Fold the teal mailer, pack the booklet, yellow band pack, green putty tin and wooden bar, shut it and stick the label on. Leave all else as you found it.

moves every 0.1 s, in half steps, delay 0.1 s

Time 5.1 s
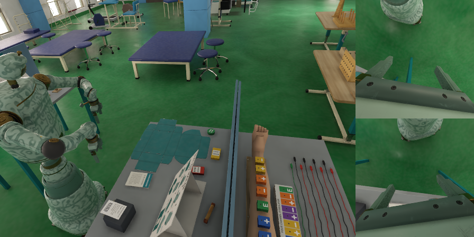C536 R357740495500600500488500599110e347659428 L336727580500600500487500599110e295678639

hold
E494510
E480531
E467553
E462559
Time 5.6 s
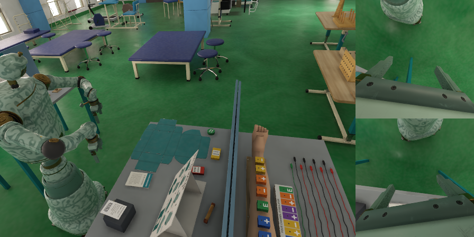C536 R357740495500600500488500599110e347659428 L336727580500600500487500599110e295678639

E472544
hold
hold
hold
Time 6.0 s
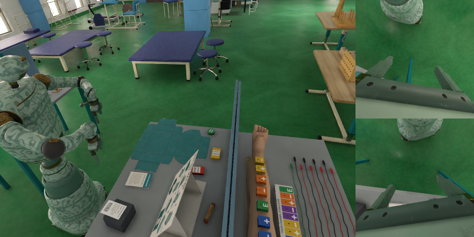C536 R357740495500600500488500599110e347659428 L336727580500600500487500599110e295678639

hold
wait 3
R498500502502502500500
R493500507504504502500
R486498514509508507500e498504498
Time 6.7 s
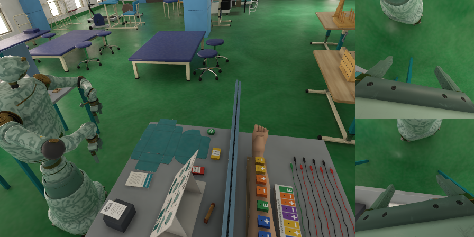C536 R356740495500600501489499599110e347659428 L336727580500600500487500599110e295678639

R479498523515516512500e497504496 L498498500
R474496531518522516500e495508493
R467492540521528521500e493512489
R464486548527534526500e492514487
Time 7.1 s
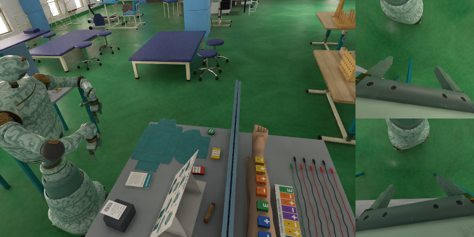C536 R353739500492599510500490599110e346660427 L336727580500600500487500599110e295678639

R463478556532540532500e490516485
R464470562534548537500e488518482
R471458569535554543500e486520482
R479444572538560549500e482520480
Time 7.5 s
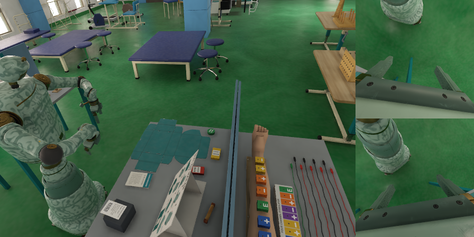C536 R344734514476588540540471587110e345663424 L336727580500600500487500599110e295678639

R493432572539568556500e481522477
R509422568540574562500e479522475
R528414560541576570500e477524475
R553410545541580576500e475524473
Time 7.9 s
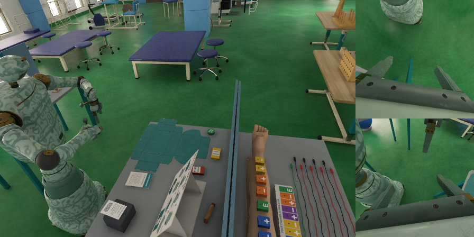C536 R343721527473564572582476552110e341667420 L336727580500600500487500599110e295678639

R577410528542584582500e473524472
R598418509543586586500e471524472
R615432485543588590500
R626450458544588594500
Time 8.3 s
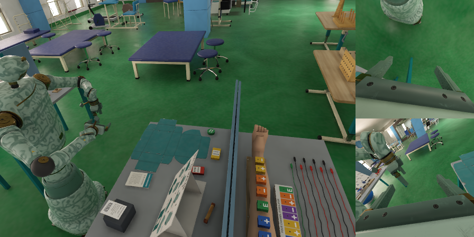C536 R362701534505524597592535486110e336671415 L336727580500600500487500599110e295678639

R630472432544588596500
R627496408546588595500
R617516390546588593500
R601534378549586591500
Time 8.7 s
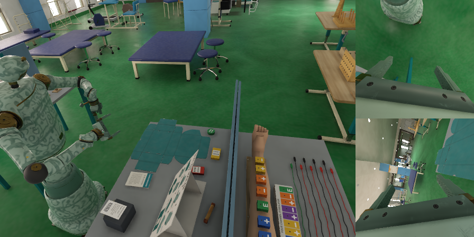C536 R386696520548514586536587466110e330675409 L336727580500600500487500599110e295678639

R583542372551586589500
R561550371552584583500
R539556372550582579500
R515560381547580573500
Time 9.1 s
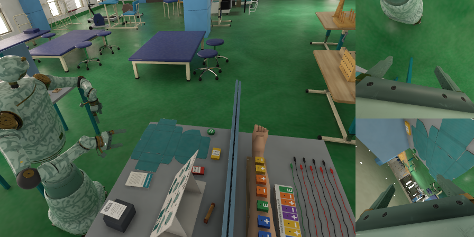C536 R405704493579532552460592505110e323678404 L336727580500600500487500599110e295678639

R496562389544576568500
R479560398540572564500e477508487
R465554411535566559500e477508487
R457546424529560554500e481504489
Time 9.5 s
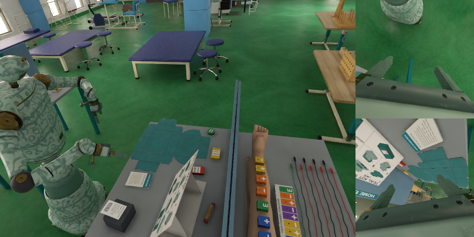C536 R405717469576561523440552561110e318679400 L336727580500600500487500599110e295678639

R452538435524556548500e483502490
R449532445519550543500e485502492
R451526455515542538500e487502492
R456520464514538534500e491500493
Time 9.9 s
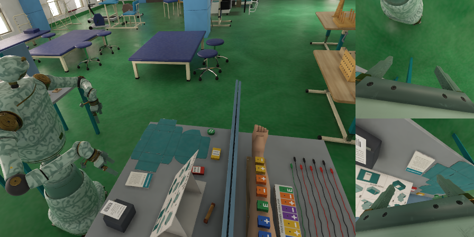C536 R394727454554584508462515591110e314679398 L336727580500600500487500599110e295678639

R459514471511532528500e491500495
R465508477507524523500e493500495
R472506484506518517500e494498497
R481504489504514513500e496500498
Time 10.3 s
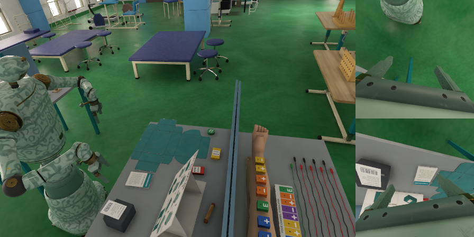C536 R385730448538592505482502598110e311679396 L336727580500600500487500599110e295678639

R489502493501508508500
hold
R498498500500500500500
hold
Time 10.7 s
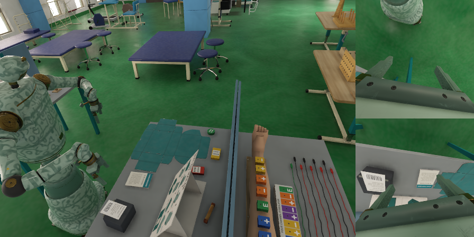C536 R384730447534594504487500599110e311679396 L336727580500600500487500599110e295678639

hold
L514502520501500494460
L529504542502500488460
L541506558502500484460
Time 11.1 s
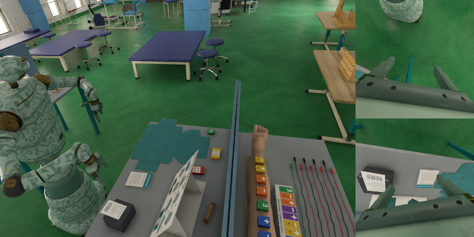C536 R383730447534594505487500599110e311679396 L338727582502600500487500599102e294678640

L548506569503500480460
L551506573503500478460
L553506575503500476467
L553506573503500478500
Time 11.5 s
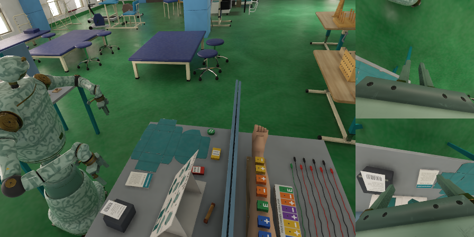C536 R383730447534594505487500599110e311679396 L349729598517598502487500599008e286677644

L551506573503500478500
L542506562503500480500
L534504549502500484500
L521500527
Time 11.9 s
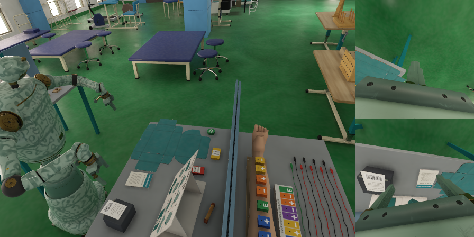C536 R383730447534594505487500599110e311679396 L359730613531595504487500599000e280675647

L505500509501500496500
hold
hold
hold
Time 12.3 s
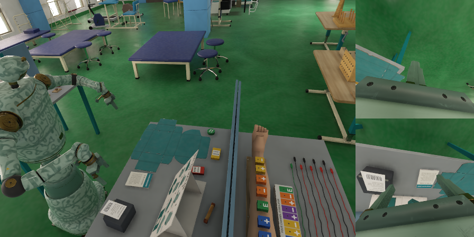C536 R383730447534594505487500599110e311679396 L361730615534594504487500599000e278675647

hold
L500498498
R500498500
Re502506498 Le502508500
R500498500e504510497 L500498500e501514504
Re505512495 Le503514506
R500496500e507514495 Le503512506
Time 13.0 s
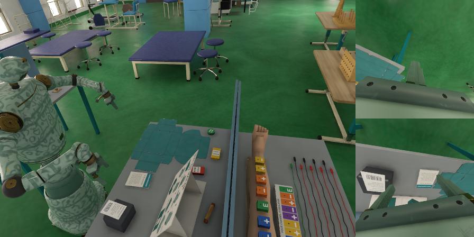C536 R383730447534594505487500599110e311680395 L361730615534594504487500599000e279677648

Re507516493 Le505516507
Re509516493 Le505518509
Re509518493 Le507520509
R500498500e511520493 Le507520509
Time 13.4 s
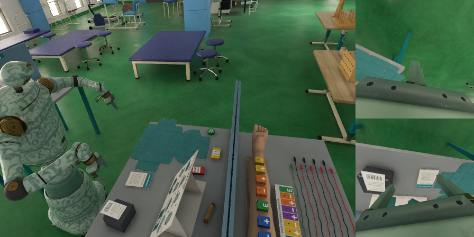C536 R383730447534594505487500599110e313684394 L361730615534594504487500599000e280680649

Re511522493 L500498502e507522509
Re511522493 Le509522509
Re511522493 Le509522507
Re511520493 Le509522507
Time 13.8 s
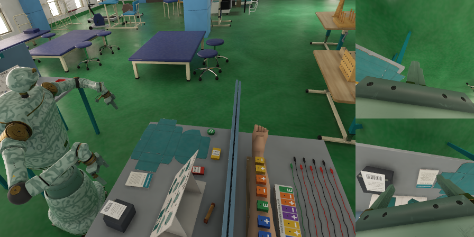C536 R383730447534594505487500599110e315688392 L361730615534594504487500599000e281685651

Re513520494 Le509522507
Re513522496 Le511524507
Re513524496 Le511526506
R500500500e513522496 Le511524506
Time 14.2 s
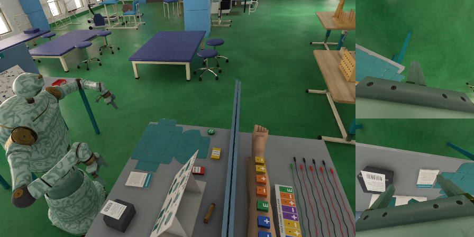C536 R383730447534594505487500599110e318693391 L361730615534594504487500599000e283690653

Re513520496 Le511522506
R500500500e510518497 L500500500e509518505
Re508514499 Le508514503
Re506512499 L498502500e508512503
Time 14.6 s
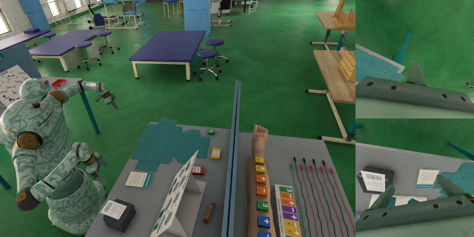C536 R383730447534594505487500599110e320697390 L361730615534594504487500599000e285695654

R498502500 Le506510501
R500502500 L500502500
hold
hold
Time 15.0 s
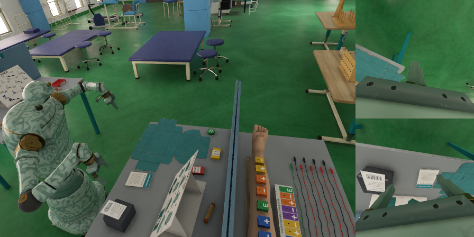C536 R383730447534594505487500599110e321699390 L361730615534594504487500599000e286697655

hold
hold
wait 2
B501501499
B503503497
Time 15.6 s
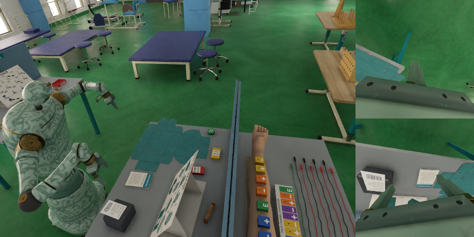C536 R383730447534594505487500599110e321699390 L361730615534594504487500599000e286697655

B507506494
B510509491
B512512488
B515514486
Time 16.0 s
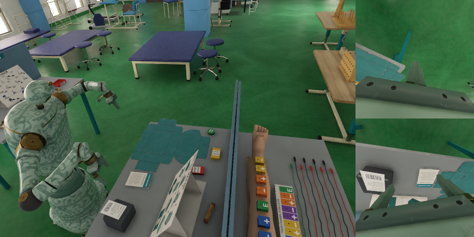C536 R384730447534594504488500599110e322699392 L364730616534594504488500599000e290697657

B517516484
B519518482
B522520480
B524522478
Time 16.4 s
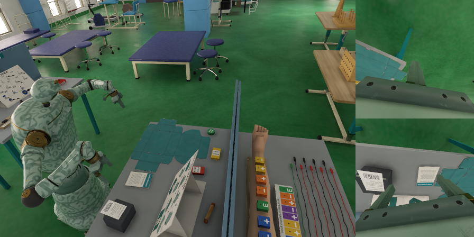C536 R387730449534594503492500600110e322699396 L374730618534594502493500600000e304697663

B525523477
B527524475
B528525475
B529526474
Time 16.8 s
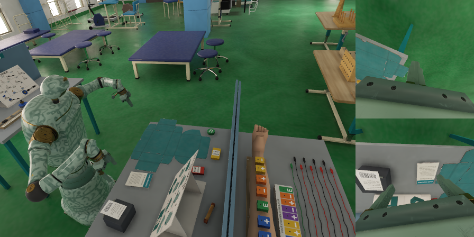C536 R392730451534594500500500600110e323699403 L393730621534594500500500600000e324697670

B528526474
B529526473
B529526473
B528525474
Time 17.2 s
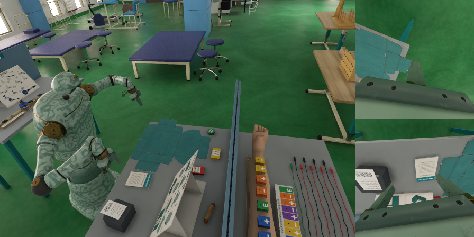C536 R398730453534594497508500600110e325699411 L412730622534594497509500600000e347697677

B527524475
B526523476
B524522478
B523521479
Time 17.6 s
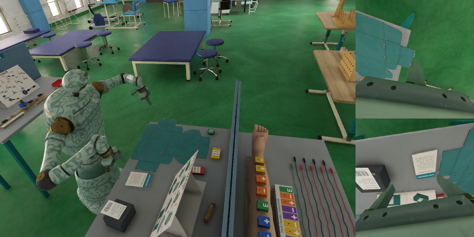C536 R403730454534594494516500599110e327699418 L431730622534594494516500599000e370697681

B521520481
B519518482
B516515484
B513512487
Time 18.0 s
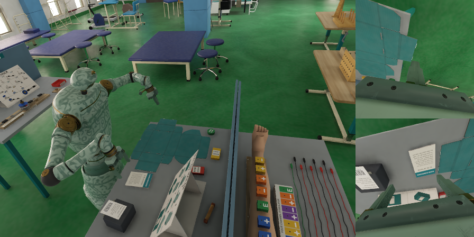C536 R408730455533594492522500598110e330699423 L445730621533594492522500598000e389697684

B511510490
B508508493
B505505495
B503502498
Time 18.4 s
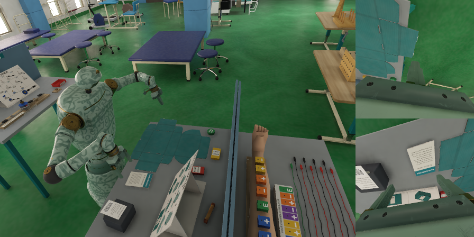C536 R410730455533594491525500597110e331699426 L453730620533594491525500597000e398697685

hold
hold
hold
R509518510502500508460 L500516477502500508500
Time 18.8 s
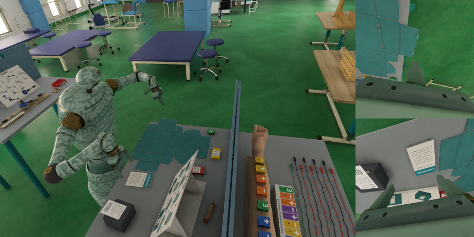C536 R411730455533594491526500597110e331699426 L454730619533594491526500597000e400697685

R518538520505500517460 L501536450505500517500
R530554525507500525460 L505550432506500523500
R531560529508500531460 L503554427506500523500
R529564532508500531460 L501556425509500525500
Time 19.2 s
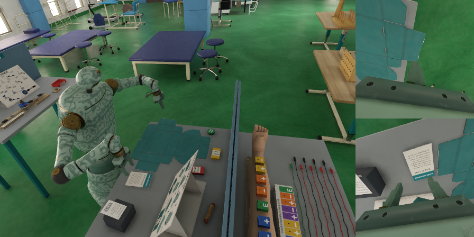C536 R413736458525597494526500597065e341704429 L454736613525597493526501597000e409703676

R526566528507498525464 L499556428507500525500
R518566520505498517500 L499560436506500521500
R509564512503500512500 L501564448504500515500
R503554505e505536517 L499564471502500508500
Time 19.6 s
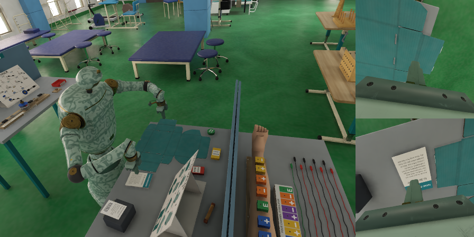C536 R420752464502600500525500597000e354711435 L455750595504600499525500597000e420710659

R501542502e495532514 L497560490
R499530502 L498546499
R498522501 L500530500e489526497
R498520501 L500524500e491522496
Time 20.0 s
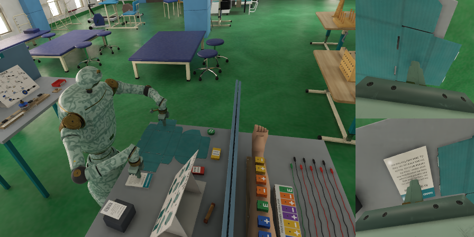C536 R421762465500600500525500597000e354717438 L455763591500600500525500597000e420717653

R500518500 L498522501500500500500
R498510501 L499512502
hold
hold
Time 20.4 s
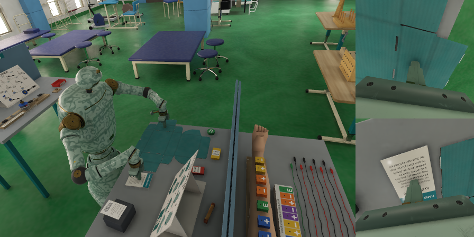C536 R421765465500600500525500597000e354719439 L455767591500600500525500597000e419720653

R498504494 L499506502
R496504486 L500500500
R491502473 L501484502
R489502466 L502466506
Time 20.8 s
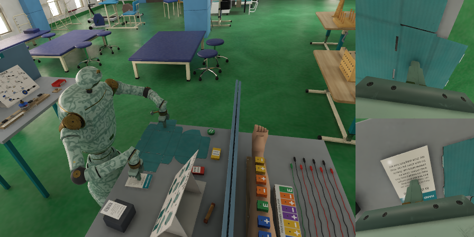C536 R420765463500600500525500597000e353719438 L455766591500600500525500597000e419720653

R487502460 L504462524
R488500462 L509472543
R493484475 L516486560
R498466494 L518496568
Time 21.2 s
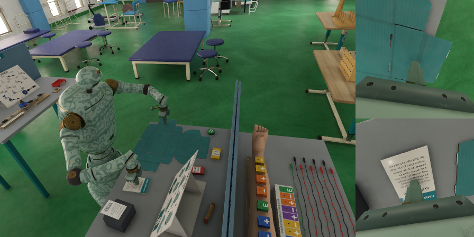C536 R418765455500600500525500597000e349717436 L457760598500600500525500597000e419715657

R511468534 L517500572e474496540
R523482568 L518500574e472496536
R528494588 L517500570
R528500588 L515502562
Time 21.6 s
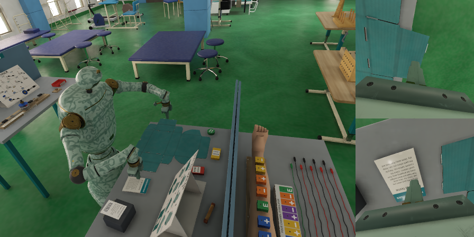C536 R421760465500600500525500597000e353715437 L461760613500600500525500597000e413713666

R520512565e539520531 L509514543
R513522540500500500500e521524525 L506522523
R505518517 L502516508
hold
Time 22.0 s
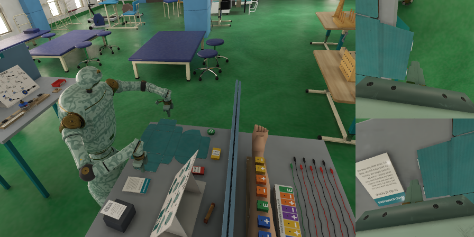C536 R425763477500600500525500597000e362719443 L463763621500600500525500597000e410713670

R498500501
L498500501
R500500500 L498502501
R500508500 L498508501
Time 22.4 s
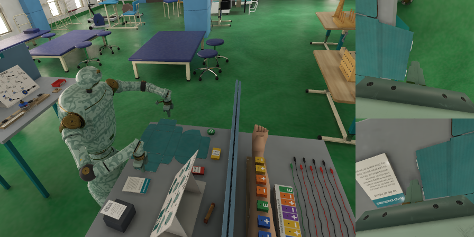C536 R425763477500600500525500597000e362719444 L463763621500600500525500597000e410713670

R500518500 L498516499
R499522502 L499520498
R501518502 L499520496
R500510508 L498512492
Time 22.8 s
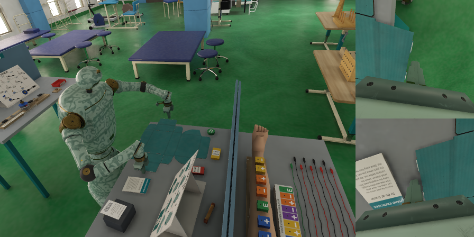C536 R426767478500600500525500597000e362721444 L463767621500600500525500597000e409715670

R503504512 L497502488
R503504518 L496500486
R503504520 L497500488
R502504516 L498500492
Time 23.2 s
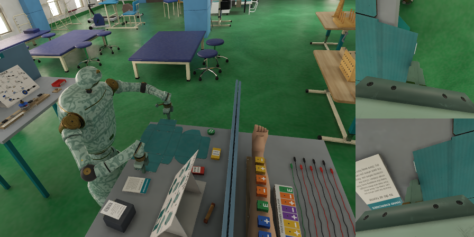C536 R426767479500600499526501597000e363722445 L462768618500600500525500597000e410716668

L498498494
hold
hold
R503496510 L498490492
R505486509 L497480490498500501500
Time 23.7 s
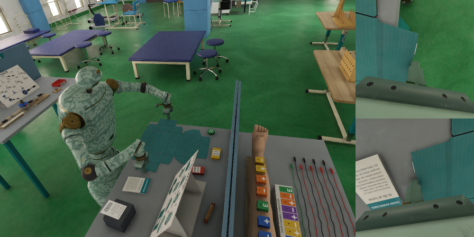C536 R426767479500600499526501597000e363722446 L462768619501600501525499597000e410716668

R503474512500498500500 L494472487500500500500
R502466514494498502500 L494466485504500499500
R503462520490500503500 L495464481510500497500
R504462524488500503500 L494464479514500496500
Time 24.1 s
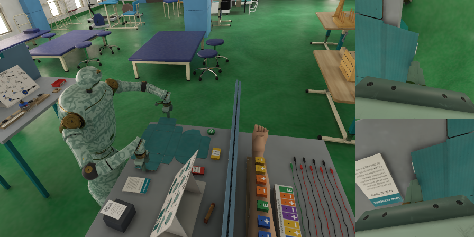C536 R427763480499600495525505597000e366718445 L462762618501600504525496597000e412713668

R505464528486498504500 L493464475515502496500
R506466531485498504500 L492466469514502496500
R507472533486500504500 L491474467512500497500
R507478533490500503500 L491480467512500497500
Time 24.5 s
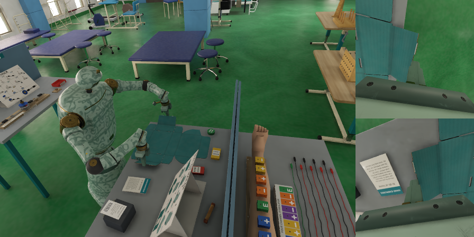C536 R428755484496598483524518595000e375710448 L461754614505598517524483595000e417708664

R507484533492500502500e533484524 L491484467510502499500
R508488531494498502500 L492488469506502500500
R508494529496498501500 L493494473502500499500
R505496526 L494496477
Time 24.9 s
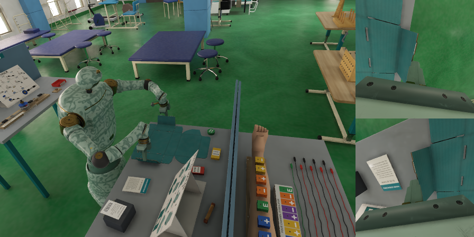C536 R429750490493597475524526594000e382704452 L459750608507597525524474594000e423704658

R503500518502500499500 L496500486
R500504506504500499500 L499502496
R494504487514500496500 L501500512488500503500
R492502469524500496500 L506498529477500506500e468522542
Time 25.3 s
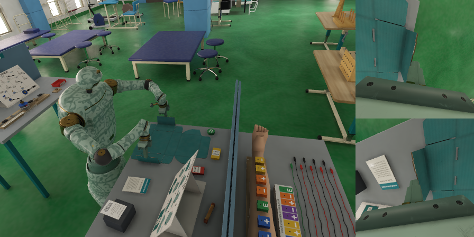C536 R430749493494596474524527593000e384702454 L458749605507597525524474594000e424704656

R488500456527500493500 L510496545473500507500
R487496450525500493500 L512496551473500507500
R488498462521500494500 L510498539479500506500
R499502480515500496500e470524489 L511502518486500504500
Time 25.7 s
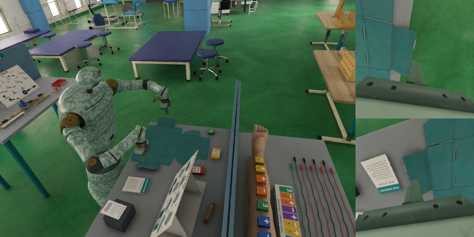C536 R428749484498600493525507597000e373709445 L460749613502600507525493597000e416707666

R537504498508500498500 L533504483492500502500
R574502515 L557502451
R597502524 L574502435
R600504525 L576502430e552512401
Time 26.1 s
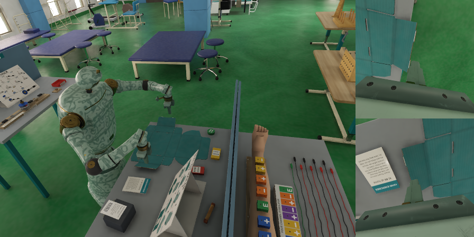C536 R435750483500600500525500597000e374712448 L468750611500600499525501597000e419709662

R592518525 L569516432
R575538523 L555536442
R544552517 L532552465
R515556510 L508558485
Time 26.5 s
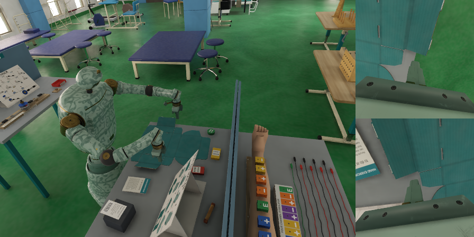C536 R455754488499600501525500597000e388713464 L483754597499600499525501597000e427712642

R501536504 L498538494
hold
R500500500
hold
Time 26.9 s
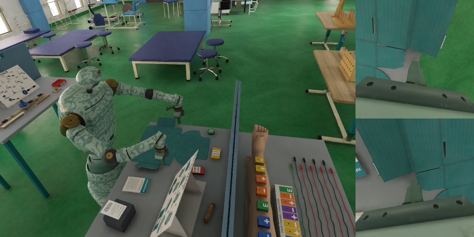C536 R457762489500600500525500597000e388716468 L484762595499600500525500597000e427716638

hold
hold
R498498501
L498498501
R498498501
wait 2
R500470500 L498470501
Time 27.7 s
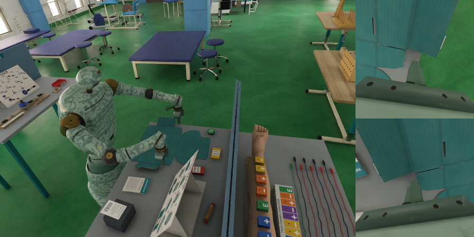C536 R457762490500600500525500597000e388716468 L484762595500600500525500597000e427716639

R500438500e507476494 L498440501
R498418501 L498420501
R499418498 L498418499
R503448487500498500500 L495448491500498500500
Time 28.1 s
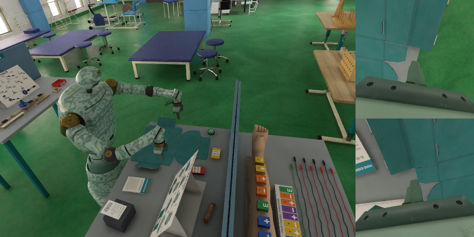C536 R457749490500600500525500597000e390712466 L484749595500600500525500597000e429710640

R505488480500496500500 L493488483500496500500
R504538484 L494538485
R500572494 L498572494
R500580500 L500578500
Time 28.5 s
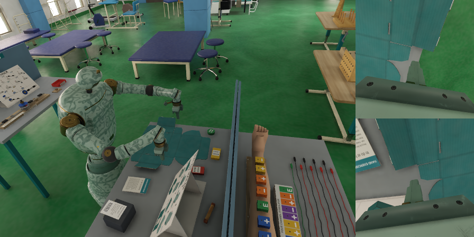C536 R458751486500600500523500597000e390709466 L483751592500600500523500597000e429708639

R500566500 L498566501
R498538501 L498538501e490526492
hold
hold
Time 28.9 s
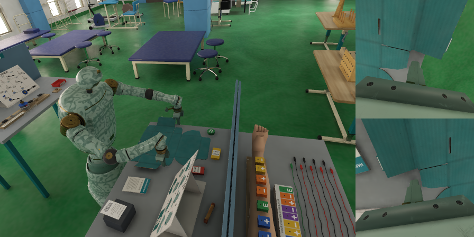C536 R458762486500600500523500597000e388716468 L483762592500600500523500597000e427716637

hold
R501510502 L498510499
R499522502 L497520497
R499526502 L499526496
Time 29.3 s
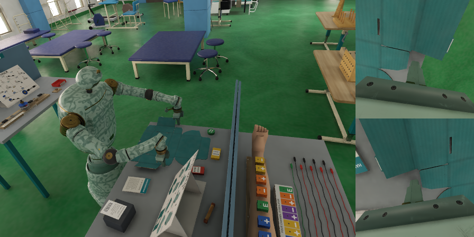C536 R458764487500600500523500597000e388717468 L483764592500600500523500597000e426717637

R501522504 L499524496
R502512514 L495512489
R503506520 L495502481
R503504520 L495502483
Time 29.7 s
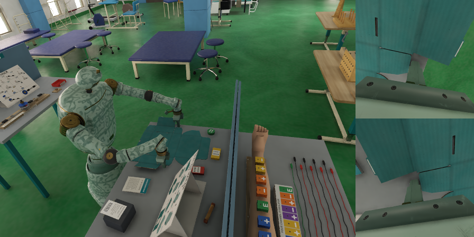C536 R458767488500600499523501597000e388718470 L482767590500600500523500597000e426719636

R502502516 L497500490
R502496514 L498492492
R502486516 L498484492
R502472516500500500500 L497472488502500499500
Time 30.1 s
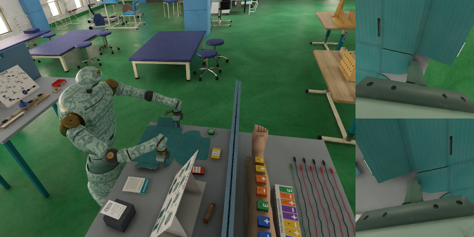C536 R458767489500600498523502597000e388718471 L482767590500600501523499597000e426718635

R502464516496500501500 L494464485506500498500
R503462520490498503500 L493462481510502497500
R504462524486498504500 L494462477512502497500
R506462529486500504500 L492464471514500496500
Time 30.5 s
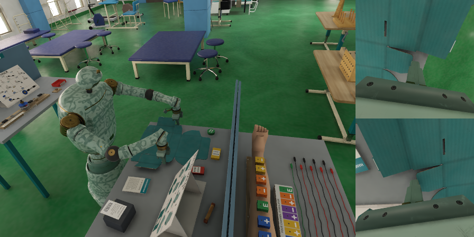C536 R459760490498600491523509597000e391715472 L482759588502600509523491597000e428715634

R507466533486500504500 L492468469515500496500
R505474536488498503500 L491474467514502496500
R507482535490498503500 L493480467510502497500
R506488531492500502500 L494488471506500498500
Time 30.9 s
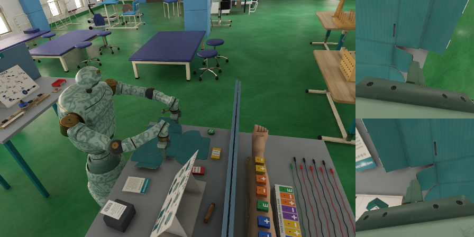C536 R460753495495598480523520595000e396708478 L480753584505598520522480595000e431709627

R505494526496500501500 L496494476504500499500
R502502516500498500500 L496500486
R500506506504498499500 L499504496496500501500
R496508485517498495500 L505506517483500505500
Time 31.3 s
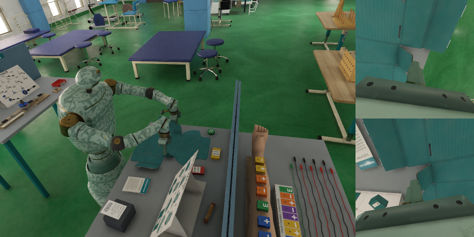C536 R461750499494597476523525594000e399705483 L479750579506597524522475594000e433706623

R491508465531500494500 L508508537469500506500
R487514452537500492500e459538432 L511514549465500507500
R487520450535500491500 L512522551465500507500
R490538463527500493500 L507538535473500507500
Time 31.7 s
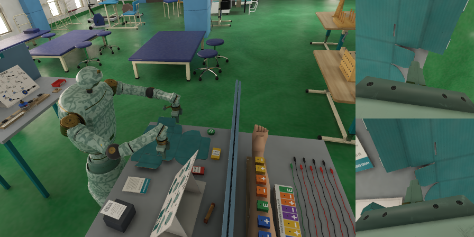C536 R459753491499600498523503597000e393711472 L482753588501600503523497597000e430710633

R495550483520500497500 L503550518481500505500e479540516
R497552490514500498500 L501550510486500504500
R496542493510500497500 L500542508490500501500
R497522497505500497500 L499522504494500500500
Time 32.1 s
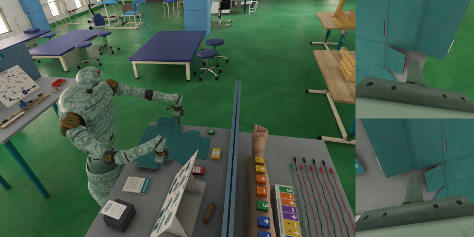C536 R458763487502599512523488597000e387718467 L483763592497599488523512597000e426718639

hold
hold
hold
R501494510 L498494492
R503490520 L495490483
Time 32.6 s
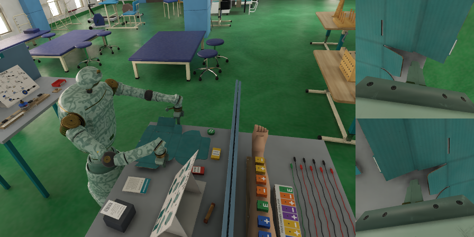C536 R458765487503599513522487597000e385720467 L483765592497599486523514596000e424720639

R504488524 L496488478
R504488524502500499500 L496488478498500501500
R503488520512500499500 L495488483488500503500
R504488514522502496500 L494488487479500506500
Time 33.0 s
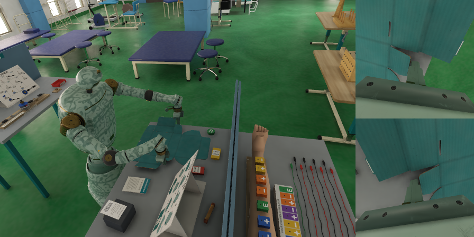C536 R459763491504599514522486596000e387719469 L482763588497599486523514596000e425719637

R503482520527500493500 L495482481473500507500
R505474528527500493500 L493474473473500507500
R506472531519500495500 L491472467481500505500
R507472535512500497500 L491472465488500503500
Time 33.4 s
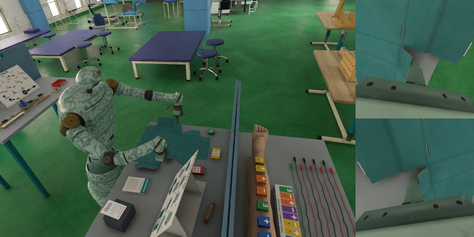C536 R460759496508595531522468592000e385720467 L481759584492595469522532592000e425719639

R508478539 L490478461
R508484539 L490484461
R509492541 L489492459
R509500543 L489500458
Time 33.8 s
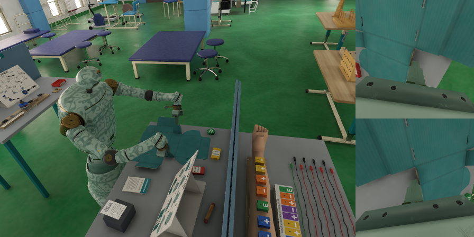C536 R462754503509593536521463590000e388719470 L479754576491593464521537590000e426718636

R509508541 L489508459501500498500
R507514542496500501500 L489514459503500497500
R506518538494500502500 L490518463506500498500
R506522531492500502500 L492520469508500498500
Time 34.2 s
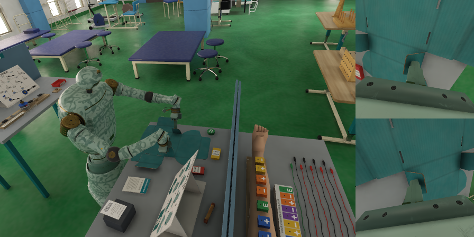C536 R464756513508593535522464591000e391719476 L477755566492593465521536591000e427719631

R505526526488500503500 L493524475510500497500
R504526522488500501500 L494526479512500497500
R502526516490500501500 L494526485512500497500
R501522510490500503500 L495522491510500497500
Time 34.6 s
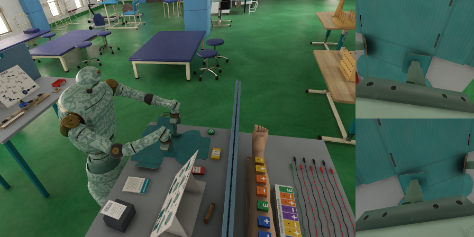C536 R465761519507596527522472593000e393719482 L476761560494596472522528593000e427720624

R500518506492500502500 L497518495506500498500
R501512504496500501500 L499512496504500499500
R501506502498500501500 L499506498
L499504498
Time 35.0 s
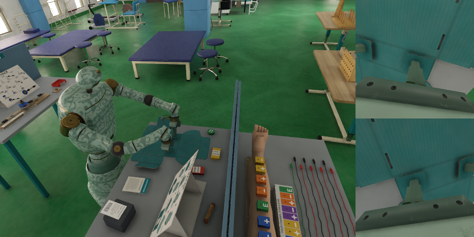C536 R466765520505597522523477595000e394718486 L475765559495597478522523595000e427721621

hold
R500500500500500500500 L500498500502500499500
R497476490494500502500 L503474512508500498500
R493446475486500504500 L505444526514500496500
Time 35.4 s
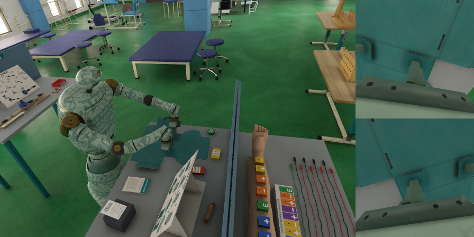C536 R466765520505598521523478595000e394718486 L475765559495598479522522595000e427720621

R489424458480500503500 L508424544517500495500e518458514
R484418446478500504500 L509418556521500494500
R468426442479500506500 L497426565522500496500
R448442446481500505500 L478442572518500497500
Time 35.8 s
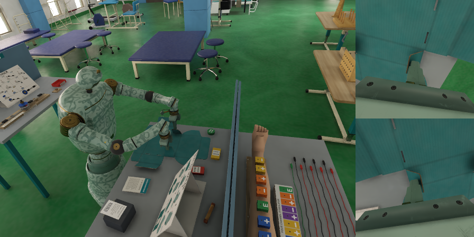C536 R464753514503599510523489597000e396711481 L476753566498599489523511597000e430712625

R424470463 L448472568510500499500
R403494478e455512419 L423498562
R393508485e448516423 L410510559
R392510490e445510428 L408512558
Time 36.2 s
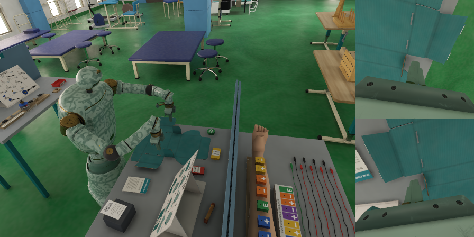C536 R449744504502600500523500597000e390710466 L467744582501600499523500597000e429707641

R394510489e445504434 L410512557
R392512490e445504440 L408512558
R392512490e442502445 L408510558
R394516489e441504452 L412514557
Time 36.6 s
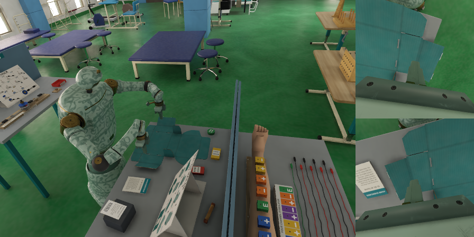C536 R426746501502600500523500597000e377712451 L448746594501600499523500597000e421708659

R411534491e443520466 L424534549
R430556494e443540482 L441558536
R462566496e456548499 L468566519
R487562497e470546510 L488560507
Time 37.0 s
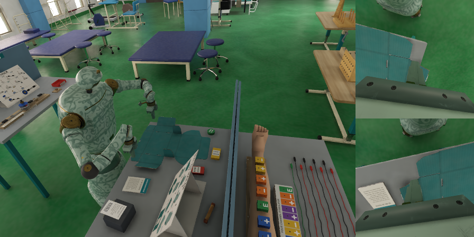C536 R407754500501600500523500597000e364717443 L432754604501600500523500597000e410710672

R498538499e486528510 L496536501
Re497508505
hold
R498498501
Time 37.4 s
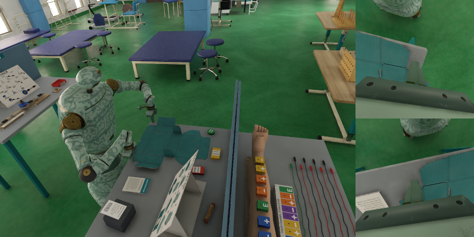C536 R405763499500600500523500597000e360723444 L430762605500600500523500597000e407714673

R498502501 L500502500
R501510502 L499512498
R501520504 L498520499
R499524504 L498524499
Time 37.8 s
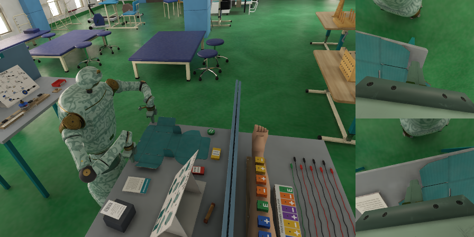C536 R405763499501600500523500597000e360724445 L430763605500600500523500597000e407714673

R499522504 L497524495
R501514512 L494514487
R505504519 L495504481
R505502519 L495502483
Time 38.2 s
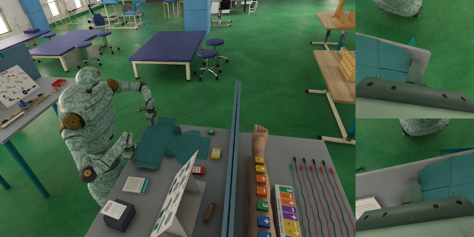C536 R405768500500600500523500597000e359727446 L430767604500600500523500597000e406717672

L499500490
R503494510 L499494490
R503484510502498501500 L497484490
R501472512498498501500 L495472489500500500500
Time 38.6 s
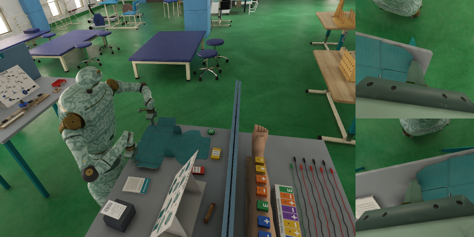C536 R406767502500600499523501597000e361726447 L430767603500600502523498597000e407717670

R500466516496500501500e531476506 L494466485504500499500
R501464520492500502500e542468511 L493464481510500497500
R502464524488500503500e556458516 L494464477512500497500
R506464529486500504500e564450522 L492464471514502498500
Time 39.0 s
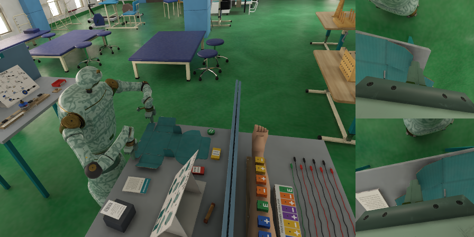C536 R406761503499600493523507597000e368720448 L429761601502600507522492597000e412713667

R506468531486498504500e564442528 L492468469514502498500
R507474533486498504500e558440532 L491474467512500497500
R506480531488500503500 L492482469509500495500
R505488528494500502500 L493488473508502498500
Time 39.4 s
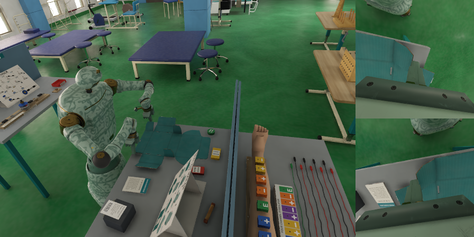C536 R408752509495598479522522595000e382706453 L428752596505598521522479595000e423706657

R504494522498500501500 L494494479504502499500
R502500514e513490511 L496500485
R499504504e499498496 L499504496496500501500
R495504483515500496500e463518462 L505504517483500505500e472514549
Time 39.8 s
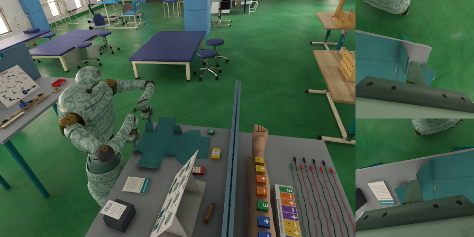C536 R408751512494597476522525594000e388700457 L427751592506597524522475594000e427702651

R490502461531500492500 L506500538469500508500
R485510450537500492500 L507510548463500508500
R487524450535500493500 L509524549465500507500
R493540465525500493500 L510540537474500505500
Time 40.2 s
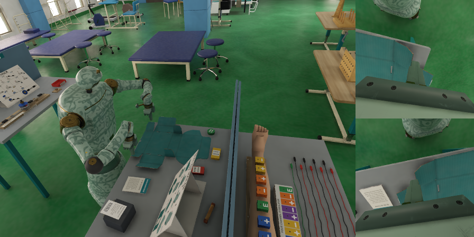C536 R407752505498600495523506597000e373708446 L428752599501600505522495597000e416707667

R497550482517500495500 L505550517482500503500
R497550490514500496500 L502550508486502504500
R498542492512500497500 L500540506488502503500
R497524497 L499522504
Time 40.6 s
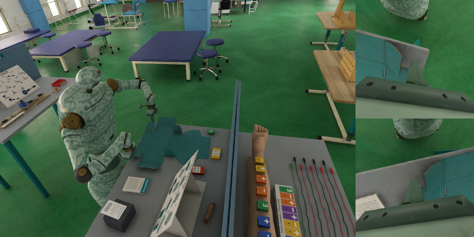C536 R405763500502599512523488597000e357719440 L430763604497599488523512597000e404711677

hold
hold
hold
R505496509 L497494488500498500500
R510492516 L496488478
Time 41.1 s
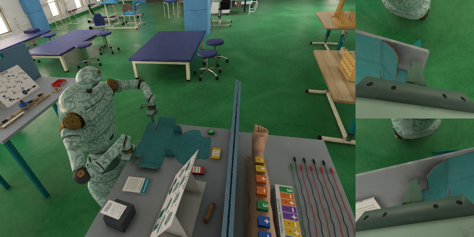C536 R405765499503599513523486596000e354721440 L430765605497599487523514596000e402712678

R513492519500498500500 L498486476
R512492520502498499500 L498486476498500501500
R507488517512500497500e495512505 L497486482488500503500
R504484515521500494500 L496488485479500506500
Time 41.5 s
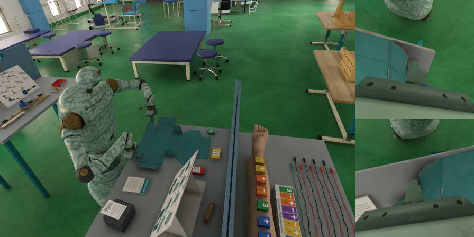C536 R408764503503599514522486597000e359721442 L430762601497599487522514597000e405713675

R503476520527500493500 L495482483472500505500
R505470528527500493500 L494478479472500505500
R506472531519500495500 L492476471480500503500
R507474535512500499500 L493474465488500503500
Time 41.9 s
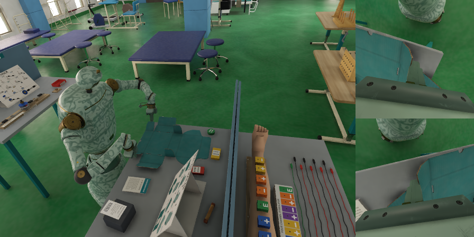C536 R409759507507595529521470593000e354723442 L429759597493595471521530593000e402712678

R508478539 L492478463
R508486539502500499500 L490486461
R507494542 L489494459e522524467
R508500544 L489500458
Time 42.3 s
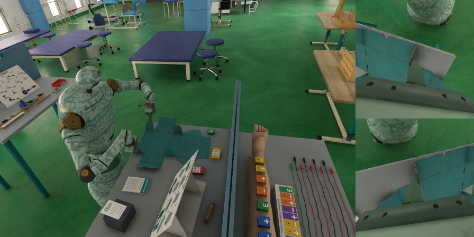C536 R411754516508593536521463590000e360723444 L427754588491593464521537590000e405713674

R508508544498500501500 L489506458
R509514541496500501500 L491512459504500499500
R507518535494500502500e528516534 L493518465506500498500
R506522531492500500500 L494522469507500496500
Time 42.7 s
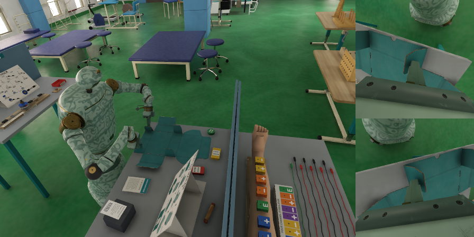C536 R413756525508593535521464591000e367725451 L425755579492593465521536591000e410719666

R505526526490500501500 L493524475510500497500
R504526522488500503500 L495526481512500497500
R502526516488500503500 L496526485512500497500
R501522510490500503500 L495524489510500497500
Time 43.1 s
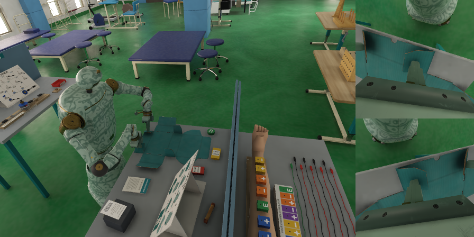C536 R414761531506596528521472593000e372727457 L424761573494596472522529593000e414722658

R500516506494500502500 L496518493506500498500
R499512504496500501500 L499512496504500499500
R501508502
L500504500
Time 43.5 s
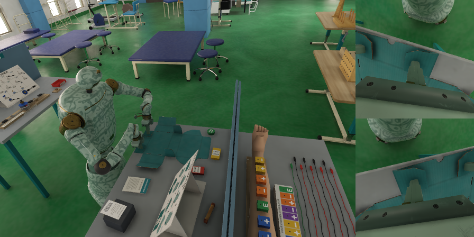C536 R415765533505597522522477595000e375728461 L423765571495597478522523595000e416724654

hold
R500500500 L501500502502500499500
R498484492496500501500 L501476512508500498500
R496464485490500501500 L505446526514500496500
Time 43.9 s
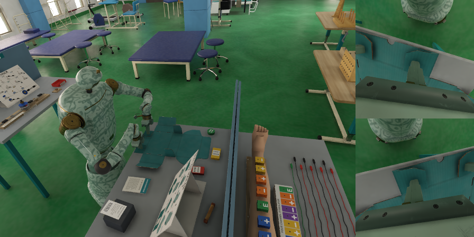C536 R414765532504598522522478595000e375728461 L423764572495598479522521595000e416724653

R493448475486500502500 L509424543519500495500
R492438469485500504500e528438482 L515418554522500496540
R492438461485500504500e523434479 L532426551522500498540
R491442457484500502500e517432477 L552440538521500501533
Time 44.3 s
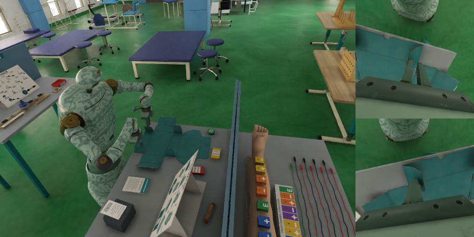C536 R413753527503599511522488597000e380717458 L426749581499600493522507597027e422710655

R490452461484500500500e511438480 L573466509514500505500
R490462470486500493540 L589490484506500509500e522496457
R493478483487500483540 L596500472503500510500e522508444
R495490495489500474539 L597502470503500510500e522504436
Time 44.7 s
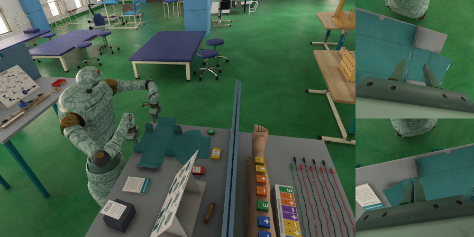C536 R411744519507600500522498597021e383705453 L443743582494600501522500598045e427702651

R495496503490500472500 L597502470502500508500
R496500507492500471500 L599502469502500506500
R496502507494500469500 L599502469502500506500
R496502507494500469500 L596502470502500508500
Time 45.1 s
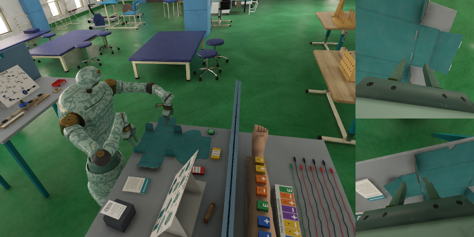C536 R411744520525597494522500597045e383703453 L462743576487599503522500598045e432701635

R494504510495500474500 L578506475502500506500
R496508507494500479500 L557510481501500502500
R497506505497500488500e502514508 L530508490500500500500
hold
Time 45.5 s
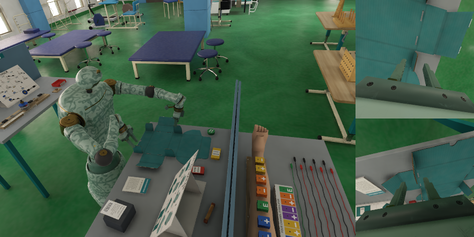C536 R410745521544589490522500597045e384705455 L479745571481598504522500598045e434698615

hold
hold
R499522502500500500495 L501524502499500498495
R499544504 L501548502
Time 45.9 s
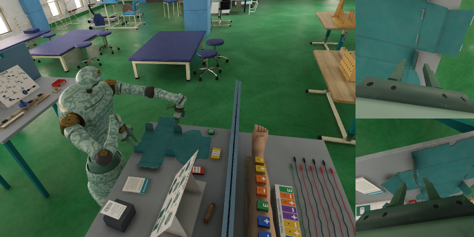C536 R410745521546588490522500597043e384706456 L480745570481598504522500598045e434698613

R499554504 L501558502
R499548504 L501550502500502500500
R497528503 L498530501
R499508502
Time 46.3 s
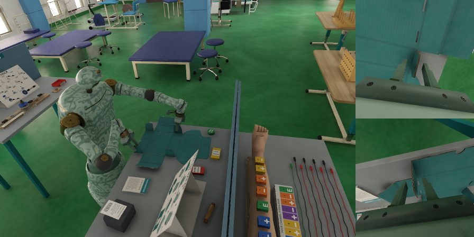C536 R410756522545589489522500597040e381715457 L480757571481598504523500597040e433703612

hold
R498500501500500500495 L501500502500500500495
L500500500
R500498500 L498498499500500500495
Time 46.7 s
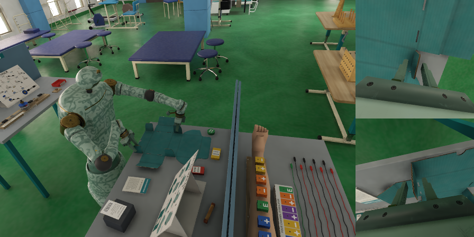C536 R410757523545588489522500597035e380716457 L481758571481598504523500597035e433704612

R500498500500500500495 L498498501
L499498502500500500495
R498498501500500500495
L500498500500500500495
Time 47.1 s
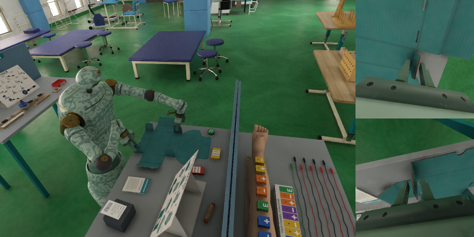C536 R410757522545588489522500597030e380716457 L480757571481598504523500597025e433704612

R500500500499500498495
R500500500 L500500500500500500495
R498498501500500500495 L498500501
R498498501 L498498501500500500495
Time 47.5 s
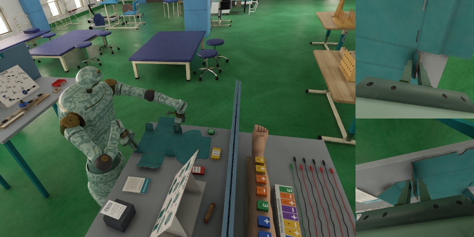C536 R410757522546588489522500597015e380716457 L481758571481598504523500597015e433704611

R500500500500500500495
R500500500 L500498500499500498497
R498498501500500500497
R498498501 L498500501500500500497
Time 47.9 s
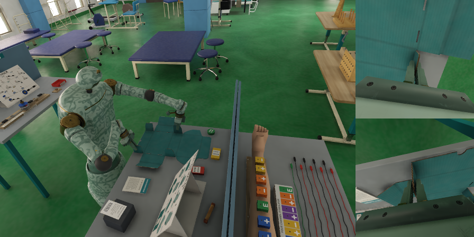C536 R410757522546588489522500597004e380716457 L481757571482598504523500597005e433704612

R498500501500500500497
hold
L501500502502500499500
hold
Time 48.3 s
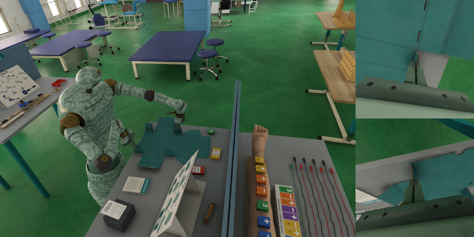C536 R410757523546588490522500598002e380716457 L480757570481598503522501597002e433704612

L501500502502500499505
R498500499498500501505
hold
hold
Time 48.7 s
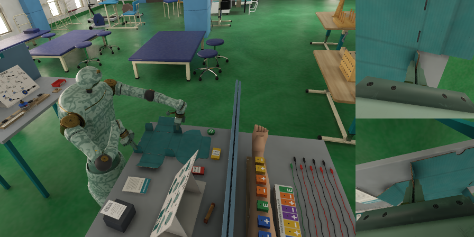C536 R410757523546588490522500598002e380716457 L480757570481598504522500598002e433704612

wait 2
R506496498502500516500
R512490497506500531500e507482496 L500500500
R514488496508502537500
R514490496507502535500 L498498499499502498500
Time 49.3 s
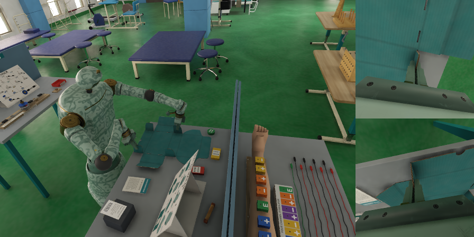C536 R411756522535593492522500598003e381714456 L481757570482598504522500598003e433704612

R516492498507500535500 L494496502496502486500e496522538
R516492498509502535500 L488492503493502473500
R516494498509502533500 L482492503491502467500
R518496497509502533500 L480492503491502465500
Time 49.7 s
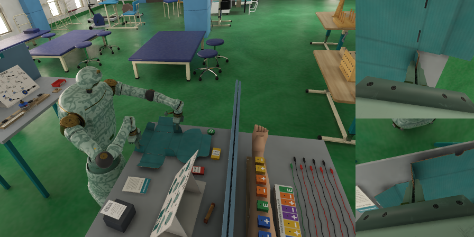C536 R414754522512599497522501598003e384710457 L480757570490599503522499598003e432708620

R520496497508502531500 L480494501489502466500
R522496496506502523500 L478494502489504466500
R526498495503502512500 L474496503490504472500
R529502494e507508512 L469496502492504477500
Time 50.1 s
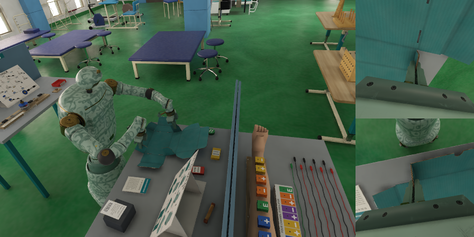C536 R417753521486599503522500598003e387707459 L477755572518598497521499598003e428713635

R536506495e504514514 L463500500494504487500
R540512493500504494505 L456504497496504493500
R540520493 L452510498496506499505
R538524494 L452516498496506501500
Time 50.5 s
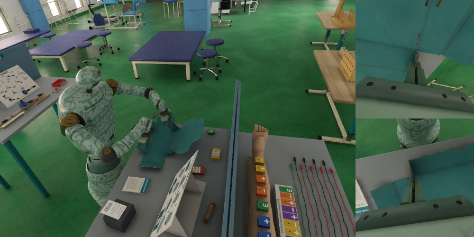C536 R423753519481598504521500598004e388707462 L472754574536593494520498598004e425716643

R534532495 L456524497496506501500
R530536496499502496500 L460528498495506497500
R522538498 L468528498492506486500
R516536500 L476526496491506475500
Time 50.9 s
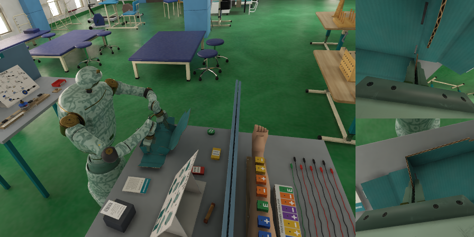C536 R431758518482598504521500598003e390710466 L464757575542590492520499598004e421719648

R510532499 L484524494492504471500
R508526500 L488520495493504475500
R504518501 L492514494494504487500
L495508495
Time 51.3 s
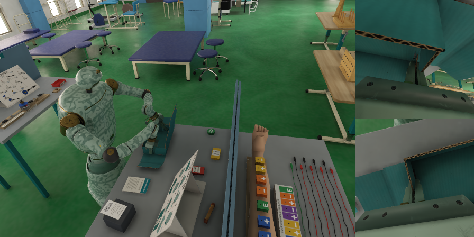C536 R434763517482598504521500598003e389713468 L461760576561578488521499598003e415725653

L495506495499504502505
R501510502499502498505
hold
hold
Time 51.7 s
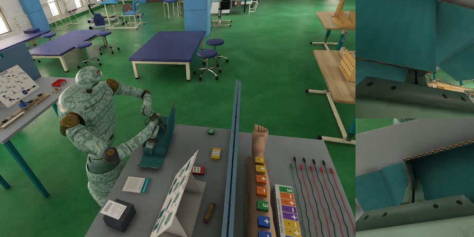C536 R434764517482598504522500598003e389713468 L461761576563576487521500598003e414726654

L495514495499498498500
R501512502 L493522498498494494500
L496522499497498495500
L496524499
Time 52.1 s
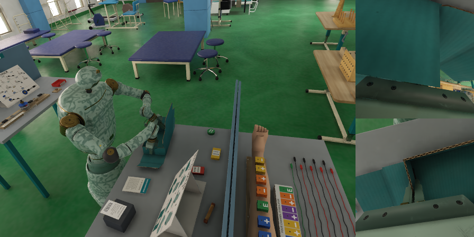C536 R434764517482598504522500598003e389713468 L461761576566574488519500598003e413727653

L496524499499500498500
R501512502499502498532
R501508502
R500492500
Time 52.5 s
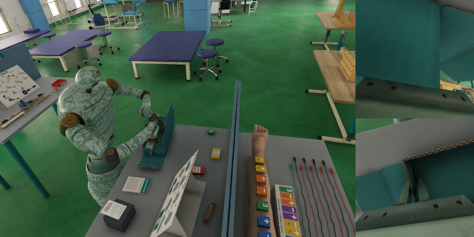C536 R434765517482598504522500598032e389714468 L461761576566574488518500598003e413728653

R500456500e506478490
R500428500e511458489
R503410495e514438484
R502408485500500500495e509434479
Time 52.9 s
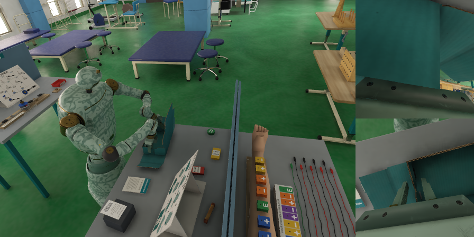C536 R434754517484599504523500597035e390709466 L461761576566574488518500598003e413728653

R498438453499498496500
R495472421498498492495
R494492402497498490500
R493498398497498490495e447510440
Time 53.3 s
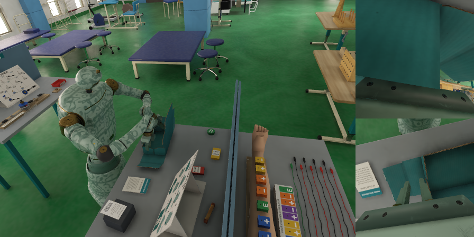C536 R433742507487599503522500598025e388700458 L461761576567574488518500598003e413728653

R493500398497498490500e444514445
R493502398497498490495e443512449
R494506400497496488500e442514455
R495516410495498491495e445520465
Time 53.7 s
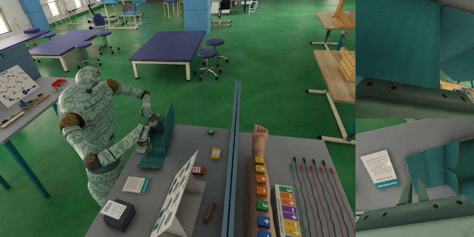C536 R432742482496600501520499598015e376702445 L461761576567574488519500598003e413728653

R497548451497498495500
R501580489499500498497
R505586509
R503570512500500500497
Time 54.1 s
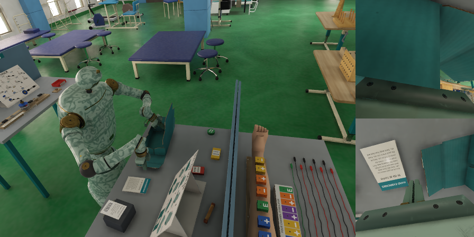C536 R431755473500600501519500598002e367710442 L461761576567574488518500598003e413728653

R500540508
hold
hold
hold
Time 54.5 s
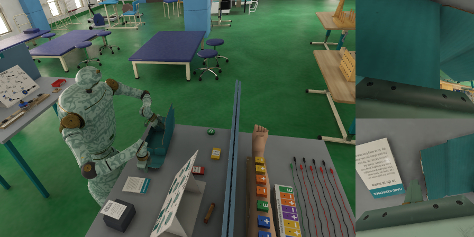C536 R431762475500600500519500598000e366715444 L461761576567574488518500598003e413728653

hold
hold
R502500501
R504502501
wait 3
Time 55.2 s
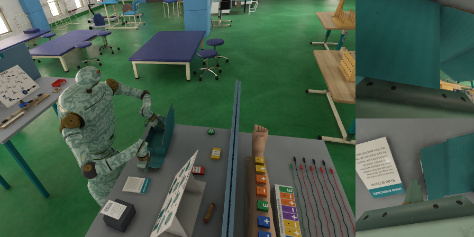C536 R432762475500600500519500598000e367715444 L461761576567574488518500598003e413728653

R504498515 L494524500499500504490
R506494529 L492524500500500508500
R507478533508500498500 L490524501501500510500
R507462533517500495500
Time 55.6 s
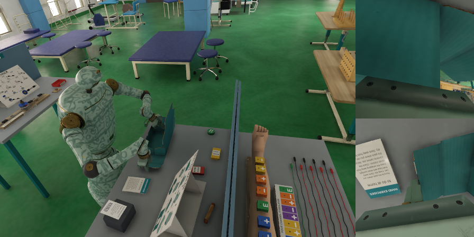C536 R432761479500600501519499598000e368715445 L460761576566574488518500598002e413728653

R507454542526500495500e502496499
R509450547528500497510e505498503
R510452551529500494500
R511456549531500494531
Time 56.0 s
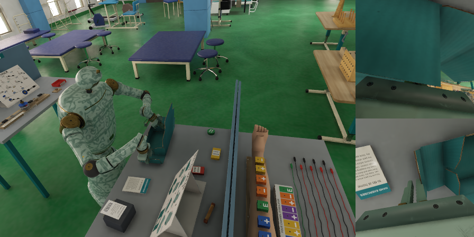C536 R434752486503599517519483597009e369714445 L460761576565575488518500598002e413728653

R508472539531500494500
R508488529531500494536
R503504520532500496500
R502516514532500496520
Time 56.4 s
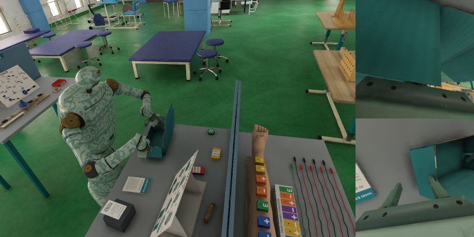C536 R435745495508590542517457589075e368716445 L460761576565575488518500598002e413728653

R505522526531500494500
R509520543531500494489
R511514555531500494500e491548529
R511510555528502495490e494546533
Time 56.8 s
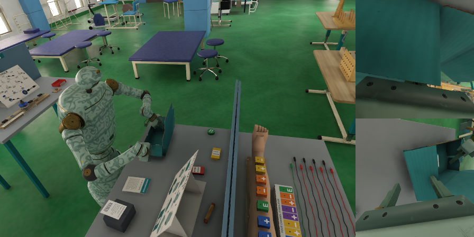C536 R437749502512577563514436576078e363724447 L460761576565575488518500598002e413728653

R512506553514506492500
R515502548499510490493
R515502541486512487500
R516504535480514487497
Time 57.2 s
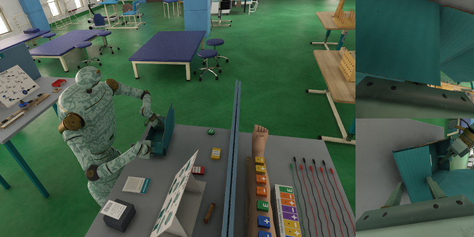C536 R440750513520571567513430570061e363732453 L460761576565575488518500598002e413728653

R515506531474516486500
R516508527466514488500
R513512519462512490500
R512514513460512488500
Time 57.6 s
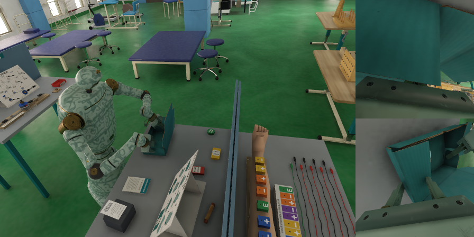C536 R443751519534581547515446583058e366732456 L460761576565575488518500598002e413728653

R512516505459510486497
R511518501461508486492
R509524495465508485500
R509528495469506484491
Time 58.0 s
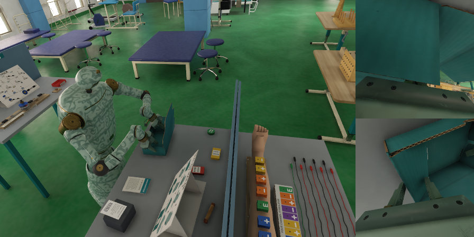C536 R444754520546587519518471594050e372731460 L460761576565575488518500598002e413728653

R508528490469504486492
R506526492470502489490
R505520488471502493488 L495522497
R502514485476500494478
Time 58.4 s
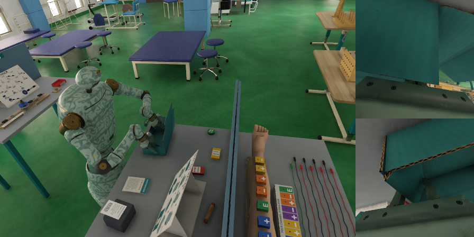C536 R446759518555584497519492598032e373733464 L460761576565575488518500598002e413728653

R500512484485500498500
R500512485494500502490
R500512485499500502490
R502508491501500502491
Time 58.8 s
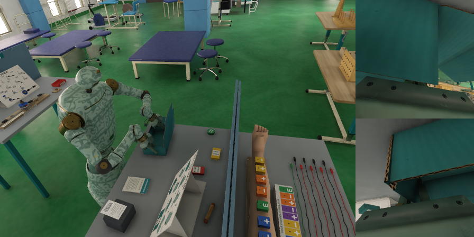C536 R446760516557582489518500598016e373733465 L460761576565575488518500598002e413728653

hold
hold
R501506496
R501508496
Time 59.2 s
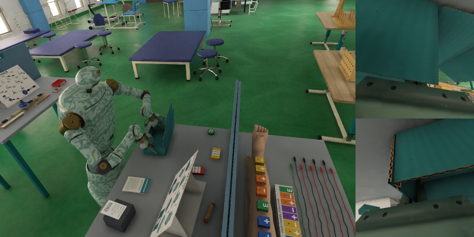C536 R446761516557582490518499598011e373733465 L460761576565575488518500598002e413728653

R501516496
R501524496
R501530496
R501530498
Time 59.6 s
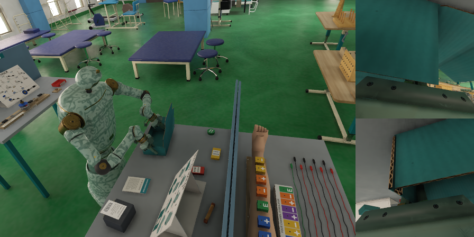C536 R446761515557581490518500598011e372734465 L460761576565575488518500598002e413728653

R501530498
R501532498
hold
R503530497
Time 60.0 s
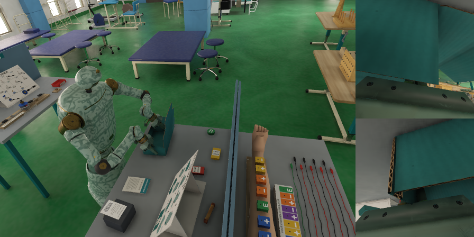C536 R445762515556582489518500598010e372734465 L460761576565575488518500598002e413728653

R503530497
hold
hold
hold
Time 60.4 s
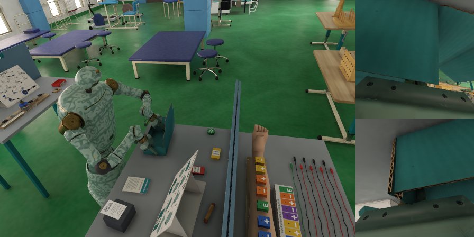C536 R445763515556582489519500598010e372734465 L460761576565575488518500598002e413728653

hold
R503526497499500498495 L495520497501502504533
R503520497499500498495 L495516497
R503516497 L497506497
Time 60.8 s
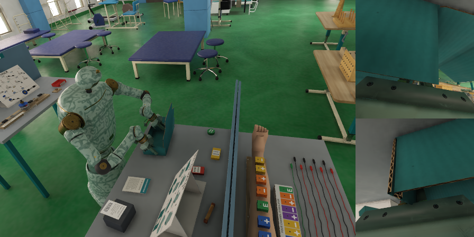C536 R445763515555583489519500598009e373734465 L459762576564576488518499598034e413728653

R503514497 L499474498
L500438500498500501465
L503414505501500502500
L504412515502500508500e528452503
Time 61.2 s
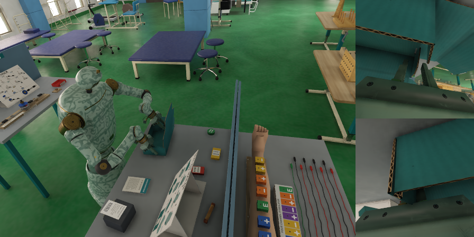C536 R445763515555583489519500598009e372734465 L459753576563577488519500598021e415726653

L505444548504500522500
L505472588507498535500
L501494605509498543500
R502514499 L503500603510498545500
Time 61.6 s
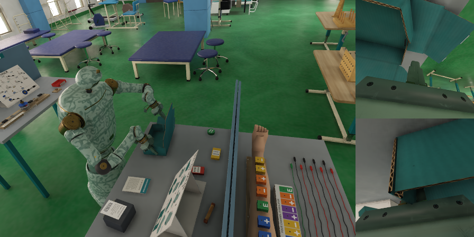C536 R446763515555583489519500598009e373734465 L459742586550586490519500598000e417715660

L502502601510498545500
L501502605510498545500
L501506603508500544500
L502518591509500541500
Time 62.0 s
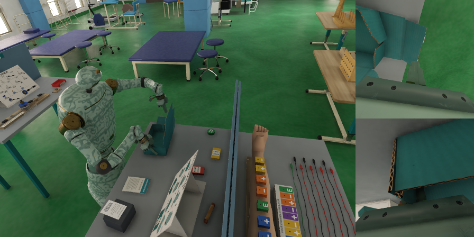C536 R446763515555583489519500598009e373734465 L459742612516599497519500598000e413704671

L499552550507500525500
L498584509503500510500e492540494
L497586490e493548488
L497572488
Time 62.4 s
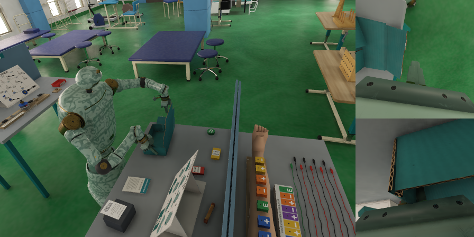C536 R446763515555583489519500598009e373734465 L459755620500600500519500598000e410706673

L498540492
L501514496
hold
hold
L500500500
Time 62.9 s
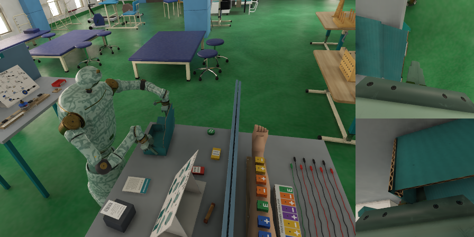C536 R446763515554583490518500598009e373734465 L459762619500600500519500598000e409711672

hold
L502502499
hold
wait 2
L498500486500498500500
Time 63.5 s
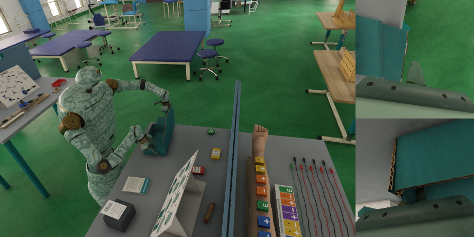C536 R446763515554583490518500598009e373734465 L459762619501600500519500598000e409711672

L494496471498498501500
L493480467490498503500
L496462468483500505500
L494450462476500504500
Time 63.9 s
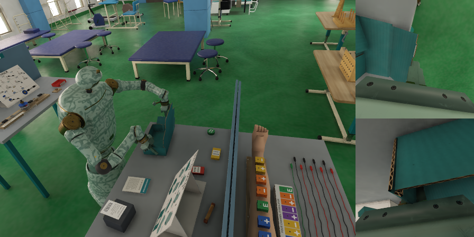C536 R446763515554583490519500598009e373734465 L458759614499600495517505598000e411711670

L492448455474500505510
L493450450471500506500
R501514498498500494500 L493454450469500506538
L493468460469500506500
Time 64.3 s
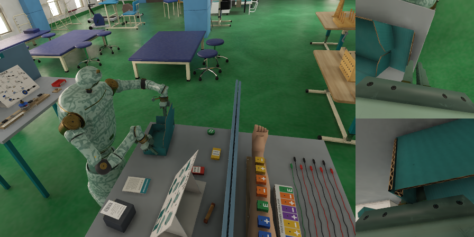C536 R446763515554583491519499598009e373734465 L456748604496597475517526595024e411708671

L494486471467500507536
L497504482467500507500
L498516486469500506519e474530511
L494522471469500506500
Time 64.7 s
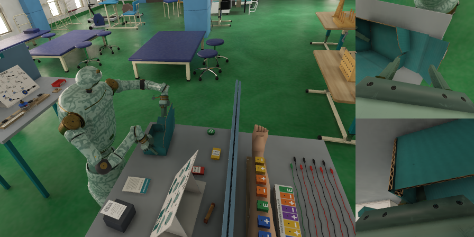C536 R446763515554583490519500598009e373734465 L455746598492587452516549586088e409710673

L491522453469500506489
L491514444468498504500
L491508442472498503490
L494502446483494498500
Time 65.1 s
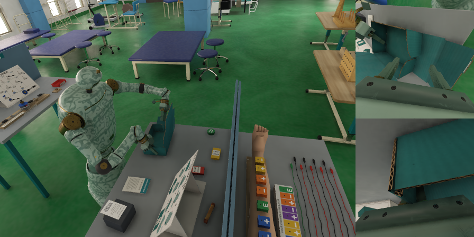C536 R446763515554583490519500598009e373734465 L453750588488573433513568572068e405719671

L497500451497490490493
L499502457506486484500
L502502462513486480497
L503504466521486478500
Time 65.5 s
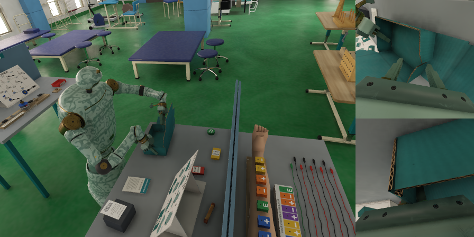C536 R446763515554583490519500598009e373734465 L453751578500573432513568572058e405723669

L505506472527486476500
L505510480531486475500
L507510486533488475500
L508514490534490472500e523512461
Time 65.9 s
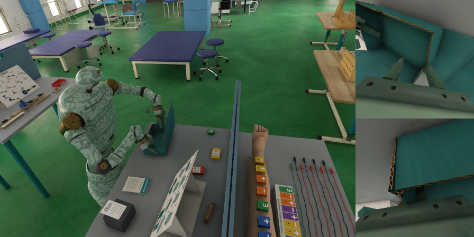C536 R446763515554583490518500598009e373734465 L453752573517583446515552584058e409723664

L509518495532492471492
L511520501528492472500
L511522503524494475489
L510522506522496475500
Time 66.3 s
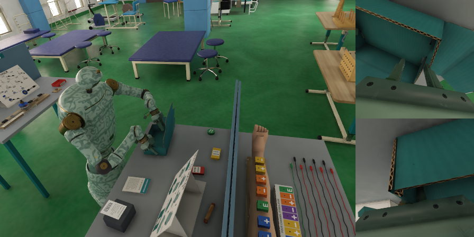C536 R446763515554583490519500598009e373734465 L455756572541586471517524595042e413726656

L508520508523496477488
L507516511524498481500
L505514511523500486490
L503512512
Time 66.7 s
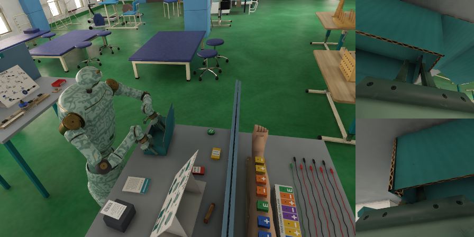C536 R446763515554583490518500598009e373734465 L457759574555582487518504598020e413729651

L502512514504500499488
hold
hold
L498508499
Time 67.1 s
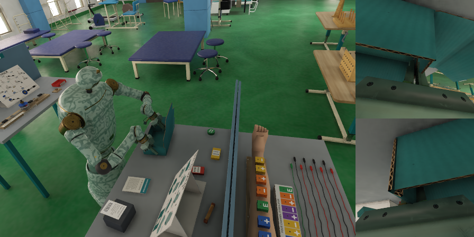C536 R446763515554583490518500598009e373734465 L458760576557581490518500598006e413729651

L498510501
L496518501
L496524499
L496530499
L494532500
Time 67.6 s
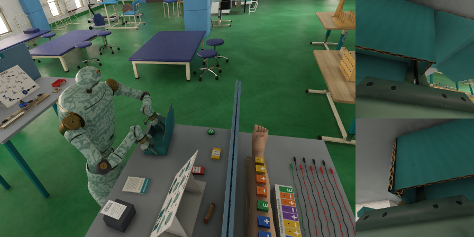C536 R446763515554583490518500598009e373734465 L458761576558581490517500598006e413730651

L491534498
L491532498
L489532499
hold
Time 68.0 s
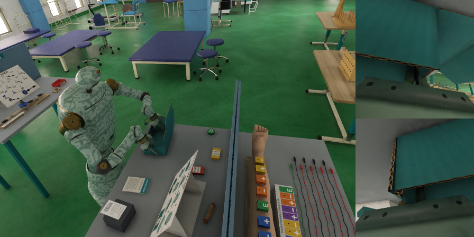C536 R446763515554583490518500598009e373734465 L459762576558581490518500598006e413730651

hold
L489524499499500502529
L489514499
L492486500
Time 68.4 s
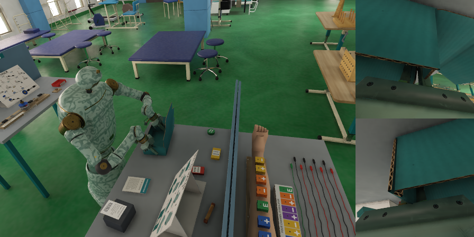C536 R446763515554583490518500598009e373734465 L459762576557582490518500598018e413730651

L496454499
L499424498
L500420500501500502465e529462492
L494434508503500512500
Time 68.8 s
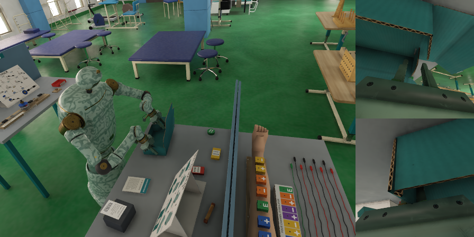C536 R446763515554583490518500598009e373734465 L457751576556582490518500598035e415728651

L486456518505498526500
L477478531507498542500
L467492540510500553500
L464500543511500557500
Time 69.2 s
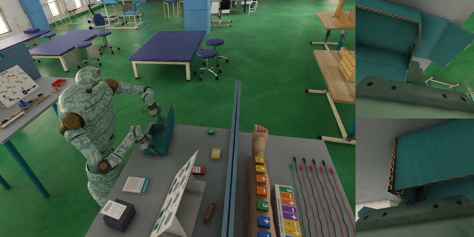C536 R446763515554583490518500598009e373734465 L453743581537593493517500599000e421717651

L465502540511498555500
L475514530507498542500
L484524519505500526500
L492520508501500512500
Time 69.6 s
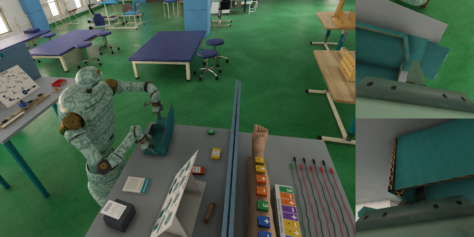C536 R446763515554583490518500598009e373734465 L447744589504600499517500599000e423708655

hold
L500502500501500502500
hold
hold
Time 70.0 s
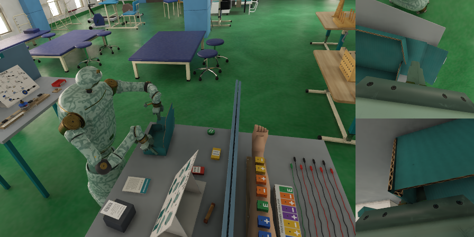C536 R446763515554583490518500598009e373734465 L446746589500600500517500599000e423709655

L501522498
L503544495e488540493
L502552491
L501548487
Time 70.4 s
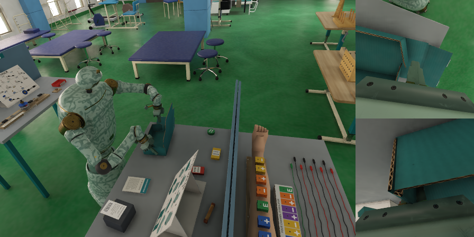C536 R446763515554583490518500598009e373734465 L446752589500600500517500599000e422713655

L498532478
L496516468
L495506464
L494498469
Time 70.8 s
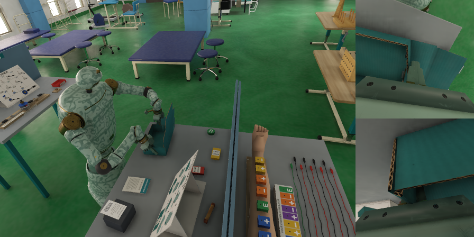C536 R446763515554583490518500598009e373734465 L446758584500600500517500599000e421718650

L497476490
L505454517
L511444542e501464535
L518448559
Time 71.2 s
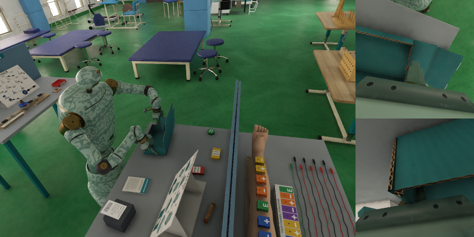C536 R446763515554583490518500598009e373734465 L446752584500600500517500599000e423714649

L524466574
L529488583
L532498589e465496553
L534498588e465498549
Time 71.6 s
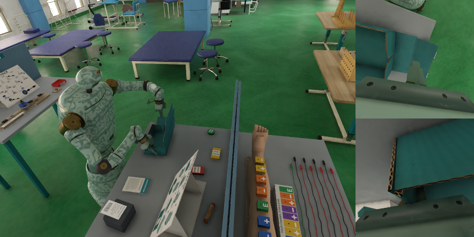C536 R446763515554583490518500598009e373734465 L450745598500600500517500599000e420708661

L532498587e466494544
L530506581
L520536551
L509566518
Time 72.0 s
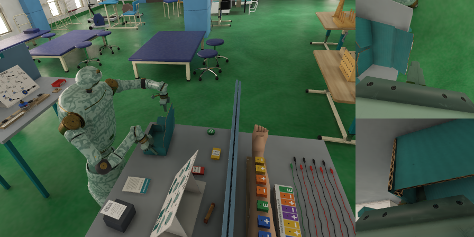C536 R446763515554583490518500598009e373734465 L457746617500600499517501599000e412707671

L503572497
L499560490
L498536492
L499512496
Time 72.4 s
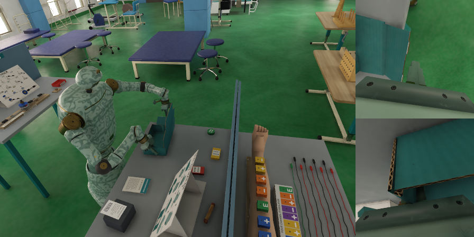C536 R446763515554583490518500598009e373734465 L458761619500600500517500599000e409715670

hold
hold
L497498482
L496492468498502501500e512510482
L495478464490502503500
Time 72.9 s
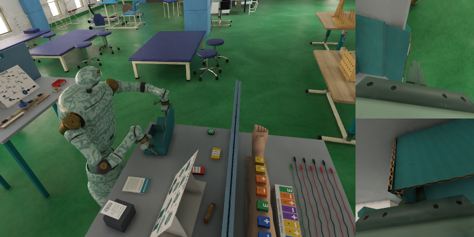C536 R446763515554583490518500598009e373734465 L458761617500600500517500599000e409716669

L495464464482500503500
L492456456476500504500
L492456455476500504500
L496472468485500504500
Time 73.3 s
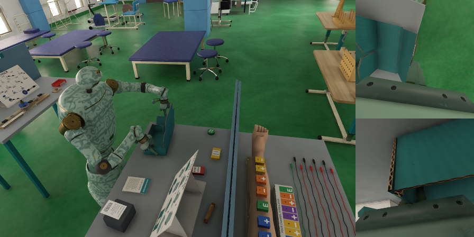C536 R446763515554583490518500598009e373734465 L457754609498599489518512598000e411715668

L499490488494500502500
hold
hold
L497484480486500504510
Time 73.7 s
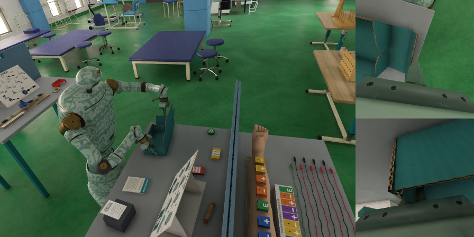C536 R446763515554583490518500598009e373734465 L456750605497598482517519597000e412714668

L493468460472500505540
L493474460469500506500
L496490470469500506539
L497506482469500506500e472534505
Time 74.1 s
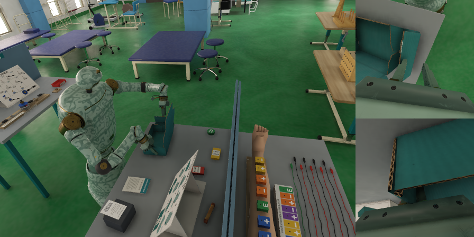C536 R446763515554583490519500598009e373734465 L455745599494594466516534592040e411715668

L498518486466500505520
L496522476468500504500
L494520462469500506489
L490514449469500506500
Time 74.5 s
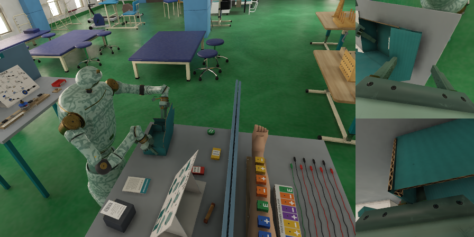C536 R446763515554583490518500598009e373734465 L454748595491582444515557581089e405723668

L491508444472498505489
L494504448485494498500
L497502451497490488493
L500502454508486483500e497522480
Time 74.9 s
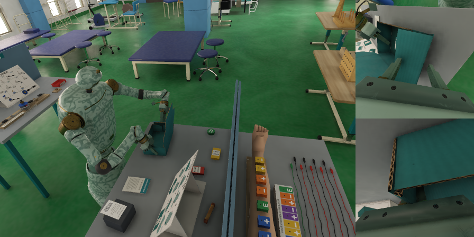C536 R446763515554583490519500598009e373734465 L452750584490570429512571569068e402731664

L502502460514486482497e503518479
L503506466521486478500e511508478
L504508470527486476500e519502476
L506510478531486475500e522500473
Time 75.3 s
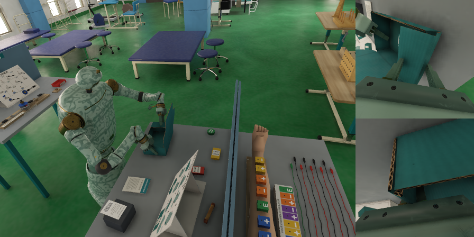C536 R446763515554583489519500598009e373734465 L453750575507577437514562577058e403734660

L508514483533488475500e523500469
L508518492532490473500e518504468
L509520495532492473492
L510524499528492474500
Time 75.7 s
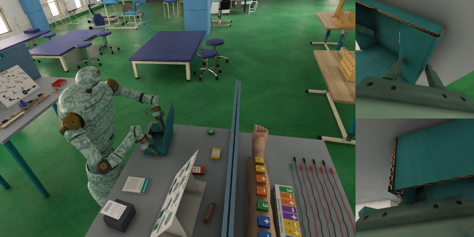C536 R446763515554583489519500598009e373734465 L454753572529586458516539591058e407734654

L511522501524494473490
L512524505522496475500
L509524504521498480490
L508522508523500484487
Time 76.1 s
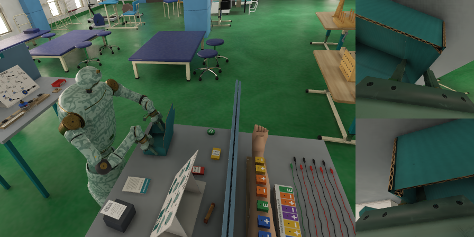C536 R446763515554583489519500598009e373734465 L456757572548585478517516597043e408736649

L506518509519500487487
L506514513512500493500
L504512514504502499490
L503512512502500501490
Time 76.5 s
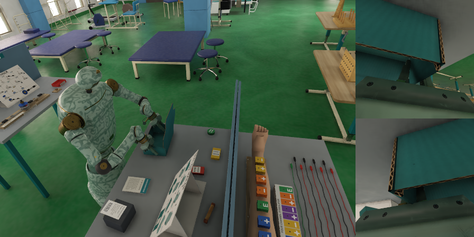C536 R446763515554583489520501598009e373734465 L457759574557581490517501599022e408738646

L503508505502500501492
hold
L502506501501498502500
hold
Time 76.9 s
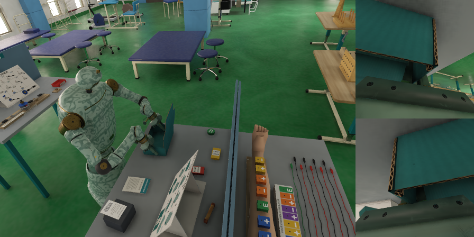C536 R446763515554583489520501598009e373734465 L457760576557581489518500598011e407738648

L502508501
L502516501
L502524501
L502530501
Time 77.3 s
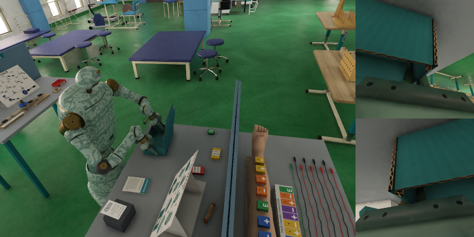C536 R446763515554583489520501598009e373734465 L457760576557581489518500598010e407738648

L502532499
L500530500
L500530500
L502530499
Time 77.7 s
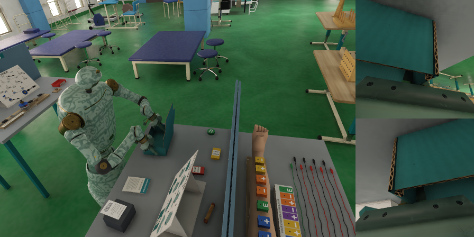C536 R446763515554583489520500598009e373734465 L457762576558581490517500598010e406738648

hold
L502528499
hold
hold
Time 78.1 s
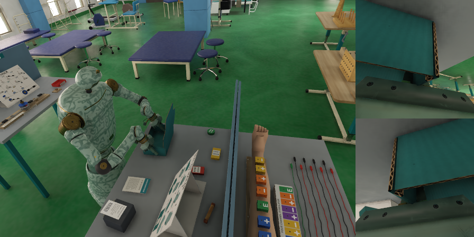C536 R446763515554583489520500598009e373734465 L457763576557582490517500599009e407738648

hold
hold
hold
hold
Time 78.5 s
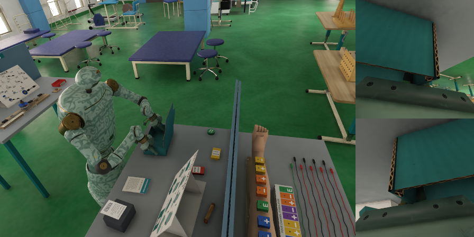C536 R446763515554583489520500598009e373734465 L457763576556582491517500599010e407738647

hold
hold
hold
hold
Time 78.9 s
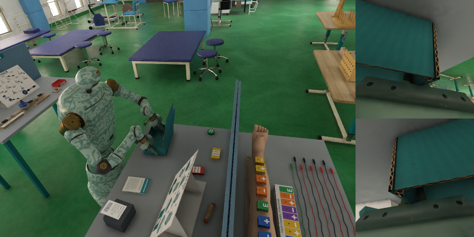C536 R446763515554583489520500598009e373734465 L457763576556582491517500599010e407738647

R504504499500498494510 L507508496499502498506
R508498498500498494508 L511496493499504498500
R507494496 L511490493
R503492497 L503490497
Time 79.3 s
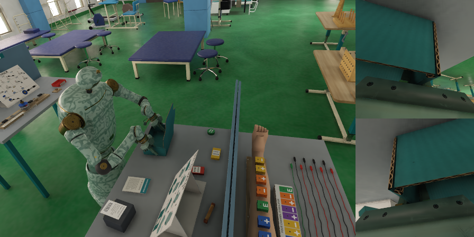C536 R446762515555583489519500598018e373734465 L457763576556583490518500598016e407738647

L500490500
R500498500499500498497
R500500500500500500496
R500500500500500500494 L498502501500500500493
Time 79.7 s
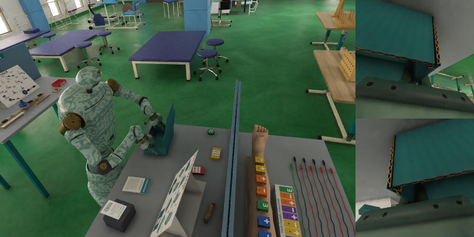C536 R447761514556582489519500598014e373734465 L459761575556582489519500598016e408738647

hold
hold
hold
L498500499500500500497
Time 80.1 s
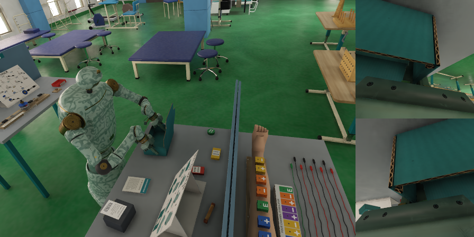C536 R447761514556582489519500598009e373734465 L459761575557582490518500598010e408738647

R499500502 L498502499500500500507
R499502502 L498504499
R499510502 L498510499
R499518502 L498518499
R499522502 L498524499
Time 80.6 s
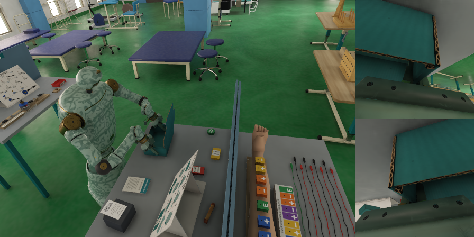C536 R447762514556582489519500598009e373734465 L459761575557582490518499598010e407738647

R499526502 L499526498
R499528502 L499526498
R499530502 L499526498
hold
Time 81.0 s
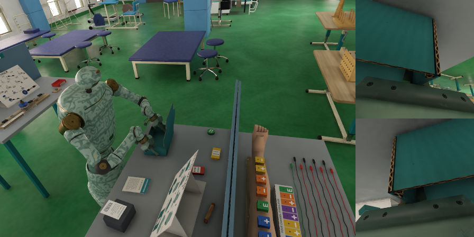C536 R447762514556582489519500598009e372734465 L458763575556582490518500598010e407738647

R499528502499498498495 L501524498499502498490
R501528502499498498495 L501526498
R501530502499500498495 L501528498
R501532502
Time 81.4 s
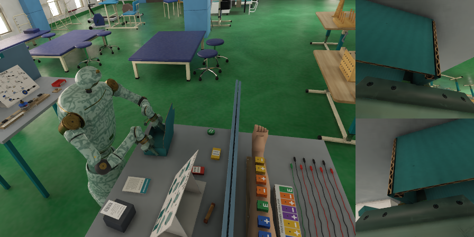C536 R447763514555583489519501598009e373734465 L458763575556583490518500598009e407738646

hold
hold
hold
hold
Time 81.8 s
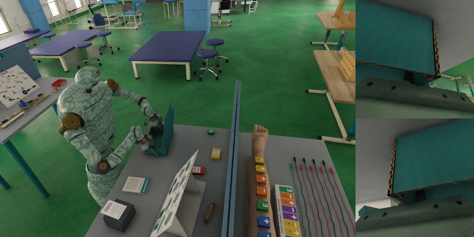C536 R447763514555583489519501598009e373734465 L458763575556583490518500598009e407738646

R499514504501498498523 L498512501499500496523
R500494508501496498500 L495490505
R500460506 L495454505499498496500
R499424502 L497420505e523478492
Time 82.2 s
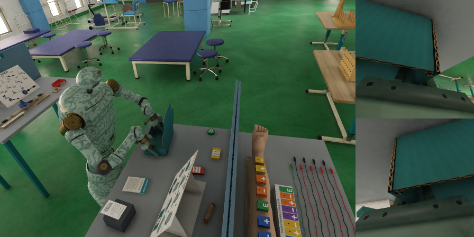C536 R447762515555583490517500598032e373734465 L458761576555583491518499598032e407739647

R496412501 L492408502e530468490
R492418500500500500540 L486412504500502500488
R476432496499500504540 L476430513503510503500
R461446488500500508540 L469448523508520508500e529446532
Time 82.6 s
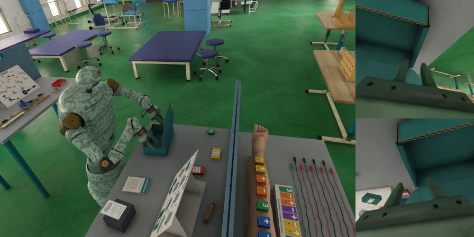C536 R445744515556582491517500599072e378729465 L455742577556582489519500598020e413733645

R460474465500500516538 L471466531514530513500e523438548
R464502441502500524500 L479480537519538516500
R459518418504500532500 L483484538521542517500
R453524403505500536500 L483486538521540517500
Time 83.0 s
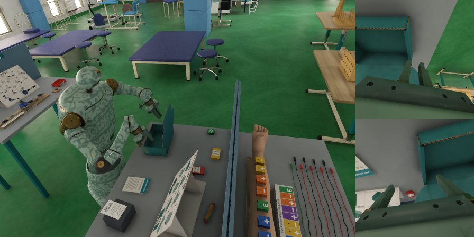C536 R437740506544589492517501599110e377723458 L450735584545588487542492590020e417722653

R452526397507502535500e442482437 L485486537520538513500
R453526393507502535500e439486444 L487486535520536511500
R453526393505500534500e441482452 L491492521512522507500
R455528394504500532500e445480459
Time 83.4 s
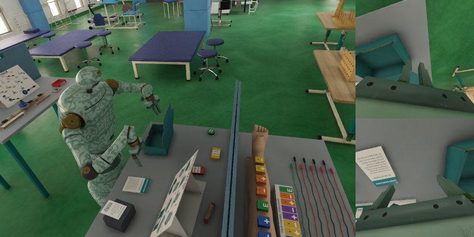C536 R426745483519598497517500599110e365718444 L447732591533594489566485574020e417715660

R460528397505500528500e450486468 L498500501
R467528399504502522500e456492477
R480526416501502512500
R489524437499500504500
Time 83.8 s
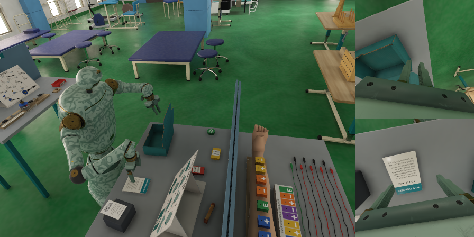C536 R419750463502600500517499598110e353715437 L447732591533594489567485573020e417714660

R496514464
R499504490
hold
hold
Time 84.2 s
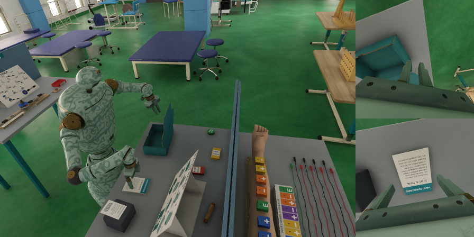C536 R418753454500600500517500599110e350716436 L447732591533594489567485573020e417714660

hold
hold
R500518508492502502500
R499534513484504502500
R499538513484504502500
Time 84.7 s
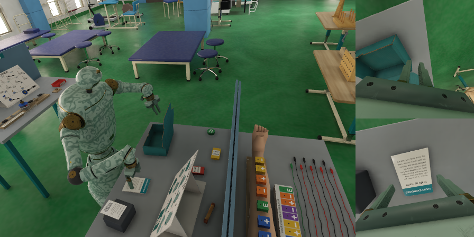C536 R418756455499600496518504598110e350716436 L446732591533594489567485573020e417714660

R498536509488502503500
R500534506492500502500e504526515
R501530502
R498518494
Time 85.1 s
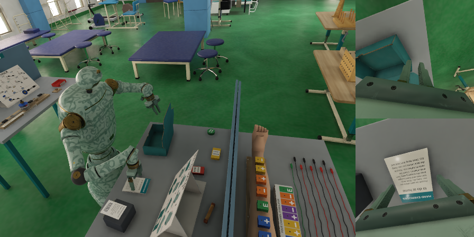C536 R418763457497599488519512597110e352721439 L447732591533594489567485573020e417714660

R496506486
R494500485
R497502488500500500500
R498506494506500498500
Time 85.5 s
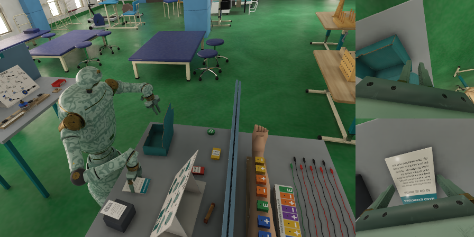C536 R417766455498599489519512597110e351722439 L446732591533594489567485573020e418714660

R499510498514502496500
R498512501514502496500
R501510502512500497500
hold
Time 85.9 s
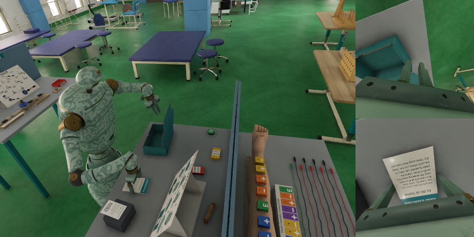C536 R417767455500600498520502598110e348724439 L446732591533594489567485573020e418714660

hold
R499504502500500500496
hold
R501504502500500500496
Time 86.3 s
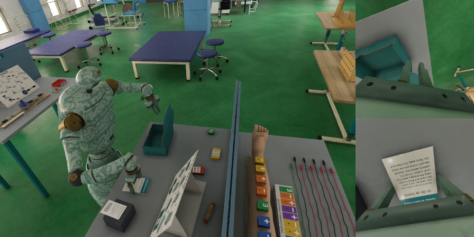C536 R417767455500600500520500598106e347724439 L446732591533594489567485573020e417714660

hold
R501498502
R499474502
R498446501500500500496
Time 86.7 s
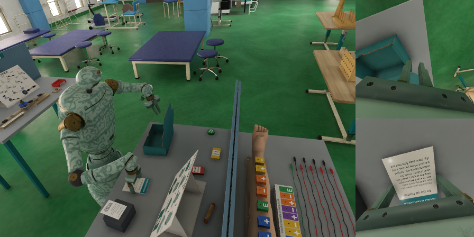C536 R417767455500600500520500598105e348724439 L447732591533594489567485573020e417714660

R498432501
R500438500
R500462500
hold
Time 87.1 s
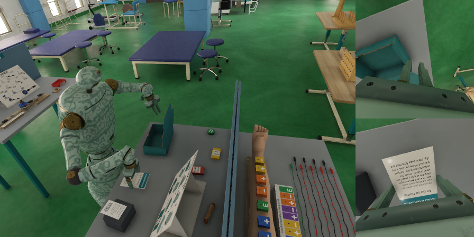C536 R417755455500600499520500598105e349716436 L446732591533594489567485573020e418714660

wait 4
R498498501
hold
hold
R501480520502484501500
R506460544503468505500e533486506
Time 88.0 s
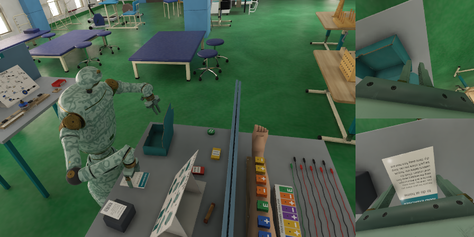C536 R417753455500600500519500598105e349715435 L447732591533594489567485573020e417714660

R509444564503456505500
R511440580503448505500e558454509
R515448593503446505500e566446513
R519462603503450503500e571454524
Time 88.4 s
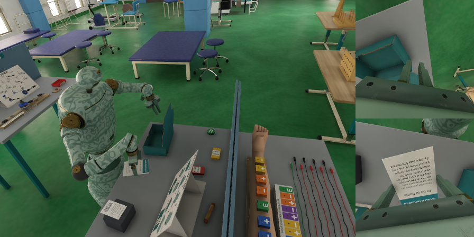C536 R420742470496600501484498599105e359709436 L447732591533594489567485573020e417714660

R521476608502456501500e572470537
R523484610501460498500
R523492610501460498500
R523496610501462498500
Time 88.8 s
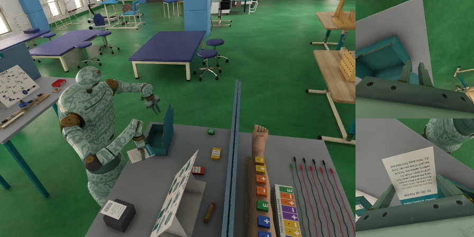C536 R425737494495600500452497588105e375702444 L447732591533594489567485573020e418714660

R527498609501460496500
R532502610501456496500
R535504609503452495500
R537508606503448495500
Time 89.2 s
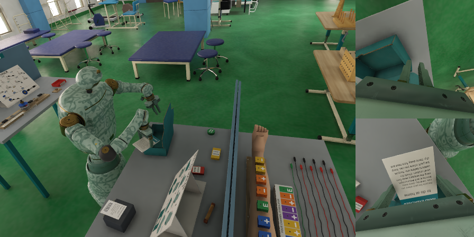C536 R430737515496600499430498571105e389702461 L447732591533594489567485573020e418714660

R542510601503444495500e540512595
R542512594503444495500
R538512579503450495500
R529510563501458498500e514510567
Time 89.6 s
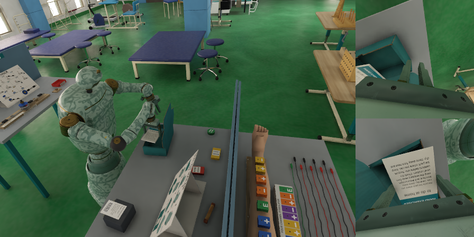C536 R440740539499600499405499532105e398705481 L447732591533594489567485573020e417714660

R518506535501476498500e507498535
hold
hold
hold
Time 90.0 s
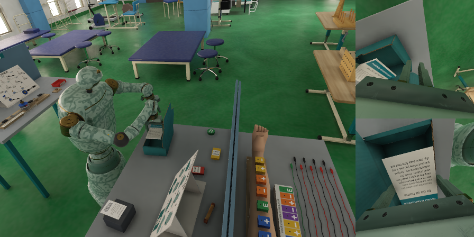C536 R443741546500600500402500517105e400705491 L447732591533594489567485573020e417714660

hold
hold
R510520499
R518546499
R515566500
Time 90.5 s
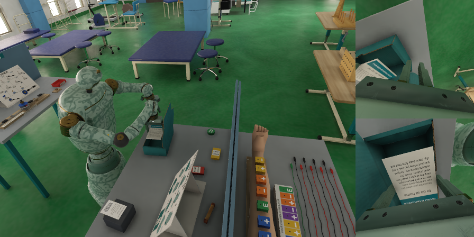C536 R443742545500600500402500518105e400707491 L447732591533594489567485573020e417714660

R504574501
R498574501
R498568501
R500550500e484536510
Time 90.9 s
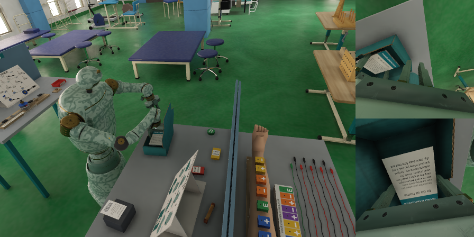C536 R446758545500600500402500518105e396717495 L447732591533594489567485573020e417714660

R500532500
R498514501
R498502501500502500510
hold
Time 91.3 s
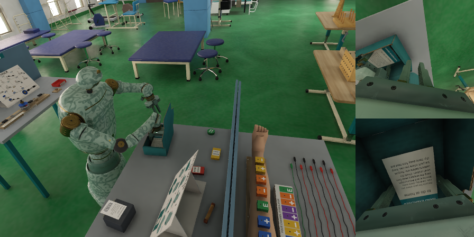C536 R446766545500600500402500518105e394722496 L447732591533594489567485573020e418714660

R498498501500500500500
hold
hold
hold
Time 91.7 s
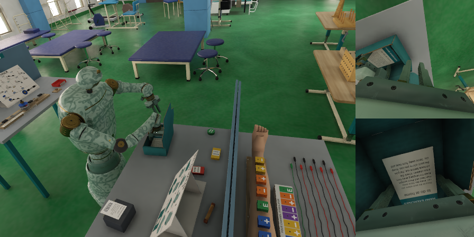C536 R446766546500600500402500518110e394722496 L447732591533594489567485573020e418714660

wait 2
R500474500
R500450500
R500436500
R498432499
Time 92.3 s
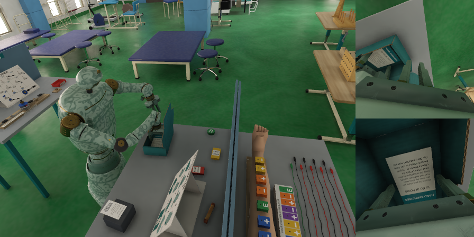C536 R446761546500600500402500518110e396719496 L447732591533594489567485573020e418714660

R490422501
R479418499500502500500
R461436492500514500500
R445462480501526502500
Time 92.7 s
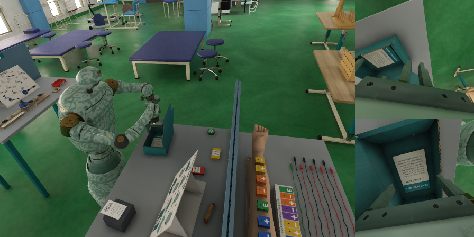C536 R444745546501600500402501519110e400709491 L447732591533594489567485573020e418714660

R435478472501532502500
R432484469501534502500e486480440
R430486469501536502500
R427486468499538502500
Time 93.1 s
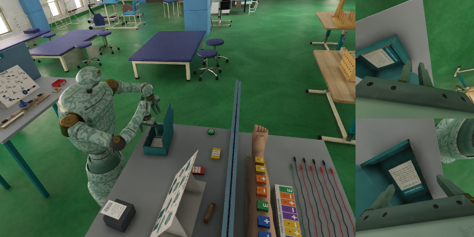C536 R431738540501600500408501540110e398702478 L447732591533594489567485573020e417714660

R429488467499538502500
R429488467501536502500
R422486465501540502500e475470445
R415484461501546502500e471466446
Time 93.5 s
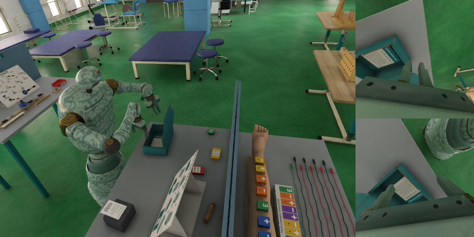C536 R416736533501600500423501564110e394695466 L447732591533594489567486573020e417714660

R422484465501542502500e472466451
R439488473501532502500
R467494484499518502500
R488498495
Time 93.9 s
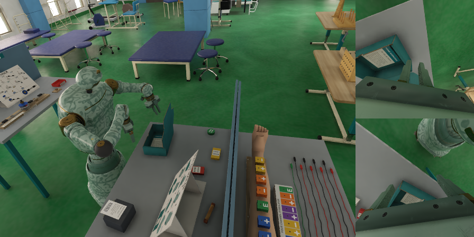C536 R401733526501600500443501582110e388689455 L446732591533594489567485573020e418714660

hold
hold
hold
B500503500
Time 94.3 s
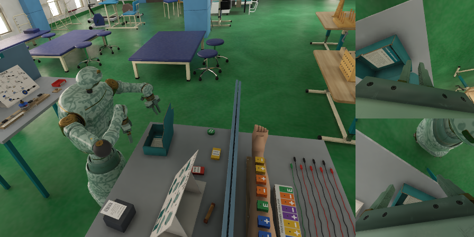C536 R399732525500600499447501585110e388687455 L447732591533594489567485573020e418714660

B501508499
B502514498
B502520498
B503525497
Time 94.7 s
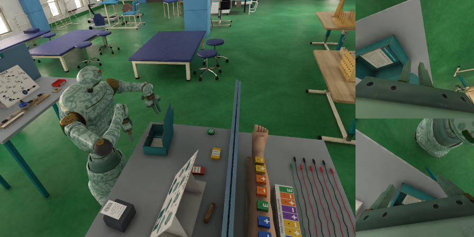C536 R400732528500600500447500585110e389687458 L448732594533594489567485573020e419714663

B503530497
B504536496
B504540495
B505545495
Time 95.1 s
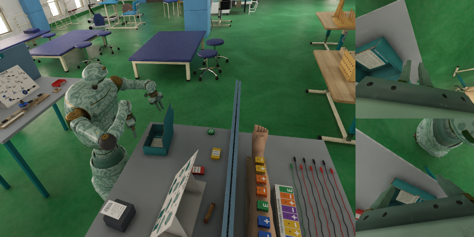C536 R403733537500600500448500585110e392688469 L452732603533594489567485572020e425714674

B505549495
B506553494
B506556494
B507559494
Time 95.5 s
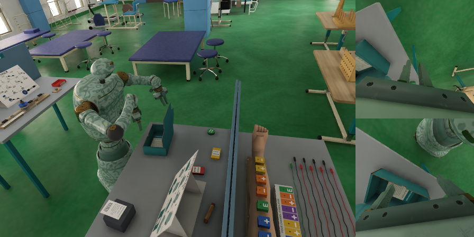C536 R410733555500600500449500586110e398688488 L460732620532594488569485571020e434714693

B507562493
B507564492
B507566493
R498498501 B508567493
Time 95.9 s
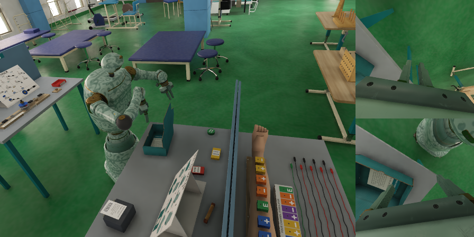C536 R421733581500600500451500587110e407688511 L472732645532594487570485570020e447714715

B508567492
B508568492
B507568493
B507567493
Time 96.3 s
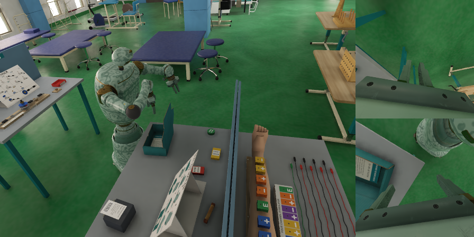C536 R433732607500600500453500588110e417687537 L485732669532594487572485568020e461714740

B507566493
B507563493
B507561493
B507559493
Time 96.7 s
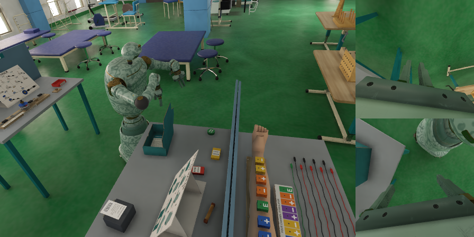C536 R444732631500600499455501589110e427687562 L498732692531594486573485566020e476714764

B506556494
B506552494
B505548495
B505543495
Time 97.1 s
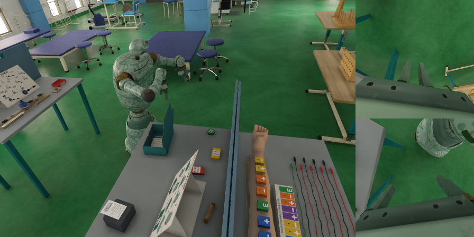C536 R455732652500600499457501590110e436687583 L510732712531594485575485565020e489714784

B504539496
B504534496
B503529497
B502524497
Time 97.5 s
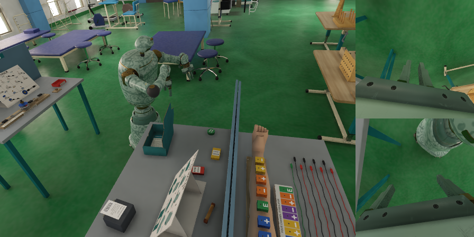C536 R461732665500600499458501591110e442687598 L517732724531594485575485564020e498714798

B502519498
B502513499
B501507499
hold
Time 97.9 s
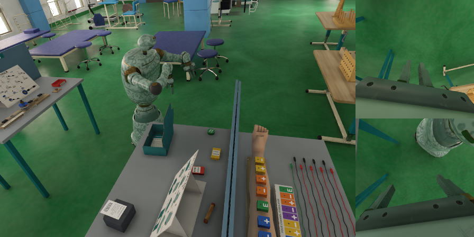C536 R466732674500600499459501591110e446687605 L522732733531594485576486564020e503714805

B501500499
B502501499
B503502498
B504503497
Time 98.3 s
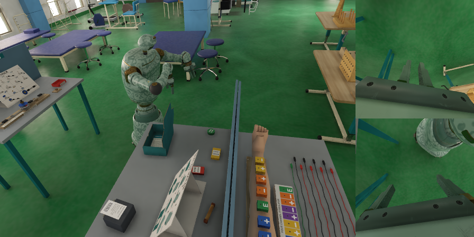C536 R466732674500600500459500591110e446687606 L523732732531594485576485563020e504714805

B505503497
B506504496
B507505495
B509506494
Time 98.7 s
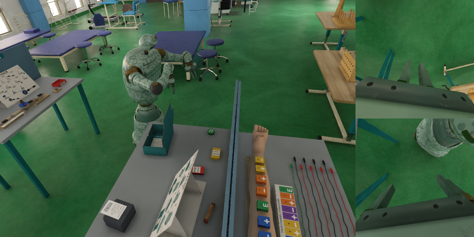C536 R468732674500600500460500592110e447687605 L525732732531594484577485563020e507714804

B510506494
B510507493
B511507492
B513508491
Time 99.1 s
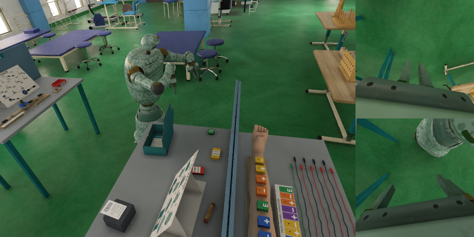C536 R472732673500600500462500592110e450687605 L531732730530594484578485561020e513714803

B514509491
B514509490
B515510490
B516510489
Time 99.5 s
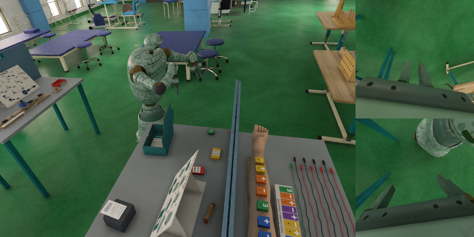C536 R478732672500600499464500593110e453687605 L537732727530594483580485559020e522714801

B517511488
B518512488
B519512488
B519512487
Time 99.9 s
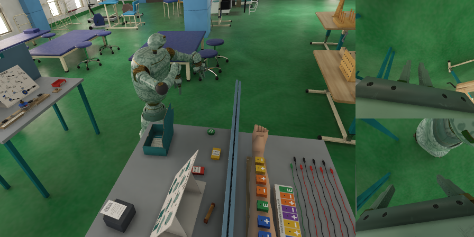C536 R484732670500600500468500595110e458687604 L546732724529594482582485556020e534714798

B520513486
B521514485
B522514485
B523514485
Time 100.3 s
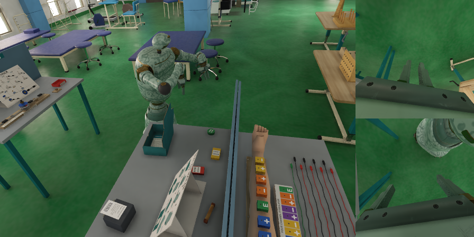C536 R492732668500600500472500596110e463687603 L556732719529594481584485552020e547714793

B523515485
B524515484
B524515484
B524516484
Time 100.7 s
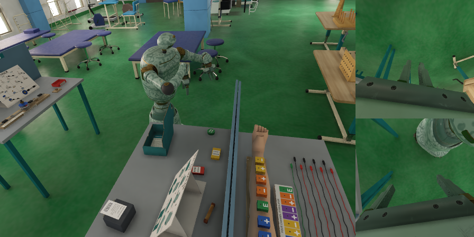C536 R501732666500600499476501597110e469687602 L567732713528594479586485548020e562714788

B525516483
B526516482
B527517482
B527517482
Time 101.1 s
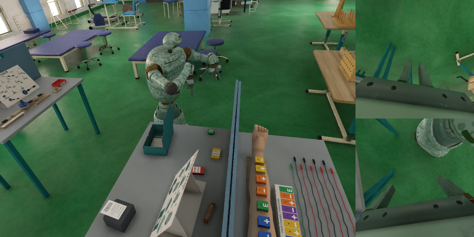C536 R510732663500600499481501598110e475687600 L578732707527594478588485545020e578714781

B526517482
B527517482
B528517482
B528517481
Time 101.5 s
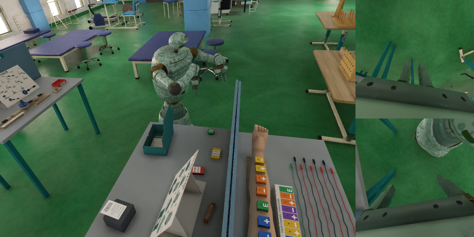C536 R521732658500600499487501599110e482687598 L592732698525594476591485539020e594714773

B527518481
B527518482
B528517482
B528517481
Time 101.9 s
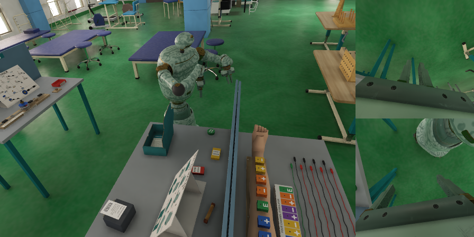C536 R531732653500600499493500600110e489687596 L604732689524594475593485534020e611714764

B528518481
B527518481
B527517481
B527517482
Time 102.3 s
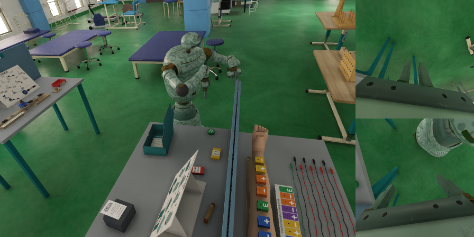C536 R541732647500600500498500600110e495687592 L616732679522594474595485528020e627714753

B528517482
B528517482
B526517482
B526517482
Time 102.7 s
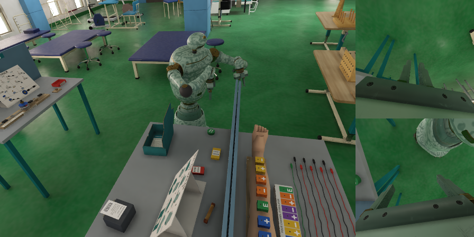C536 R550732641500600500504500600110e501687589 L627732668521594473596485523020e642714742

B526517482
B526517483
B525516483
B525515483
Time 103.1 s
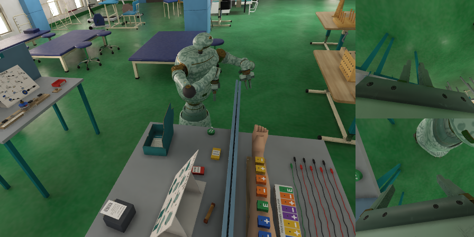C536 R559732635500600500509500600110e507687585 L637732658519594472597485518020e656714731

B524515483
B523515484
B523515485
B523514485
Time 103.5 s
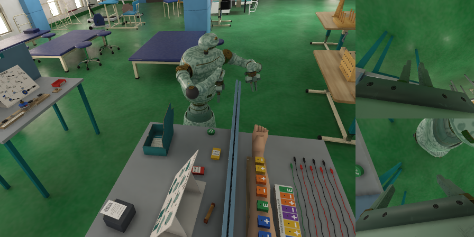C536 R566732628500600500515500599110e512687582 L645732648518594471598485513020e668714719

B522514485
B521514486
B520513487
B519512487
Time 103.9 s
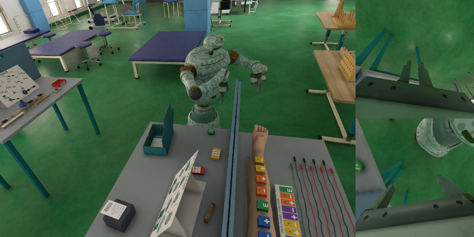C536 R572732623500600500518500598110e517687578 L652732639517594470599485509020e679714708

B518512487
B518511488
B517511489
B517511489
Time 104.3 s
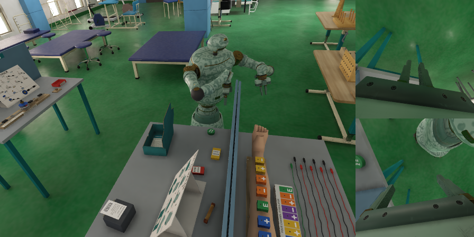C536 R578732617500600500523500597110e521687575 L659732630515594469599485504020e688714699

B516510489
B514509490
B513508491
B512508492
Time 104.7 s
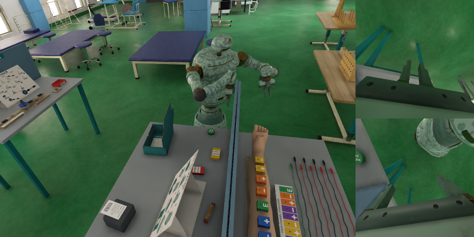C536 R583732612500600500526500597110e524687572 L664732622514594469599485501020e695714691

B511508492
B511507493
B510506494
B508505494
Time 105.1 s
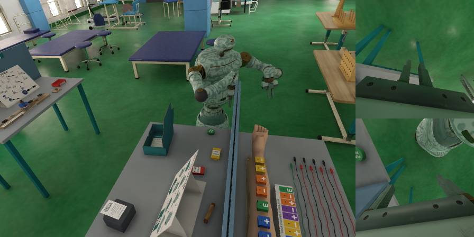C536 R586732609500600500528501596110e526687570 L667732617513594468599485499020e700714684

B507505495
B506504496
B505503497
B504503497
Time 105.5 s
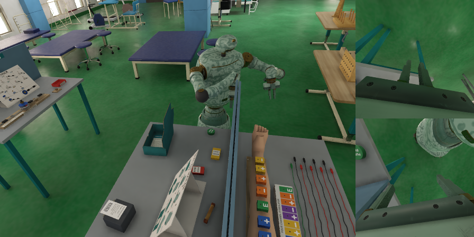C536 R588732607500600500530500595110e527687569 L669732613513594468599485497020e703714680

B503502498
B502501498
hold
hold
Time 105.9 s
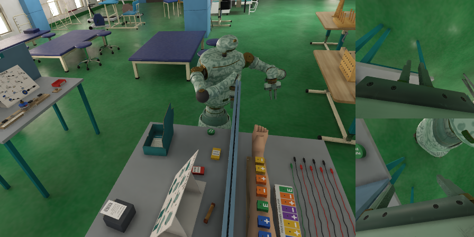C536 R589732606500600500530500595110e528687568 L670732612513594468599485496020e704714679

hold
E499500
E486495
E459485
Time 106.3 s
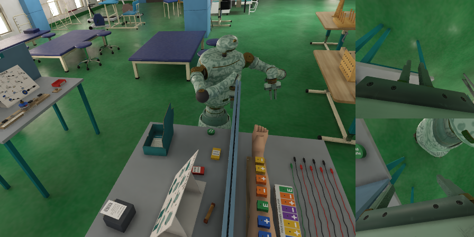C536 R589732606500600500530500595110e528687568 L670732612513594468599485496020e704714678

E426473
E398464
E384459
E390461
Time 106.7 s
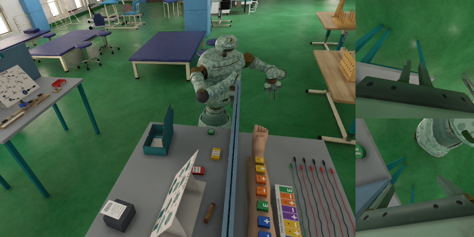C536 R589732606500600500530500595110e528687568 L670732612513594468599485496020e704714678

E413469
E447481
hold
hold
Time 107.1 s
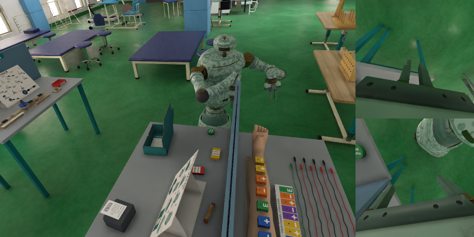C536 R589732606500600500530500595110e528687568 L670732612513594468599485496020e704714678

hold
hold
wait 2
R475490490
R446482477
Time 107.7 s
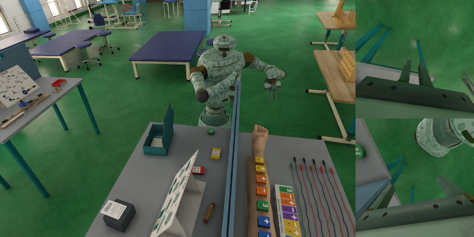C536 R589732606500600500530500595110e528687568 L670732612513594468599485496020e704714678

R423474467
R413470455e388488515
R419468437502500501500e389494525
R431470419e398496529
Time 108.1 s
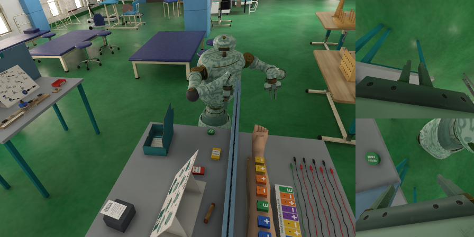C536 R574727598500600500530500595110e508684570 L670732612513594468599485496020e704714678

R446470405502500499500e423498529
R458472397504500499500
R467476393
R473478389502500499500
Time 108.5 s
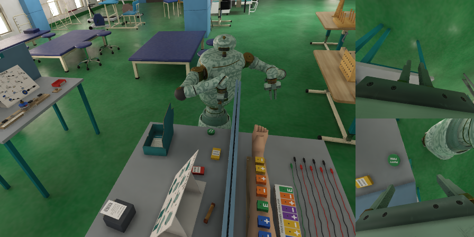C536 R562721579501600503530497595110e491684576 L670732612513594468599485496020e704714679

R474484387501500498500
R474492387501500496500
R475510389499502496500
R474526393497502495500e517536493
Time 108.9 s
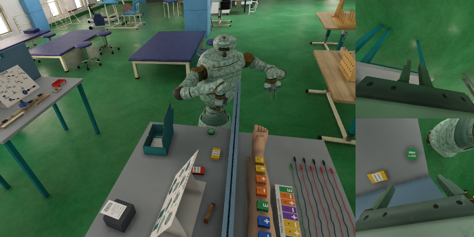C536 R556717555503600505530494595110e490685577 L670732612513594468599485496020e704714679

R475546399494500493500
R475564405492500494500
R475578415492502494500
R478584423492502492500
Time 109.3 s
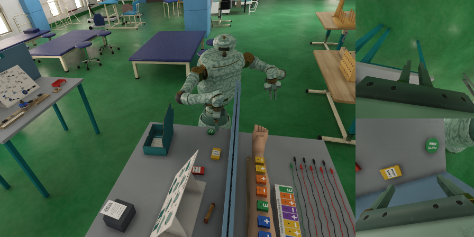C536 R551725535507600504531494595110e493694576 L670732612513594468599485496020e704714679

R478586425490500492500
R479586429490500492500
R483578436490500494500
R487562450493500496500
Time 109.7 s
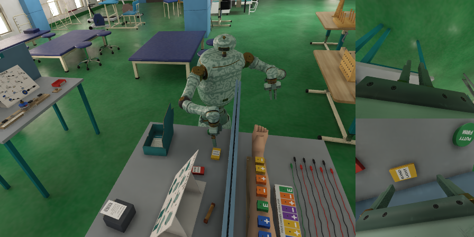C536 R545745516514599498531497595110e498705576 L670732612513594468599485496020e704714679

R492536471495500497500
hold
R500502500
hold
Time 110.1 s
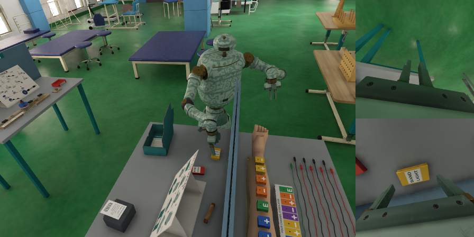C536 R543753509516599495531499595110e502708576 L670732612513594468599485496020e704714679

R500504500
R501518498500498500500
R503534497500496500500
R505540497500496500500
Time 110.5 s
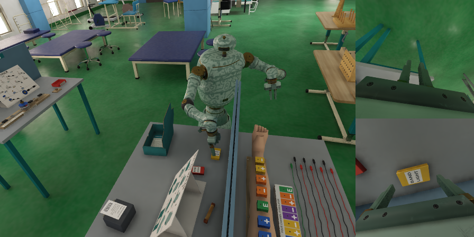C536 R543755508516599495530500595110e502709576 L670732612513594468599485496020e704714679

R503540497
R502534499
R502528499
R502518501
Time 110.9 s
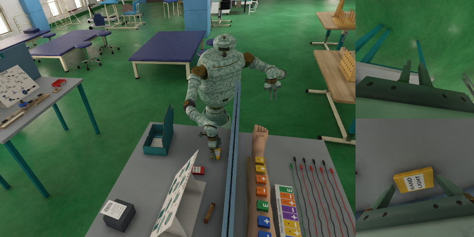C536 R544764508516599495528500596110e505712576 L670732612513594468599485496020e704714679

hold
hold
R498498501499500498497
hold
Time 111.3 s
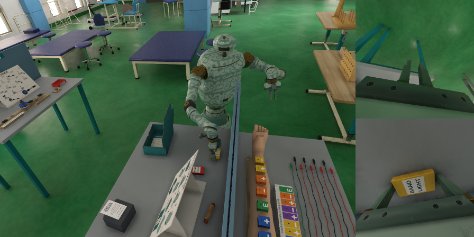C536 R544766508516599495528500596110e506713577 L670732612513594468599485496020e704714679

R500498500500500500497
hold
R501498502498498501497
hold
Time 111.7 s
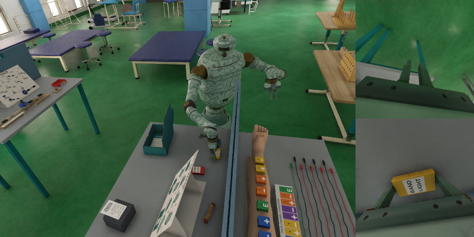C536 R544766508517598495528500596104e506713577 L670732612513594468599485496020e704714679

R500498500500500500497
hold
R500498500500500500497
hold
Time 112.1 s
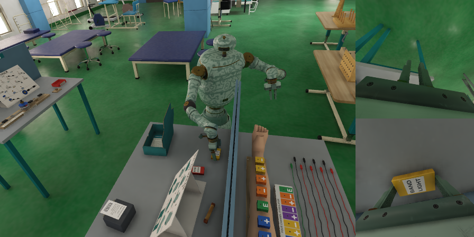C536 R544766508517598495528500596098e506713577 L670732612513594468599485496020e704714679

R499498502500500500497
R501500502
R500496500
R498474501
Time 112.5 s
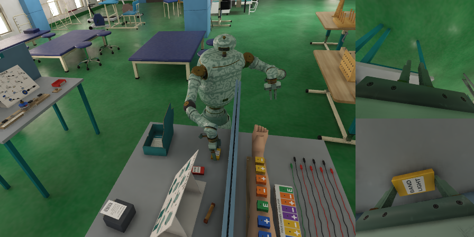C536 R544766508517598495528500596094e505713577 L670732612513594468599485496020e704714679

R496450501
R495440503
R495444503
R498466501
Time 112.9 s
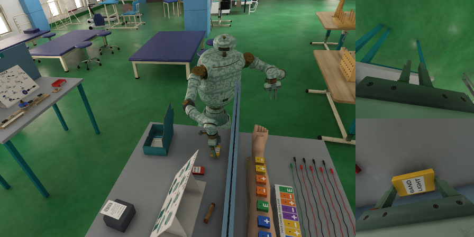C536 R544758508517598495528500596094e503710576 L670732612513594468599485496020e704714679

R500488500
hold
hold
R500456508498508499500 L522498519
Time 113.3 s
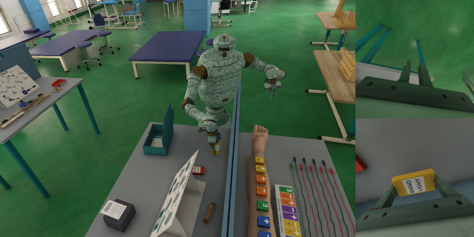C536 R543753508517598495528500596094e503708576 L670732612513594468599485496020e704714679

R502410514493516498500 L546498540
R501384518491518496500 L559498552e513502581
R500380516491518496500 L565500557e510500591
R500380516493520496500 L567502557e507492595
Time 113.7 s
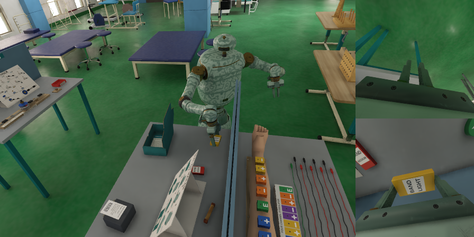C536 R544735511518598488538505592094e497703576 L680732620512594468599486496020e706714690

R501378518493520496500 L566500555e502484593
R499378519491520496500 L561500552e498482585
R501378518491520496500 L552500546e494486570
R500380516493520498500 L529500525e496490538
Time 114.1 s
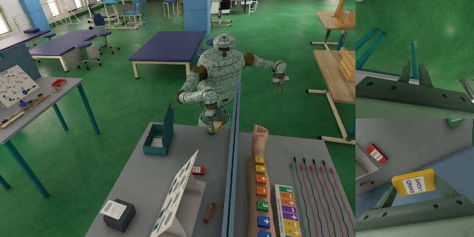C536 R544708514518596478552509585094e493691575 L694732632513594468599485496020e707711710

R500382515493520498500 L510498508
R500388515491518496500
R498400515493516498500
R499438511496510499500
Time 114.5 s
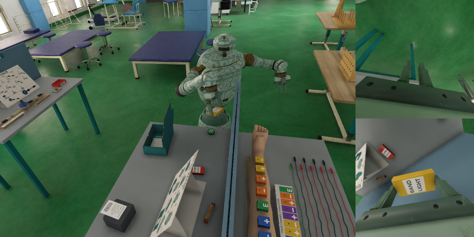C536 R544683518516594470564513576094e494677575 L696732634513594468599485496020e706710715

hold
hold
hold
B500500499
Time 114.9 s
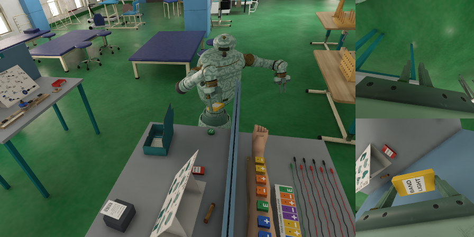C536 R543679518516594468566514574094e494672576 L696732633513594468599485496020e706710715

B500499493
B501497482
B501495468
B501494455
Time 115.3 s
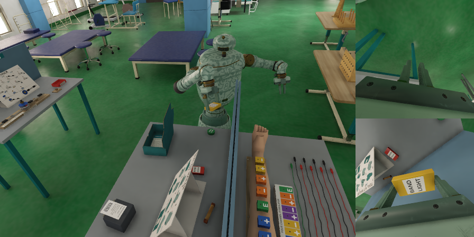C536 R537678519514594468569514571094e491672577 L693732628512594467599485493020e706710712

B501493445
B501491437
B501490431
B501489427
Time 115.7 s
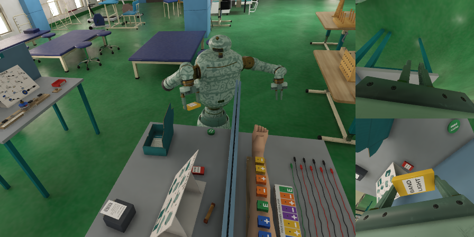C536 R503678526509594466580514558094e470672590 L677732606506594466596485475020e704710688

B501489426
B501490427
B501490431
B501491438
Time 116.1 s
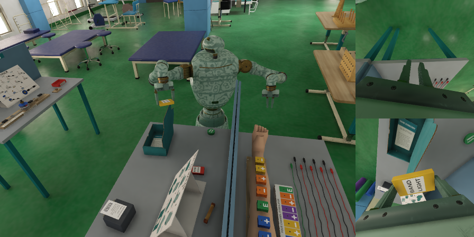C536 R463679542501594465591514539094e445672612 L650732582498594466588485455020e695710655

B501492447
B501494457
B500496469
B500498482
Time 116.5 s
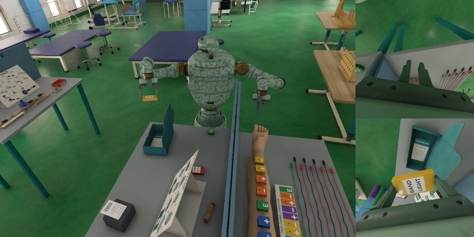C536 R438679559496594465596514524094e430672632 L629732569493594466580485442020e684710633

hold
hold
hold
hold
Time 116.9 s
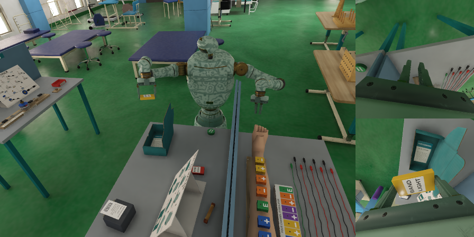C536 R436679561495594465596514523094e428672636 L627732568492594466579485440020e682710629

R499498502
hold
hold
R502530486503510497500
R506562468508522494500
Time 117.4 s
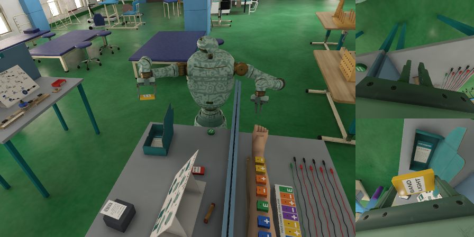C536 R436679561495594465596514523094e428672636 L627732568492594466579485440020e682710629

R506586455512528492500
R507592451512532489500
R509596452512532489500
R509596452511530491500
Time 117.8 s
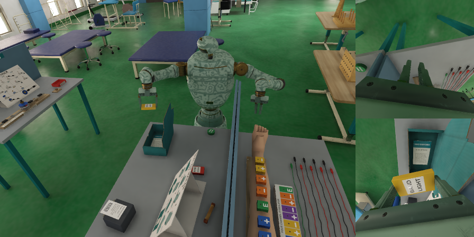C536 R437693553494596472599508507094e432678629 L627732568492594466579485440020e682710629

R509596452509526492500
R510594454507520495500
R511592459503514497500
R511590462
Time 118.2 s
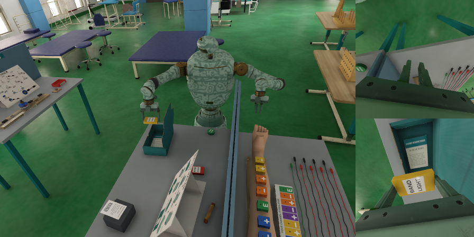C536 R439714543496598482599501486094e440685620 L627732568492594466579485440020e682710629

R511588462500502500500
R513586463
R513578475
R514568486
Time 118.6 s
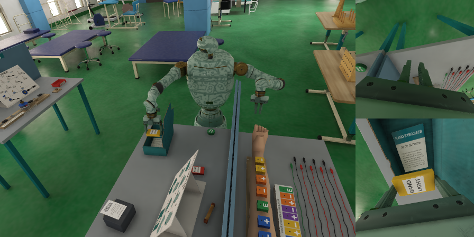C536 R441736533497599484598500482094e449693614 L627732568492594466579485440020e682710629

R510568495
R506572500
R500568500
R500562500
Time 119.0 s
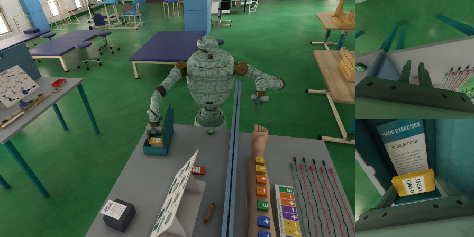C536 R444752531497599483598500482094e452700613 L627732568492594466579485440020e682710629

R502546501
R500530503
R500514500
R500504500500500500512
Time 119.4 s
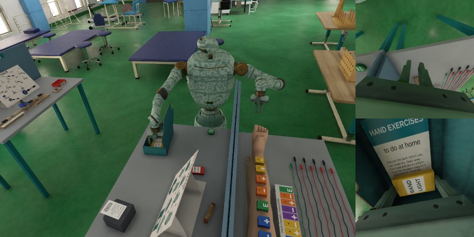C536 R444763531497598483598500482094e455704612 L627732568492594466579485440020e682710629

R500500500
hold
hold
hold
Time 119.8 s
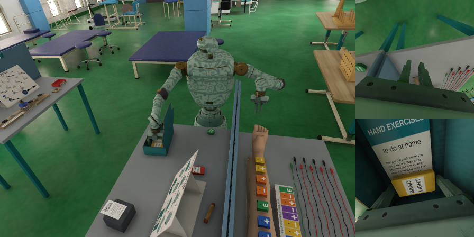C536 R444764531497599483598500482106e455704612 L627732568492594466579485440020e682710629

hold
hold
R500474500
R500446500
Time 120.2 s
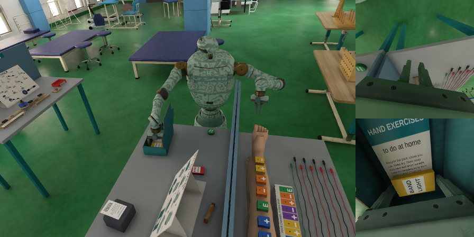C536 R444764531497599483598500482106e455704612 L627732568492594466579485440020e682710629

R499426502
R498418506500500500497
R490420528501498498500
R482432555501494498497
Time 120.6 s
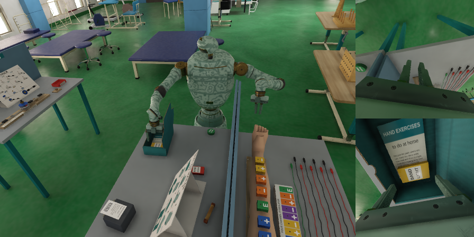C536 R443747532497598483598500482103e452699613 L627732568492594466579485440020e682710629

R485452586503492497500e414496574
R495472611504488495497
R500482623507486495500
R503482623507488495497
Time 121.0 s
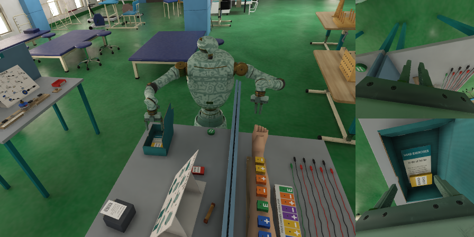C536 R441738552499599484599499489097e434698628 L627732568492594466579485440020e682710629

R508482624507488495500
R512480622507486495497
R528478615505486497500
R547478608504486498497
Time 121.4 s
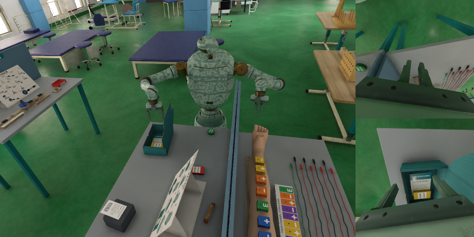C536 R443733578502599487600497499091e421695650 L627732568492594466579485440020e682710629

R572478592503488497500
R591476575501488498500
R605478555499490502500
R615482537496490502500
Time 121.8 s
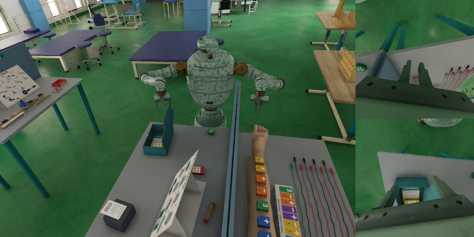C536 R460728596503599486600498508088e417690661 L627732568492594466579485440020e682710629

R619492520494490500500
R620506507497490500497
R617522494497488500500
R615536482498488499500
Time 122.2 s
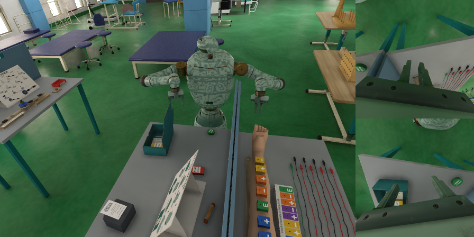C536 R485728599502599483599501515085e422690647 L627732568492594466579485440020e682710629

R607550470500488497500e570544405
R600558462498488499500e575556417
R598560455498488499500e580558427
R596556448500490497500e585556436
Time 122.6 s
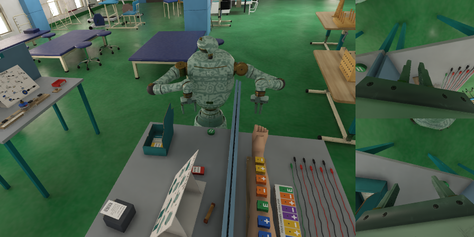C536 R507739592503598483597501524085e436699626 L627732568492594466579485440020e682710629

R596550439500492497500e591550446
R595544437498492499500e595544452
R594536433e597534456
R589530429e598526462
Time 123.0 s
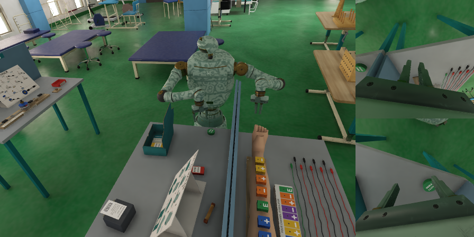C536 R528749579505599483595501530085e456709613 L627732568492594466579485440020e682710629

R575522435e587518471
R560514451e570512483
R533508473498500499500
hold
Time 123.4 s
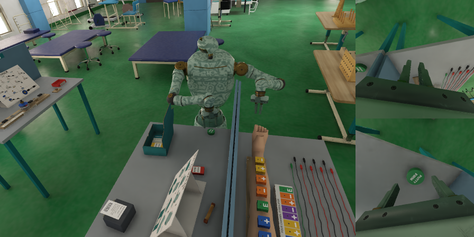C536 R542753566504598483595501530085e474712607 L627732568492594466579485440020e682710629

hold
hold
R501518496
R502536491500500500497
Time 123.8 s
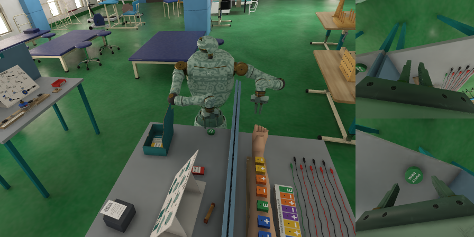C536 R543754566505598483595500530085e476713606 L627732568492594466579485440020e682710629

R502542491
R502538494500500500497
R503534497500500500497
R501530498500500500497
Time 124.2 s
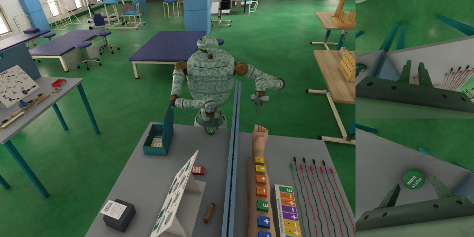C536 R543763564505599483595500530079e478717608 L627732568492594466579485440020e682710629

R500516500498500499497
R500504500498500499497
R500498500500500500497
R500498500500500500497
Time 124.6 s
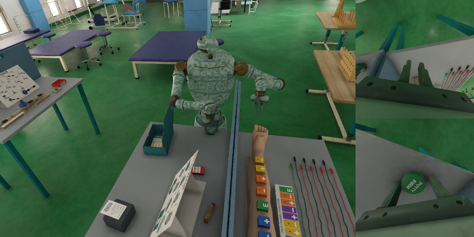C536 R543766564505598483595500530073e478720609 L627732568492594466579485440020e682710629

R500498500500500500497
R499500502500500500497
R499500502500500500497
R499498502500500500497
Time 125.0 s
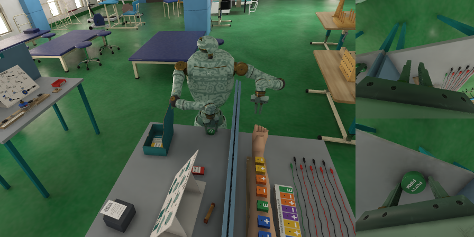C536 R543766564505598483595500530068e479720609 L627732568492594466579485440020e682710629

R500498500500500500497
R500498500500500500497
R502500501500500500497
R500500500500500500497
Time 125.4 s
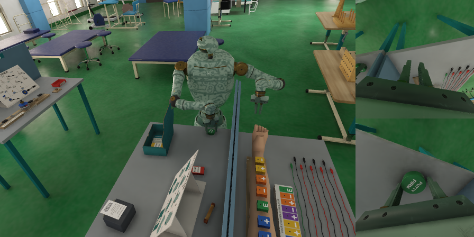C536 R543766564505598483595500530062e478720609 L627732568492594466579485440020e682710629

R499498502500500500497
R499498502500500500497
R500498500500500500497
hold
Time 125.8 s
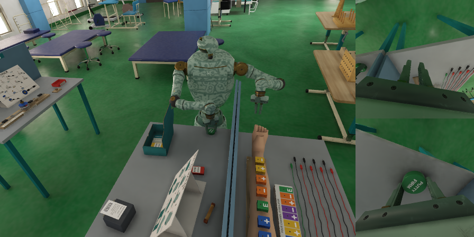C536 R543766564505599484595500530057e478720609 L627732568492594466579485440020e682710629

R502498501500500500497
R500494503
R500474503
R497452503
R498442506
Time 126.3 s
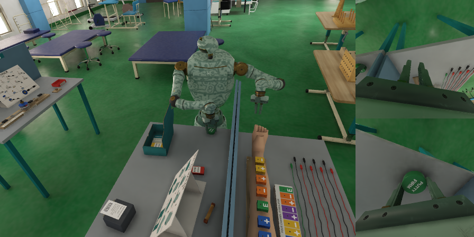C536 R543764564505599484595500530057e478718609 L627732568492594466579485440020e682710629

R499446504
R500468503
hold
R499498502
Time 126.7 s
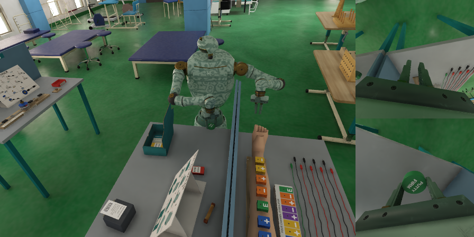C536 R543754565505598483595500530057e477712606 L627732568492594466579485440020e682710629

hold
R496498505500498500500
R481496523498492499500e475512511
R461494546498484499500
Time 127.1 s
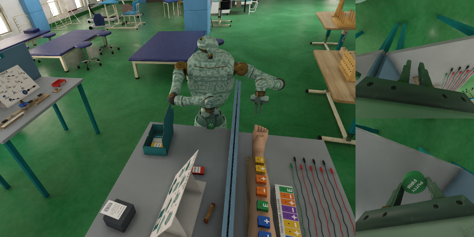C536 R542753566505599484595500531057e476712606 L627732568492594466579485440020e682710629

R440492567500476500500
R427486580500470500500
R419478583500472500500
R416470581502474501500
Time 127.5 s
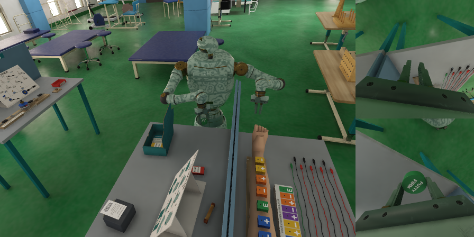C536 R529751580509598484588500548057e461714613 L627732568492594466579485440020e682710629

R413462575502476501500e410476557
R410458573502478501500e412472567
R409456570502480501500e415464575
R408454566502482501500e419458586
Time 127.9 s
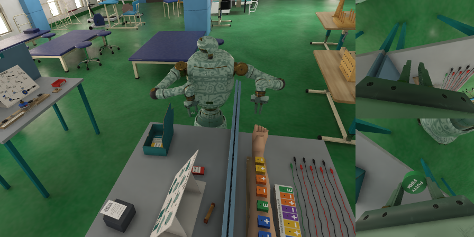C536 R510743597511598485578500563057e440709626 L627732568492594466579485440020e682710629

R402456551503482503500e424460596
R393460533502480501500
R389470519502480501500
R386480508502482501500
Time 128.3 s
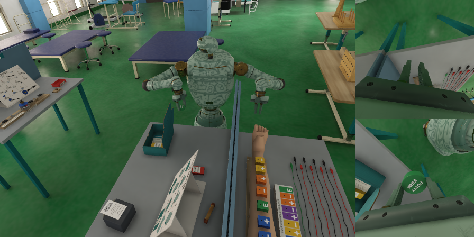C536 R488734606513598487568501573057e423700647 L627732568492594466579485440020e682710629

R388490481502484501500
R394500455502484501500
R400508436500484500500
R406512426500482500500
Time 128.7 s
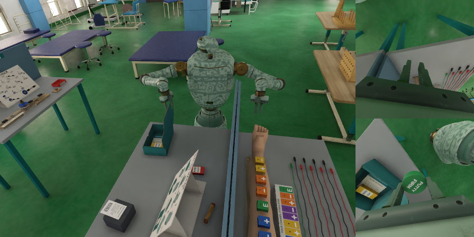C536 R464733600514598490558500581057e417695664 L627732568492594466579485440020e682710629

R420516414499476502500
R438518403499472502500
R461522394499466502500
R481526392499462502500
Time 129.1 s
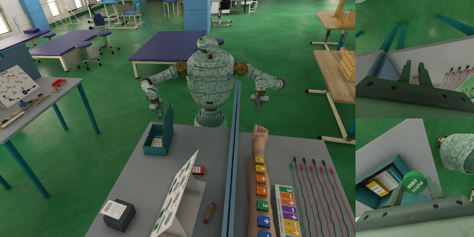C536 R448736581517598493542499591057e420700655 L627732568492594466579485440020e682710629

R493524405497466503500
R501516425497472503500
R502508457497484503500
hold
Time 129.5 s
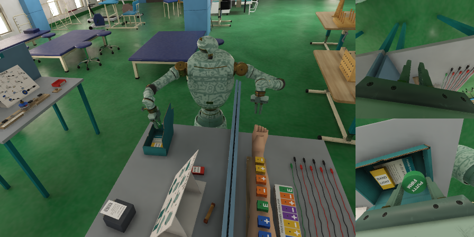C536 R446741563518598497519499598057e431705635 L627732568492594466579485440020e682710629

hold
hold
R510520495
R516542493
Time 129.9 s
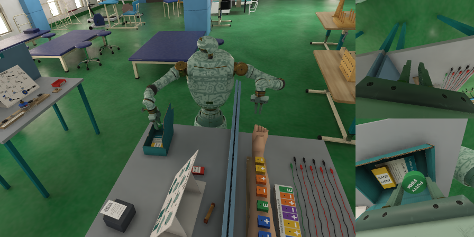C536 R446741562517599497518500598057e432705634 L627732568492594466579485440020e682710629

R514560496e516540500
R504566501e516542506
R502564501e513536506
R500554500
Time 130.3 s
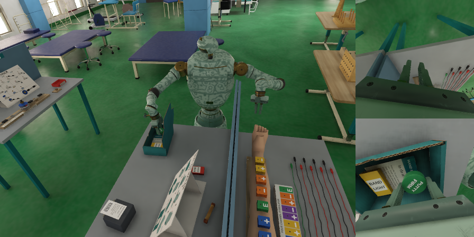C536 R449755561517599497518500598057e435713634 L627732568492594466579485440020e682710629

R500540500
R500524500
R500512503
R500504503500500500512
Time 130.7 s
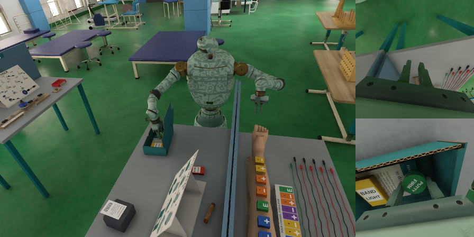C536 R449763561517599497518500598057e437717634 L627732568492594466579485440020e682710629

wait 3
R500498500
hold
hold
R500472500
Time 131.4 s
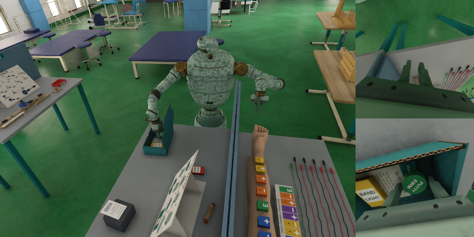C536 R449763561517599497518500598069e437717635 L627732568492594466579485440020e682710629

R500444500
R499424502
R496414502
R482408506500504500500
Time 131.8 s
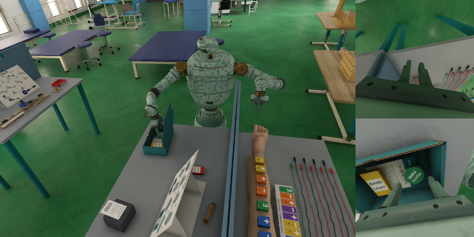C536 R449751561517599497518500598069e435713634 L627732568492594466579485440020e682710629

R468408513501514498497
R464416524501534498500
R466424534500554500496
R471430538500566500500
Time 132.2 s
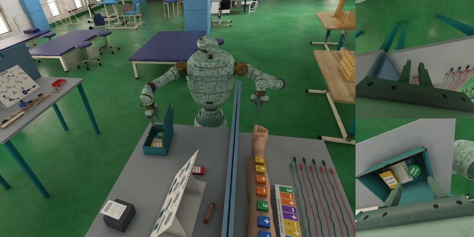C536 R443734564516599495531500595066e430701636 L627732568492594466579485440020e682710629

R474432541500572500500
R474434541500572500500
R471436541501572498500
R469434542501574498500
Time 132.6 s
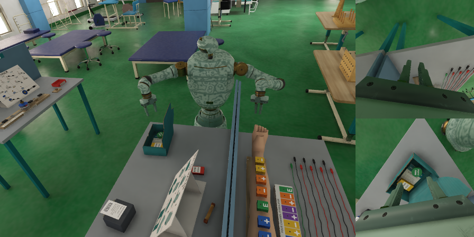C536 R436717573510598486579501561062e422691647 L627732568492594466579485440020e682710629

R472434542500574500500
R472434542500572500500
R469434542501572498500
R469436542501574498500
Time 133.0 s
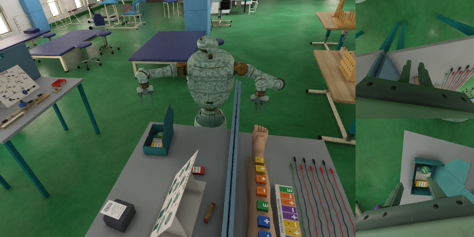C536 R430703583501598482599500510062e419682656 L627732568492594466579485440020e682710629

R471436544500574500500
R471434544500572500500
R472434542502572501500e503448524 Le498500499
R471434544502574501500e507438529
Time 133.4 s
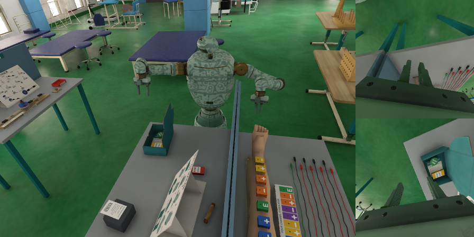C536 R424690591493598483593500463062e418674661 L627732568492594466579485440020e682710629

R474438543500568500500e508444528
R484460528500542500500e507464516
R492486509500516500500
hold
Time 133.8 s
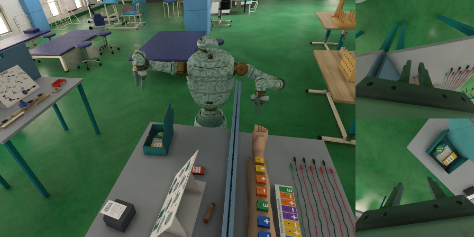C536 R419679599487598488566500425062e419663666 L627732568492594466579485440020e682710629

hold
R502498501
R502498501 B502500503
B504501507
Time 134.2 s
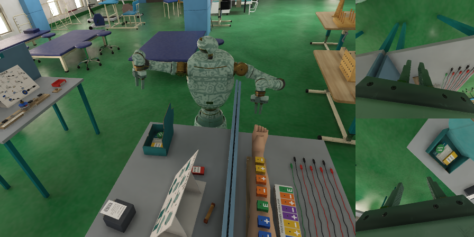C536 R418679599487598488566500424062e419663666 L627732568492594466579485440020e682710629

B507501512
B510502518
B513502523
B516503527
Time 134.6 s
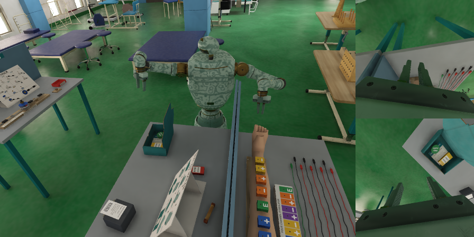C536 R423679589487598488569500428062e420663659 L632732568494594466581485444020e684710631

B519503531
B521504535
B522504538
B524505541
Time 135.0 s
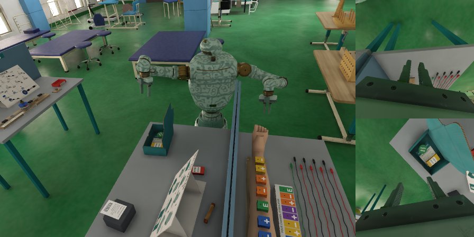C536 R433679568489598487576500435062e424663638 L644732567497594466587485452020e689710635

B526505544
B527505546
B528505547
B528506547
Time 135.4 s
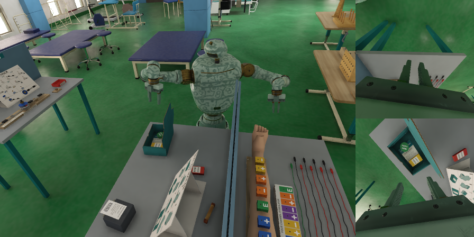C536 R449679544490598485583500444062e433663609 L659732568501594465592485463020e696710641

B528506548
B528506549
B528505548
B527505545
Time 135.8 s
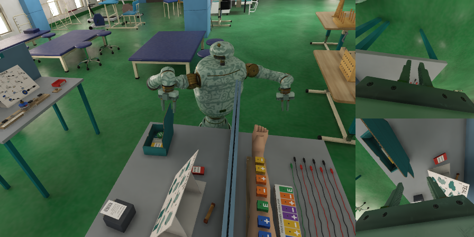C536 R476679514493598484591500459062e447663579 L679732572507594466597485478020e703710650

B526505544
B524505541
B523504539
B521504535
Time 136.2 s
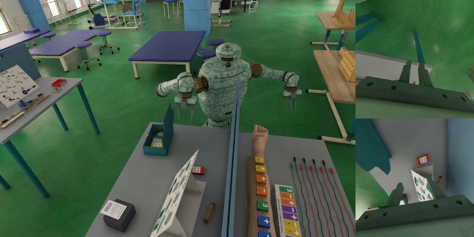C536 R501679493495598483596500471062e464663554 L694732578511594467599485491020e707710658

B518503531
B516503527
B513502522
B511502518
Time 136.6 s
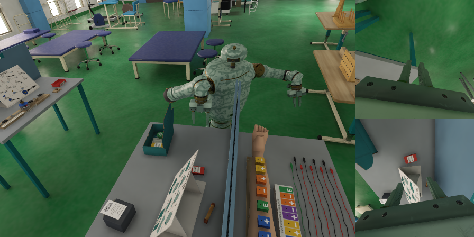C536 R519679481496598483598500480062e478663537 L704732583514594468599485500020e710710664

B508501513
B504501508
hold
hold
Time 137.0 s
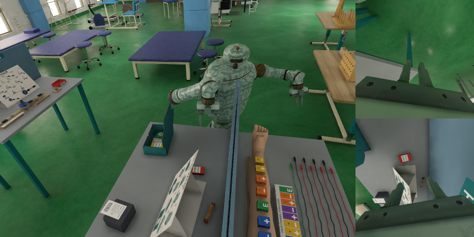C536 R527679477497598483599500483062e484663530 L707732585515594469599485504020e711710667

hold
hold
hold
hold
R507526497502500502500
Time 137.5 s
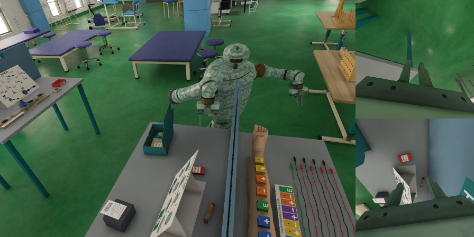C536 R526679477497598483599500483062e484663530 L707732585515594469599485504020e711710667

R516556489506500501500e502516491
R521576482506500501500
R521586480504500501500
R514590479500500502500
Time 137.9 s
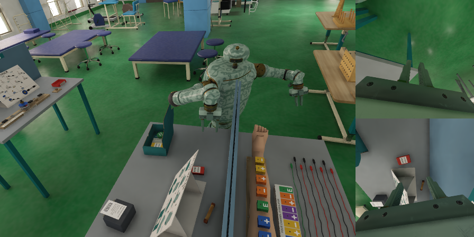C536 R529687475496599485599501483062e485666528 L707732585515594469599485504020e711710667

R507590474494500501500
R501588471488500502500
R499590472486500503500
R496590470484500501500
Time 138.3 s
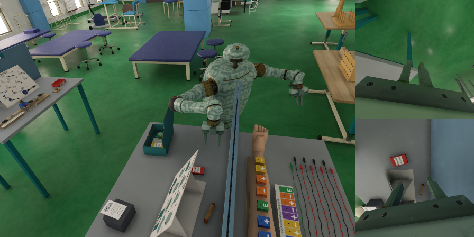C536 R531707470494599484598503483062e484674527 L707732585515594469599485504020e711710667

R494588467482498501500
R491588465480498502500
R491586461478500502500
R492580455478500502500
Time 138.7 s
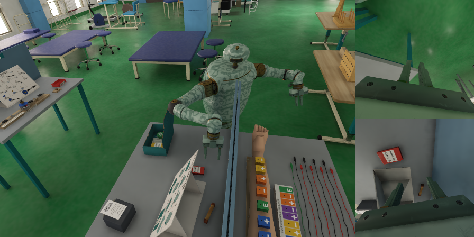C536 R530729462492595471599503483062e482680527 L707732585515594469599485504020e711710667

R492572449476500500500
R492558445476500500500
R491546443478500502500
R493534438480500502500
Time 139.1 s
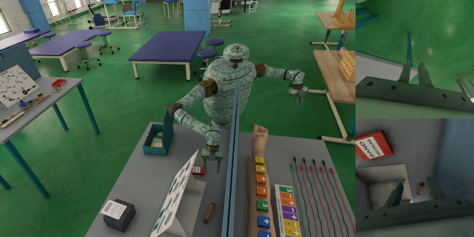C536 R529745450491589456598502483062e484685526 L707732585515594469599485504020e711710667

R494524434478500502500
R493516430478500502500
R493514430478500502500e531508478
R493512430478500502500
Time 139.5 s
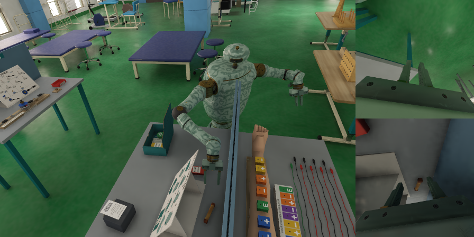C536 R527751436489581443598501483062e489688522 L707732585515594469599485504020e711710667

R494508436480500502500
R495504462
hold
hold
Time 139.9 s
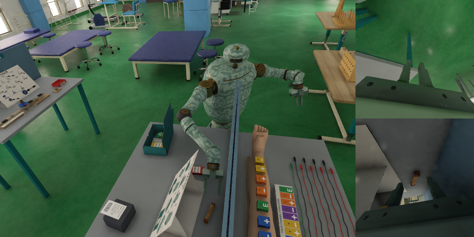C536 R526754424488574434599500483062e495690518 L707732585515594469599485504020e711710667

hold
R496508480
R493518461
R492524457498500500500
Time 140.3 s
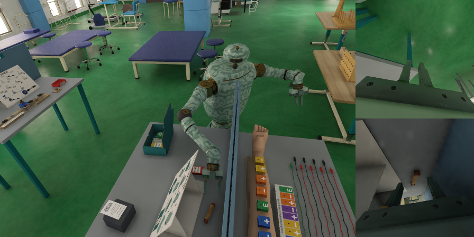C536 R525755422488574433598500483062e497691517 L707732585515594469599485504020e711710667

R492524459
R494524469
R496524478500502500500
R497526484
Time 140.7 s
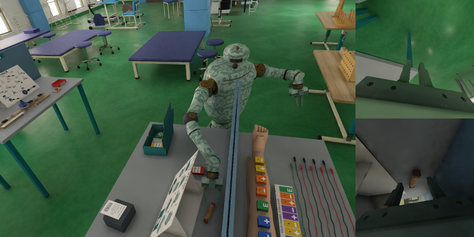C536 R524760413488573433598500483062e506695514 L707732585515594469599485504020e711710667

R498524488
R499514492
hold
hold
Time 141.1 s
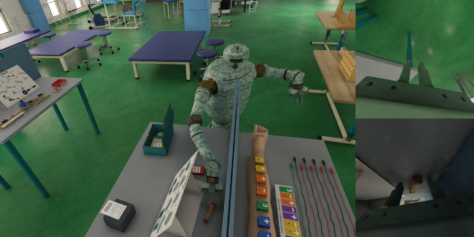C536 R523765410487573433598500482062e511699512 L707732585515594469599485504020e711710667

R500498500500500500495
hold
hold
R498498502500500500495
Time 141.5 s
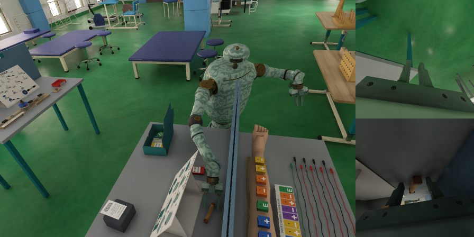C536 R523765410487573433598500482057e512699512 L707732585515594469599485504020e711710667

hold
R498498500500500500495
R500500500
R500500502500500498495
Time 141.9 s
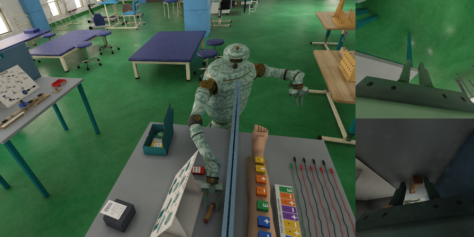C536 R523765410487573433598500482047e511699512 L707732585515594469599485504020e711710667

hold
R500498500500500500495
hold
R500498500500500500495
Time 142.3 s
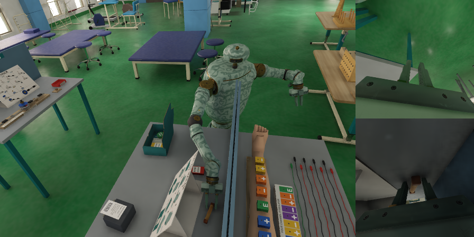C536 R523765410488573433598500482037e511699512 L707732585515594469599485504020e711710667

hold
R498498502498500500495
R500500502
R500500500500500500495
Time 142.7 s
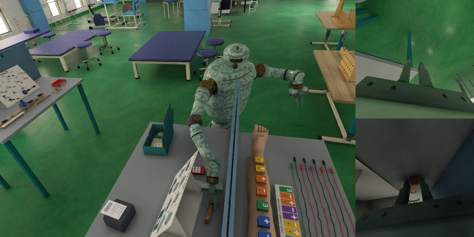C536 R523765410488573433598500482027e511699512 L707732585515594469599485504020e711710667

hold
R500498500500500500495
hold
R500498500500500500495
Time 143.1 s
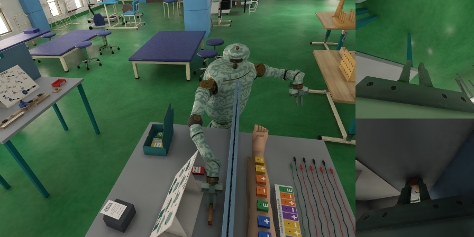C536 R523765410488573433598500482020e511699512 L707732585515594469599485504020e711710667

hold
R498498502500500500495
R499496504
R503482514
R505466528
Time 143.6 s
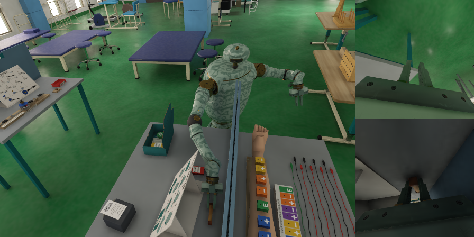C536 R523765411488573433598500482020e511699512 L707732585515594469599485504020e711710667

R506460542e446464516
R507462550
R508468551
R509474547
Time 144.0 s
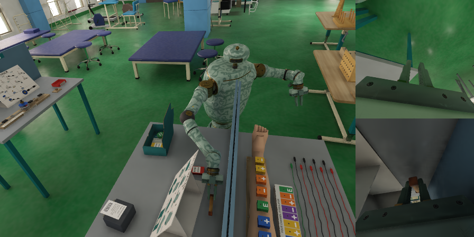C536 R525757420488573433598500482020e500692516 L707732585515594469599485504020e711710667

R505484529
R502494510
hold
hold
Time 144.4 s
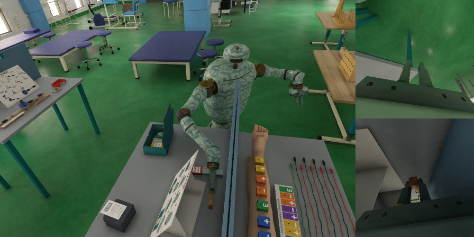C536 R526754425488573433598500482020e494690519 L707732585515594469599485504020e711710667

R504488530514500497500
R505476558528500495500
R507470572536498495500
R508470578538498495500
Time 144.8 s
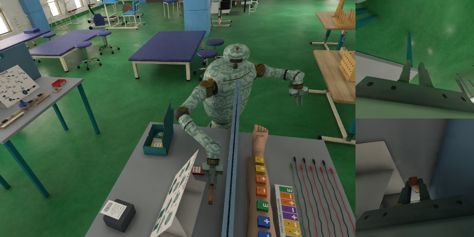C536 R527751433489581443598500482020e492688520 L707732585515594469599485504020e711710667

R509470580538500495500
R507468584538500497500
R509468584536500497500
R509466582534502498500
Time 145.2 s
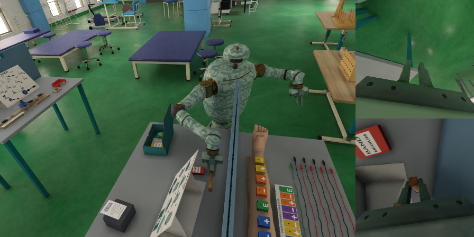C536 R529744450493594467598502483020e487684523 L707732585515594469599485504020e711710667

R507454572530500498500
R505438558522500500500
R500420535512500500500e495472505
R496406511
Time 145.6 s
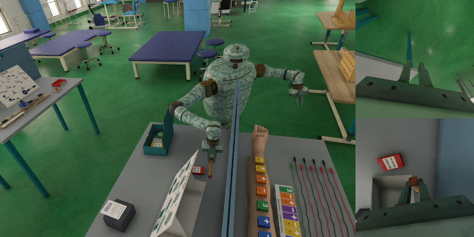C536 R530733464494599484598504483020e485681526 L707732585515594469599485504020e711710667

R492400491498502500500
R490400479494502501500
R491402475490500500500
R491404473488500500500
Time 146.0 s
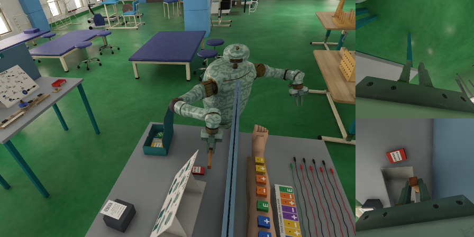C536 R529714463494598483598503482020e486675525 L707732585515594469599485504020e711710667

R489402474488500500500
R491402473490500500500
R491404473488500502500
R491404473488500502500
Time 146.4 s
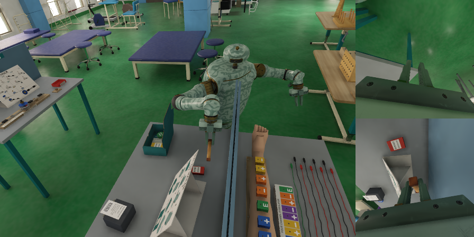C536 R527693457495597475598501482020e490668524 L707732585515594469599485504020e711710667

R489406476488500500500
R490418478490500500500
R494450487
hold
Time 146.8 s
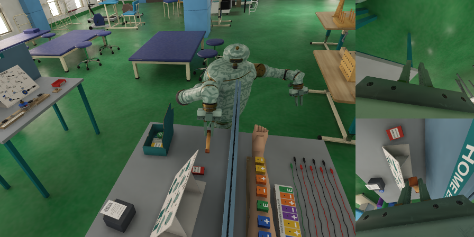C536 R524672451494594467598500482020e496660522 L707732585515594469599485504020e711710667

R500498500498500500500
hold
hold
B497499501
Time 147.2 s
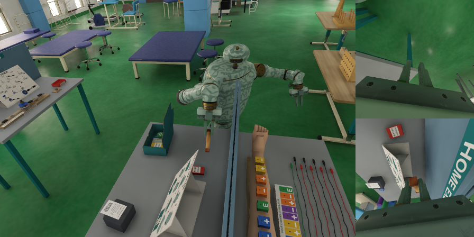C536 R524671451494594466598500482020e497659522 L707732585515594469599485504020e711710667

B493497503
B488494506
B482492508
B477490511
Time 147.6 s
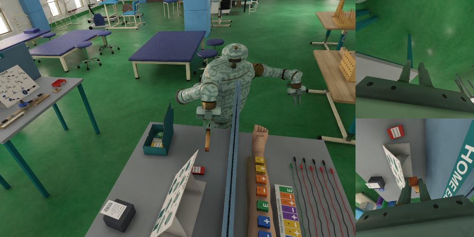C536 R523671452494594467599500483020e496659523 L704732589516594469599485505020e708710670

B473488513
B468486515
B463483516
B459481519
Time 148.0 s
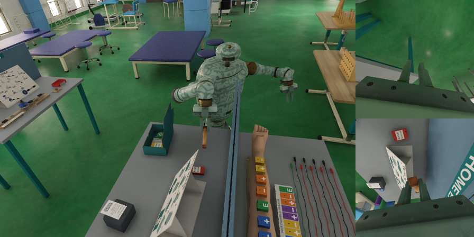C536 R520671458496594466599500487020e490659527 L695732603517594470598485509020e696710683

B456480521
B453478522
B449476523
B447476525
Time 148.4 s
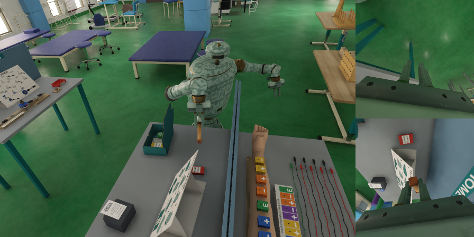C536 R513671468498594466600500494020e479659534 L679732623519594471598485515020e676710703

B443474526
B442473527
B440472528
B439472528
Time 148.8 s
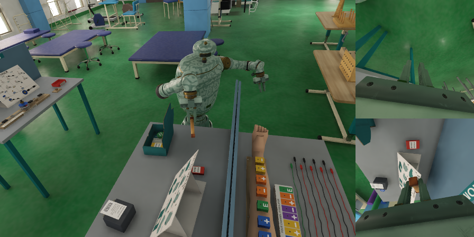C536 R504671479501594466600500502020e466659542 L657732647521594473596485523020e648710726

B438471529
B439471529
B438471529
B439472528
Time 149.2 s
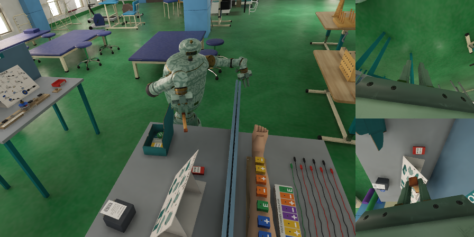C536 R494671490504594466599500511020e450659550 L631732671524594475594485532020e615710749

B439472528
B441472527
B443473526
B445475526
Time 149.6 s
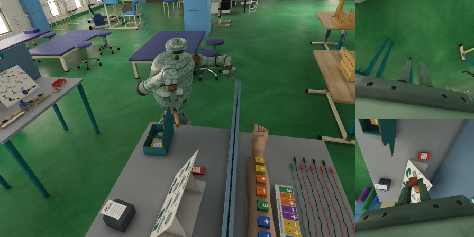C536 R483671499506594466598500518020e433659556 L607732690525594476591485539020e581710768

B448476525
B451477523
B453479521
B457481519
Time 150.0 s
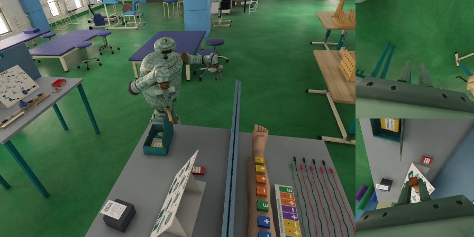C536 R472671508509594467596500526020e419659560 L579732708527594479587485546020e550710783

B462483518
B466484516
B471486514
B475489512
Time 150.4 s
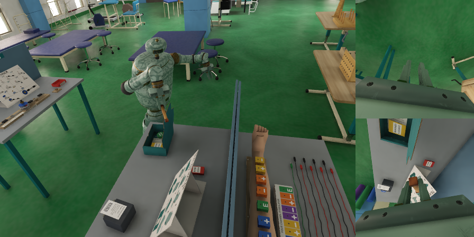C536 R464671513511594468595500531020e408659562 L560732719528594480585485551020e527710792

B480491509
B485493506
B490496504
B495498502
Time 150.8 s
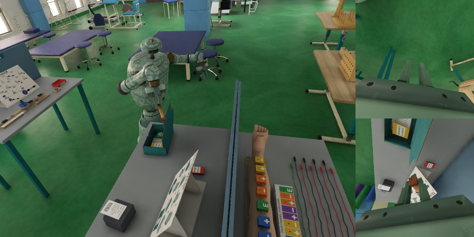C536 R460671515512594468594500534020e402659563 L551732723529594481584485553020e514710796

B499498501
B499496502
B497492503
B496487504
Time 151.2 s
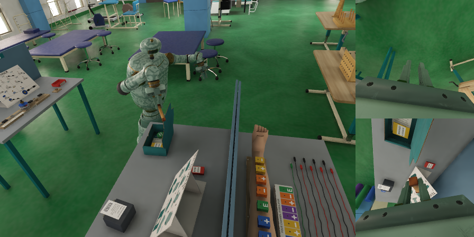C536 R460671515512594468594500534020e401659563 L550732724529594481583485553020e512710796

B495483505
B493479506
B492476508
B491472509
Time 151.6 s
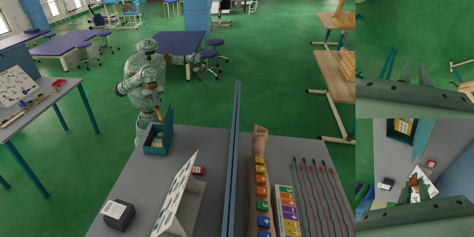C536 R457671510512594468593500536020e397659558 L543732720529594481582485555020e505710793

B490469510
B489466511
B488462512
B488459513
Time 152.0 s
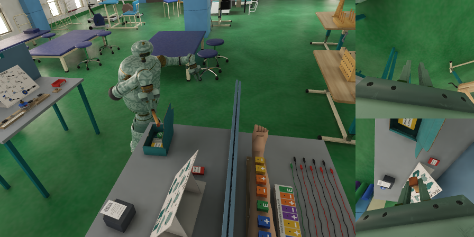C536 R453671503513594469592500538020e391659548 L533732715530594482581485557020e491710786

B487457513
B486455514
B485452515
B484450516
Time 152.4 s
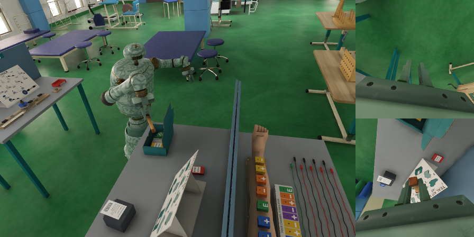C536 R446671490515594469590500543020e383659534 L516732706530594484578485561020e473710776

B484449516
B484448516
B484447516
B483446517
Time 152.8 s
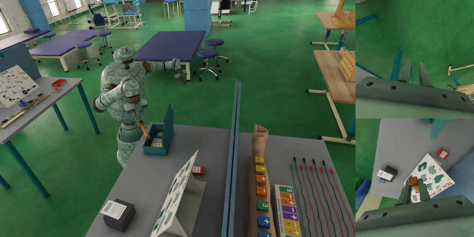C536 R439671476516594470588500547020e374659516 L498732694531594485575485564020e453710763

B483446517
B483446517
B484447517
B484447517
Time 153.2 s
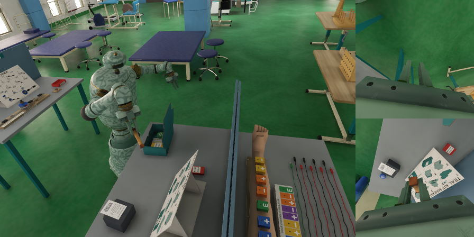C536 R432671460518594471586500552020e366659498 L480732682532594487572485568020e431710748

B484448516
B484449516
B485451515
B485453515
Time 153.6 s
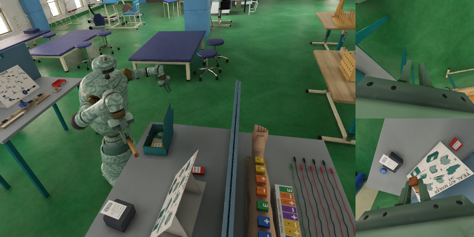C536 R427671447519594472583500555020e359659479 L465732670533594488569485571020e411710733

B486455514
B487457513
B487460512
B488463512
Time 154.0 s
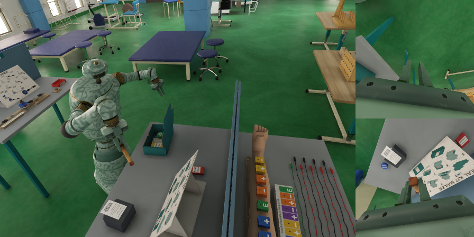C536 R423671433520594473581500559020e353659463 L452732659533594490565485574020e395710718

B489466511
B490470510
B492473508
B493476507
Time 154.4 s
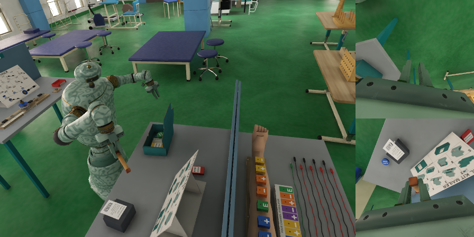C536 R420671423521594473579500562020e349659450 L441732649533594491563485576020e382710707

B494480506
B495484505
B496488504
B497493503
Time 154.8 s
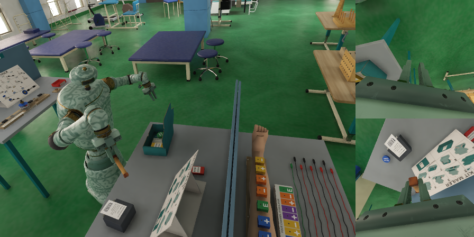C536 R419671417522594474578500563020e347659443 L435732643534594492561485577020e376710700

B499497501
hold
hold
hold
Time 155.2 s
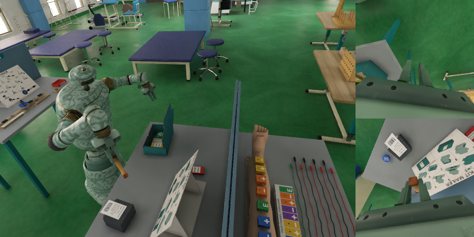C536 R419671416522594474577500563020e347659441 L434732642534594492561485578020e374710698

hold
E504501
E523508
E554519
E587531
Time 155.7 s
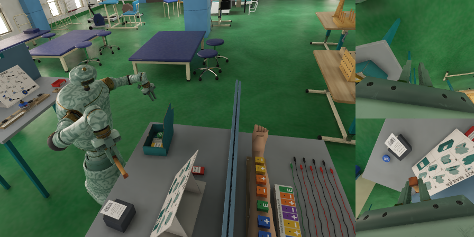C536 R419671416522594474577500563020e347659441 L434732642534594492561485578020e374710698

E609539
E615541
E603537
E574527
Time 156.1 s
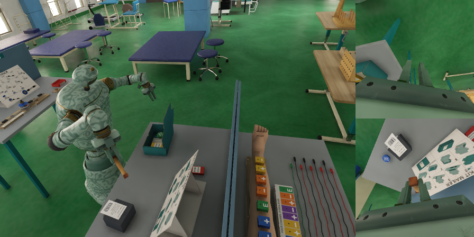C536 R419671416522594474577500563020e347659441 L434732642534594492561485578020e374710698

hold
hold
hold
hold
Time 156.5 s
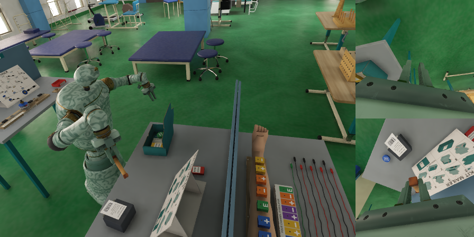C536 R419671416522594474577500563020e347659441 L434732642534594492561485578020e374710698

hold
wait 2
R501516536500496500500
R502532575500490500500
R502542597500488500500
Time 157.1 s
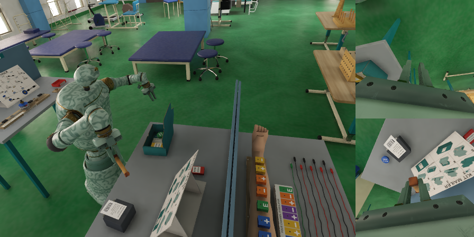C536 R419674421522594474576500565020e346659441 L434732642534594492561485578020e374710698

R504546605502488500500
R504546605502488500500
R504546607502486500500
R505548609500486500500
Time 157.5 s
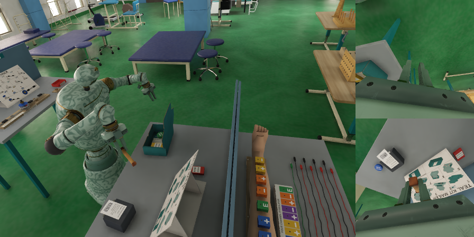C536 R420683443525594476570500572020e343662439 L434732642534594492561485578020e374710698

R504548607500486500500
R504548607502486500500
R504548607502486500500
R506548609502486500500
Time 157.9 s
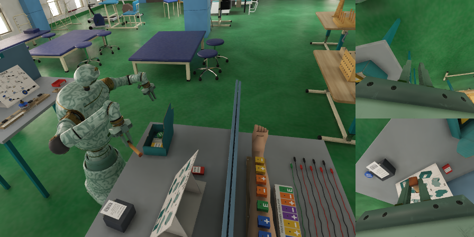C536 R421694467528593478562500578020e347663440 L434732642534594492561485578020e374710698

R507546609500486500500
R508548606500486500500
R512548606502484500500
R516548607502482500500
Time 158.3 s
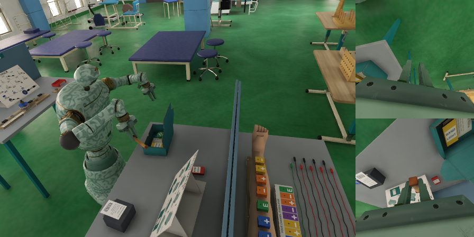C536 R423704490530593480554501584020e358662445 L434732642534594492561485578020e374710698

R521548608502482498500
R524550605500480498500
R526550603500480498500
R526550605502480498500
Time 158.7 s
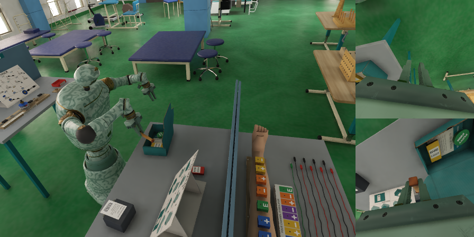C536 R427714510533593484543501590020e374663456 L434732642534594492561485578020e374710698

R528548605502480498500e566536567
R530548604502478498500
R529548600502478498500
R524544591502482498500
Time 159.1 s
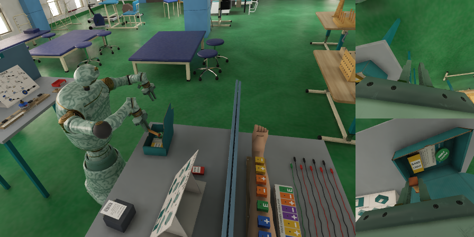C536 R434726535535593490527500596020e388669471 L434732642534594492561485578020e374710698

R521534575500484498500
R513520544
R503506516
hold
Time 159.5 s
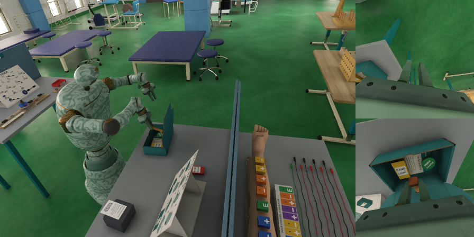C536 R438732548537593493518501598020e395675483 L434732642534594492561485578020e374710698

hold
R504526499500500500507
R508552500500500502500
R508564500
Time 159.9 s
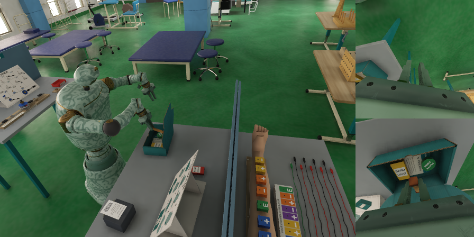C536 R438734548537593493518500598020e396677483 L434732642534594492561485578020e374710698

R508562500
R509562502
R509560502500500500500
R502548502502500502500
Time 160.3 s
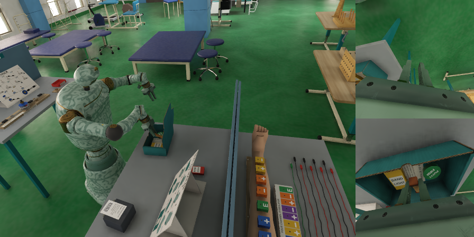C536 R441749548536593493519500598020e397687485 L434732642534594492561485578020e374710698

R494534501
R490526500
R488524502500498502500
R490524502
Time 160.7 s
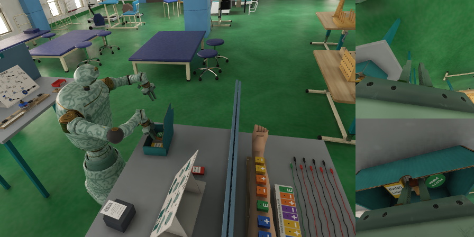C536 R440758548535593494519500598020e396692485 L434732642534594492561485578020e374710698

R492522502500500502500
R494518501
R494516501500500502500
R496510501
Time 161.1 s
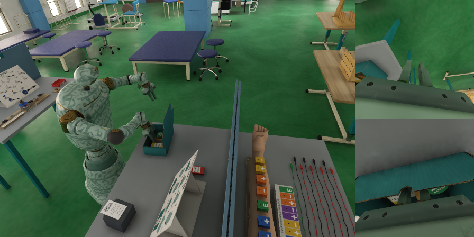C536 R439763549534594494518500598020e396695486 L434732642534594492561485578020e374710698

R498504500500500500511
hold
hold
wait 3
R500474498 L518494476491514496480
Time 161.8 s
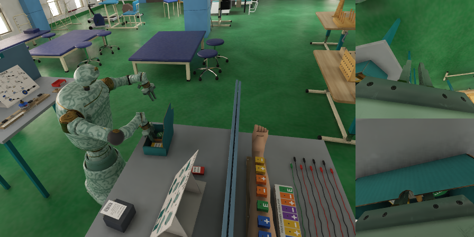C536 R438764549534594494518500598031e396696486 L434732642534594492561485578020e374710698

R500448498 L540490452484530491500
R500430500 L556488432477540486500e540576442
R500422498500500500469 L564486421471548485500e549582424
R498418488500494498500 L566484418467550488500e553568417
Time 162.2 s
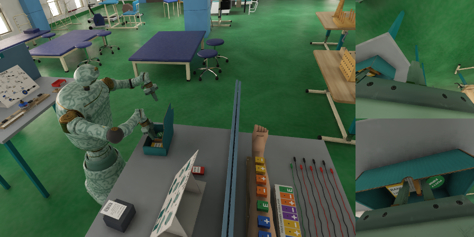C536 R438754549534594494518500598031e396690485 L442731633536590475574489566000e379720691

R497420474501484494500 L562484421469548490500e555550416
R502430445504466487500 L554486431472542493500e550532423
R509442419506452480500 L549488438475536495500e548518430
R513446406508446476500 L552486433473540497500e555504424
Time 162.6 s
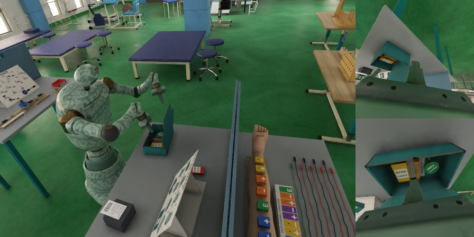C536 R438739545538593498509499600000e392682474 L454728619528580447591495541000e391731674

R514448402507444474500 L559484426469544500500e565490414
R514452402508444476500 L565484423468546502500e574470406
R514458402508446478500 L565486422468546504500
R517470407509452482500 L555486435472540503500
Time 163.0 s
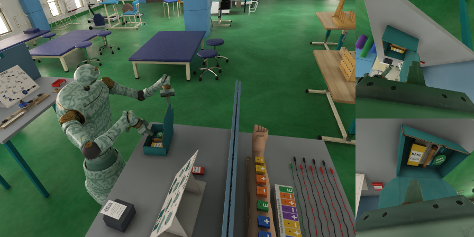C536 R441727524550584521468495595000e371688450 L466725604508566425599500511000e405728656

R520484415510460486500 L539488450480530504500
R523496428508466490500 L521494474490516502500
R525504438511468492500
R534506453515460491500
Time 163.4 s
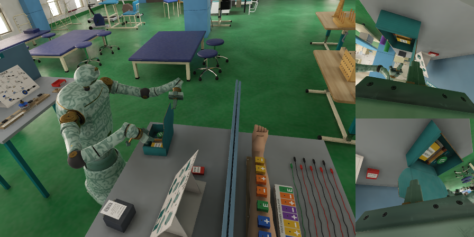C536 R445722502547575546436494576000e358691441 L477723590482550415598503481000e417715641

R542506462520448486500
R543504478523444483500
R539500489525444481500
R532496496523450481500e585522569
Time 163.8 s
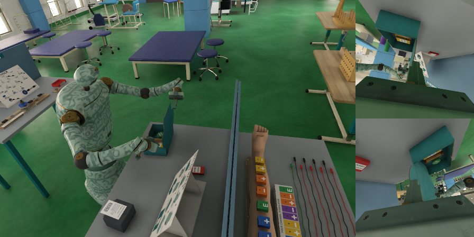C536 R454723494532563570412492547000e365698446 L477723590483550415598503482000e417715641

R526498499517460484500e582512578
R515500501511476492500e553502555
Re520498521
hold
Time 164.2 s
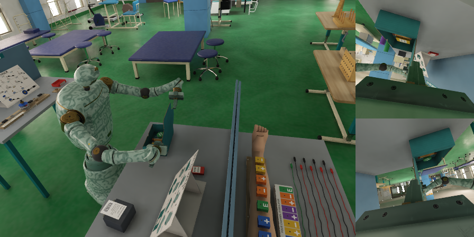C536 R459723493514549586402497518000e380701461 L478723590483550415598503482000e417715641

hold
hold
hold
L498498500
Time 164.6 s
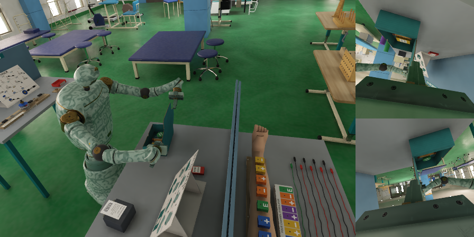C536 R459723493514550586402497518000e381701461 L477723590483550415598503482000e417715641

hold
R498500500
hold
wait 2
R498498511 L493498493
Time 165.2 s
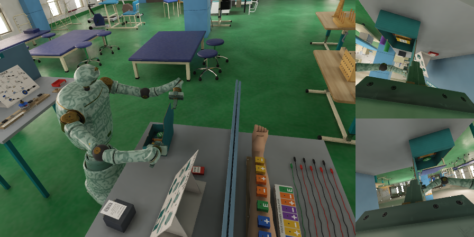C536 R459723493514550586402497518000e381701461 L477723590483550415598503482000e417715641

R497496519500500498500 L490498488500500498500
R492496520e489518494 L483498487
R483498519e484522489 L477496488
R473498519e474522481 L469498490
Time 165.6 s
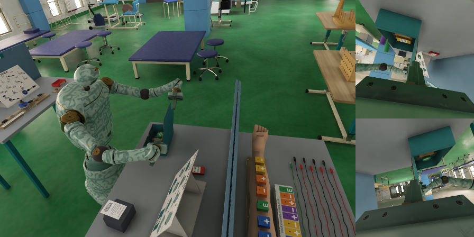C536 R459723496515550585402498518000e379703460 L476723589484551415598502482000e416717641

R467496521 L462498491
R465496529 L454498484498502500500
R466496535 L455498480
R469498541 L458500473
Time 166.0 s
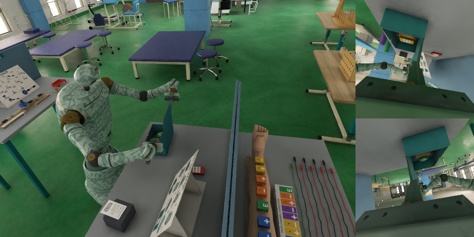C536 R452723499516550585402498519000e372707455 L468722587484551415598502483000e412724645

R475500539 L464502470
R484502542 L469502467
R490502543 L475502464e490520480
R495500540 L481502463
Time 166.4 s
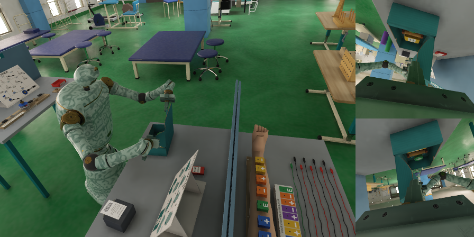C536 R447722508515550585402498519000e368710453 L460722582484550415598502482000e408729645

R499500537 L485500464
R502500534 L492500467
R506500529 L496500468
R511498526 L500500469
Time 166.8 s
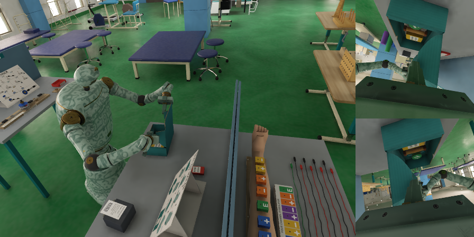C536 R447723516515550585402498518000e369711454 L457722574483550415598502482000e407731640

R510498522 L501500475
R501498504 L500498498
R490498481 L498498523
R487498456 L505498546
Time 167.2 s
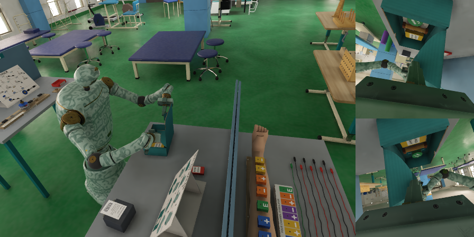C536 R449723520515550585402498518000e372711456 L458723569483550415598502482000e408731638

R492500438 L516500560e500492531
R499500431 L525500565
R508500433502500500540 L530500559498500500540
R528498456512500498540 L543496533488500502540
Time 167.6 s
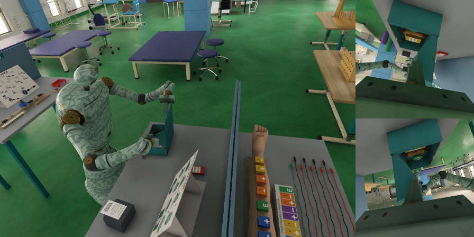C536 R447723509515550585402498518000e368710453 L460722580483550415598502482000e408729644

R549496478522500496540 L554496506476500504540
R557496487526500495526e553508551 L556496493474498505530
R547496491524502496500e551506551 L547496491476498504500
R526498497516502497500 L527496493
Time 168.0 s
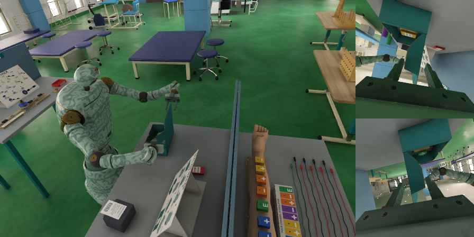C536 R456722500516537591402498518060e376710459 L471722586482537409598502482061e412724642

R508498500
L500498498
L500498500498500500500
hold
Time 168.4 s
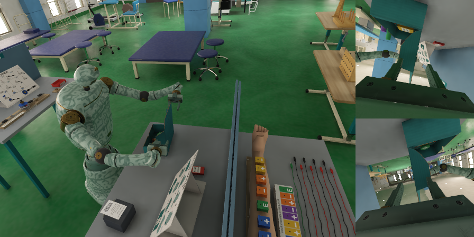C536 R459722499517530594402498518060e380710464 L475722585482532407598502482061e414721639

hold
hold
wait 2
L498498498
hold
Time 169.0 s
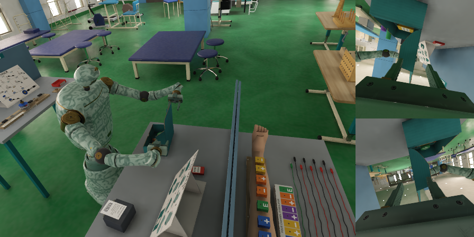C536 R460722499517531594402498518060e380710464 L475722585482531407598502482061e414721639

hold
hold
R506498523500498500500e509508517 L493500475500498500500
R511498545500498502500e516516530 L489498451500498500497
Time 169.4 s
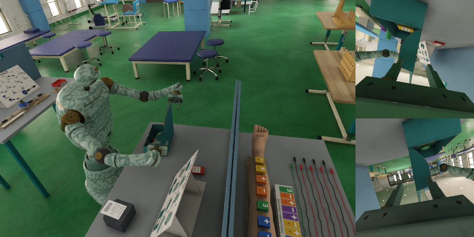C536 R460722500517531594402498518060e380710464 L475721584482531407598502482061e414721639

R503500548e504522520 L484498456
R491498540500500500491e491524504 L479498467500500500493
R486498535e487522496 L478498472
R490496534500500500492 L480498471500500500492
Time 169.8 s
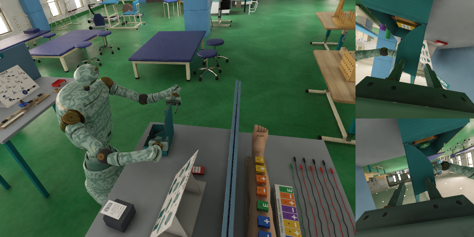C536 R460722510516531594402497517051e380714468 L471722575483531407598503483051e412725635

R497498537 L483498467
R503498538500500500488 L489500463500500500488
R511500535 L497500464
R514500532500500500484 L501498465500500500484
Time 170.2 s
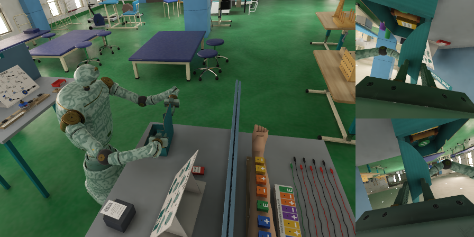C536 R460722517516531594402497517031e380717468 L469722568483531407598503483031e411728632

R514500520 L506498477
R512498510500500500492 L508498488500500500492
R509498502500500500493 L507500495500500500492
R504498501501502496500 L502500498499500496500
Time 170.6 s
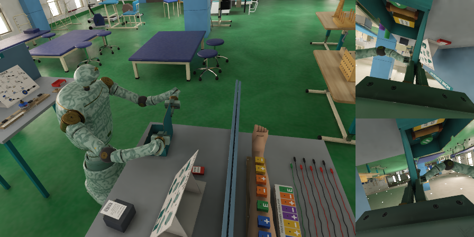C536 R463722520515531594401497517007e383716472 L470721564483531407598503483007e412726628

R487500505498502480500 L484500501496500480500e481530496
R467500508493500465500 L466502504493500465500e463556497
R459504508492500457500 L458506506492500457500e453562499
R459508510493502452500 L458508506491500455500e448558496
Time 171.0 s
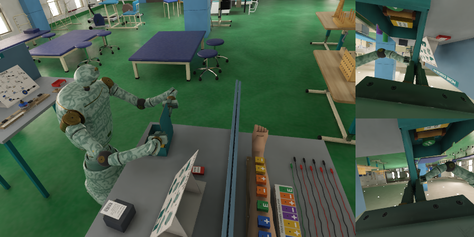C536 R459722521521531593403515517007e378721469 L466722565488531406597485483007e408732628

R459512510493502452500 L458512506491500455500
R459516508491500455500 L460516506491500455500
R463520507491500455500 L462520505491500455500
R465524507491500455500 L464524505491500455500
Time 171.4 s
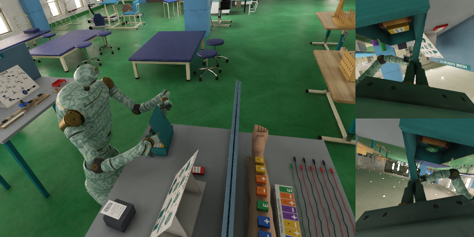C536 R450725523531527591414548515008e366732466 L457725566498527404586452485007e397743627

R467528506493500454500 L466526504491500455500e439540471
R471528508494500456500 L470526504492500457500e443532468
R482518503495500474500 L482518501495500472500e463518478
R493508503498500490500
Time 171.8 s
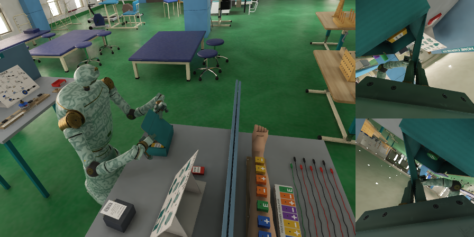C536 R444730524538522590431571512008e355742469 L451730567505522403569429488007e384752622

hold
hold
L500500498500500500533
R500500502
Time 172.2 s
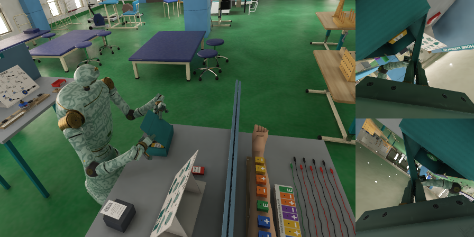C536 R443731524539521590434574512007e353744470 L451731567506521402566426488007e383752621

hold
L500498500
L499498504
L497494527
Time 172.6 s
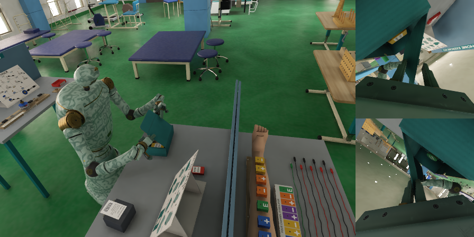C536 R443730524539521590434574511007e353743470 L451730567506521402566426488040e383752621

L496486552502498500530
L497470560515494505500
L498456555531488512500
L498444531548482519500e569448583
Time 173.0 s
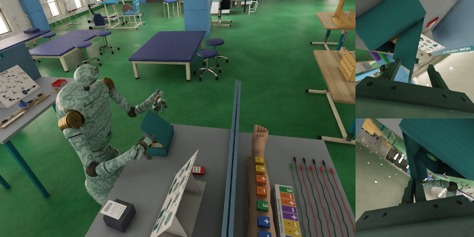C536 R443731524539521590434574511007e353744470 L450726577509529405569429484070e385752630

L500436508562476525500e597410581
L499436494566474526500e612372572
L495440487566472526500e612342552
L490452467564474524500e600330511
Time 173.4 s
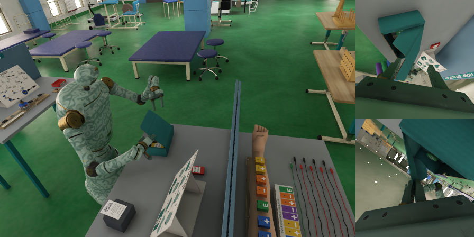C536 R443731524539521590434574511007e353743470 L450712579515570430584454471070e404733647

L486466446557476524500e577340467
L484480428548478517500e554368431
L480494416539482513500e534400410
L478502408533486512500e519422397
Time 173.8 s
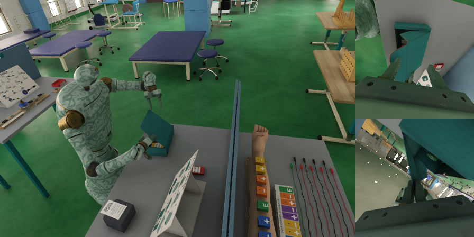C536 R443731524539521590434574511007e353744470 L447706568512592463593477472070e421699642

L478504406531488512500e505428387
L476504407529488513500e492434381
L477506411529488511500e479442378
L481518430522492508500
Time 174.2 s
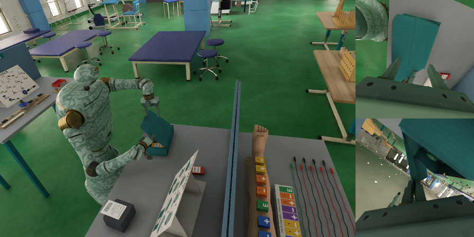C536 R443731524539521590434574511007e353743470 L443707549505599488597493479070e423683619

L487526456511496506500
L492520479505498503500
hold
L495500497
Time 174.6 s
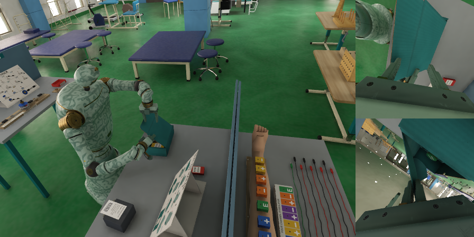C536 R443731524539521590434574511007e353744470 L440711539500600501599500483070e419679604

hold
hold
hold
L488514500498502500500
L476528503
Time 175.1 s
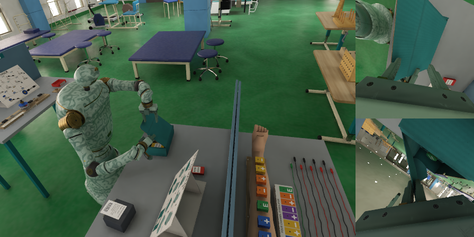C536 R443731524539521590434574511007e353744470 L440711538500600500599500483070e419679603

L476534503500502500500
L482534503
L486534503
L493536503
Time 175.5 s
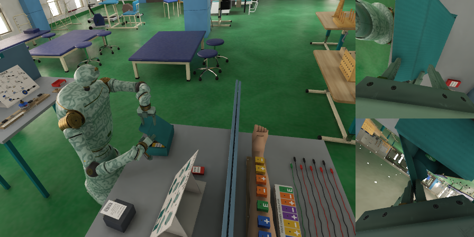C536 R443731524539521590434574511008e353744470 L436718539500600500598500482070e420684606

L498534502
L504532501e498532498
L508530500
L510528500499500496491
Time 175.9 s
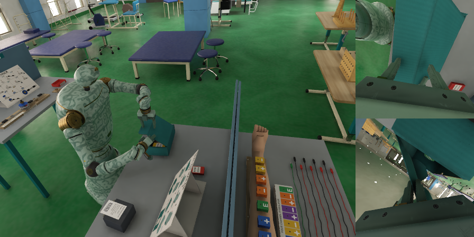C536 R443731524539521589434575511008e353744470 L435724539499600500598501482070e420689607

L510524498498500490500
L512520498499500482488
L510514498495500474500
L508512498494500471492
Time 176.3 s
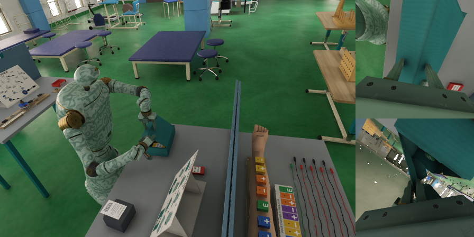C536 R443731524539522589434575511008e353744470 L437728538505600499598494481055e420693607

L510510498494500471500
R498496500502500498500 L506512499494500471495
R492504501500500490500 L500518500494500467500e497536515
R486512503498500480500 L493528503493500463500e495544515
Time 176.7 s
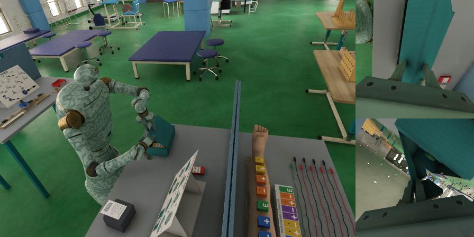C536 R443731524539521589435575511007e353744470 L439730538527596495594472482043e420697610

R485518505497500474500 L491532504493500465500e495542515
R485518505497500472500 L491530504494500471500e494536511
R487518505497500474500 L490528502495500476500
R489518504497500476500 L492528502495500476500
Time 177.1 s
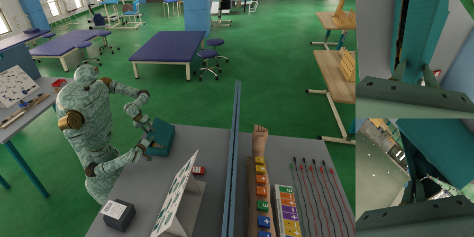C536 R440735524543517589449586508007e348749474 L437735538551586490584448484043e419705613

R489518504498500478500 L494526501496500478500
R491518504498500478500 L494526503496500478500
R491518504496500478500 L496526503496500478500
R493518503496500480500 L494522501496500478506
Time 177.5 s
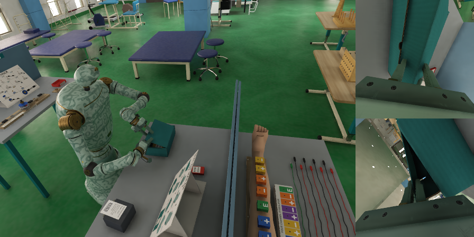C536 R438739525545511588465594506007e344753479 L435741539565575488574434486043e418711615

R494510503498500488500 L484502503497500486500
L474482505502500500500
R498502500 L480484504506500521500
L490498502508500543535
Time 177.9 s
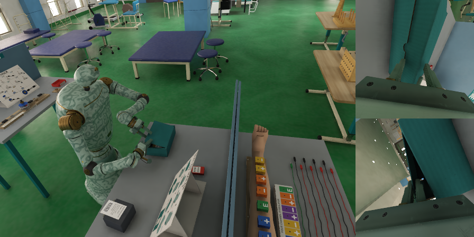C536 R437741525547509588474597504007e342755482 L432741540571569487568428487049e417713614

L496512503510500553500
L496518501510500551500
L496512501506500531500
hold
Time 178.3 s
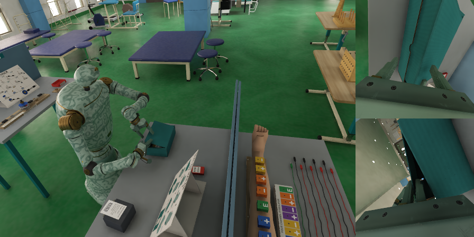C536 R437741525547509588474597504007e342755482 L430743540543590492588457483084e418711614

hold
hold
L500500500
R500502500500500500511
L500504500
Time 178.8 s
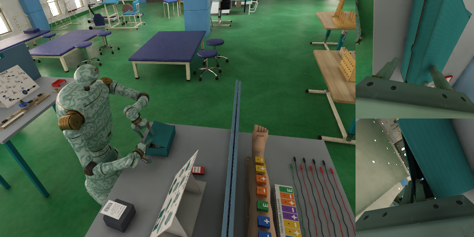C536 R437741525546509588474597504007e342755482 L430744540539592493590461483084e418711613

R498500498 L500506500
R491496483 L498508500
R481494467 L498506500e496510499
R474492450 Le496508499
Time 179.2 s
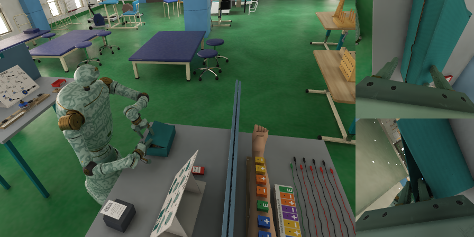C536 R437742524546509588474596504018e341754481 L430744540539592492590460483084e417711613

R468486441
R468464441 L498504500500500502500
R474436450 L496508501
R481428465500498498500 L496514501
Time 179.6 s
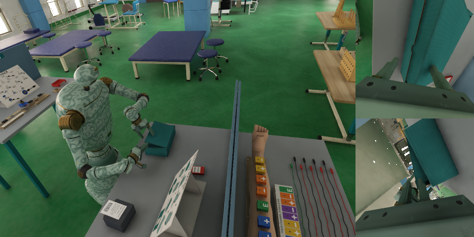C536 R431739513547509588474596504018e335752473 L430745540539592492590460483084e417712613

R488436480 L494520501
R494462491 L494524501
L496524501
R500498500 L498522502
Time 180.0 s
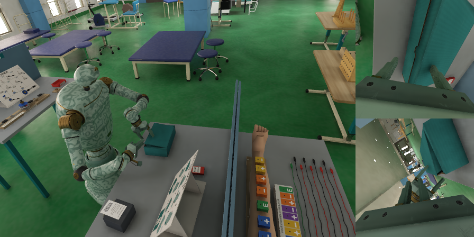C536 R428725506546509588475597504018e335747466 L429749540539592493590461483084e416715614

L498518502
L498512500
L500506500
hold
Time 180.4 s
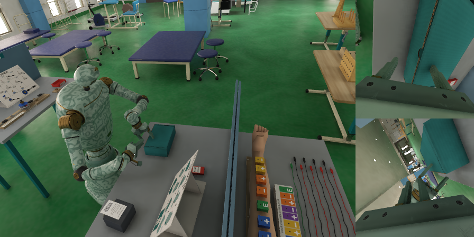C536 R428725506546509588475597504018e335747466 L429753540539592493590461483084e415717614

hold
R485506474489512508510 L500476500
R469514443479524516500 L500450502500500500460
R456518417469534520500 L504428509498500502460e519454504
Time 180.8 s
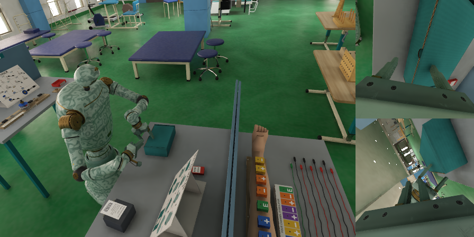C536 R427726504549513586472596502018e333746464 L429751540538592493590461483084e415716614

R449522402464540523500e408458454 L517422523497500505460e522454520
R444526397468542522500 L536442548493500507468e518476552
R443526395473544517500 L552464569490502510500e509502580
R446524396480544512500 L555478577488502512500e500516586
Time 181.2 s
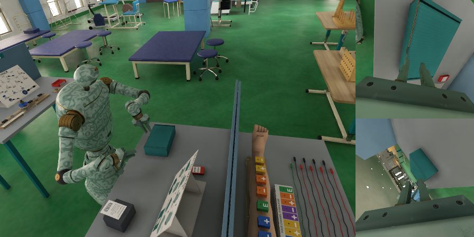C536 R416731483567540563456589490028e313738455 L433736546536593490591463484012e420708620

R446524398485542509500 L555482573488502512500
R452524409491536506500 L547486562490502510500
R458522418492534501500 L541488553491502508500
R455524413493536497500e461528554 L543488557491500508500
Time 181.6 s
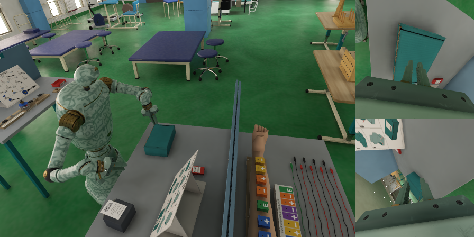C536 R404736462579551535448585495028e297737460 L445732561527594480594470485012e419711637

R447526402495540493500e466538568 L549486564490500510500
R444526397495544485500e477544582 L550484570488502510500
R445528392494546477500e493552591 L552484571488502510500
R445528392492544469500e514556597 L547486562490502510500
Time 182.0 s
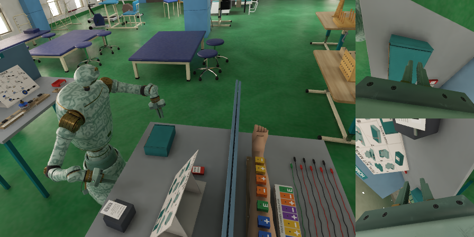C536 R394741442588546509453588506028e289744473 L455729575520594472596476486012e417712648

R446528396491544465500e534556595 L536490548491500508500
R451526412492538467500e543544575 L519492525496500503500
R461522432493530473500e543534555 L506498509
R478514461495518485500
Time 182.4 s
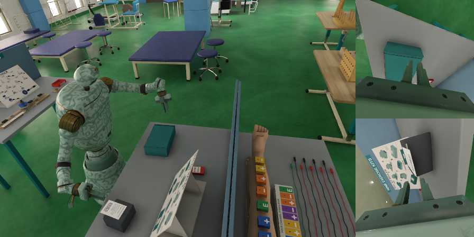C536 R382746420595524478478597511028e294754491 L463727585514593466597480486012e415711653

hold
R498500500500502498500
hold
R500500500
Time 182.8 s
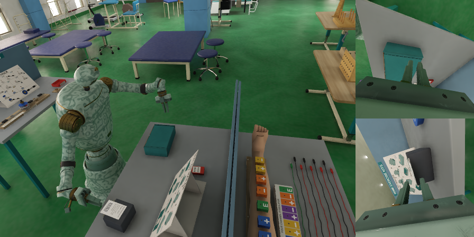C536 R379747415594516471486598510028e298757495 L463727586514593466597480486012e415711653

R502502500500498500500
R502502500500488500500
R502500500502478500500
R502500498500472500500
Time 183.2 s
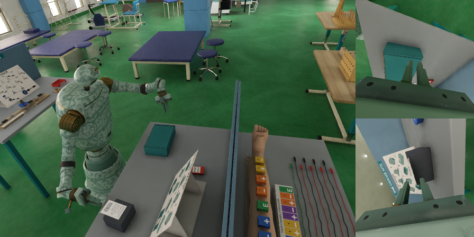C536 R380748415595516472486599510028e298756493 L463727586514593466597480486012e415711653

R502500498500474500500
R502498498500484500500
hold
hold
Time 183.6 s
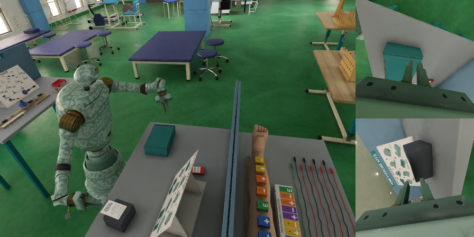C536 R380748414598516491484598508028e296752484 L463727585514593466597480486012e415711653

hold
R515500493500498500500
R530500484500494500500
R535500481500494500500
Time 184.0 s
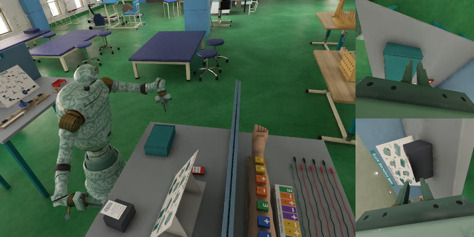C536 R381748414598516492484598507028e297752483 L463727585514593466597480486012e415711653

R533500483500494500500
R520498490
hold
hold
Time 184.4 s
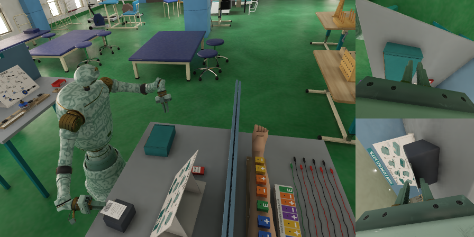C536 R388748410599516496484598507028e302751476 L463727585514593466597480486012e415711653

R498500500500500500472
hold
hold
hold
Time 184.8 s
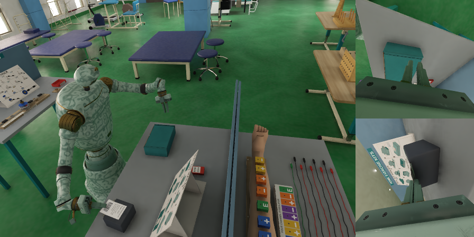C536 R388747410599516496484599507000e302751476 L463727585514593466597480486012e415711653

hold
hold
Re485492495
Re458474482
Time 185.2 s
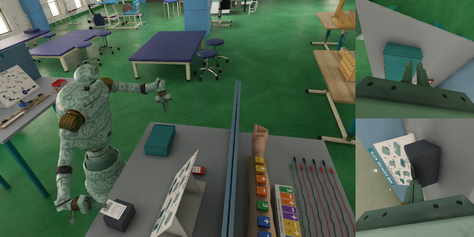C536 R388747410599516496485599507000e302751476 L463727585514593466597480486012e415711653

Re442460472
R498502500e441452469
Re447448465
R498500500e455448466
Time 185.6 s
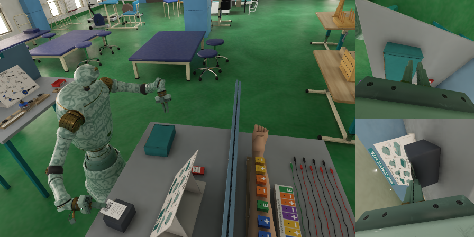C536 R388747410599515496485599507000e292744471 L463727585514593466597480486012e415711653

R498488500e471464477
R498474500
R498462502
R496454503
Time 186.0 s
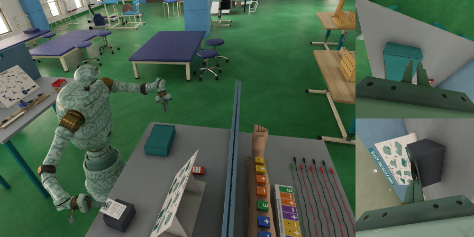C536 R388744410599516496484598507000e285736467 L463727585514593466597480486012e416711653

R496444503
R500438508
R512440528e477466488
R524452550500498500500e480468490
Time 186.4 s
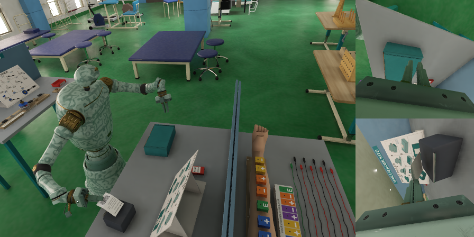C536 R388732412599517496484598507000e282731464 L463727585514593466597480486012e416711653

R535470567e484476493
R543484575500498498500e490480492
R548488582500496498500e495472483
R546490581
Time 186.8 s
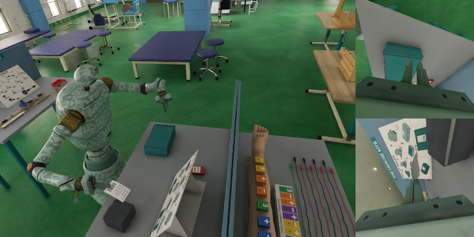C536 R397726427599516497484599506000e278725462 L463727585514593466597480486012e415711653

R541492576500498500500
R538492570500496500500e512464467
R538494572500494500500e526528495
R539496578
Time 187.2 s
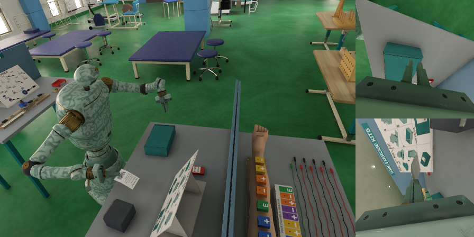C536 R405725441599516499484598506000e279715455 L463727585514593466597480486012e415711653

R542496584500496500500
R543498585500494500500
R541502586500494500500e559570530
R539504586500494500500e558566536
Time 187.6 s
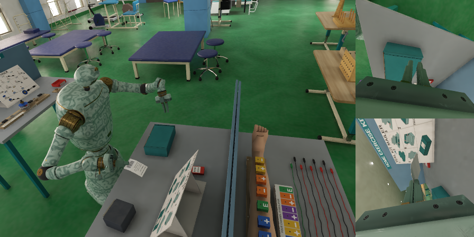C536 R415724462599516503484599505000e289733460 L463727585514593467597480486012e416711653

R537506589500492500500e560558535
R535510589500492500500e556552538
R535512589500492502500e557548544
R533508589500492502500e556544550
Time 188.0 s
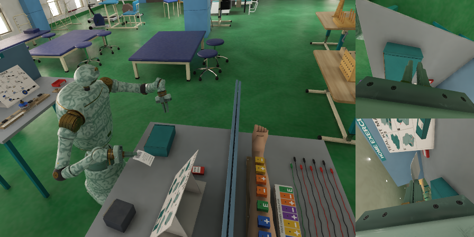C536 R423726479598516507484599504000e302747469 L463727585514593467597480486012e415711653

R529508590500492500500e551542555
R527510590500494500500e549540564
R527508590500496500500e546534571
R524506591500496500500e541528576
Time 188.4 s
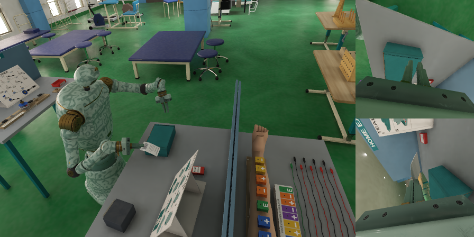C536 R431728501598516512483599503000e314756482 L463727585514593467597480486012e415711653

R522506592e536524581
R520506592502498500500e531520586
R518504594e525514589
R516504593500498500500e521506588
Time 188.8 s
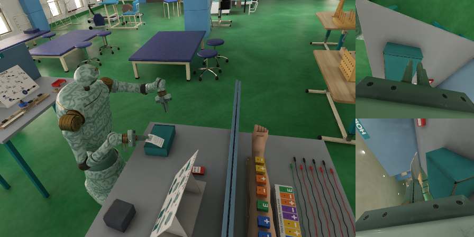C536 R436730521598516514483599504000e323762500 L463727585514593467597480486012e415711653

R515504589e515500581
R513504581e513496567
R511502559e511496539
R504500530e509498513
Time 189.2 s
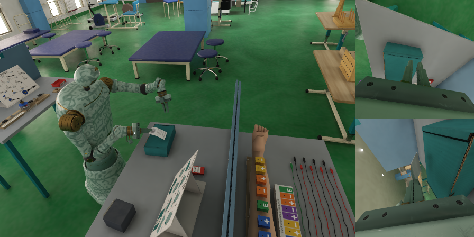C536 R439730540598516514483599503000e326762518 L463727586514593466597480486012e415711653

hold
hold
hold
hold
R500512500500502500500 L496502466500500500488
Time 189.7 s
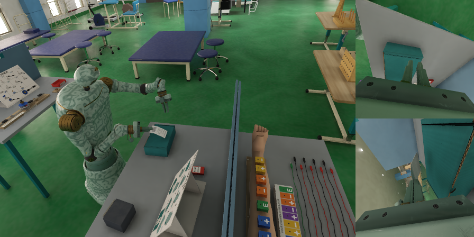C536 R439730542598516515483599503000e327762519 L463727585514593466597480486012e415711653

R498526500500504500500 L493504430e514506444
R498532500500504500500 L491506408e515506428
R498528500500504500500 L489506400e512502422
R496524503 L489506400e509498419
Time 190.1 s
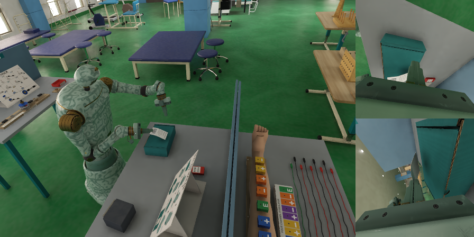C536 R439735542598516512483599504000e324762520 L462728573514593467597481486000e418712643

R496520501 L489506398e504498416
R496520501 L489508400500502498500
R496518501 L490512406
R496518501 L492524424
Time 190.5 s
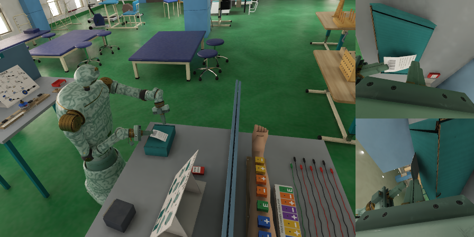C536 R439740542598516511483599504000e321762520 L460730551514593467597481486000e419711625

R496518501 L494538446
R496516501 L497548474
R496514501 L499552492
R496508501 L498546500498500500500
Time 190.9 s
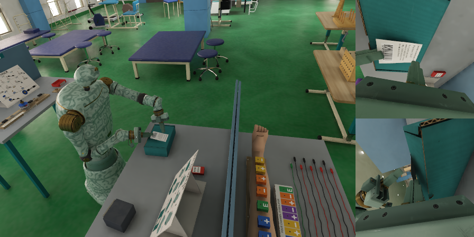C536 R438744542598516511483599504000e319762519 L459738538514593467597480485000e417713615

R498502500 L498536502
L500528502
R500498500500500500512 L500520500
R500496500 L498510500
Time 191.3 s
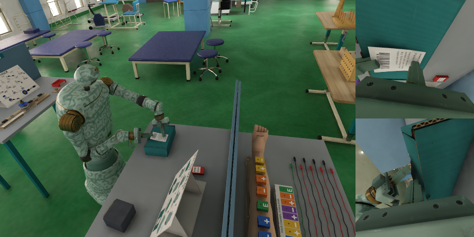C536 R438745542598516511483599504000e318762519 L458746539514593466597480485000e415718615

R500494500 L498506500
hold
R496496501
R485496499
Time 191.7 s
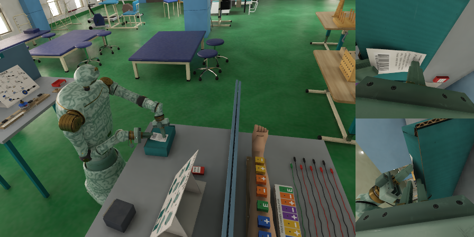C536 R438744542598516511483599504012e319762519 L459748539514593466597480485000e414719616

R473492497
R463492497
R464494495 L500500500
R474492479 L496486501
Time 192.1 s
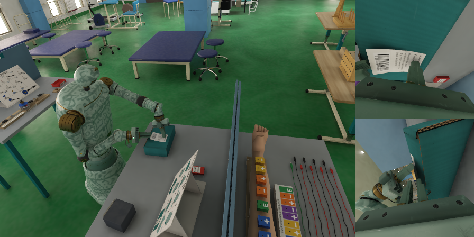C536 R433743542598516512483599504012e314762519 L458748538514593466597480485000e414719616

R480488459 L486472503
R490484439 L465474509
R502482424 L449488512
R516478411e523496418 L459508510
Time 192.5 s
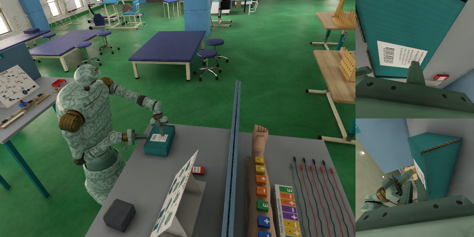C536 R429741533598516512483598504012e311762510 L455744539514593466597480486000e415719618

R528476403500500500528e534490410 L476520504
R533476398 L490524502
R534476400500500500537 L496520501
R528478411 L498512500
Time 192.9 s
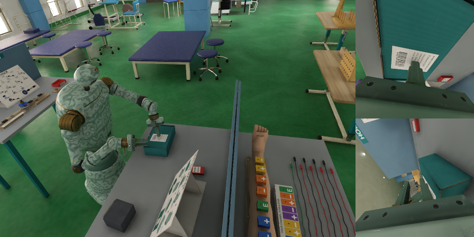C536 R434736513598516512483598504040e317759490 L449747541514593466597480486000e413722621

R520480425500502500505 L498500500
R513486442 L494484501e502498498
R508490458 L484468503
R504494479 L465468507
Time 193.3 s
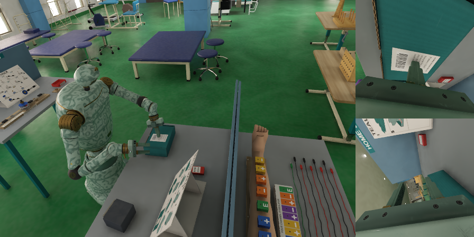C536 R439732496598517512483598504054e321753474 L448747541514593466597480485000e413723621

R499496494 L449482512
L459506510
L477526506
L490530502
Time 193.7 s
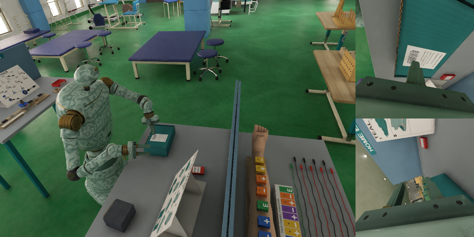C536 R439731493598516511483598504054e321751471 L440743543514593466597480486000e414723624

L496524501
L498514500
hold
hold
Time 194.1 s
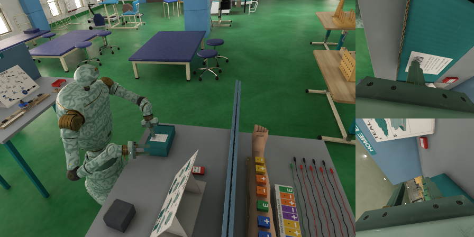C536 R439732493598517511483598504054e321751471 L439748543514593466597480486000e412726625

L498478500
R500500500 L499450504500500500540
L505432524502496502540e523460512
L509434547503492504540
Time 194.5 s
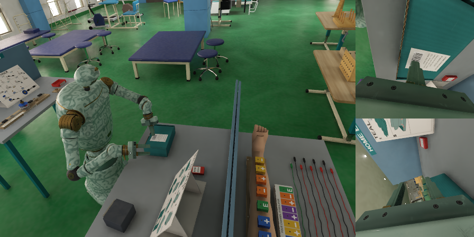C536 R439732493598517511483598504054e321752471 L439743543514593466597480486009e414722625

L514454573503490506533
L516474593505486505500
L517484599505484507500
L517486601505484507500e497480578
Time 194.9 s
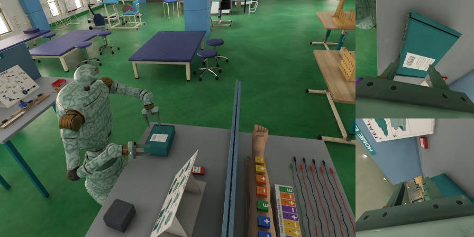C536 R439732493598517511483598504054e321751471 L441734555514594469598483491072e418715636

L517486601507486507500e490480575
L517488601507486507500e488476576
L517486601505484507500e484474574
L517486599505484507500e481474571
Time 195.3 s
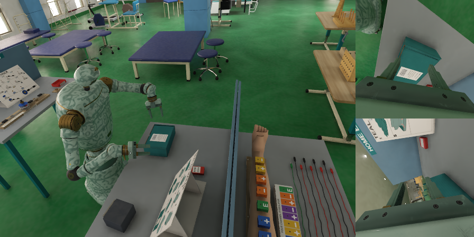C536 R439732493598516511483598504054e321751471 L445730576513596474599487502072e416710653

L516486595505486507500e479474563
L514488583505488507500e480478553
L507494549505492503500
L503498516
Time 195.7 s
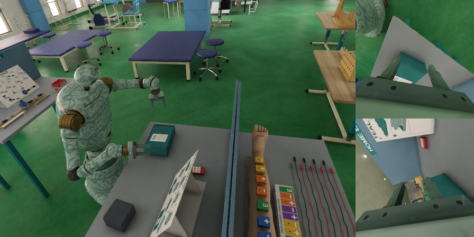C536 R439732493598517511483598504054e321751471 L449727599510597479599493514072e411705668

hold
L500498498500500500500
hold
hold
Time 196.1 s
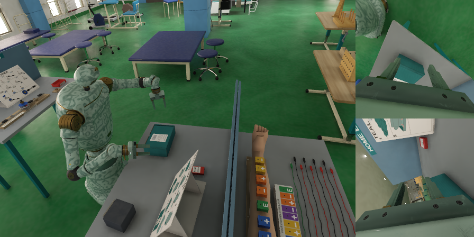C536 R439732493598517511483598504054e321751471 L449727601510598481599493515072e411704669

hold
hold
hold
hold
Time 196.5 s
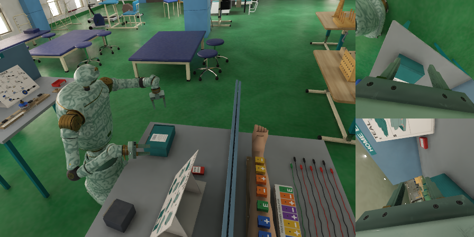C536 R439732493598517511483598504054e321751471 L449727601510598480599493515072e411704669

hold
hold
hold
hold
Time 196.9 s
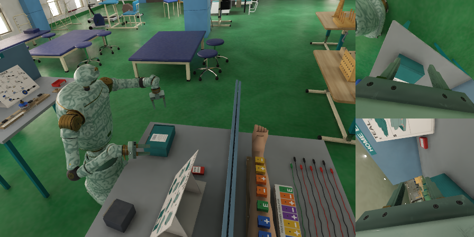C536 R439732493598517511483598504054e321751471 L449727601510598480599493515072e411704669

done
